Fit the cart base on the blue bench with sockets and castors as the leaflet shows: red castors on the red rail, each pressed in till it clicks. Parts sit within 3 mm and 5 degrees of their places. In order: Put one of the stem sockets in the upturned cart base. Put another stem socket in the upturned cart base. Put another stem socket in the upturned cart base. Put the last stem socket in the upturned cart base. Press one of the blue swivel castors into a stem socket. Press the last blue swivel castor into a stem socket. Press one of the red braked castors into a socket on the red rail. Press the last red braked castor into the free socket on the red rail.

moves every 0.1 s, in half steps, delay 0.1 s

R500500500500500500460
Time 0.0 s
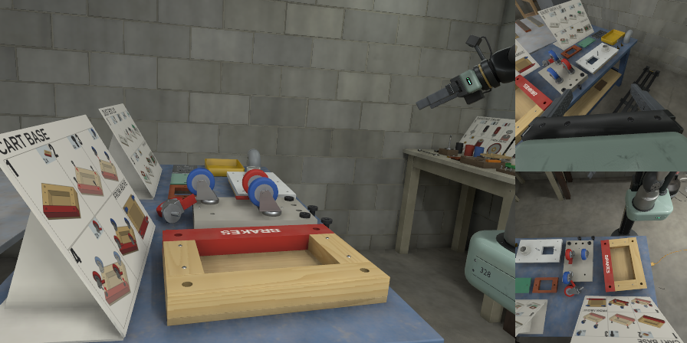C511 R606499495433553552560497580110e629416391

R489506500500500500460
R472514501499498498460
R451528504497498497467
R437544506497498497500
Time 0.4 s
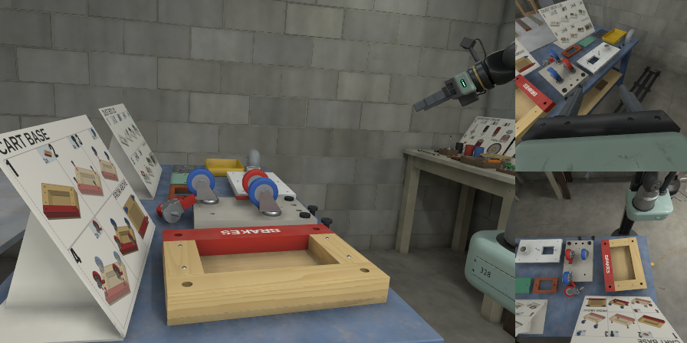C511 R600502495433554551559497581038e628416393

R425558504496496495500
R421566504495496493500
R419570505495496493500
R419570505495494493500
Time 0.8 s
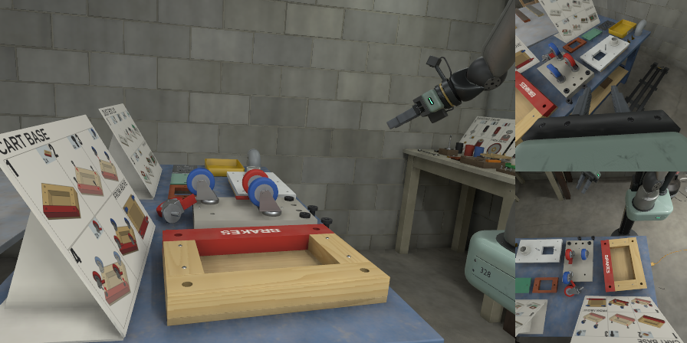C511 R583516496434558547556498583037e622417405

R422572506495494493500
R424574505496496495500
R424574505496496495500
R425576504495494493500
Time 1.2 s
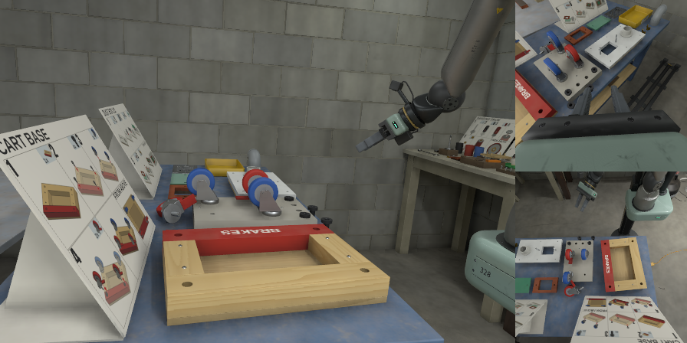C511 R565533497435563542553499585037e610421421

R428578506495494493500
R428578506495496493500
R434574505496496495500
R445570505497496497500e448544551
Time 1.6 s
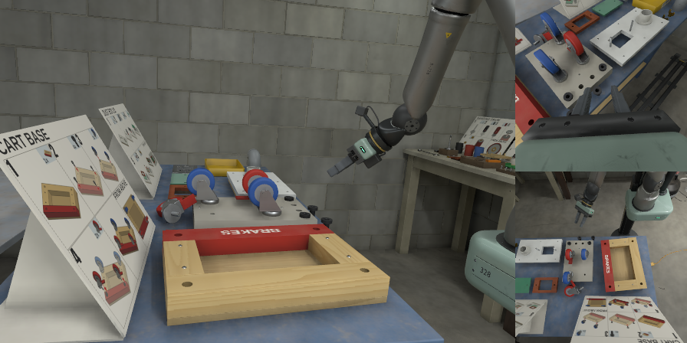C511 R549550498436568536549500587037e596430435

R460558504497498497500e461538541
R476544504
R488526503
hold
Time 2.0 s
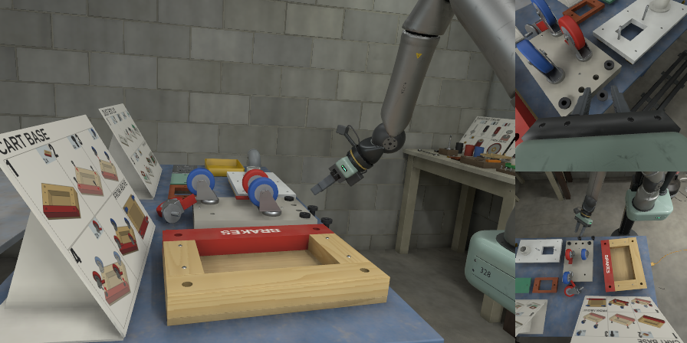C511 R543560499437569535548500587037e589437442

hold
hold
R500502500
R496516502
R493530503499498498500
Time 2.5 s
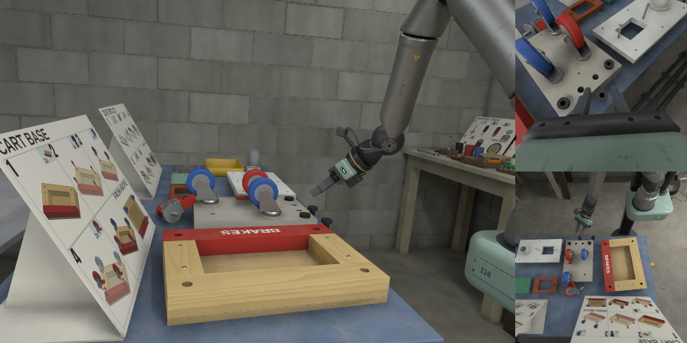C511 R543561499437569535549500587037e588438443

R491536504
R493536503500500500500
R495528502
R496518502
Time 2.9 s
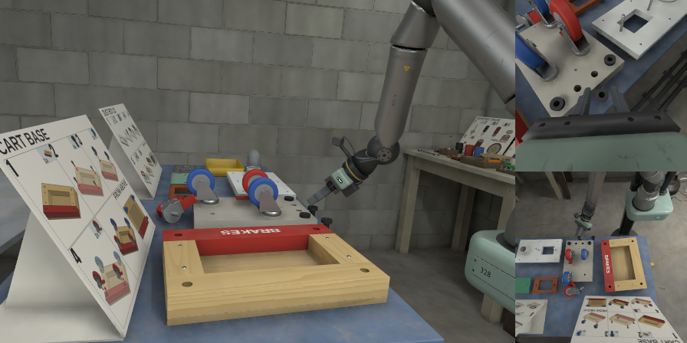C511 R541569500437570534548500588037e583444447

R500510500
hold
R501500502
hold
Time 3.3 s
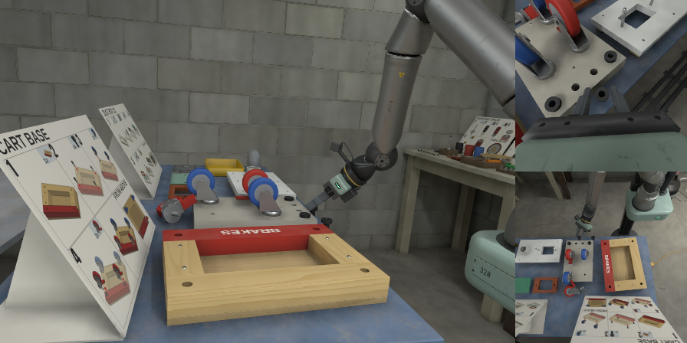C511 R541571500437570534548500588037e583445448

R500500500500500500463
hold
hold
hold
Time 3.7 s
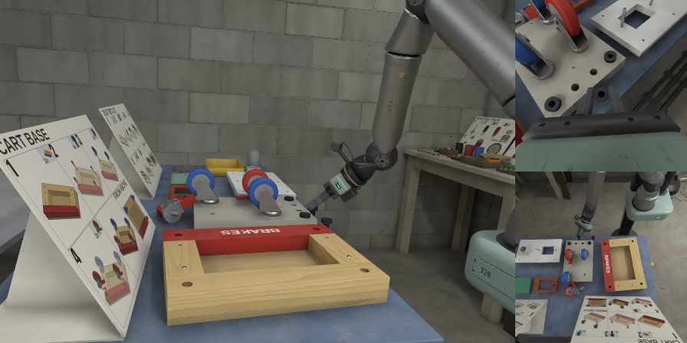C511 R541571500437570534548500588027e582445448

R500498500
R500482500
R500464500
R498448495500498500500
R492438486501496502500
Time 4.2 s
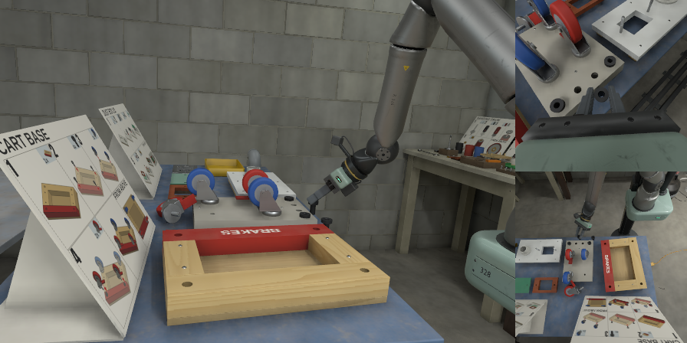C511 R541563500437569534547500588027e586440443

R480430469501492502500
R469428450499490503500
R460434435499488503500
R454444426501486502500
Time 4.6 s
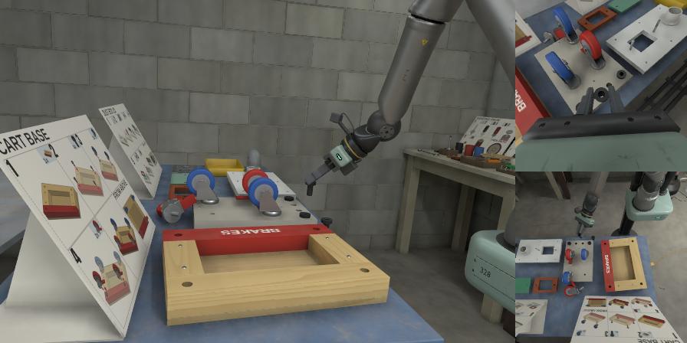C511 R535548489433568529541501591027e593429431

R450454421502486504500
R449460415500486504500
R449468413500486504500
R446472412500486504500
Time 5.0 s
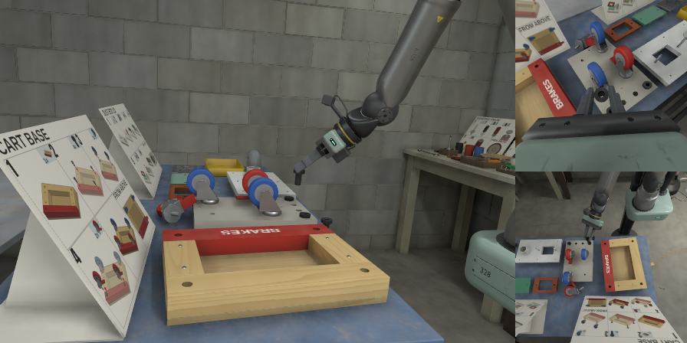C511 R524539471428566523531501595027e597424419

R446476412500486504500
R448478412502486504500
R447482410502484504500
R447484410500484504500
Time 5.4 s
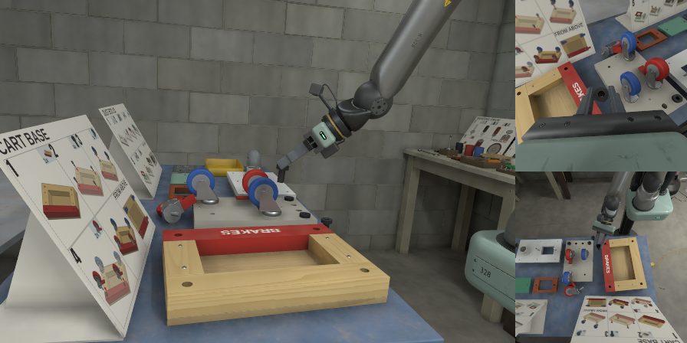C511 R512534450425564515520501598027e597422411

R447488410500484504500
R447492410500486504500
R446494408500486504500
R446498408502484504500e481504487
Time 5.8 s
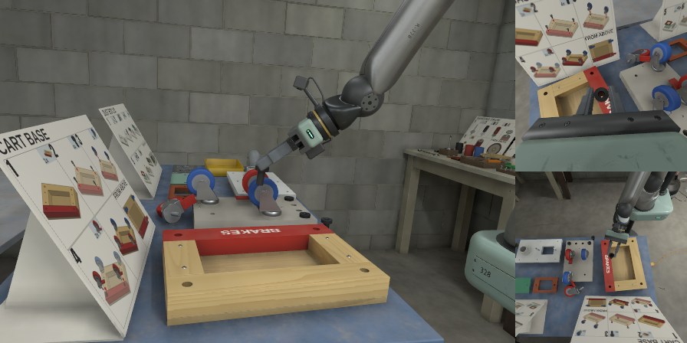C511 R500532430421561506509502600027e594421405

R449502409501484502500e475508489
R449504409499486503500e469508485
R448506407500486504500
R449512409500486504500
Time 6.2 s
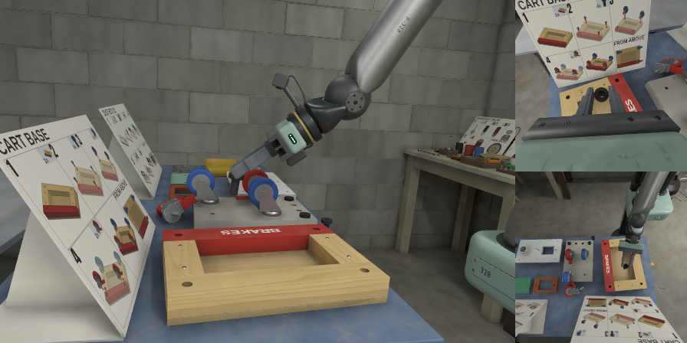C511 R489533409420560497498501600027e588423402

R451520410500486504500e449520464
R452528412500486504500e443524446
R456538415502488504500e439532435
R462548423502490504500e438538433
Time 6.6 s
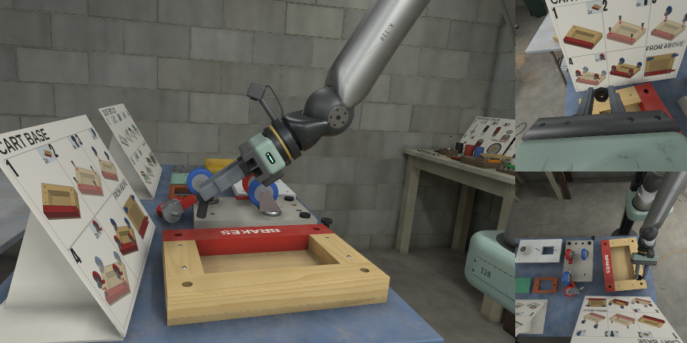C511 R479539389419558489487501599027e575429391

R477560442502490504500e439542451
R490564463499492503500e443542470
R500552485499494503500e459532485
R507536495e475522493
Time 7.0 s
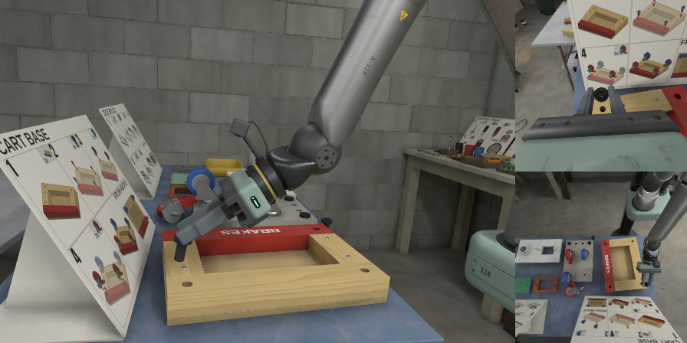C511 R475552380419556484481500598027e563438383

R508518499e488510499
hold
hold
hold
R505514502501500497500
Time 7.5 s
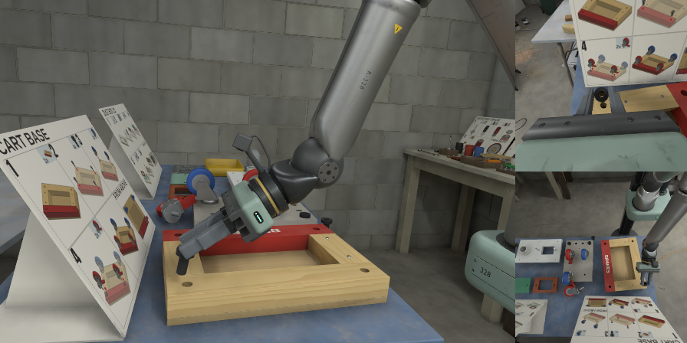C511 R476554380419556484481500598027e562439383

R511526504
R511526504
R510518502e490510487
R504512498501500493500
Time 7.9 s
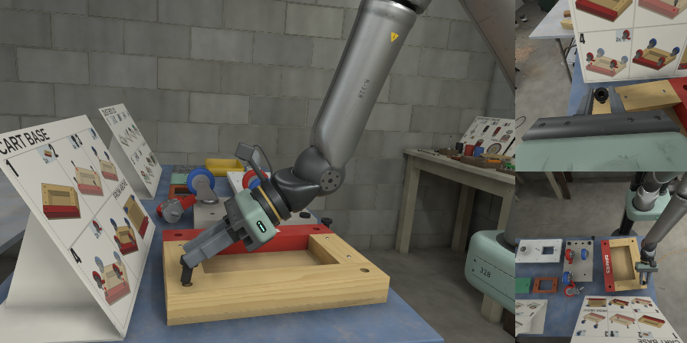C511 R478559381419557484481500598027e559442382

R497508499503500488500
hold
R498500501501500497500
hold
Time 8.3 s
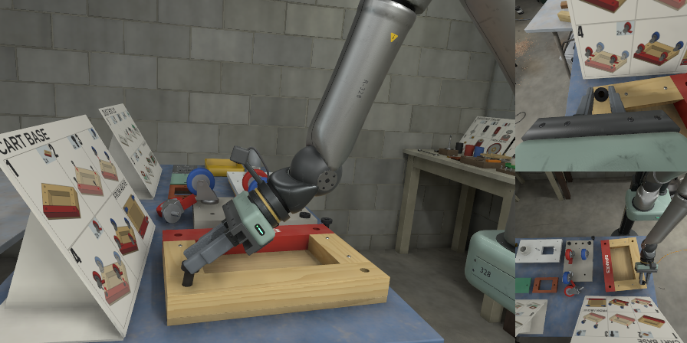C511 R478560381422561485481499598027e560441381

R500500500
R500502500
R497508499499500494500
R495512498501500488500e499502494
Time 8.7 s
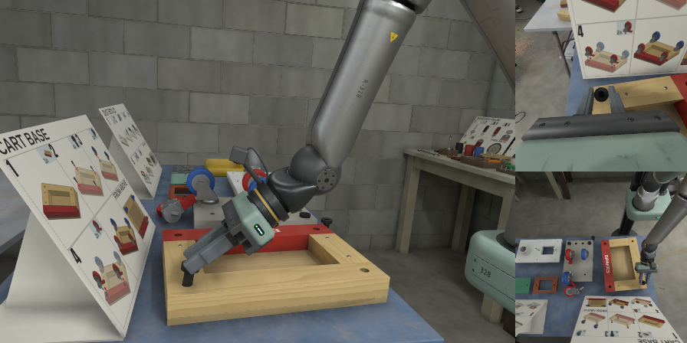C511 R478561380424563485481500598027e560441382

R493516499502500486500e497506488
R495522498502500486500e491508491
R498522501e489512490
R500518500501500497500e490514487
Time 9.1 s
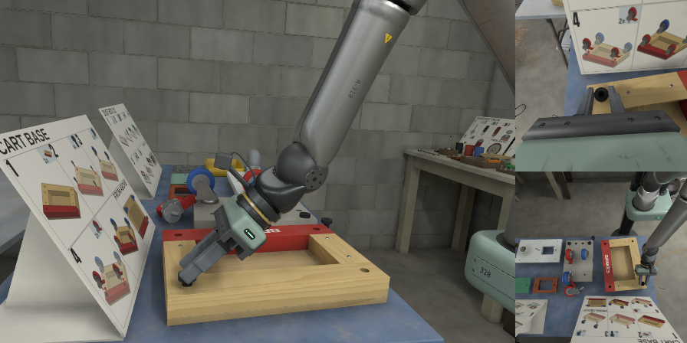C511 R477565380430570486481500598027e558443379

R500512500
hold
hold
R500502500500500500516
hold
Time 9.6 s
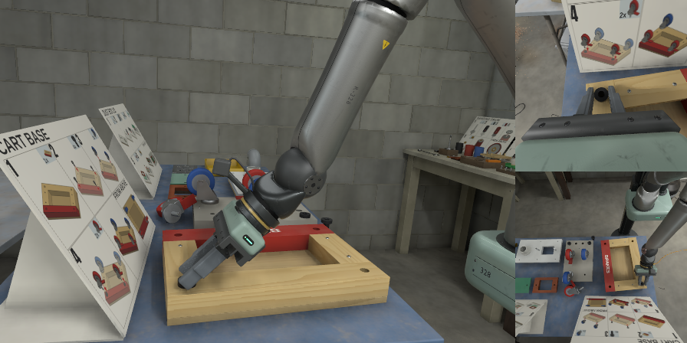C511 R477566380430570486481500598027e557444378

hold
hold
R503488501
R505472502e522480490
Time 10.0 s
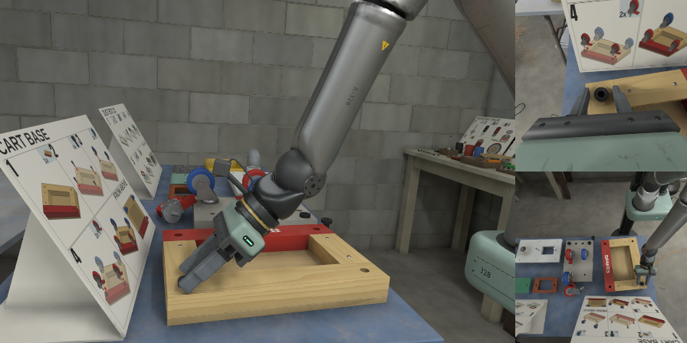C511 R477566380430570486481500598043e558444378

R515460513500502500500e533470494
R529454531500506500505e541462513
R540456557500510500500
R550468574499512498500
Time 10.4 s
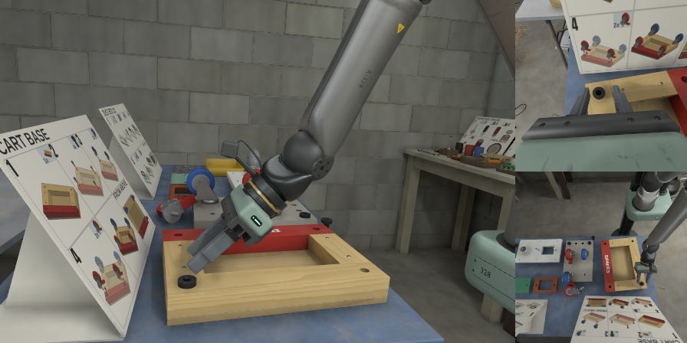C511 R482557386429570489484500599048e566436380

R553480586499512498497
R555484589500512500500
R554488588500514500500
R555492589499516498500
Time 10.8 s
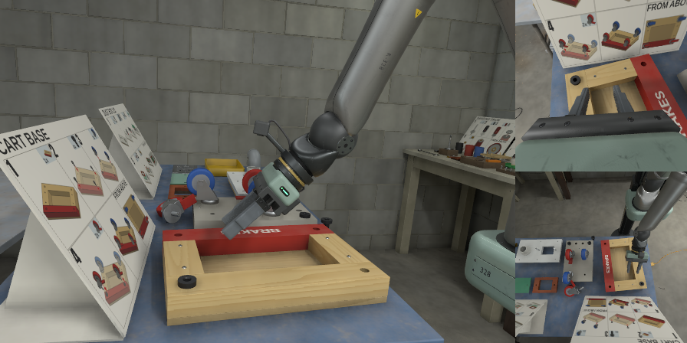C511 R493552405429570495493500600045e573430389

R555494589499516498500
R556496591501516497500
R556496591502514499500
R555498589500514500500
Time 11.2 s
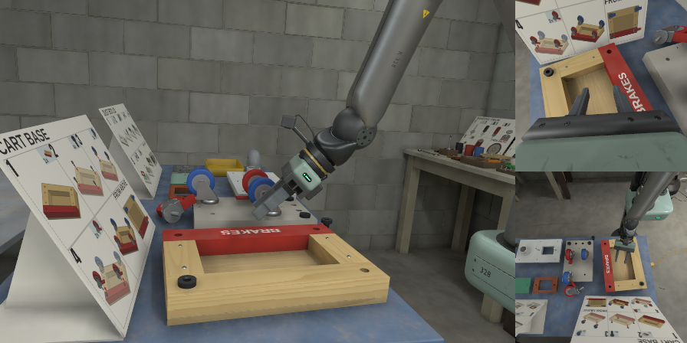C511 R506551425430571504506500600045e577428397

R554500592499516498500
R554502592499516498500
R554504592500516500500
R553508590500516500500
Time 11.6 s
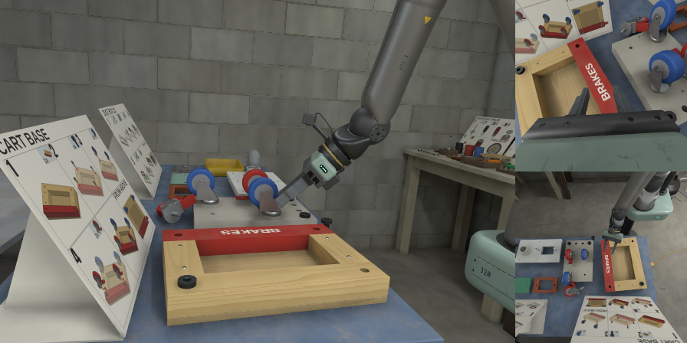C511 R518551446431571512517501599045e578428405

R553510590501514497500
R553512590501514497500
R549516586500512500500
R540522576500510500500
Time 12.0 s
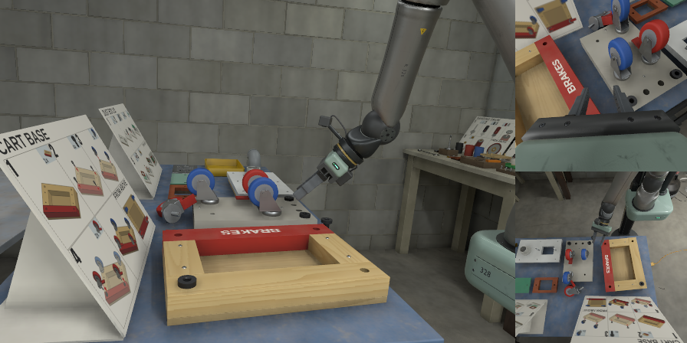C511 R529554466433572519528500596045e576432415

R530524559500510500500
R516524537
R506520519502504499500
R501510508
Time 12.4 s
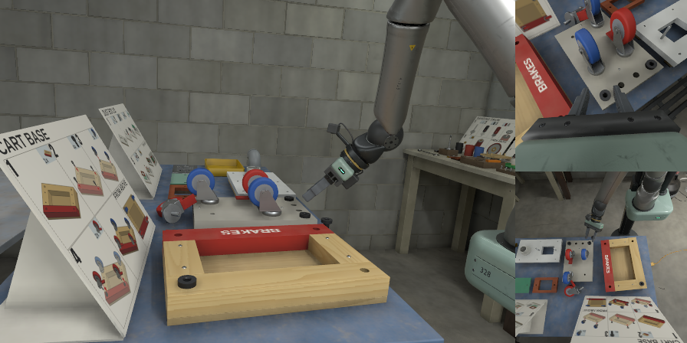C511 R535559477434572523533500594045e572437422

hold
hold
R496514502
R495530502
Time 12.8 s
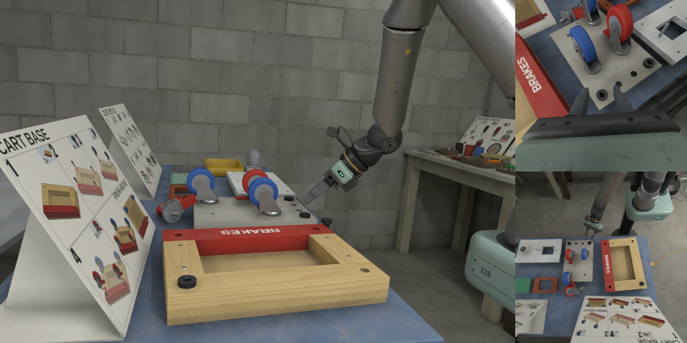C511 R535560478435572524534500594045e570438423

R493536503
R495532502
R495526502498500501500
R496520502
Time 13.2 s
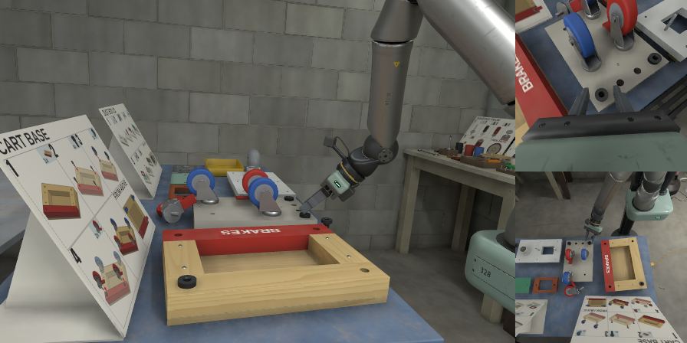C511 R533567478435572523534500594045e565444426

R498510501
hold
hold
R500500500500500500460
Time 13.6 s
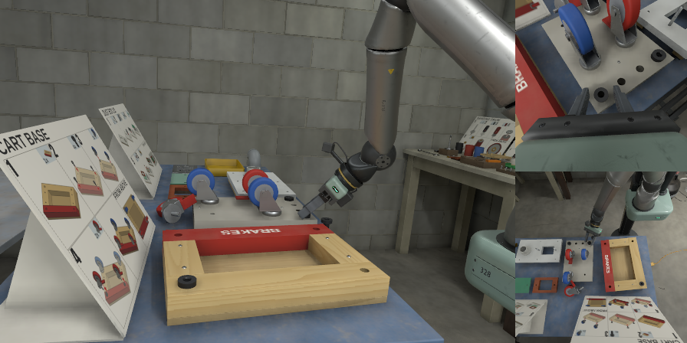C511 R533569479434572523534501594045e564445427

R500500500500500500460
R500500500500500500460
R500500500500500500475
R500496500
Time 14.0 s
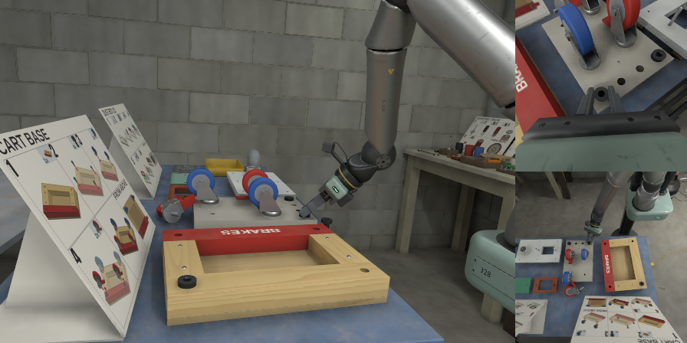C511 R533569479435572523534501594025e564445427

R500480500
R499462498
R499452498502498499500
R500448496501494497500
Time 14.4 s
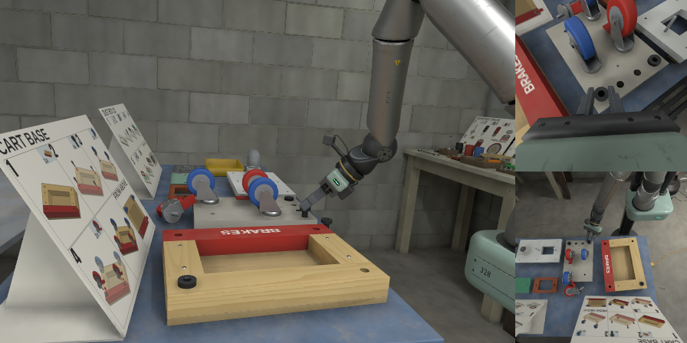C511 R533562478435572523533500594025e569439423

R505448476498484495500
R512452458499474492500
R514464442500468489500
R514474433499466487500
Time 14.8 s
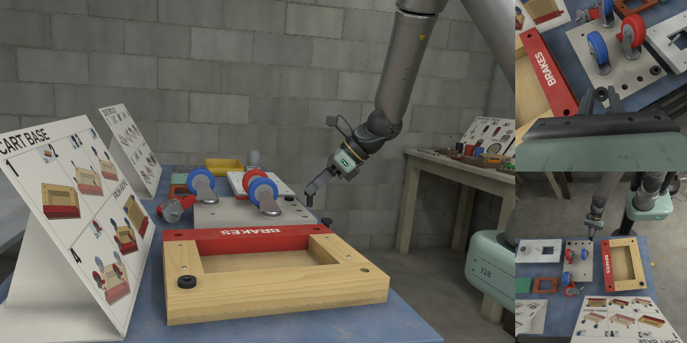C511 R535552470436576512516499599025e581429417

R512482429497464488500
R512492429497464488500
R507506431498468490500
R501516438498472490500
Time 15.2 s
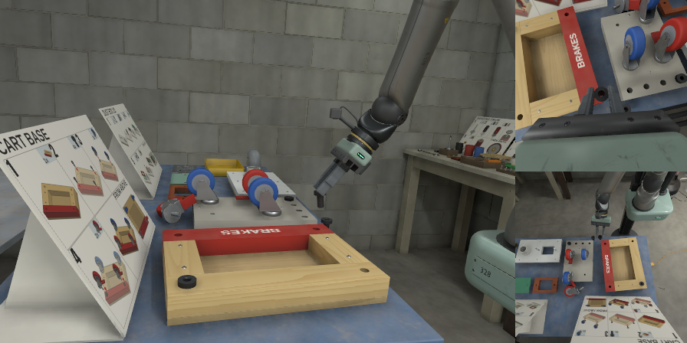C511 R538550454442581495490499599025e587425412

R494524461499482494500
R491528484499492498500
R491520495
R497506499
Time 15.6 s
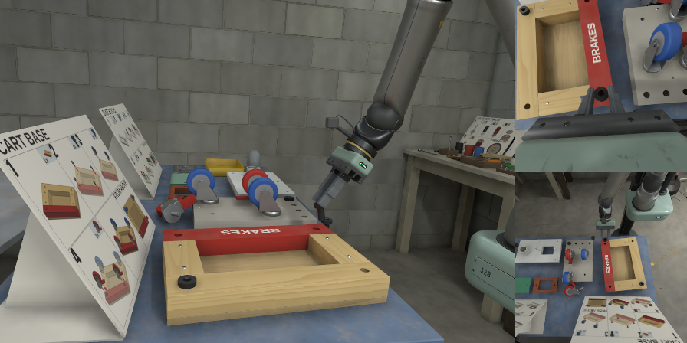C511 R536555449445583489481501598025e583427413

hold
hold
R496512502503500501500
R491524500
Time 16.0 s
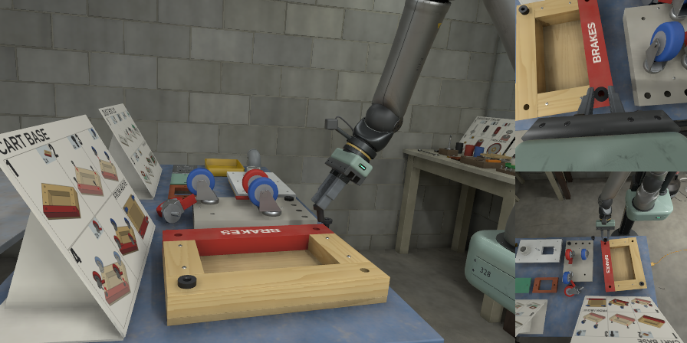C511 R536556449445583490481500598025e582428413

R490526498503500501500
R493518499
R497510499499500507500
R503506501499500512500
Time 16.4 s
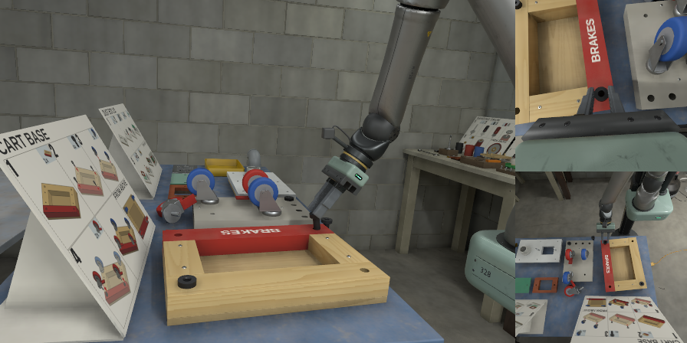C511 R534560448443581490481498598025e577431415

R504504500500500509500
hold
R500500500
hold
R500500500498500501500
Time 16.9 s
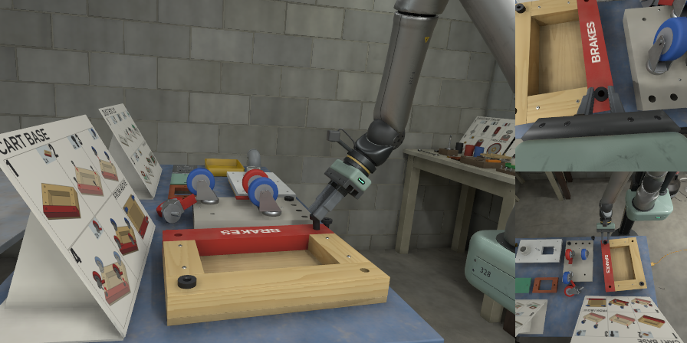C511 R535561449439579490481498598025e577432417

R503504501498500505500
R505510502499500512500
R504518500498500514500
R504522500498500514500
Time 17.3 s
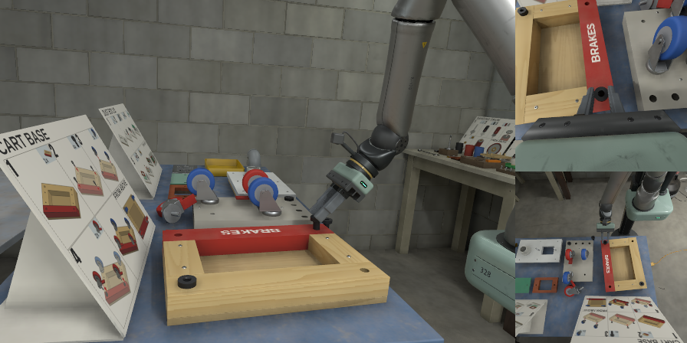C511 R536563449434574489481498598025e574435421

R503522501
R503518501499500503500
R500510500
hold
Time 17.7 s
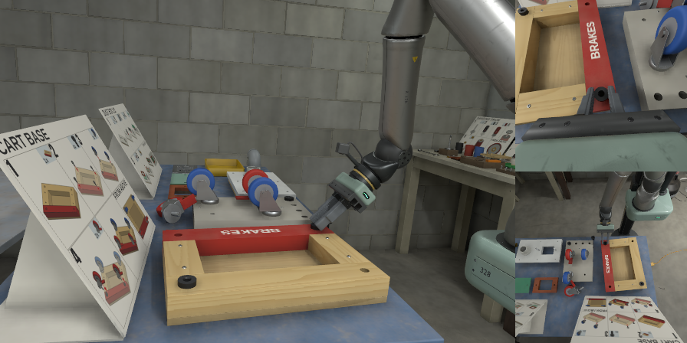C511 R536567449431571488481498598025e570439425

hold
R500500500500500500517
hold
hold
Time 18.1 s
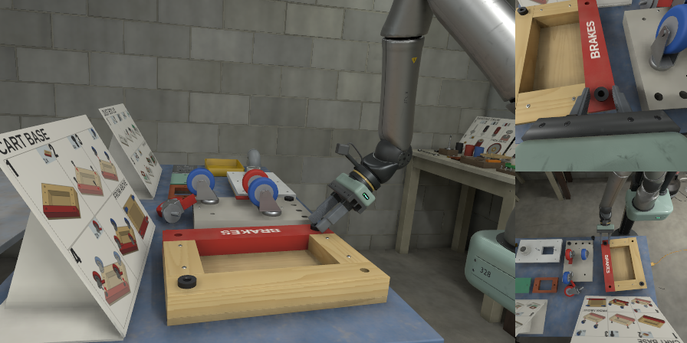C511 R536567449431571488481498598042e570439426

hold
R502498499
R504482500
R509466505500500500505
R518454521500504500500
R527452541500508500497
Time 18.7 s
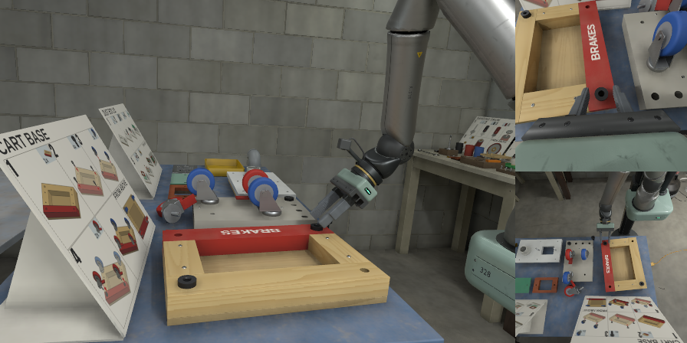C511 R538561450431571488482498598047e576434423

R535468565497512499500
R539486583497516499500
R536504582499516498500
R530518568499512498500
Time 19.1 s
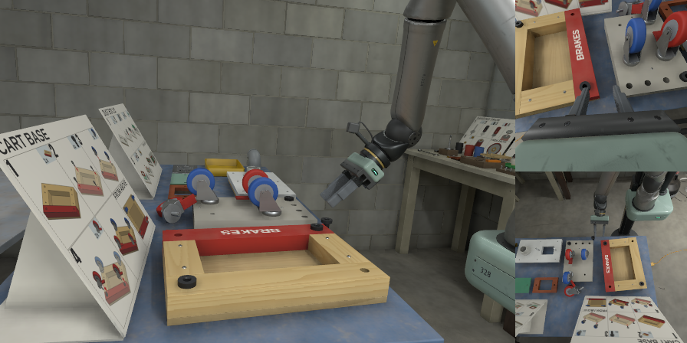C511 R545555465431572495492499600044e581433428

R516526546499508498500
R505526526500506500500
R500516509
hold
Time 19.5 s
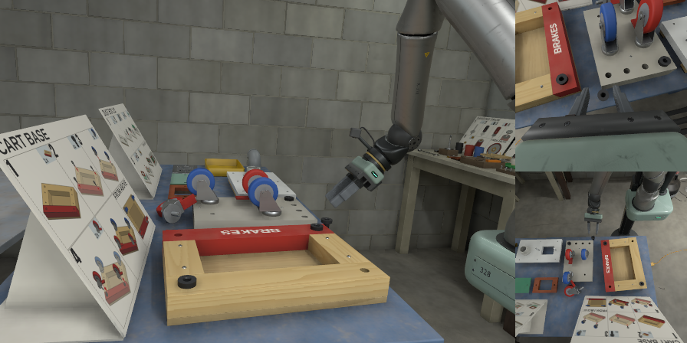C511 R548561474431572498498500600044e578438434

hold
R497514499
R494530501
R491536500
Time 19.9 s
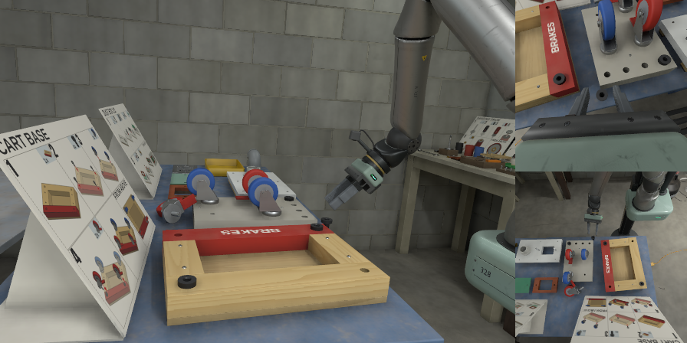C511 R548563474431572498498500600044e576441436

R493534499
R496528500500502500500
R496520500
hold
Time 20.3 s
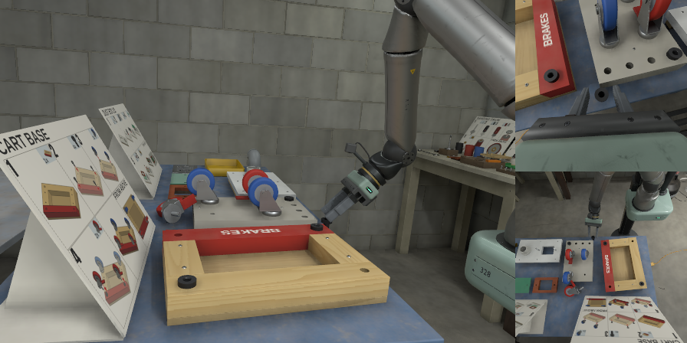C511 R546570474431572499498500600044e572446439

R500502500
hold
hold
R500500500500500500460
R500500500500500500460
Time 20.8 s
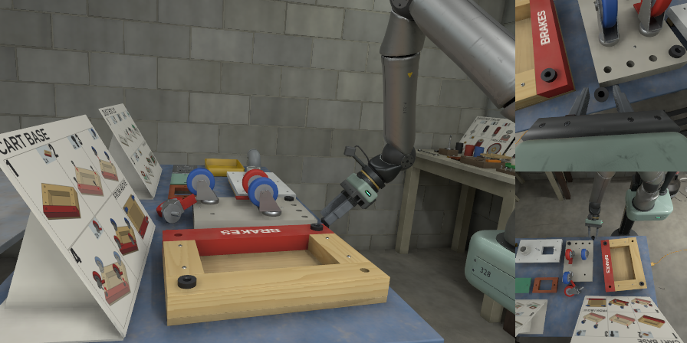C511 R546571474431572499498500600044e572446439

R500500500500500500460
R500500500500500500490
R500496500500500500490
R500480500500500500490
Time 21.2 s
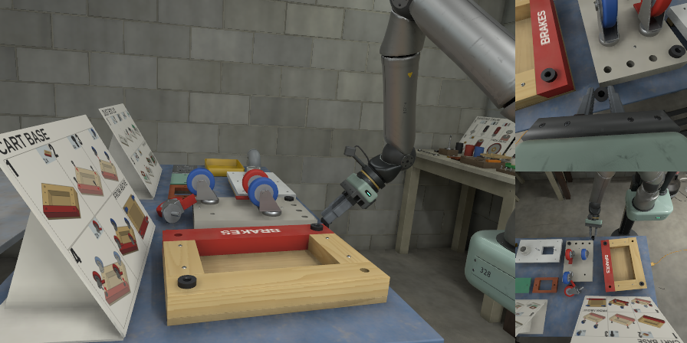C511 R546571474431572499498500600025e572446439

R499462498500498500500
R499446494498490501500
R501436487498482501500
R501426473497474503500
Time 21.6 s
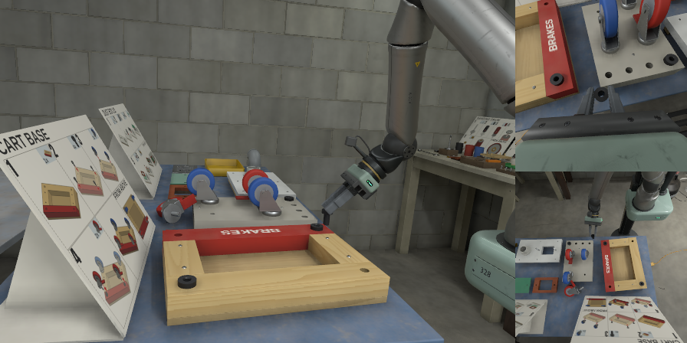C511 R546561473431572495493501600025e578438433

R498422457497468503500
R499428444497464503500
R500438435495462504500
R501450428495462502500
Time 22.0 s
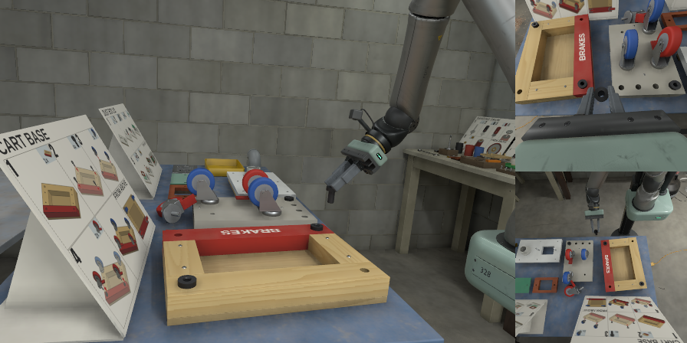C511 R546545462432570477469502595025e588428424

R500458426495462502500
R499464424495464504500
R501470423495464504500
R502476420497462503500
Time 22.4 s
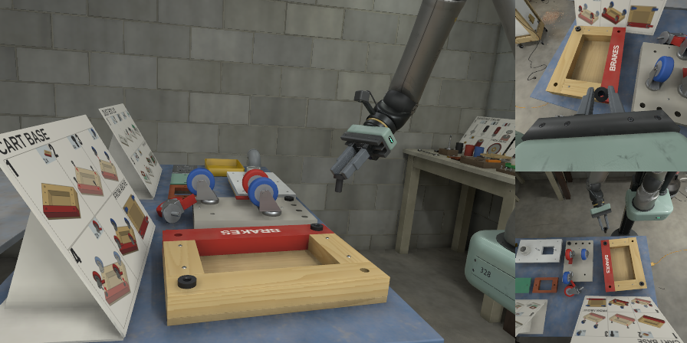C511 R547536446440567457444503583025e594424417

R502482420497462503500
R502486420495462504500
R504492420495464504500
R504498420497464503500
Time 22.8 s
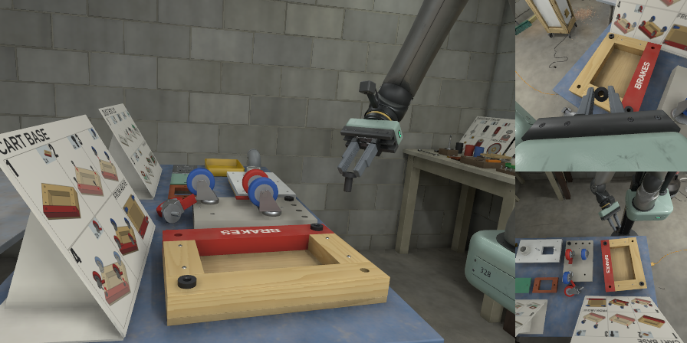C511 R547532428453564439422503563025e596422412

R504504420497464503500
R504514420495464502500
R506524419495464502500
R506540425497464503500
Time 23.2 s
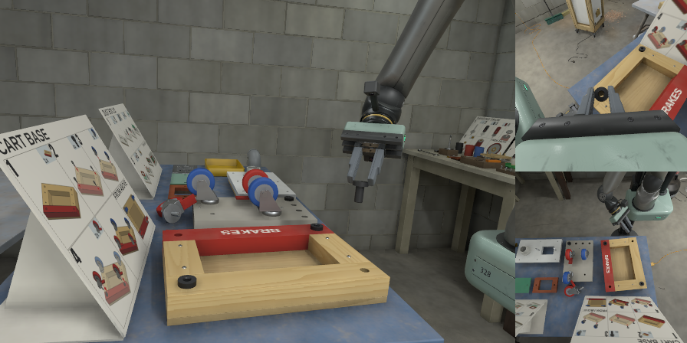C511 R549534410471562427408503539025e592423410

R506556438497464503500
R506568460497466503500
R505570481499472503500
R503556497499482503500
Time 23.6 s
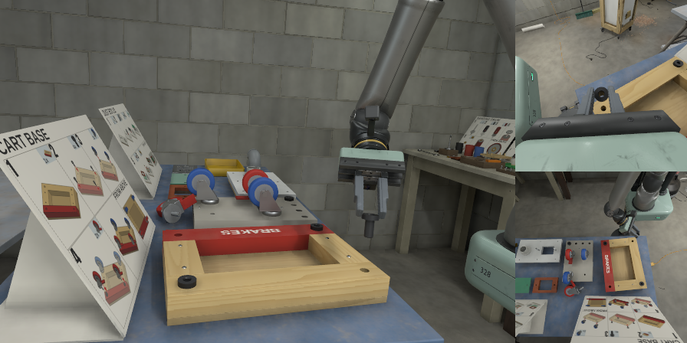C511 R550547398490559420401501513025e576431414

R502538505
R503520507500498500500
hold
hold
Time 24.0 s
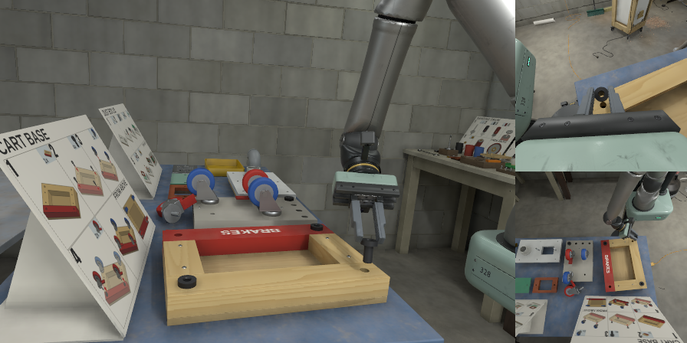C511 R551554399494559419400500507025e570436416

hold
R499512507
R499526513e475522509
R502524514
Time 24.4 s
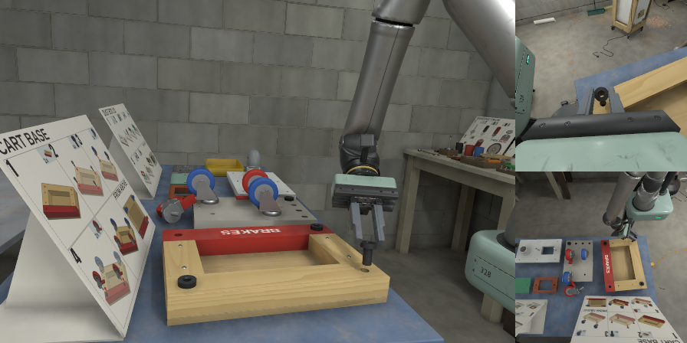C511 R551557400494559419400500507025e568438417

R502516510502500499500
R500512504508500499500
R499510498513500499500
R501504497511500500500
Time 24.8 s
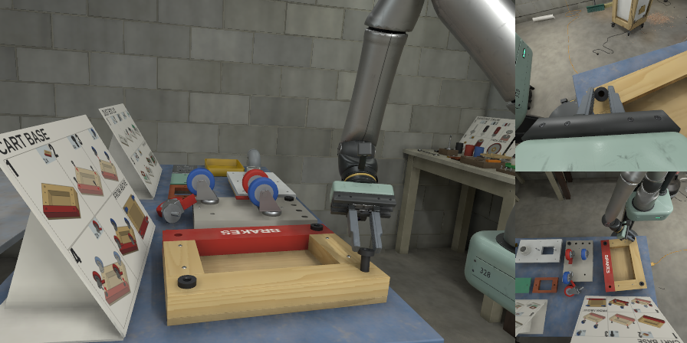C511 R551560401495563422400500507025e567439417

hold
hold
R499506498506500499500
R500512496513500499500
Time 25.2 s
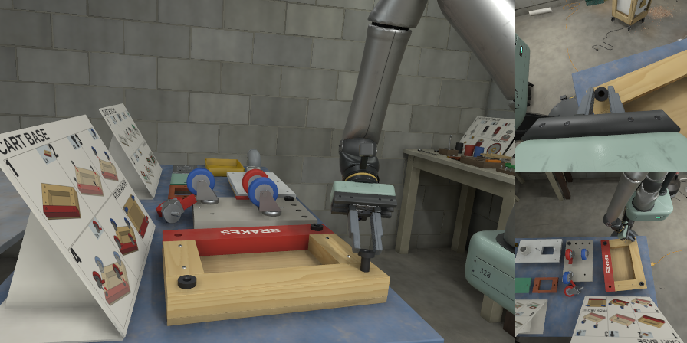C511 R551561401495565424400500507025e567438415

R500518496514500498500
R500522496514500498500
R499524498
R499520498
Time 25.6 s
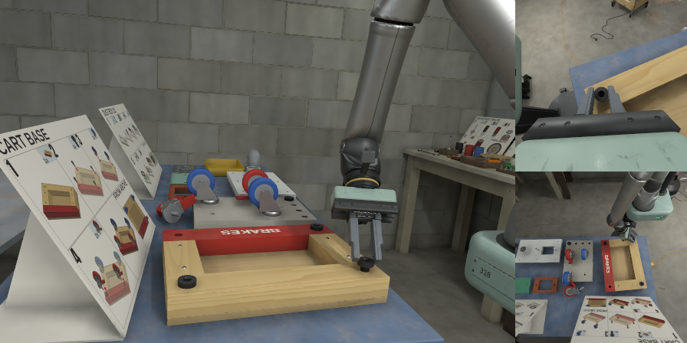C511 R551565400495572431400501507025e567438413

R500512500
hold
hold
R500502500502500499517
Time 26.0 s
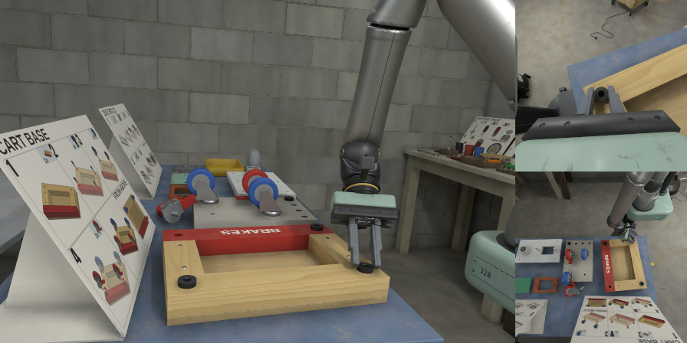C511 R551566400495572431400500507025e566439413

hold
R500500500500500500500
hold
R500496500
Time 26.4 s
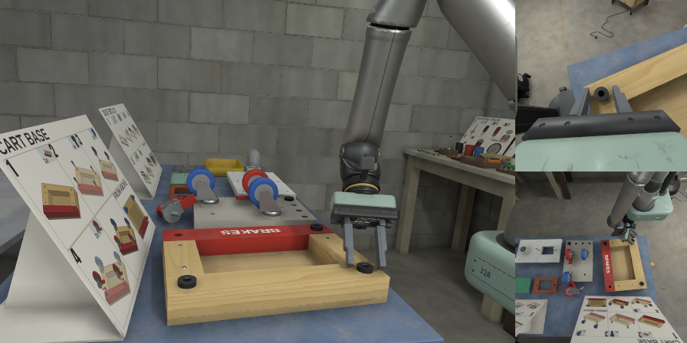C511 R551566400496572431400501507042e566438413

R499480503
R500462509500502500500
R497456528501512502505
R490458546499526503500
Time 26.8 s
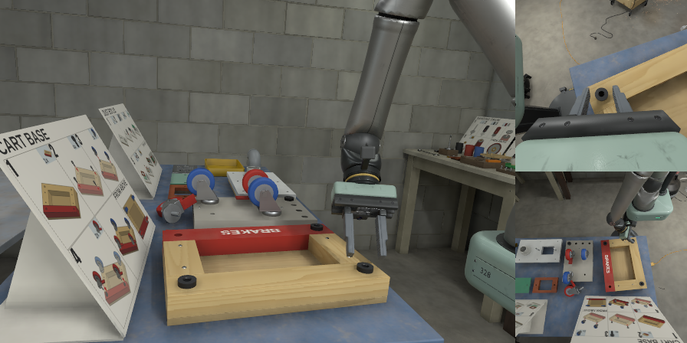C511 R550560403492573432401500511047e572434412

R485468561498534501497
R482478569498536501500
R483486571498536501500
R485488570501538502500
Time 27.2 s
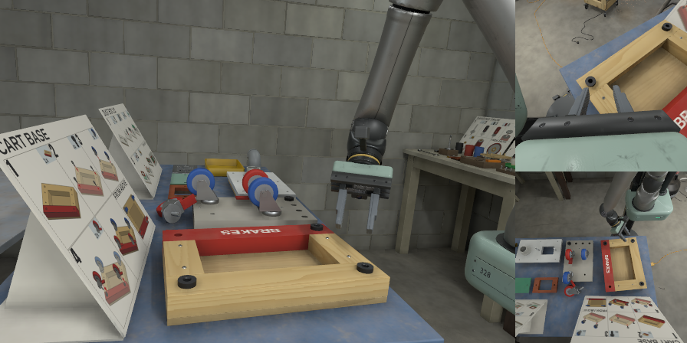C511 R547554417474571435407500537044e577432416

R484490568501538502500
R483492566499538503500
R483494566498538501500
R485494566500538500500
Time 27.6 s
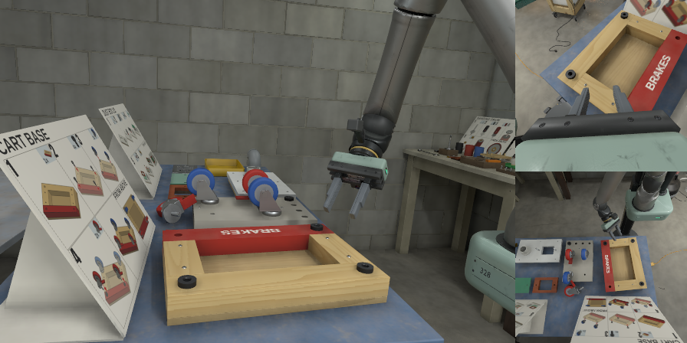C511 R543552432455571446422499563044e579432421

R485496566501538502500
R485496566501538502500
R486498563501538502500
R486498563499538503500
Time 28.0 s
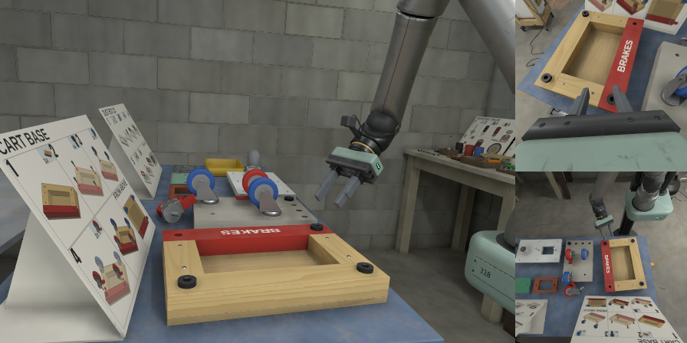C511 R539551447441570461444498583044e581432423

R487498565499538503500
R487498565501538502500
R489498564501538502500
R490500566501538502500
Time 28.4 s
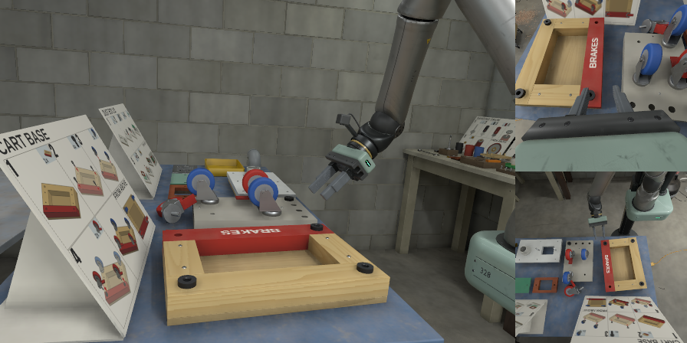C511 R536551461431569480470498596044e581433426

R490500566500538500500
R489502564500538500500
R490502566501538502500
R490502568501538502500
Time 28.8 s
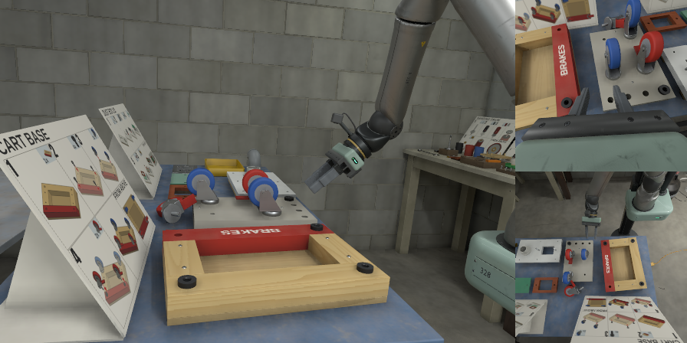C511 R534551476428569501499498600044e580434427

R490502568499538503500e482512504
R490504568499538503500
R489506570501538502500
R489508570501538502500
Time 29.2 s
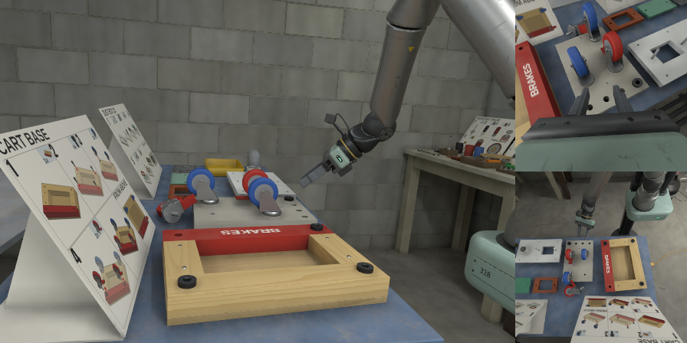C511 R532552492430568521528499596044e576437429

R488510573500538500500
R488512573500536500500
R490518568501534502500
R492522560501530502500
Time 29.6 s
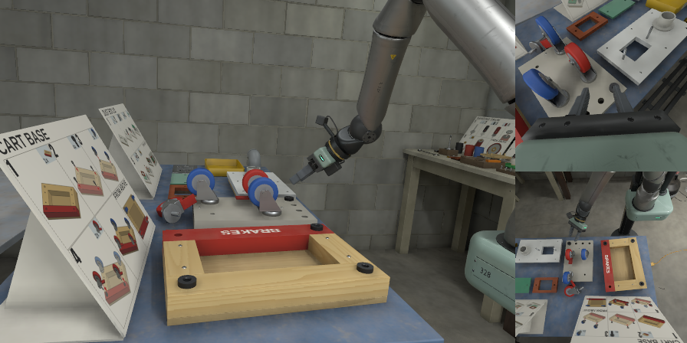C511 R529555508438567540554500584044e570442431

R493522543500524500500
R494520527500516500500
R496512511
R499504503502502499500
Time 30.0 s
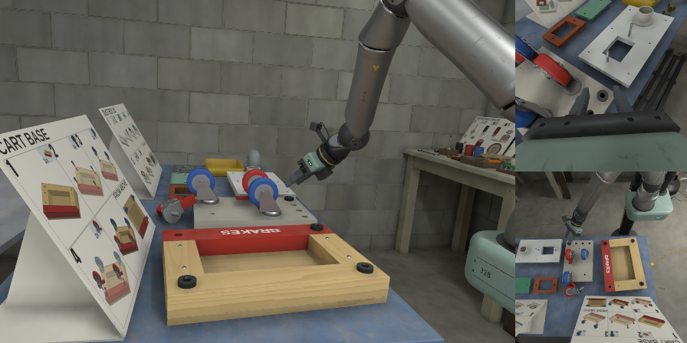C511 R528559514443567547564501577044e566447433

hold
hold
R498516501
R495530502
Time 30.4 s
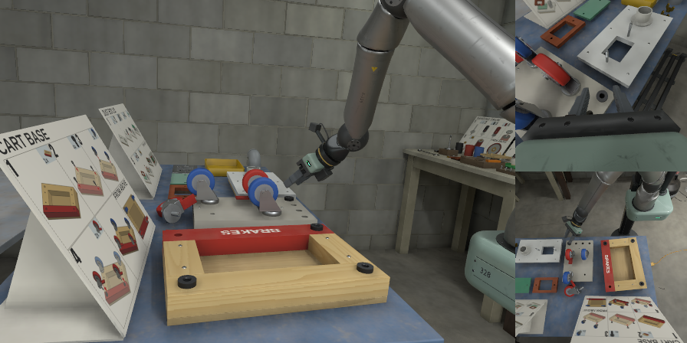C511 R528561514443567547564500577044e564448433

R492536506
R493534505
R495528504
R496520502
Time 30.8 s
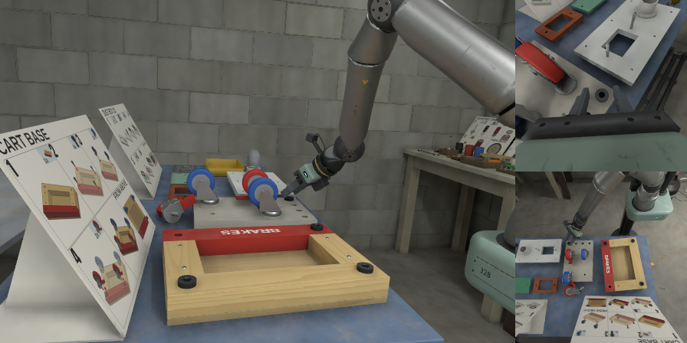C511 R526568515443567547564500577044e560454436

hold
hold
R500500500
hold
R500500500500500500460
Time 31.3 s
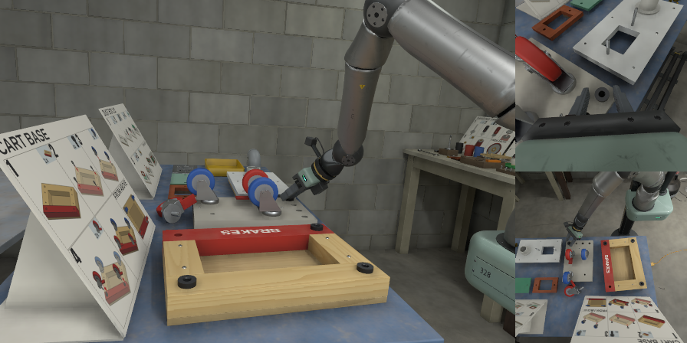C511 R526569515443567547564500577044e559455436

R500500500500500500460
R500500500500500500460
R500500500500500500490
R500496500500500500490
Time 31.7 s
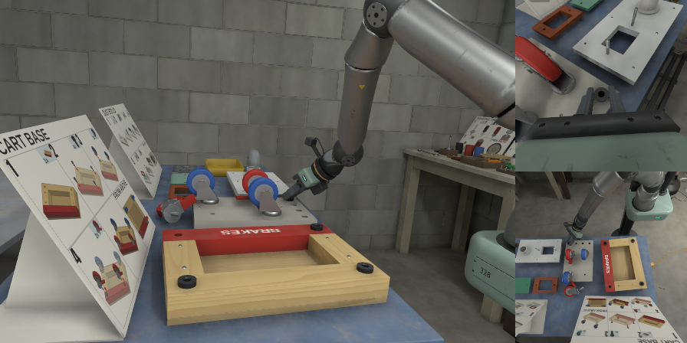C511 R526569515443567548564500577027e559455436

R500482500500500500490
R500464500
R500450500
R498444496
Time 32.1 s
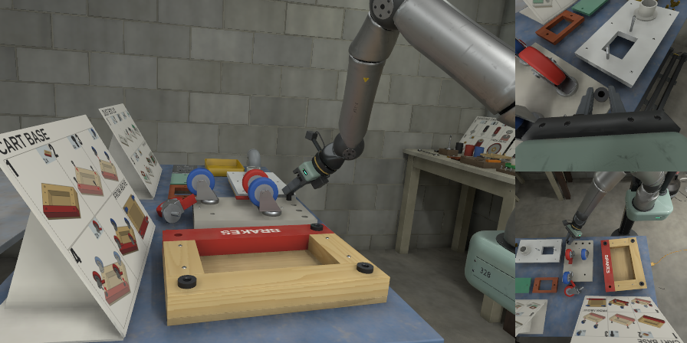C511 R526562516443567548564500577027e563450434

R491434489501496502500
R481426478499490503500
R467424460499488503500
R454428446502488504500
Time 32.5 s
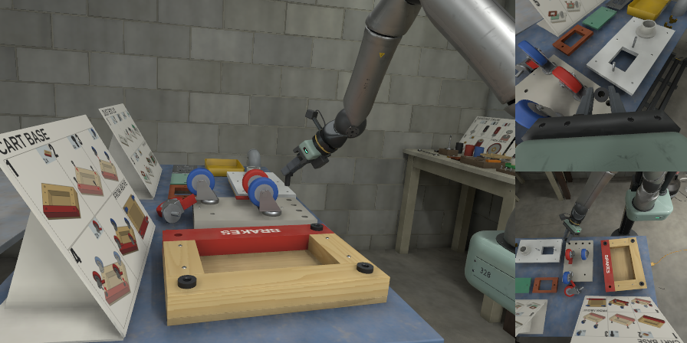C511 R522546510439566544559501580027e573439427

R442440434502486504500
R439452426502484504500
R437462423502484504500
R433468418502484505500
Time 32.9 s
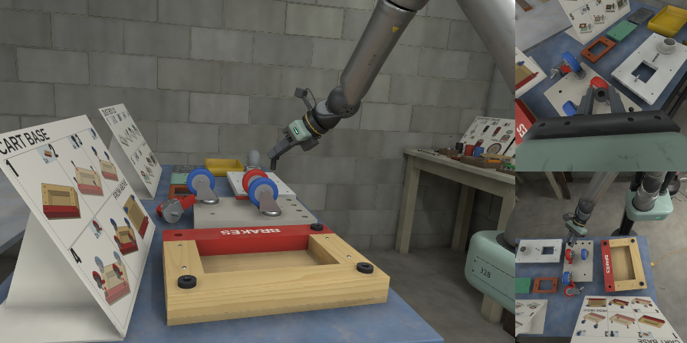C511 R509535494433564538550501587027e578431417

R433476418502484505500
R433480418502484504500
R432486416502482504500
R432490416501482506500
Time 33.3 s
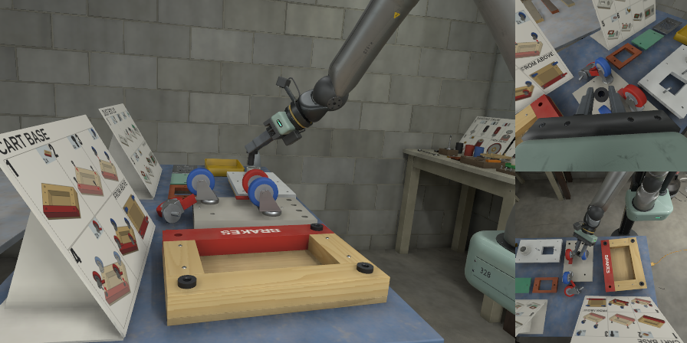C511 R494530475426561530538501592027e578429409

R432496416501484506500
R432502414502484504500
R433508414502484504500
R436516415502484505500
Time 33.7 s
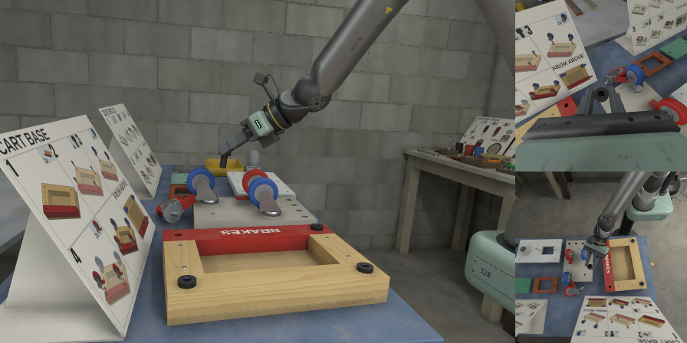C511 R479530456421558521527502596027e573431403

R437522416502484505500
R439532417502484504500
R446544423502486504500
R454556431502486504500
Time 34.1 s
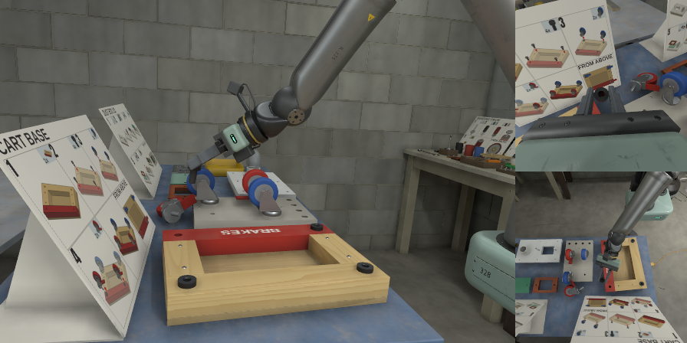C511 R466538438417555512515501599027e564437396

R470568448502488504500
R487568466502490504500
R501556482
R508538492
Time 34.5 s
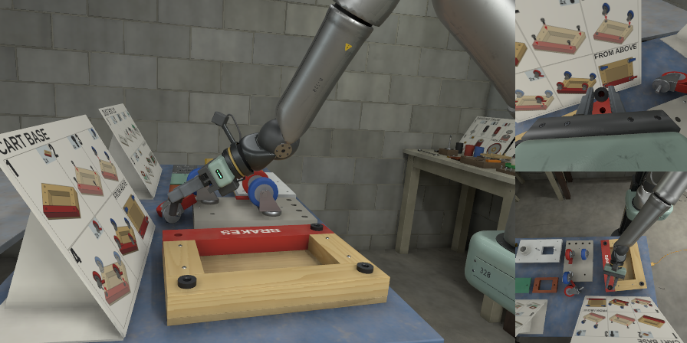C511 R462552429416553507508500600027e553447392

R506518499
hold
R500500500
hold
R500502500
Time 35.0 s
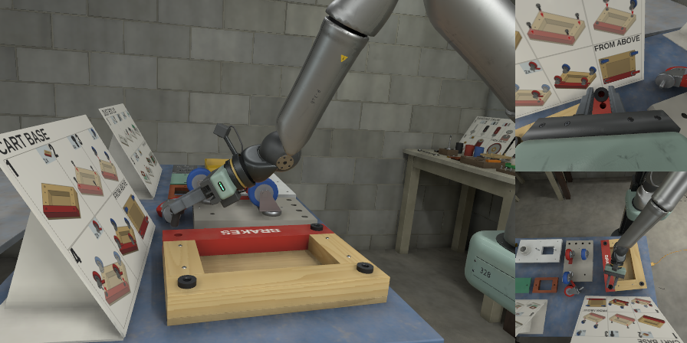C511 R463554429416553507508500600027e552448392

R504514500
R509524500
R511524500
R510518498
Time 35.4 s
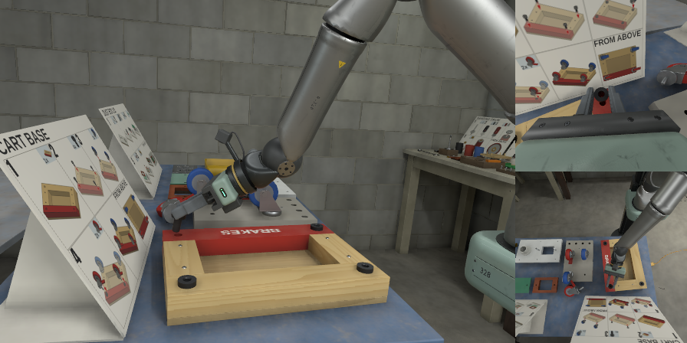C511 R465558429416553507508500600027e550451392

R504512498499500494500
R498508501499500487500
R498504501
hold
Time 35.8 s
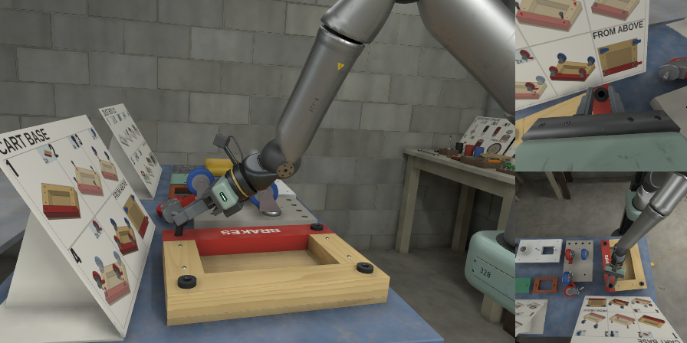C511 R465560429419558506508500600027e550450393

hold
R497506499499500494500
R494512501499500487500
R494518501497500484500
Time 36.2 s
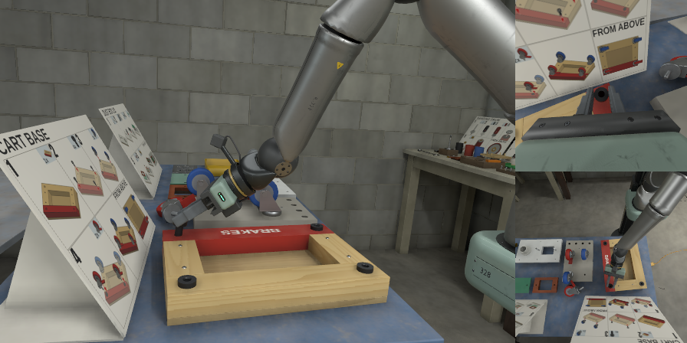C511 R464562429421562506508500600027e550450393

R496522500498500486500
R498522501
R498518501
R500512500
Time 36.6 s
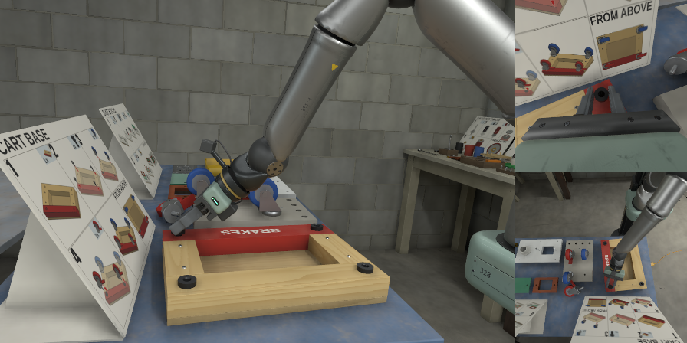C511 R463566429426566506508500600027e549452395

hold
hold
hold
R500500500499500498515
hold
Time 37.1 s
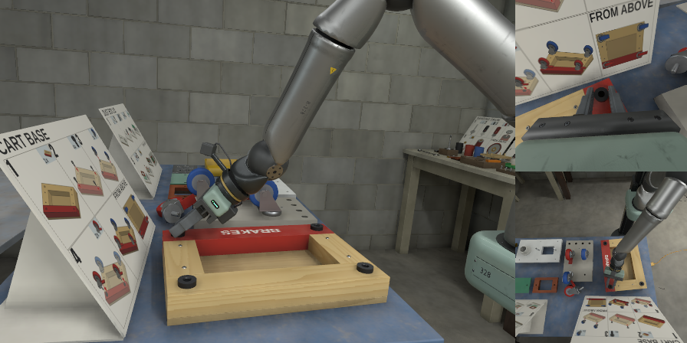C511 R463567429426567506508500600034e548452395

hold
hold
R503490501
R504474500
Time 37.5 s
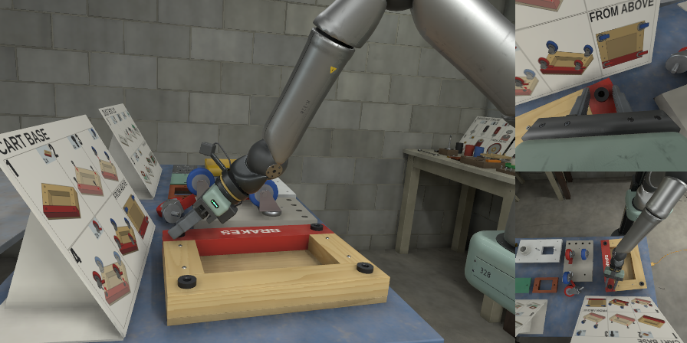C511 R464566429426567506508500600042e549452396

R515456504500498500514
R526442515500496500500
R543440529502494499500
R559448544501492497500
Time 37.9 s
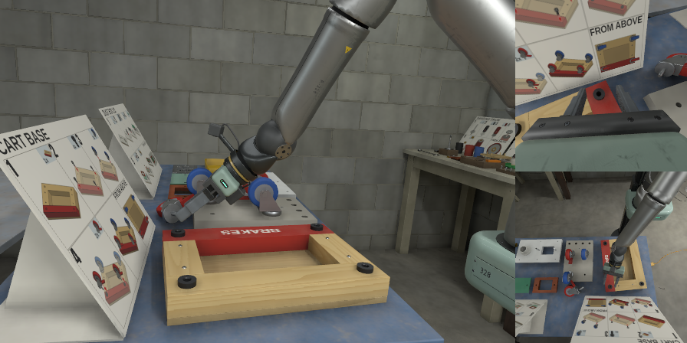C511 R470554432426567504505499600056e558442399

R567456553499492498500
R573464562499492498500
R573472562499490498500
R574478564499490498500
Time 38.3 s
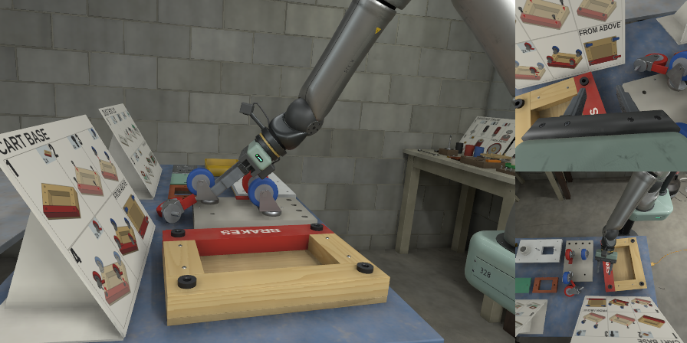C511 R485546445427568499499500600056e570434409

R574480564498490496500
R575484565498490496500
R574488568501490497500
R574494568501490497500
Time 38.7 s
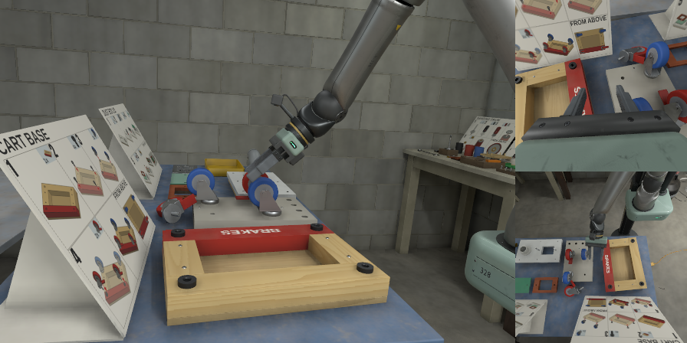C511 R502542460428569494491500600056e578431417

R573498566499490498500
R572502569499490498500
R564510566499492498500
R554520559499494498500
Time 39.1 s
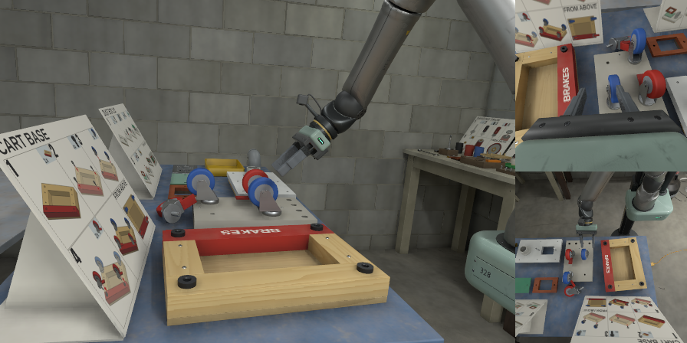C511 R517542475430570488484500599056e580433426

R536528543499494498500
R512530523
R500524509502498499500
R499512503
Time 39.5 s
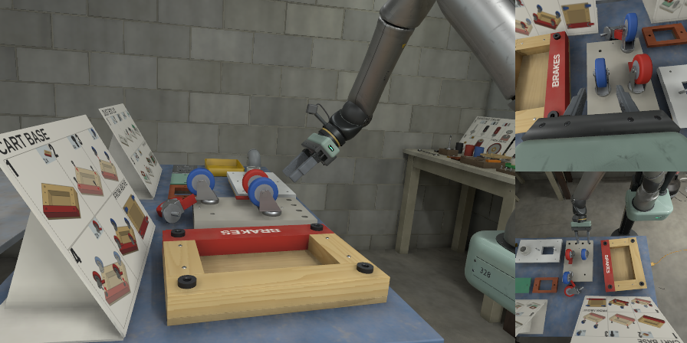C511 R522548482431571486481500598056e577438432

hold
hold
hold
R490512498
R481524497
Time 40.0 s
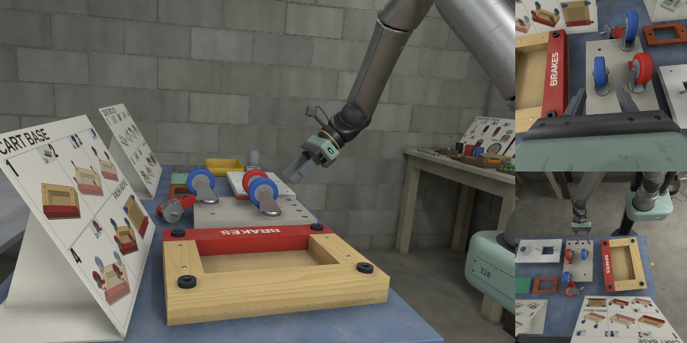C511 R522549482431571486481500598056e576439433

R474536496
R472540495
R469544494
R471542493
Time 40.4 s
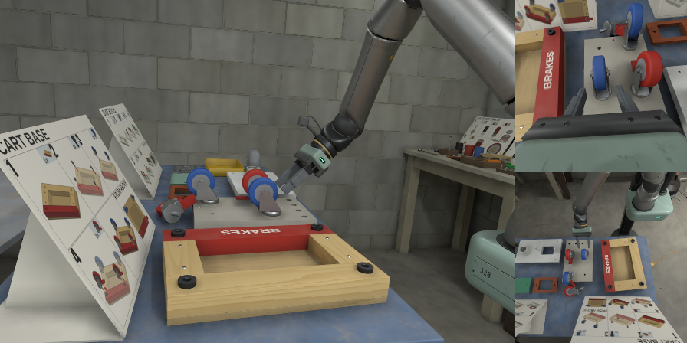C511 R516557481431571486481500598056e571445436

R475536493
R479528496
R486520498
R490514498
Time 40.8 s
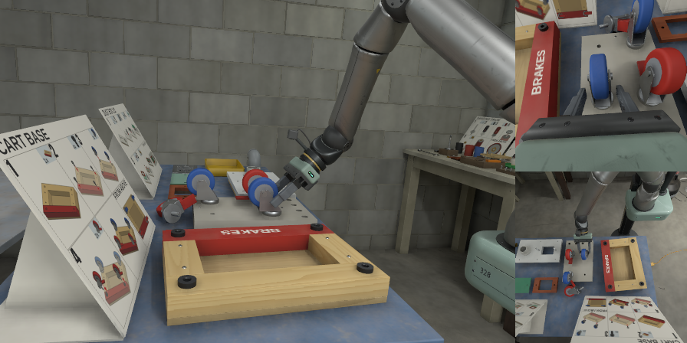C511 R511565480431571486481500598056e567449438

R496508500
hold
hold
hold
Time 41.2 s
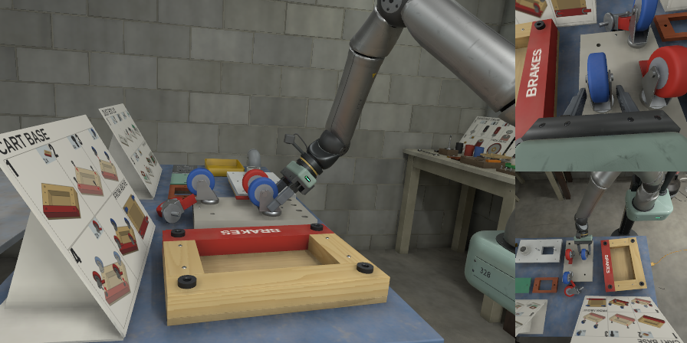C511 R510566479431571486481500598056e566450438

R500500500500500500460
R500500500500500500460
R500500500500500500460
R500500500500500500490
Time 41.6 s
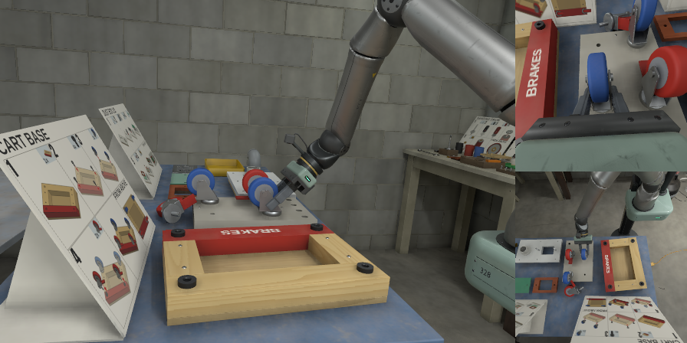C511 R510566479431571486481500598035e566450438

R500490500500500500490
R500474500500500500490
R499456498
R499446498
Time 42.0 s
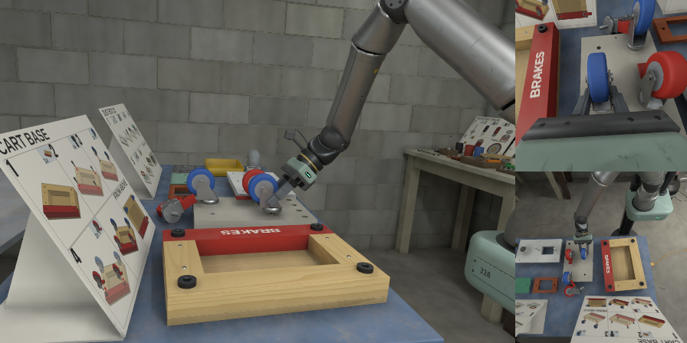C511 R510561479431571486481500598035e568447436

R496446486
R487450460
R476458436498498501500
R471464419
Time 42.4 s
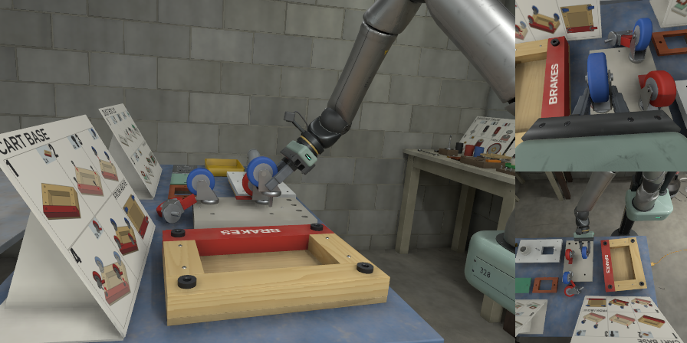C511 R507550471431571486480501598035e573439427

R468470412500498500500
R465476406
R465480406500498500500
R467482405501496502500
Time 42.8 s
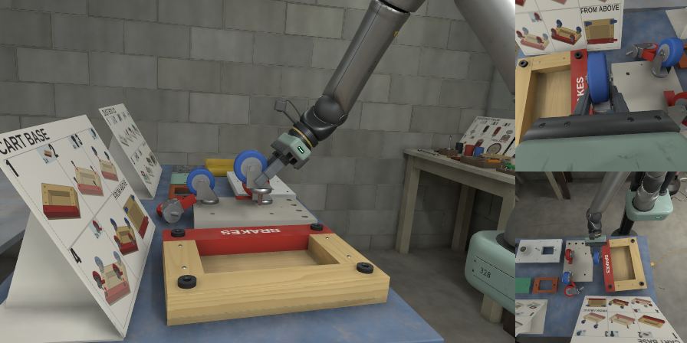C511 R500545451431571485479500598035e576432416

R467484405
R465486406498496501500
R464488404
R466490403500498500500
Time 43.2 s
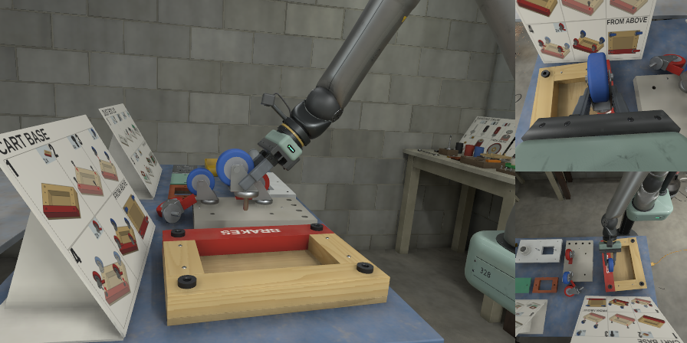C511 R492542429431571483477501597035e578429407

R468492403500498500500
R467492405
R464494404501496502500
R464496404
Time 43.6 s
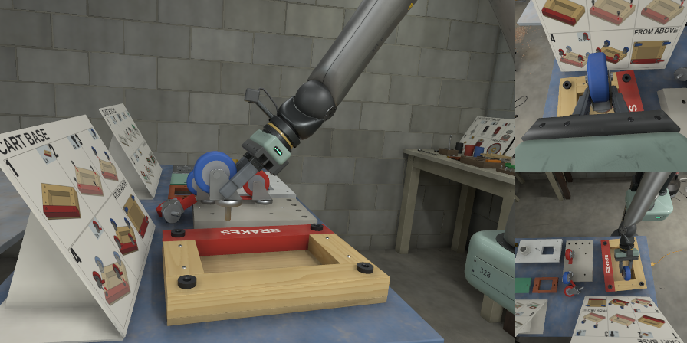C511 R485541408432571482475500597035e578428399

R467502405500498500500
R467506405
R468512412498498501500
R473522424
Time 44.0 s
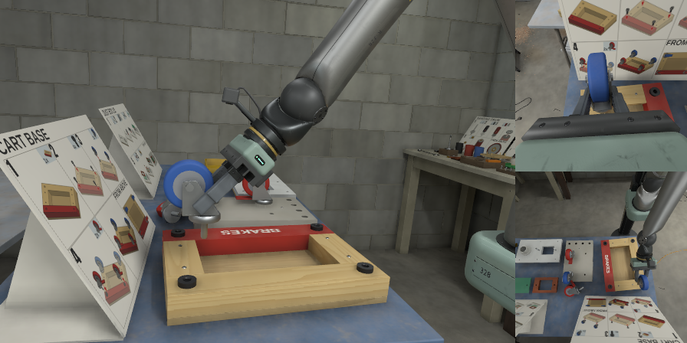C511 R477543387432571481474500596035e574430390

R482526449501498502500
R491530475
R498522496
R501510502
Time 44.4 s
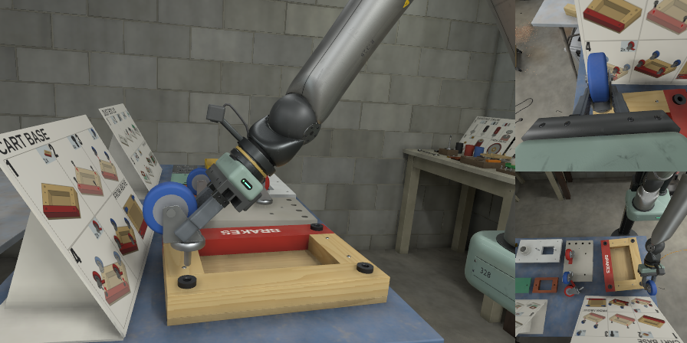C511 R475549380432571481473500596035e568434384

hold
hold
hold
R500508500
R500518500499500498500
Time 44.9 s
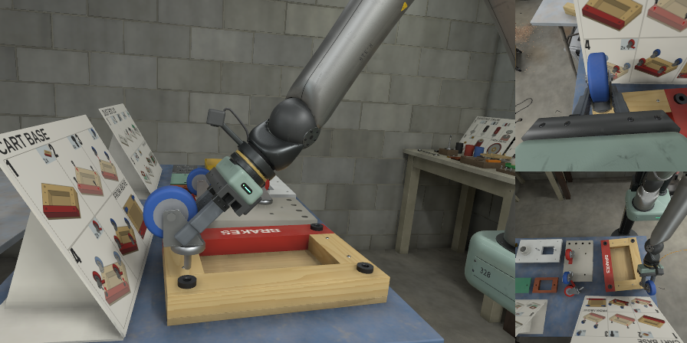C511 R475549380432570481473500596035e567435384

R499520498
R500516500
R500512500
R501510502
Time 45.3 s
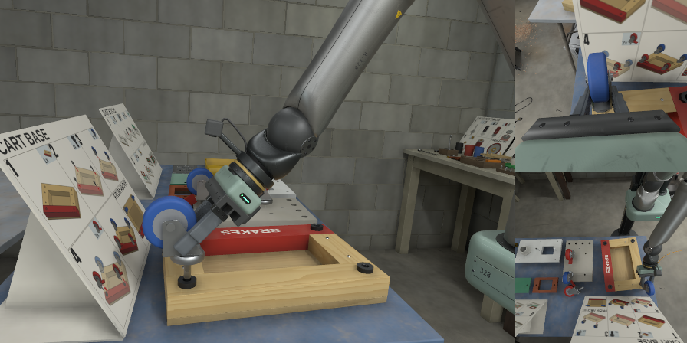C511 R475554379432571481473500596035e565437383

R501506502
hold
hold
hold
R500514500
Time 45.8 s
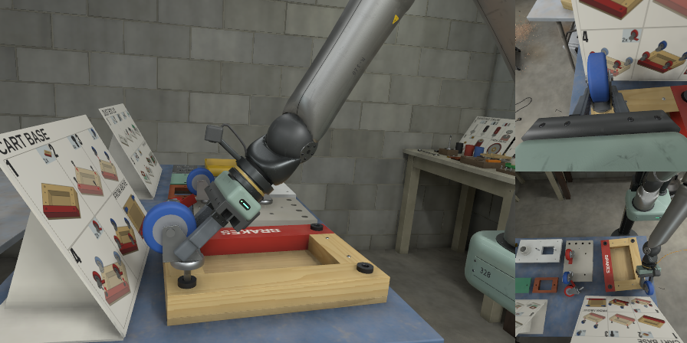C511 R475555380432571481473500596035e564438382

R500528500
R499528498
R501520497
R503516501
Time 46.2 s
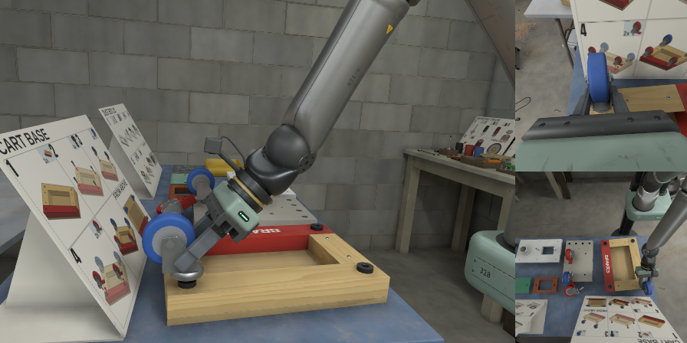C511 R475560379432571481473500596035e560441380

R501514502
hold
hold
R500502500
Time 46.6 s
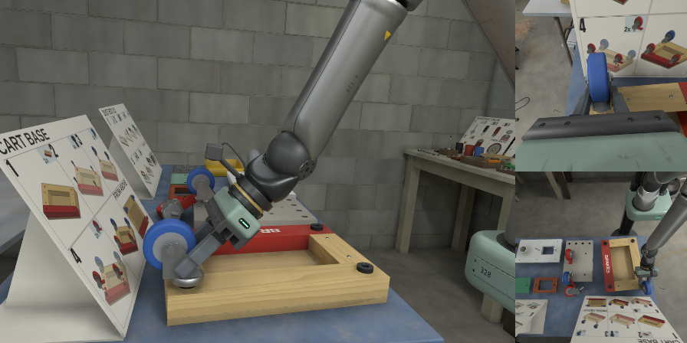C511 R475561380432571481473500596035e560442380

R500494500500500500500
hold
hold
R500494500500500500521
hold
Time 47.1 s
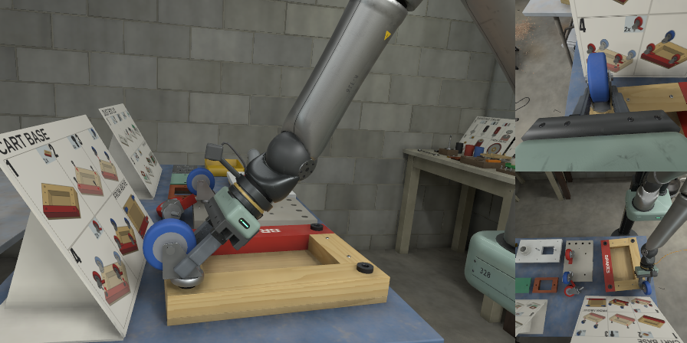C511 R475561380432571481473500596035e560442380

hold
hold
R503500501
R512486503
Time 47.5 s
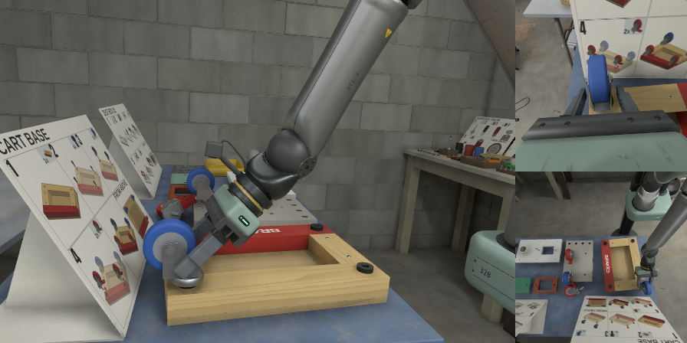C511 R475560380432571481473500596056e560441380

R522470506
R530454509
R538448512499500498500
R550448519501504493500
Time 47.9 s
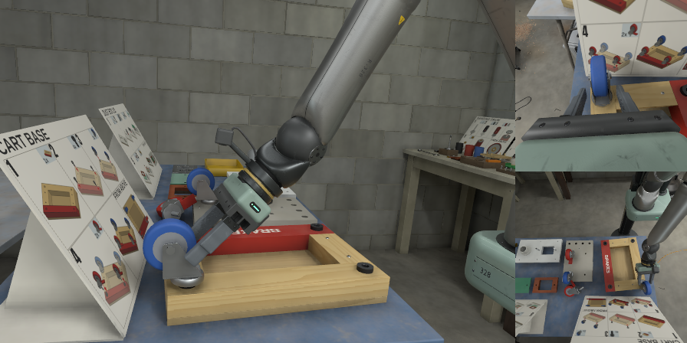C511 R480553381432571481473500596056e570433383

R560454528502506486500
R568468535505508481500
R569482542505510481500
R554494533502506486500
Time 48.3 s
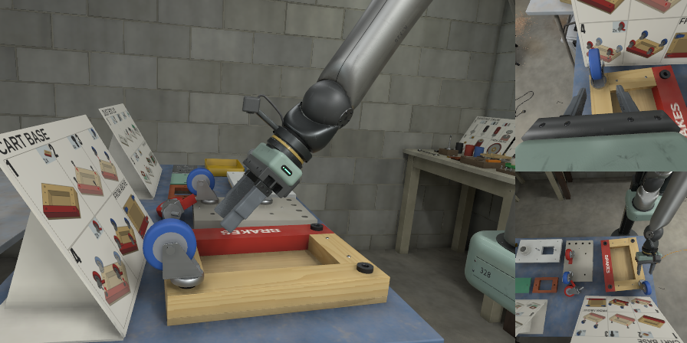C511 R494544388439578486478500598056e585424392

R536502521502504490500
R517506510
R505502502
hold
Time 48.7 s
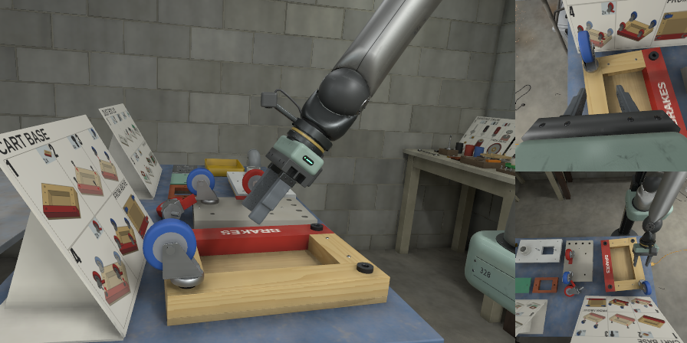C511 R500544392443582489481500598056e588423394

hold
B500498500
B500492500
B500482500
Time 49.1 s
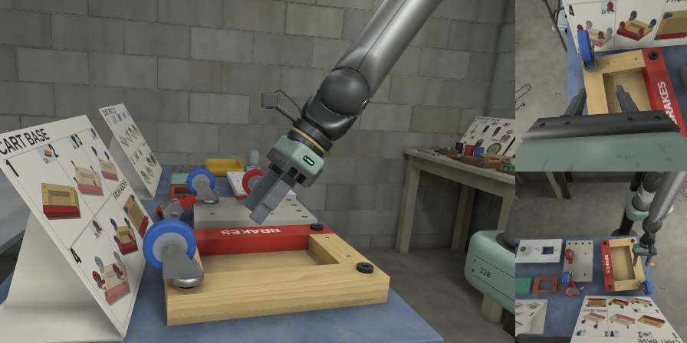C511 R500544393444582489481500598056e588423396

B500473500
B500464500
B500457500
B500450499
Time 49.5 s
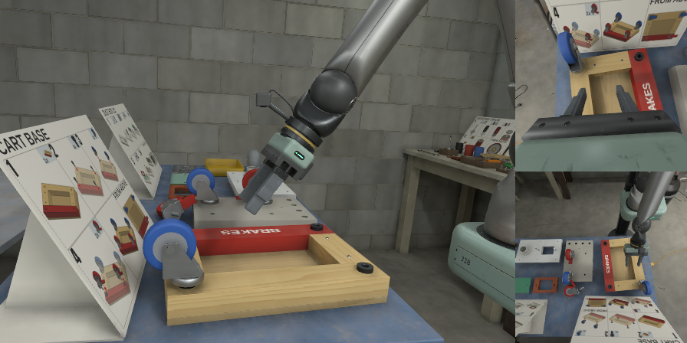C511 R497544408444582489481500598056e585423411

B500444499
B500440500
B500436500
B500434500
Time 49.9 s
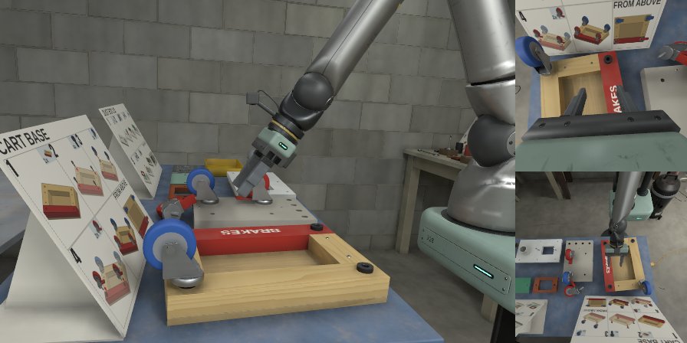C511 R492544435444582489481500598056e580423437

B500433499
B500433499
B500434500
B501438500
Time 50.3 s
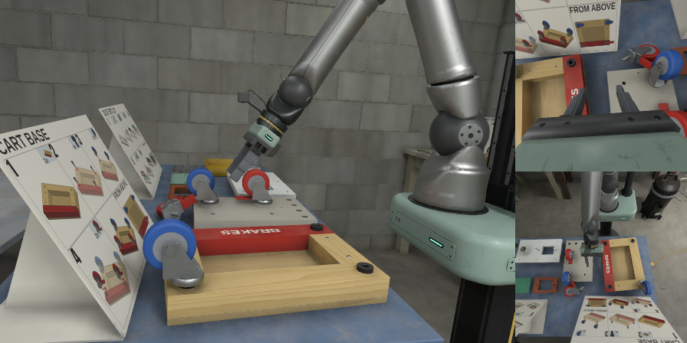C511 R487544465444582489481500598056e574423467

B501442500
B499447500
B500453500
R500500500 B501460499
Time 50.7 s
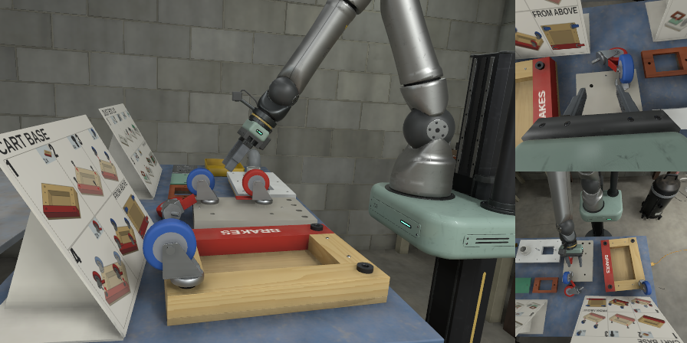C511 R482543489443582489481500598056e570423490

B500468499
B500476500
B500485500
hold
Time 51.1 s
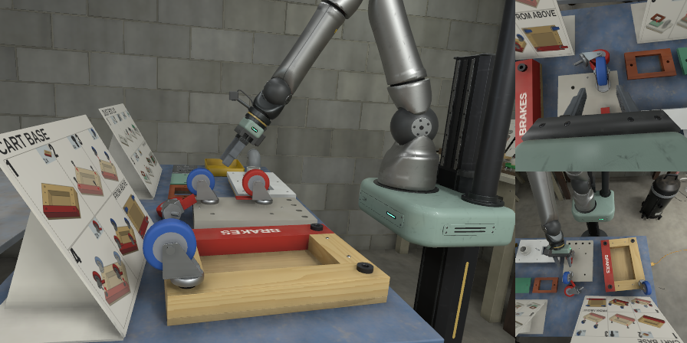C511 R480544500444582489481501598056e567423501

hold
hold
hold
hold
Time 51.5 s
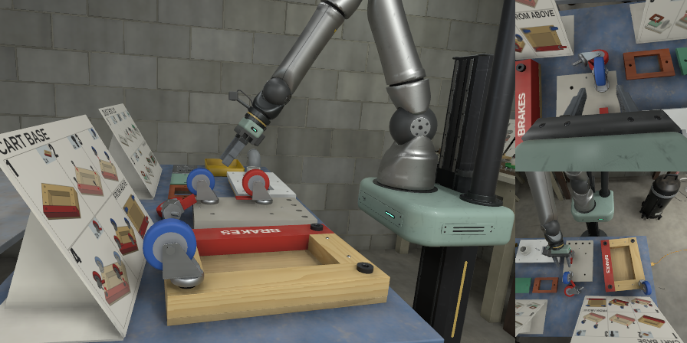C511 R480544500444582489481500598056e567423501

hold
R493516499
R485534496
R477546493
R473550494
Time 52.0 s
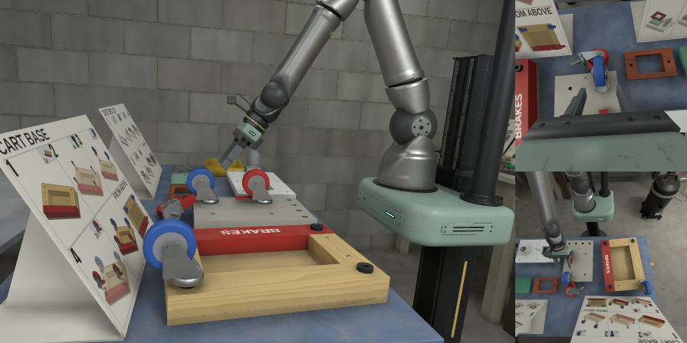C511 R478549499444582489481500598056e560426498

R472554495
R472554495
R476548495
R481538495
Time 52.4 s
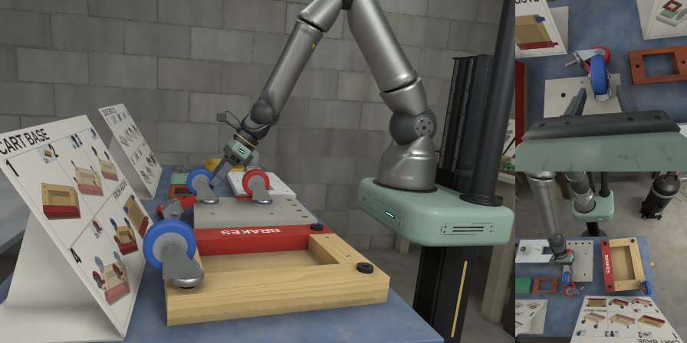C511 R472561498444582489481500598056e547435492

R486528498
R491520500
R496510500
R497502499500498500500
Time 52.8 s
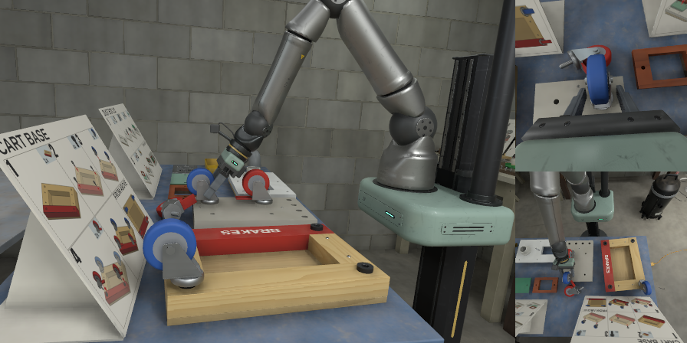C511 R469566497444582489481500598056e542438490

hold
R500500500
hold
hold
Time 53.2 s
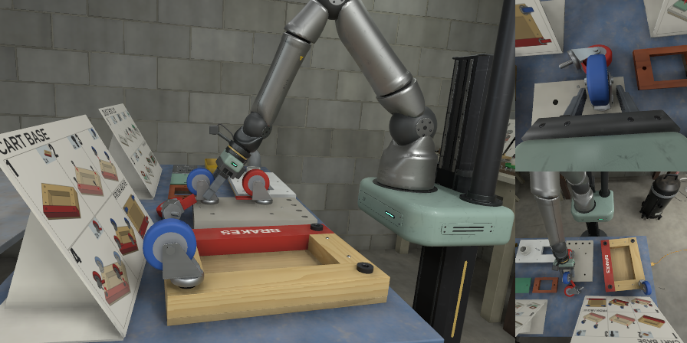C511 R469566497444582488481500598056e542438491

R500500500500500500460
R500500500500500500460
R500500500500500500460
R500500500500500500490
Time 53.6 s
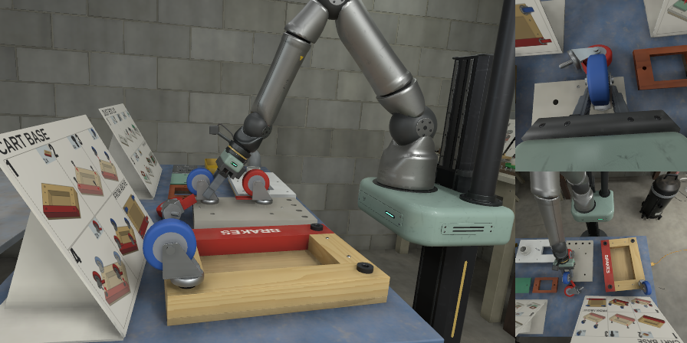C511 R469566497444582489480500598035e542438491

R500490500500500500490
R500472500500500500490
R500454500
R504444498
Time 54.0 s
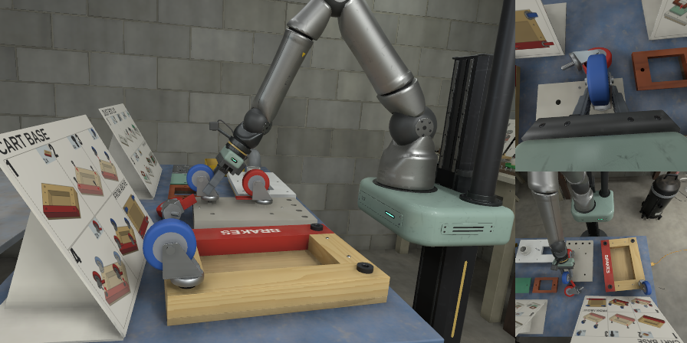C511 R469561497444582489481500598035e547435493

R515446485500500496500
R535454460502500490500
R550462441501498488500
R560468428501498488500
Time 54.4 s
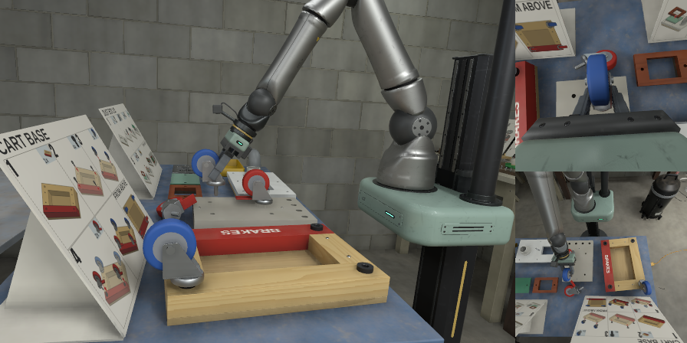C511 R476551489449585489480500598035e559427501

R566476421502498490500
R568482415502498490500
R568484415502498490500
R567486420500498491500
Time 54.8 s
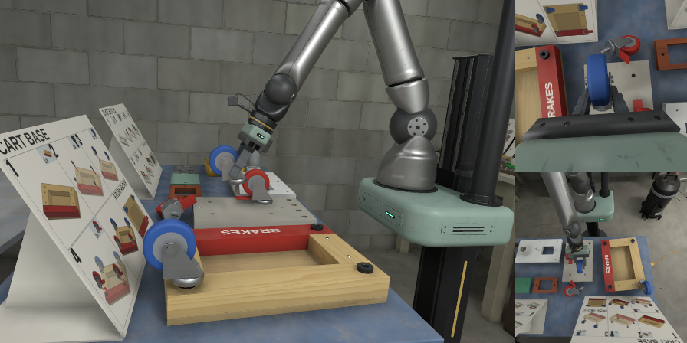C511 R490546472455589491479499598035e568423501

R569488413499498494500
R568490415500498496500
R568490415499496498500
R566492416
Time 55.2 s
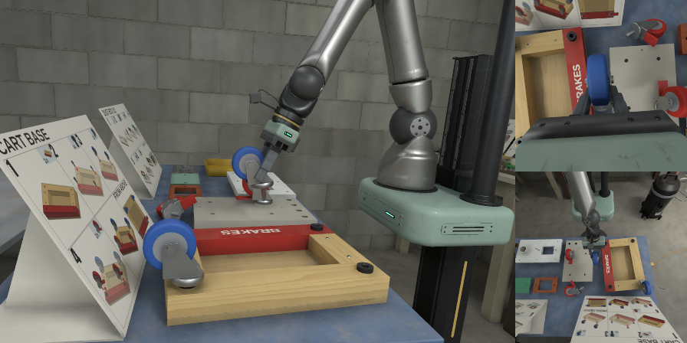C511 R506543453458590490477500597035e576420494

R566492416500498500500
R566492416500498500500
R566494416499498503500
R565496414498496505500
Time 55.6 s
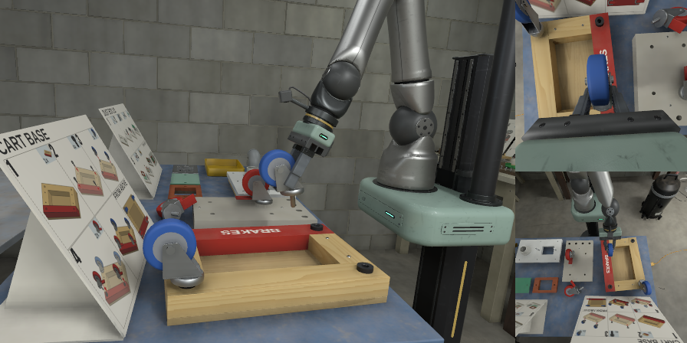C511 R521542434458590490476500597035e580420488

R564498417499496507500
R564498417497498508500
R563502415495498509500
R561504416496498511500
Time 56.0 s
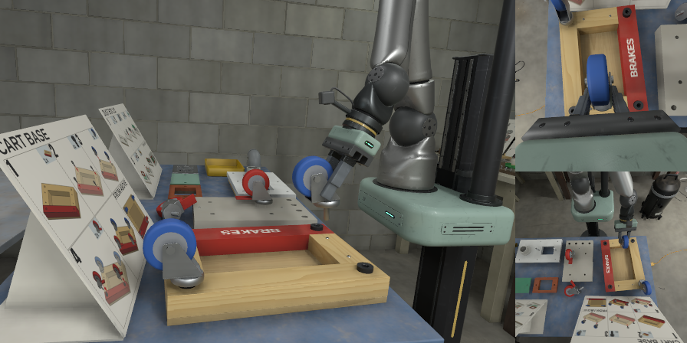C511 R535542416452587487474500597035e579421480

R559510421496498511500
R553518431496498511500
R537526451498498510500
R517532475
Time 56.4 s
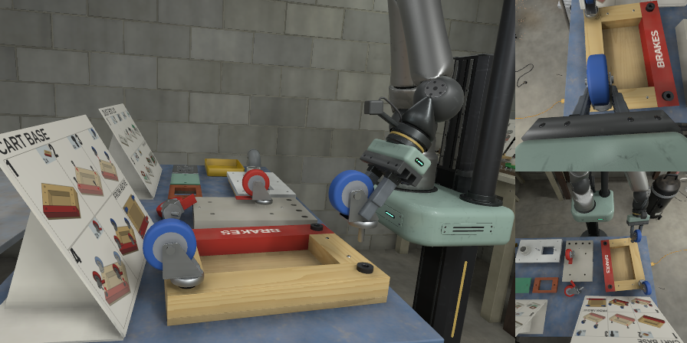C511 R547546401446583484473500596035e575427467

R504524494499500503500
R502510499
hold
hold
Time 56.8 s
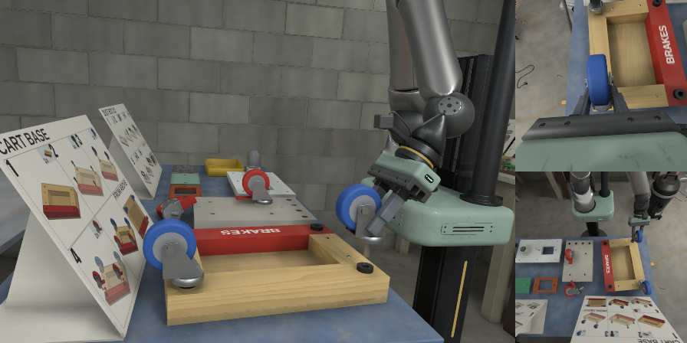C511 R548549400445582484473500596035e573429463

hold
R501508502
R501520502
R500520500
R500514500
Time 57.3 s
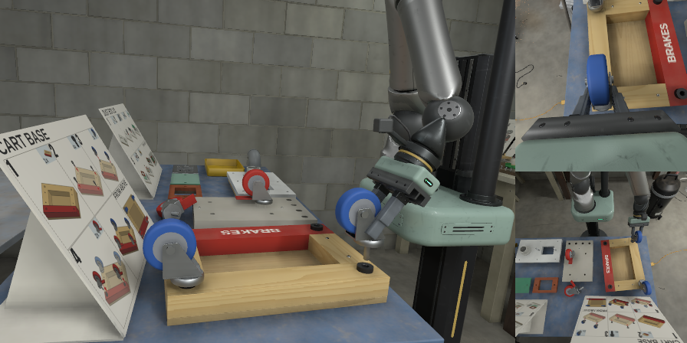C511 R547552400445582484473500596035e571430461

R500512500
R500512500
hold
hold
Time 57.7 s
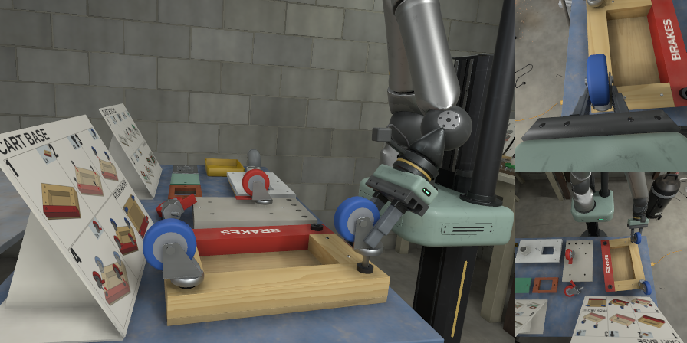C511 R547555400445582484473500596035e570432459

hold
R500514500
R500530500
R500530500
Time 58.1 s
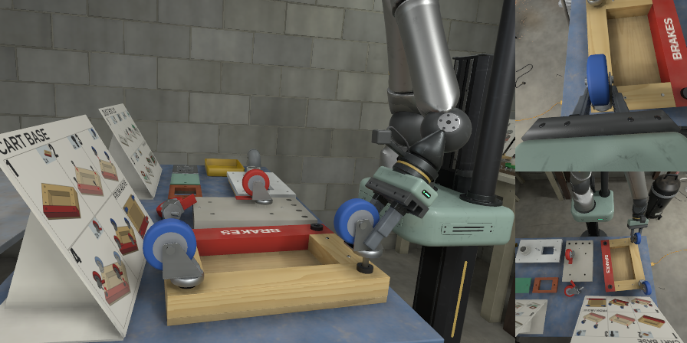C511 R547558400445582484473500596035e568434456

R501520502
R503514501
R500512500
R500510500
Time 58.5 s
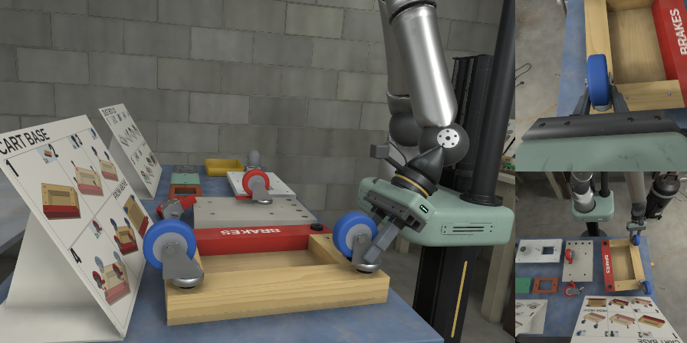C511 R547562400445582484473500596035e567436454

hold
hold
R500502500
R501496502
R501494502
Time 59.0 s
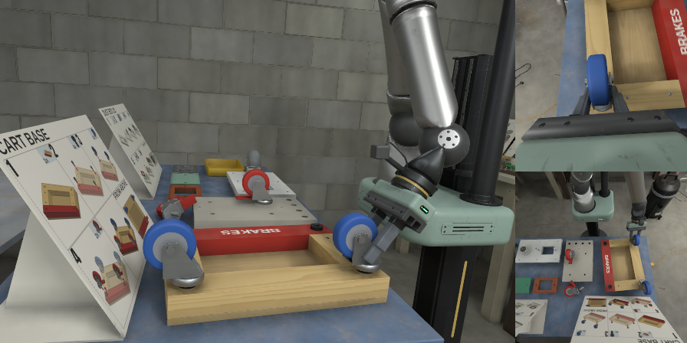C511 R547562400445582484473500596035e567436454

hold
hold
R500496500500500500521
hold
hold
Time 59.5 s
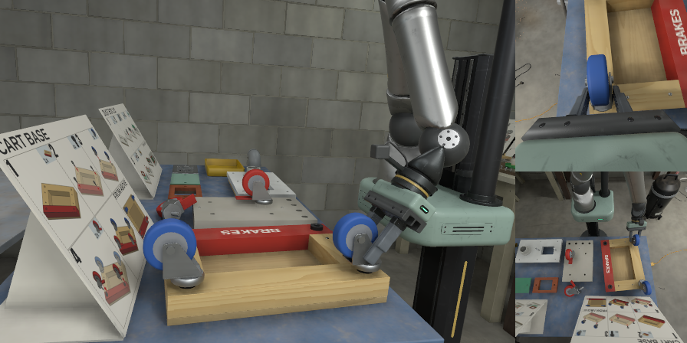C511 R547561400445582484473500596056e567435454

hold
R503492503
R511478504
R518464505
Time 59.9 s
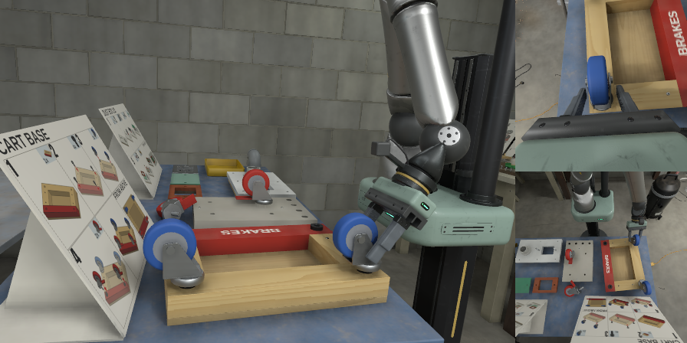C511 R549559401445582484473500596056e569434456

R522454506
R523446507501500502500
R518440507501502506500
R499436512497504512500
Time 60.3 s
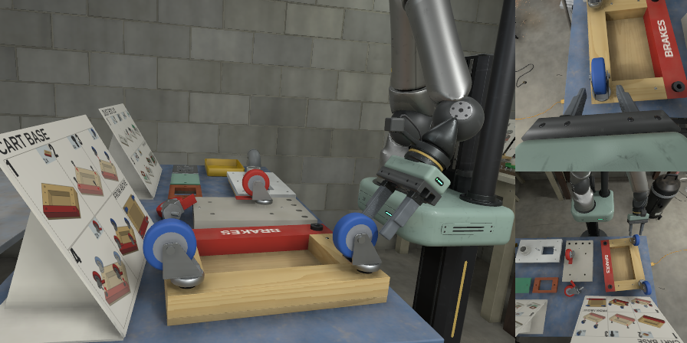C511 R553547402443580484473500596056e577427464

R469432520494508522500
R450440524493510525500
R442460523494508522500
R450484520497506519500
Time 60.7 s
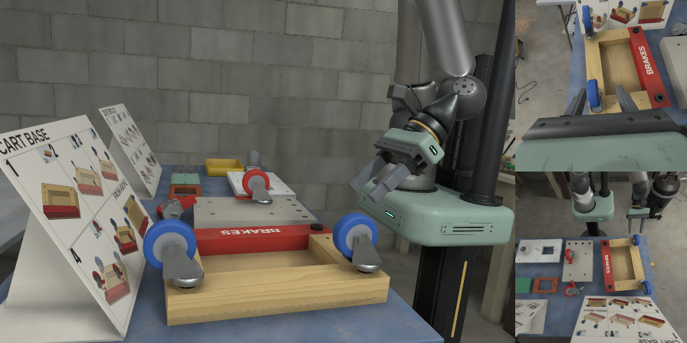C511 R544534407430569484479500598056e583422472

R466504513499504513500
R485512505499502507500
hold
hold
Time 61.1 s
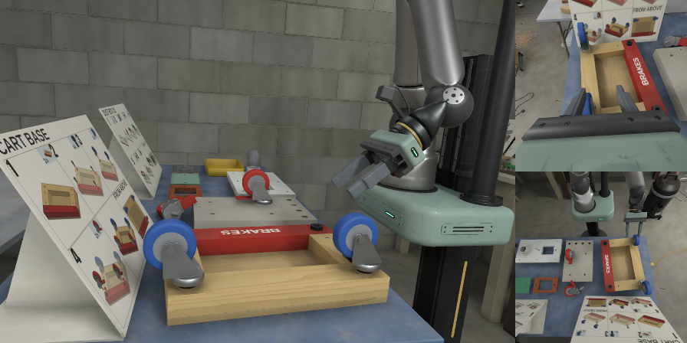C511 R539536408425565485481500598056e581424469

R500500500
hold
B500498500
B500492500
B500482500
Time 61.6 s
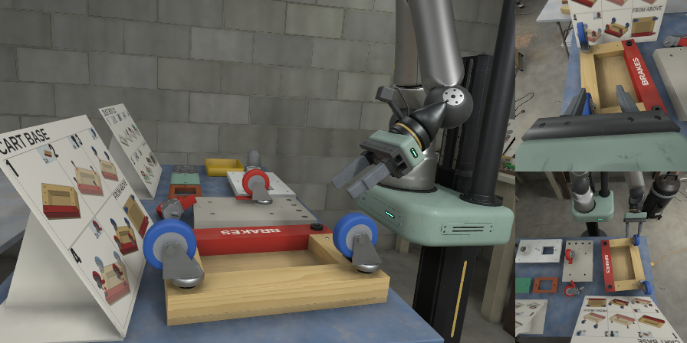C511 R539536410425565485481500598056e581424471

B500471500
B500462500
B500454500
B500448499
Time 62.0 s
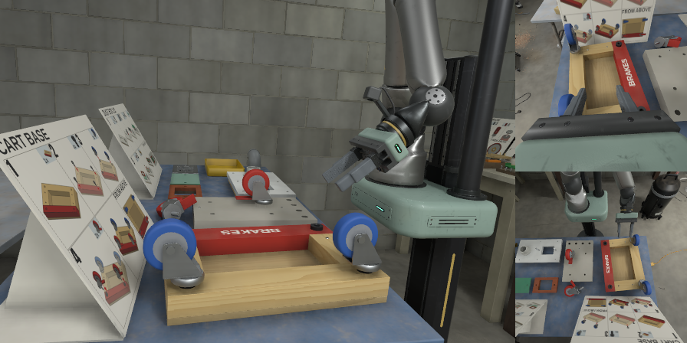C511 R536536425425565485481500598056e578424486

B501442499
B501438500
B500435500
B500434500
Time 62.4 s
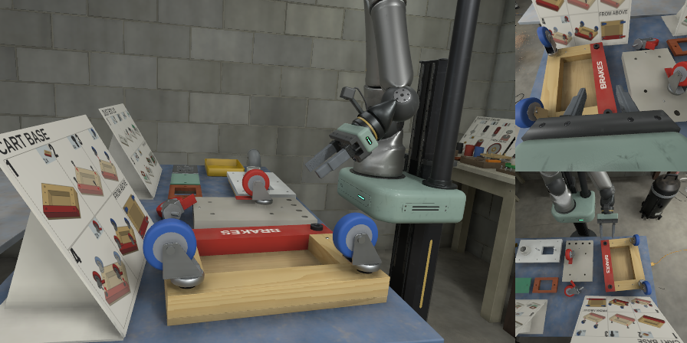C511 R531536452425564485481500598056e573424513

B500434500
B501436499
B501438499
B500442500
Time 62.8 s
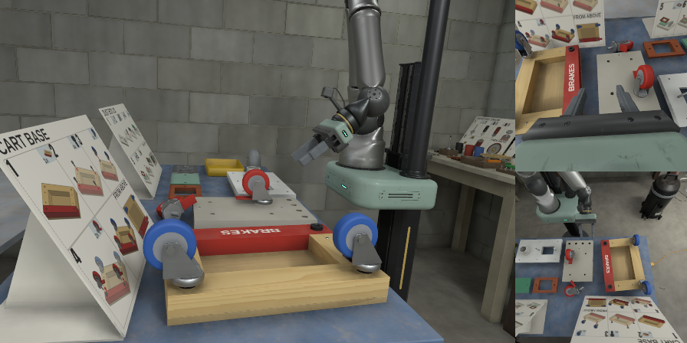C511 R525536481425565486481500598056e567424542

B500448500
B500455500
B501463500
B501472500
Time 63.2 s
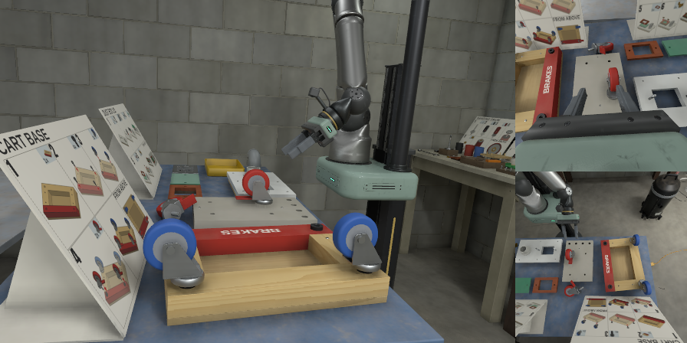C511 R521535502425564485481500598056e563424562

B500481500
B500491500
hold
hold
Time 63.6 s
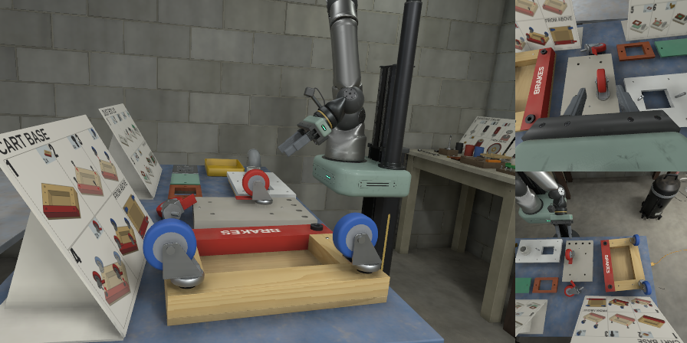C511 R520536507425565485481500598056e562424567

hold
hold
R500504500
R498518501
R496538500
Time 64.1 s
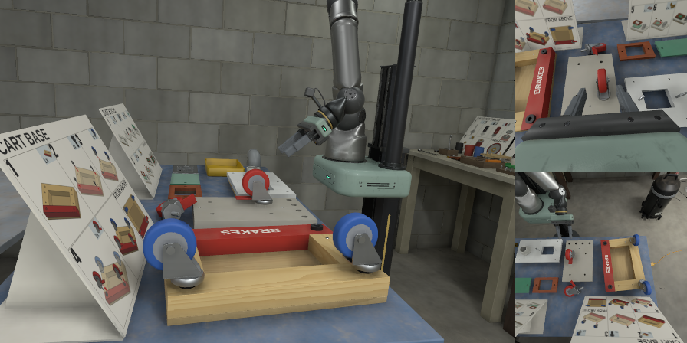C511 R520536506425564485481500598056e561424566

R491556500
R487568499
R478566499
R472556495
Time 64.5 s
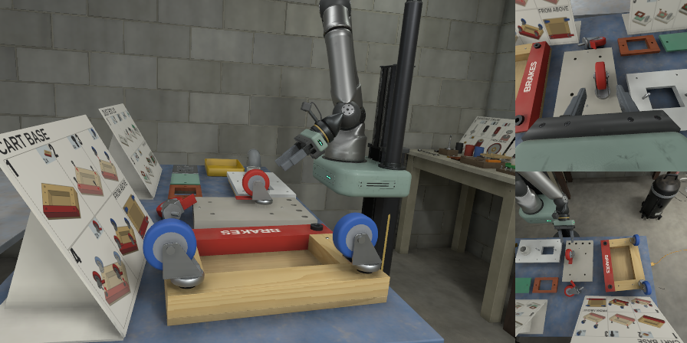C511 R517549506425565486481500598056e552432555

R465550496
R462548493
R464544494
R472536495
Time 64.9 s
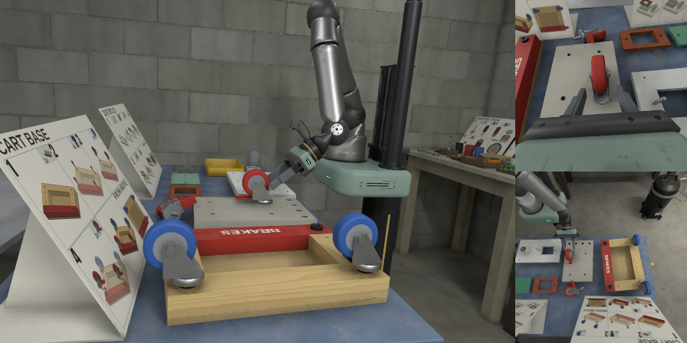C511 R510561505425565486481500598056e543441548

R479526496
R485518496
R493508499
R498502501
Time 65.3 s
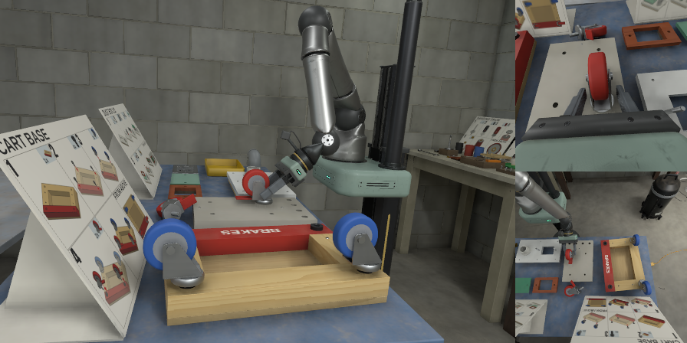C511 R505566504425565486481500598056e539445546

hold
hold
R500500500500500500460
R500500500500500500460
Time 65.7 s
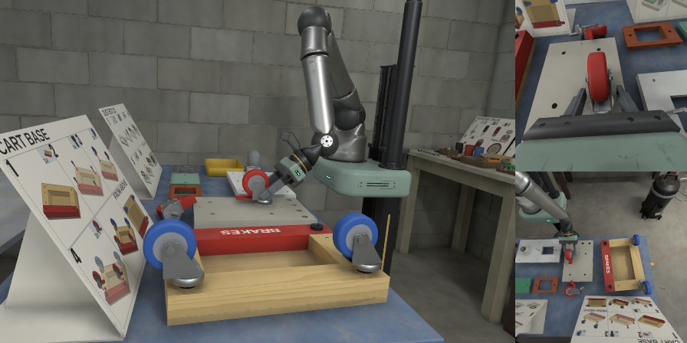C511 R505566504425565486481500598045e539445546

R500500500500500500460
R500500500500500500490
R500496500500500500490
R500482500500500500490
R500462500
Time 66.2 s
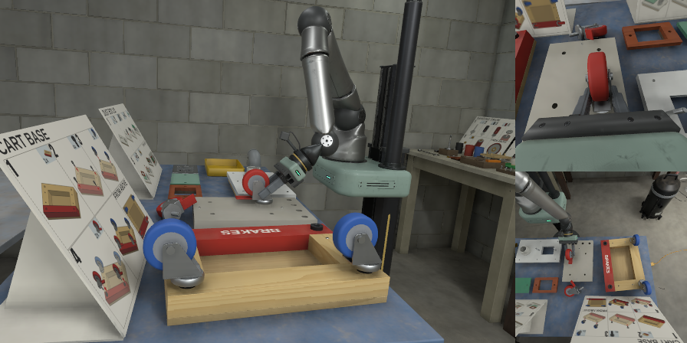C511 R505565504425565486481500598035e540443547

R499448498
R495442493
R483444472
R470450448500498500500
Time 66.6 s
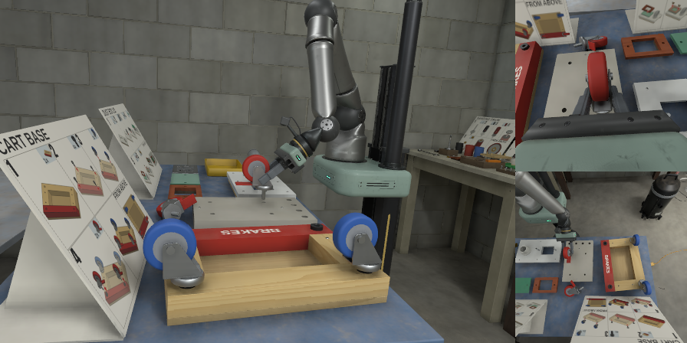C511 R504553501425565485481500598035e545436554

R457458427
R449464415499496503500
R448472412
R450478411498496501500
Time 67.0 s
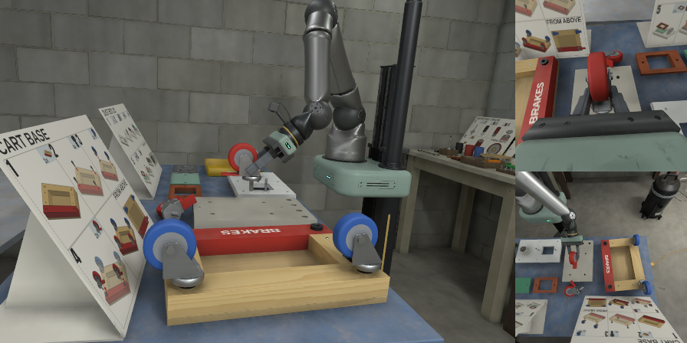C511 R493545484425564484479500598035e543438552

R448480407
R446482408500496500500
R446486408501496502500
R446488408499496503500
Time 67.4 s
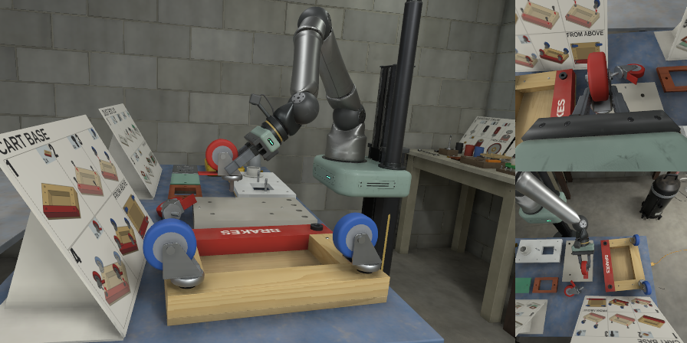C511 R481541463426565483477500597035e538448544

R448492407498496501500
R448496407498496501500
R446502408499496503500
R446508408499496503500
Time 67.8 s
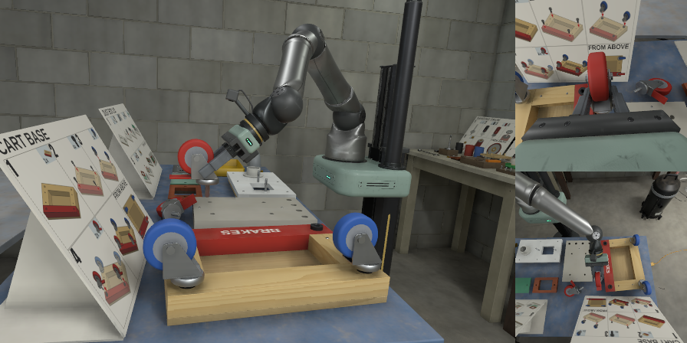C511 R469541442426565481475500597035e533463533

R453516418
R462526434
R479532461498498501500
R494532485
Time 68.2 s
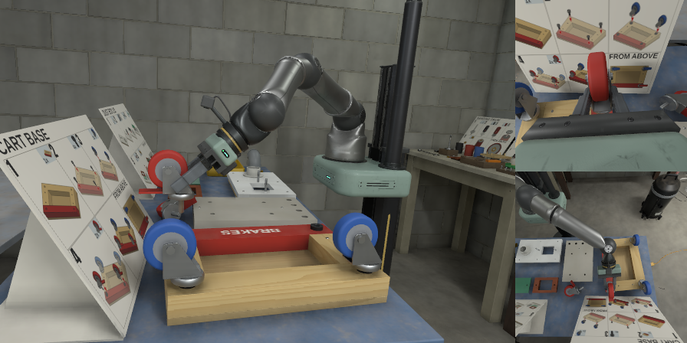C511 R461546428427565480473500596035e531483523

R499518498
hold
hold
hold
R502510499501500502500
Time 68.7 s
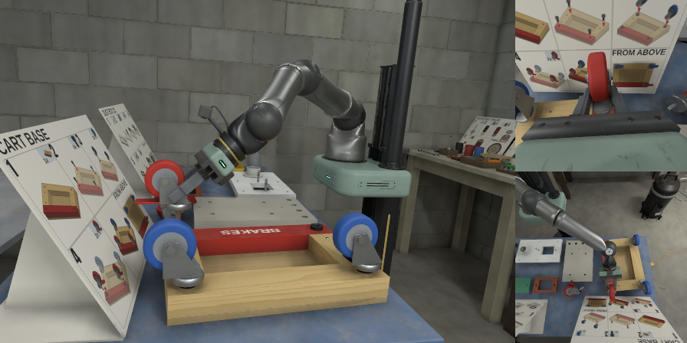C511 R461549428426564479473500596035e531484523

R500520500
R500522500
R500516500
R502514499
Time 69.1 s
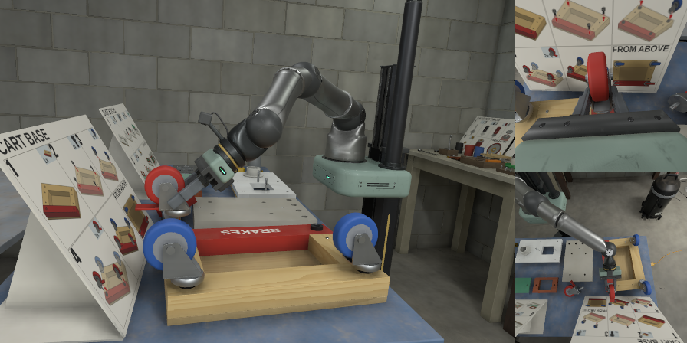C511 R461553428426564479473500596035e531487522

R500512500
hold
hold
hold
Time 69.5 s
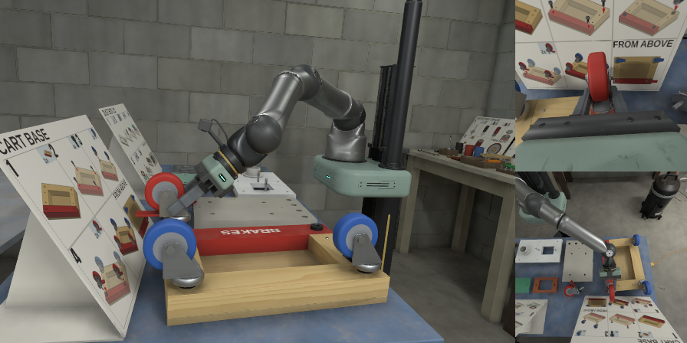C511 R461555428426564479473500596035e531488521

hold
R500514500
R500528500
R500530500
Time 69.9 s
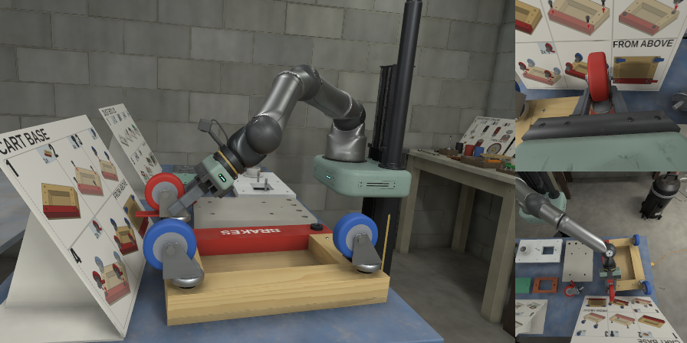C511 R461557428426564479473500596035e531490521

R500520500
R500514500
R500512500
R500512500
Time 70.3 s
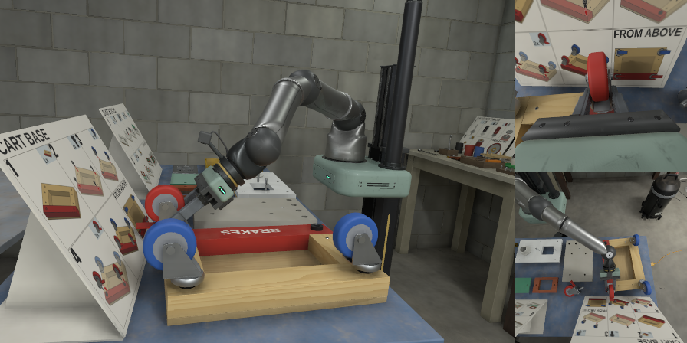C511 R461561428426564479473500596035e531492520

hold
hold
hold
R500502500
R500496500
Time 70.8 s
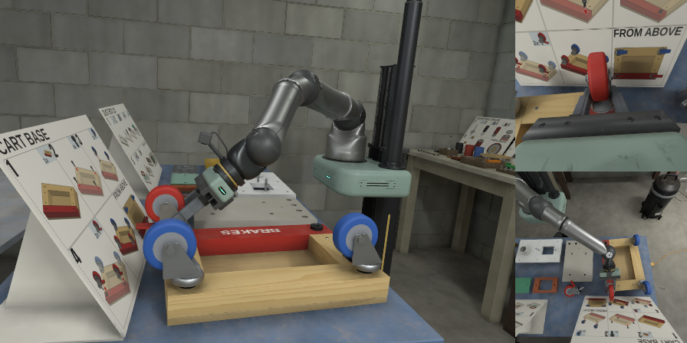C511 R461561428426564479473500596035e531491520

hold
R500494500
hold
hold
R500496500500500500521
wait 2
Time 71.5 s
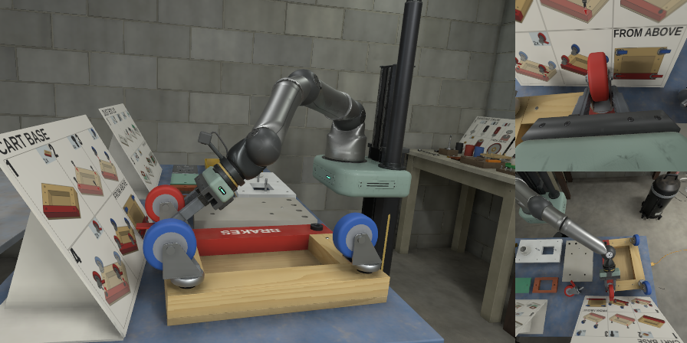C511 R461560428426564479473500596056e531491521

hold
R507494501
R518480505
R528464509
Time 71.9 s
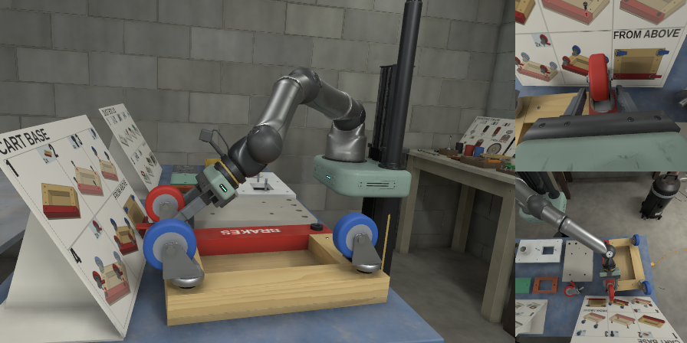C511 R463558428426564479473500596056e532488521

R536454512
R532452523499498498524
R515458544498496495500
R492468567494490492500
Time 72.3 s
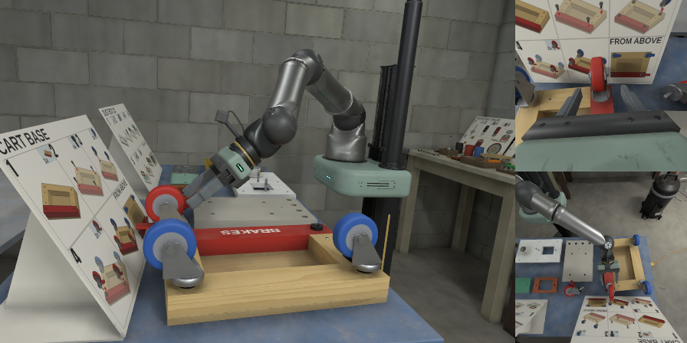C511 R469548434427565477471502596080e532473528

R475484581493482488500
R464494586493476488500
R461502581491470489500
R464504573491466489500
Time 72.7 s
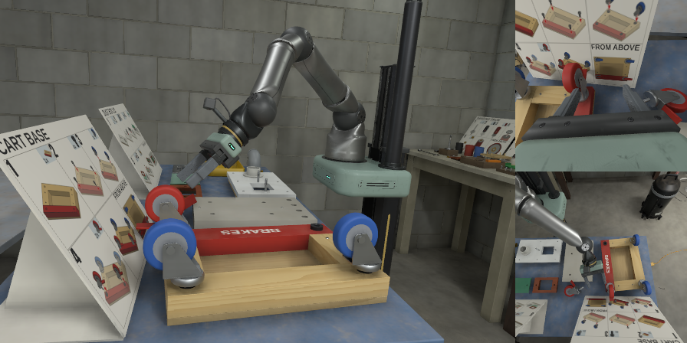C511 R462546452438568461455510589080e524457547

R466506567493466488500
R472506556493468490500
R480504544494474492500
R484506538495476493500e478498545
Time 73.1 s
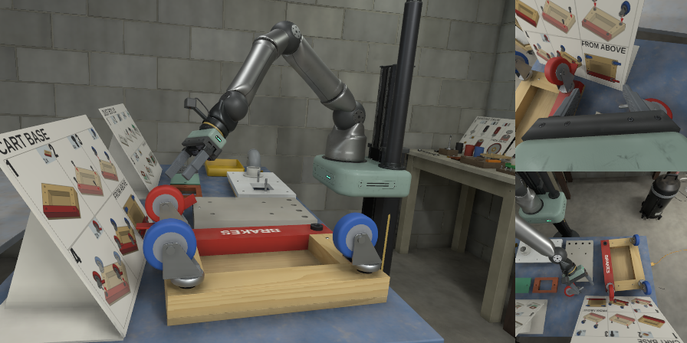C511 R456547464455570444437519575080e518453561

R482508534495476493500e453520567
R482510534495476493500e422554605
R484506533496476495500e410584627
R483502536496474495500e414614636
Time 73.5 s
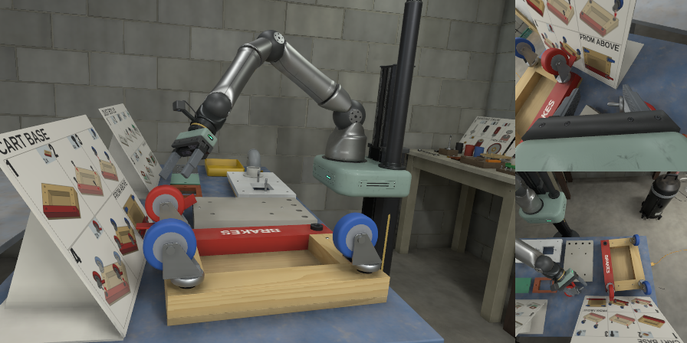C511 R452549472468569435425524562080e503463582

R480504539493468494500e425642632
R476506545492464492500e444652612
R479506546492462492500
R481508546492462492500
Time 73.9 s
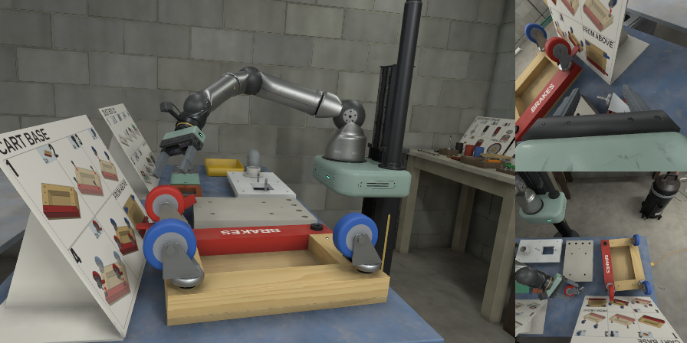C511 R447549481490567426414531540080e491494606

R480510544493464494500
R482510543495464493500
R482512543495462493500
R482514543495462493500
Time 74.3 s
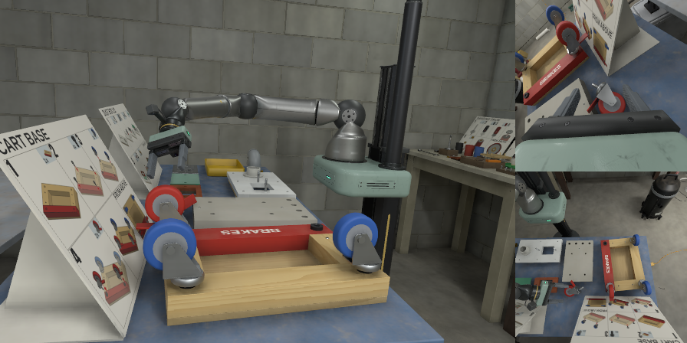C511 R443551492514563424408536513080e489513608

R484514542496464495500
R486516537498466495500
R486522532498470495500
R492522521498476496500
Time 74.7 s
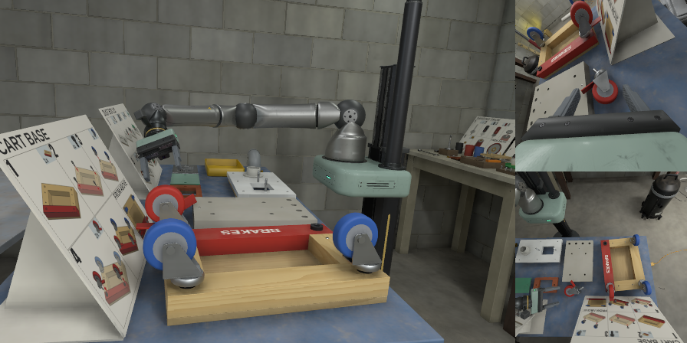C511 R439555500536560428409541488080e489519599

R500518509499482498500
R504512498500488500500
hold
R500500500
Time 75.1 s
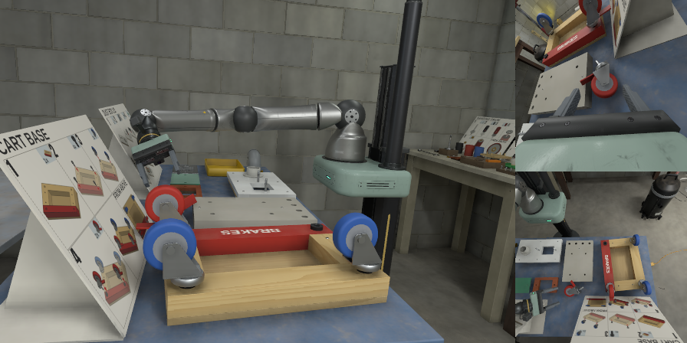C511 R439558501543559432411541479080e489520591

hold
hold
R509516490
R516532477
R519542470502502499500
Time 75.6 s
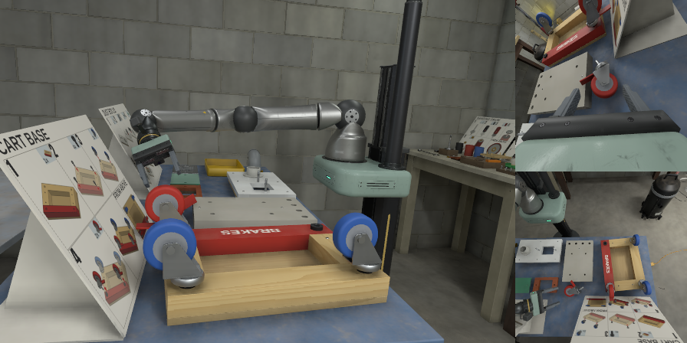C511 R441560500543559432411541479080e489522591

R524546465
R522544466
R518540470
R513528479
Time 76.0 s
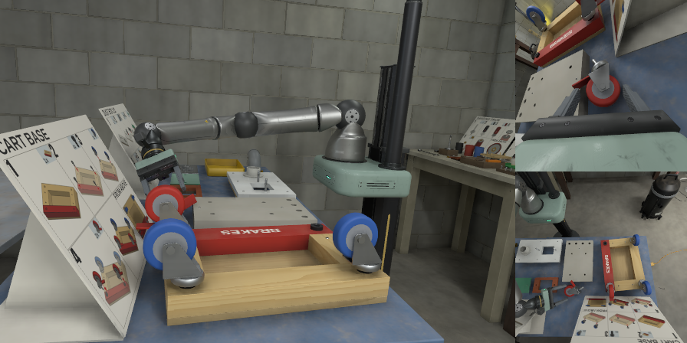C511 R445570493543559432411542480080e490527589

R510518487
R506510493
hold
hold
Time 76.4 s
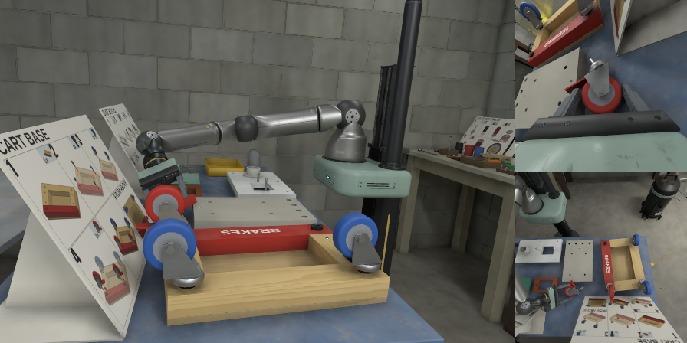C511 R447574490543559432411542480080e491528588

hold
R500500500500500500460
R500500500500500500460
R500500500500500500460
R500500500500500500490
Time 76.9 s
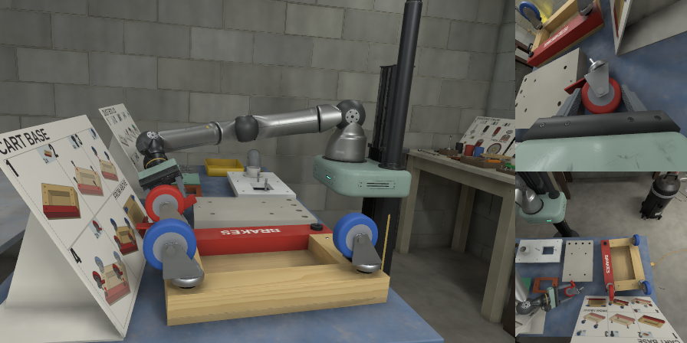C511 R447574490543559432411542480073e491528588

R500490500500500500490
R500472500500500500490
R500454500
R500446500499502498500
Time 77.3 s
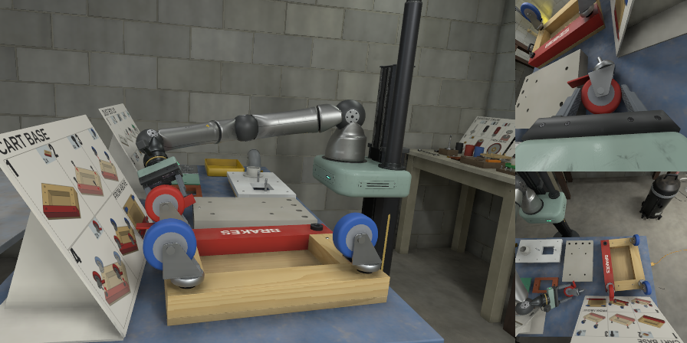C511 R447570490543560432411541481073e490526589

R507448497501506493500
R520456491505514487500
R528462485507520482500
R538466483510522478500
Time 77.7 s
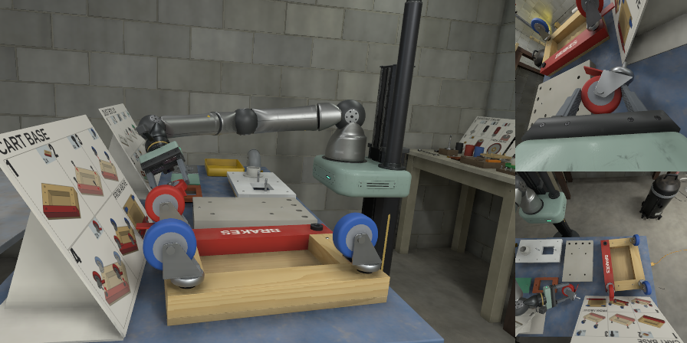C511 R450559488541559431413548489073e489521595

R542472481511524475500
R543474479509526476500
R541476480510526478500
R540476482510526478500
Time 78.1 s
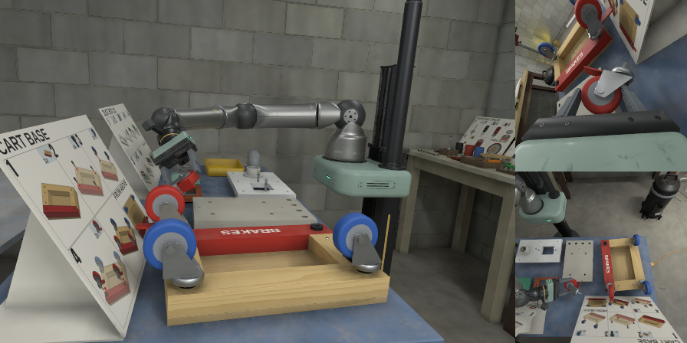C511 R459553484538558428423563510073e489516601

R540480482511526475500
R538482483511524475500
R540484482510524478500
R538482483510526478500
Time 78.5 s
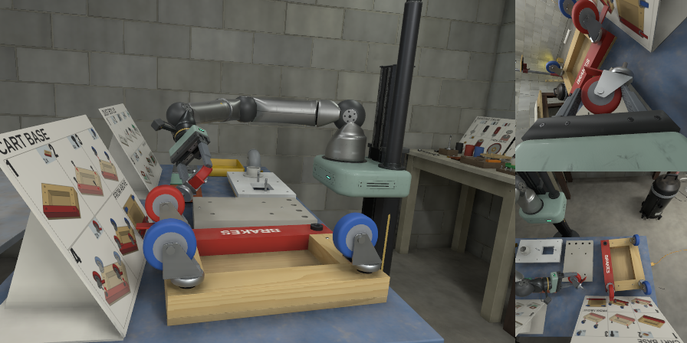C511 R468549480534558426439574530074e489509604

R538484483511526475500
R536484482511524475500
R536486482510524478500
R538486483510526478500
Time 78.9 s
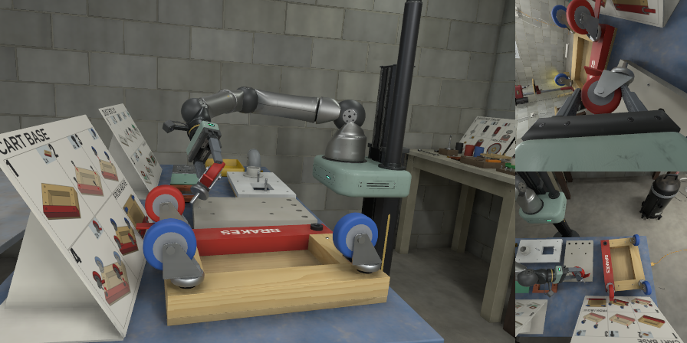C511 R477546476530559425461580547074e490500605

R538486483512526477500e506458493
R537486484512524477500e506466493
R537488484510524478500e508458488
R537488484509526476500e511450484
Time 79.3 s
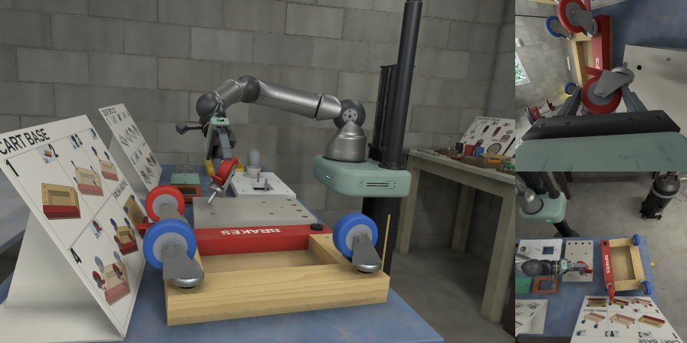C511 R485543472526561425486579559074e491490603

R537488484511526475500e511456484
R537488484512526477500e512458482
R537488484512526477500
R538488483512526477500e517452475
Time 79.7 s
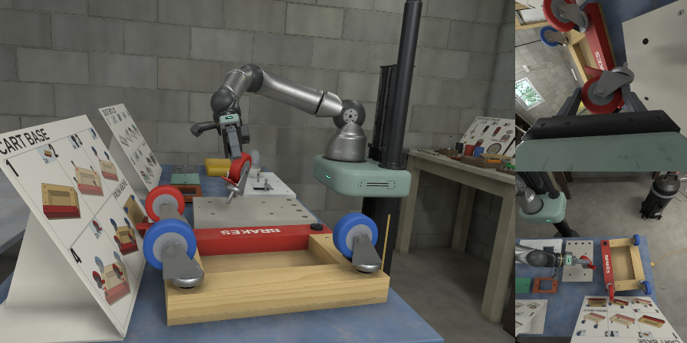C511 R494541468522563425513574566074e494479598

R537490484510524478500e517456475
R538490483510524478500e520454471
R538488483512526477500e520456471
R539490485511526475500e522460471
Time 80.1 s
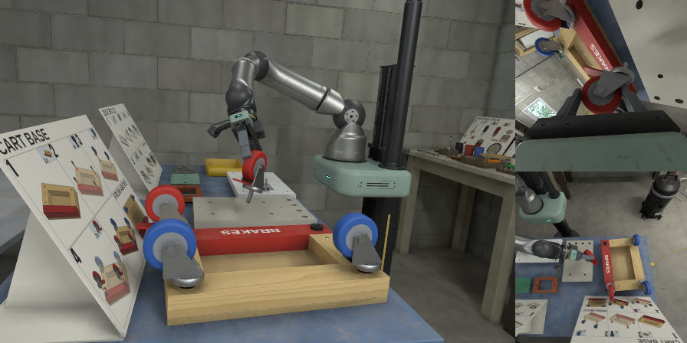C511 R502539465519566427538563567074e499469592

R539490485511526475500e522462471
R540490482512526477500e525462467
R542492481512524477500e529460466
R541492484510524478500e527466468
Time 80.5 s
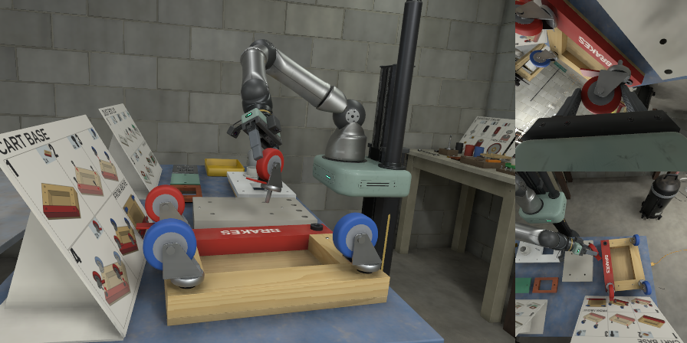C511 R511537461517569430561548563074e505461585

R543492483509526476500e526470469
R545494482511526475500e527472466
R546494480512526477500e530470465
R546494480512526477500e536468462
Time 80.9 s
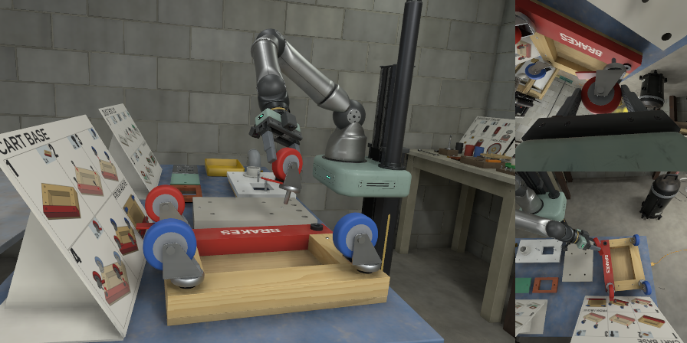C511 R521536457516572433580530552073e511454577

R548496481511524475500e539468461
R550498480509524476500e539472461
R548504481510524478500e535478460
R543512483509522481500e530486463
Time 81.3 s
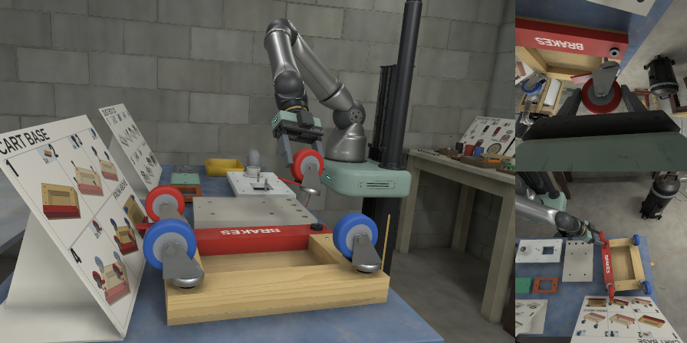C511 R532536452517575436592511537073e520448568

R529518487507516486500
R513524494503508492500
R504522498501504497500
hold
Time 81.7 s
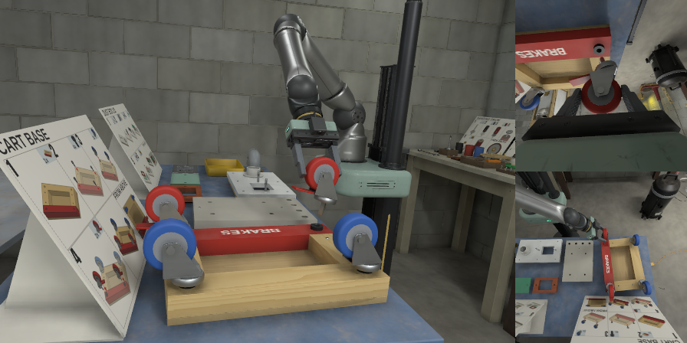C511 R537540450517577438596500527073e522448563

R501500502500500500500
hold
hold
R501508497500500500500
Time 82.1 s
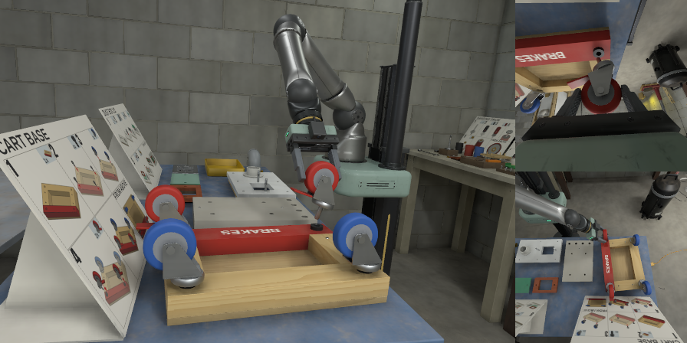C511 R537541450517577438596500527073e522448563

R501518497503500501500
R502520499
R500514500
R496508500
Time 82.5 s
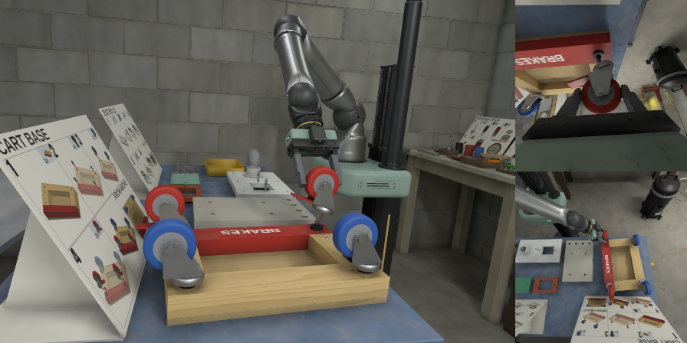C511 R538545450517578439596500527073e522449561

R490506498
R483504497
R481504495
R480504494
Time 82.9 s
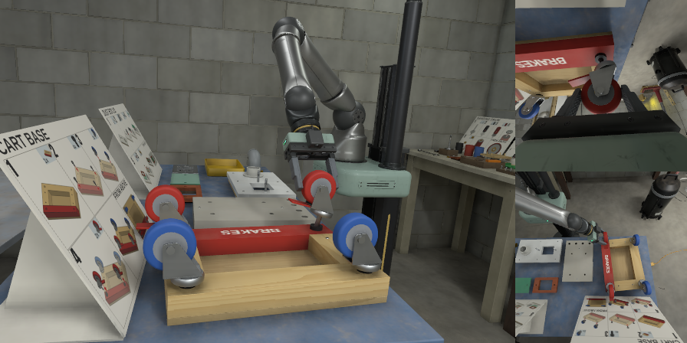C511 R535547449517578439596500527073e520451560

R481504495
R485508496
R490508498
R496506500
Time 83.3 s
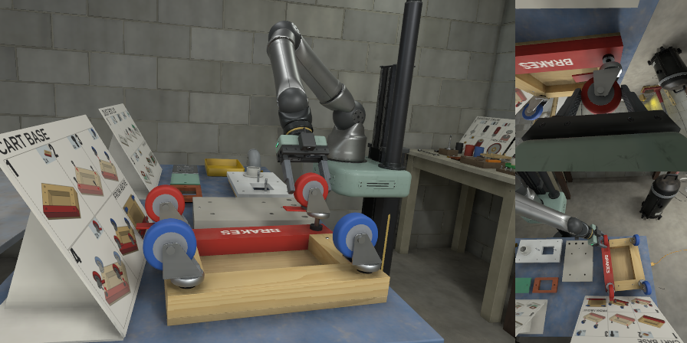C511 R531548448517578439596500527073e518454560

hold
hold
R500498500
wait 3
R499498498
hold
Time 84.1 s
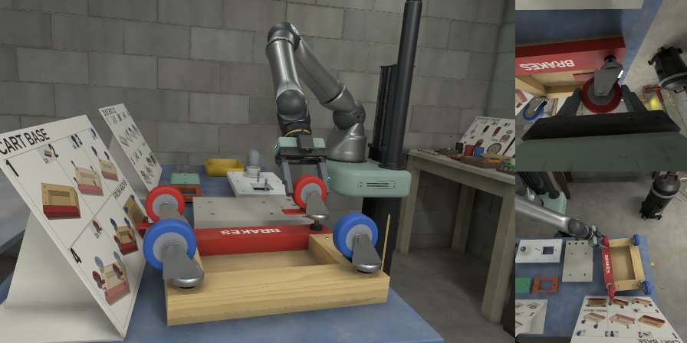C511 R531549448517578439596500527073e518454560

R500498500
hold
hold
hold
R500512500
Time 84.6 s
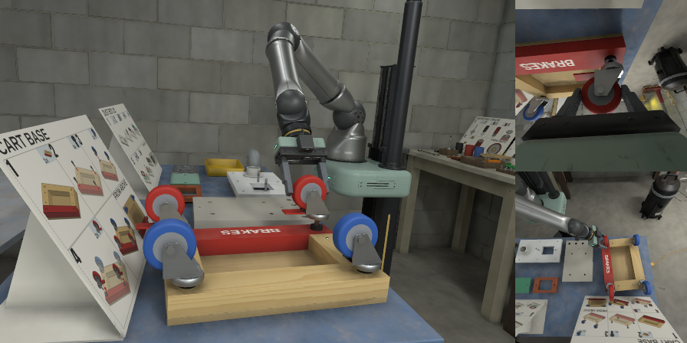C511 R531549448517578439596500527073e518454560

R500524500
R500522500
R500514500
R500512500
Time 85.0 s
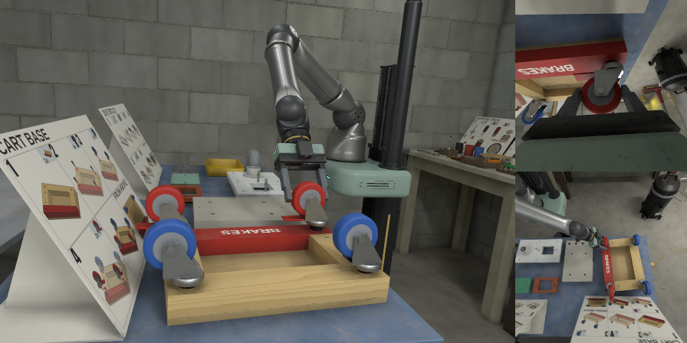C511 R531553448517578439596500527074e517456558

R500512500
hold
hold
R500502500
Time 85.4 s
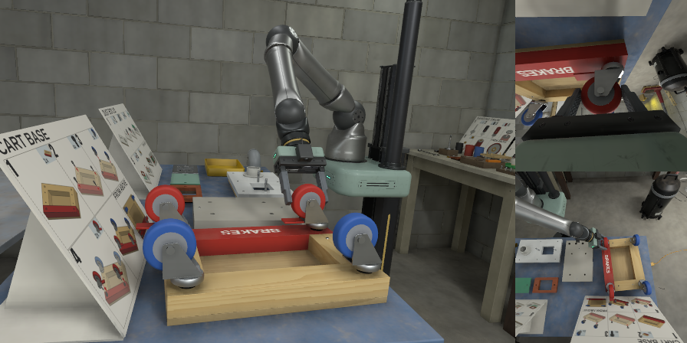C511 R531554448517577438596501527074e517457558

R499496498
R499494498
hold
hold
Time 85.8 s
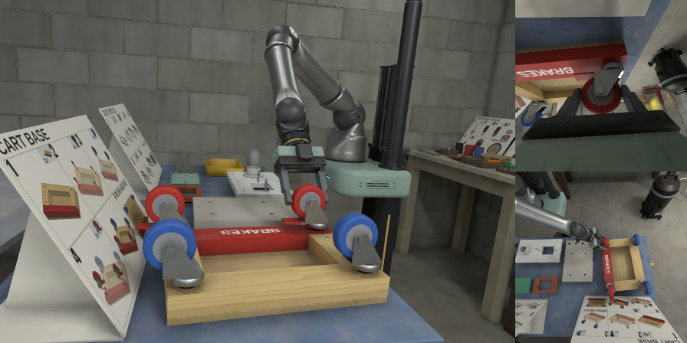C511 R531554448517578440596500527074e517457558

R499496498498500501518
hold
hold
R500500500
R500492504
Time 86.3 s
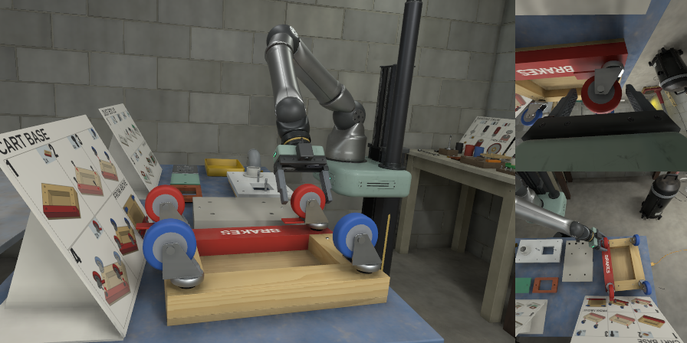C511 R531553448517578439596501527092e517456558

R499480512
R495466519
R493456525
R493450529
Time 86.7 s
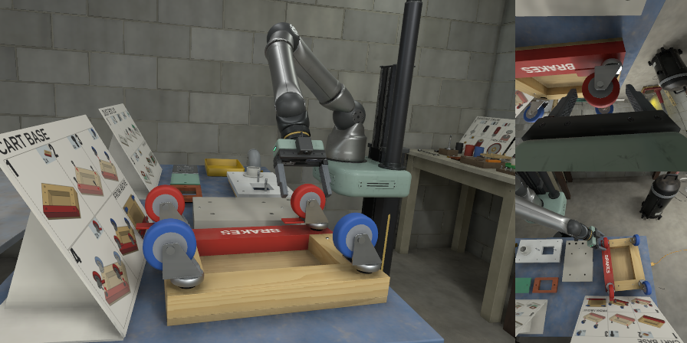C511 R530548451516577439596501527092e517452564

R495448533
R502452545502500499519
R513456560
R519460564
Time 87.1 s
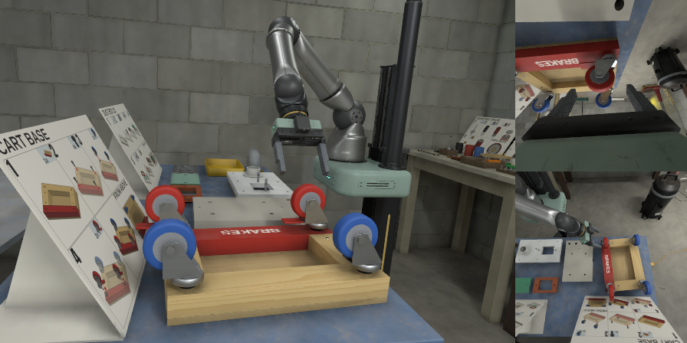C511 R530537460516578439596500527110e520445576

R522470560
R519480548
R513486534
R509492520499500498500
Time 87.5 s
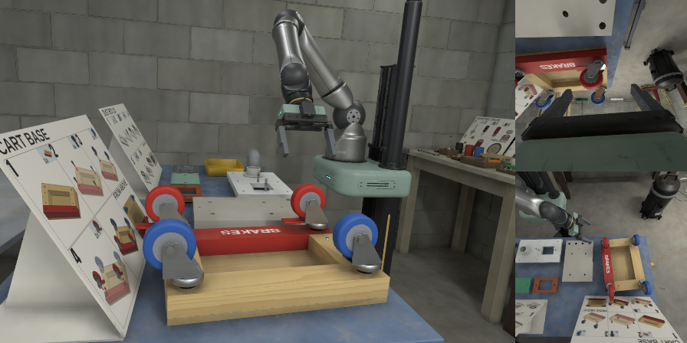C511 R534530472516578439596501527110e524439587

hold
hold
hold
hold
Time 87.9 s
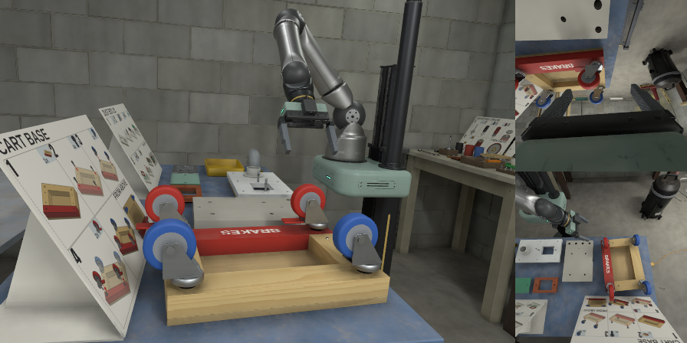C511 R535530474517577439596500527110e524439588

hold
hold
hold
hold
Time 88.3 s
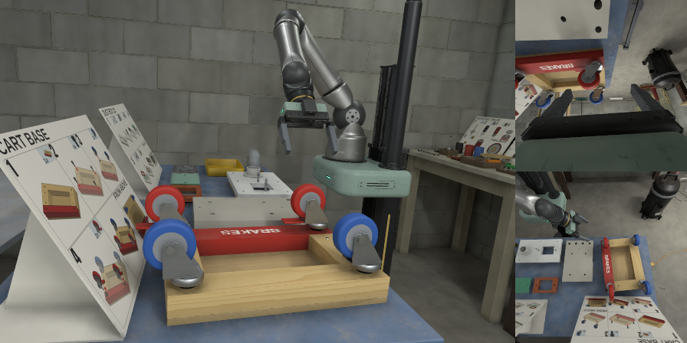C511 R535530474517577439596500527110e524439588

hold
hold
hold
hold
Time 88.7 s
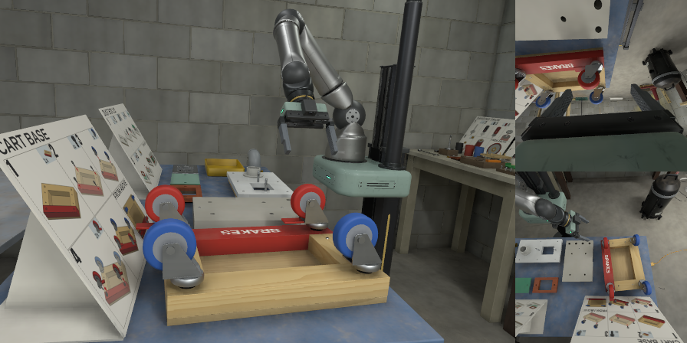C511 R535530474517577439596500527110e524439588

done
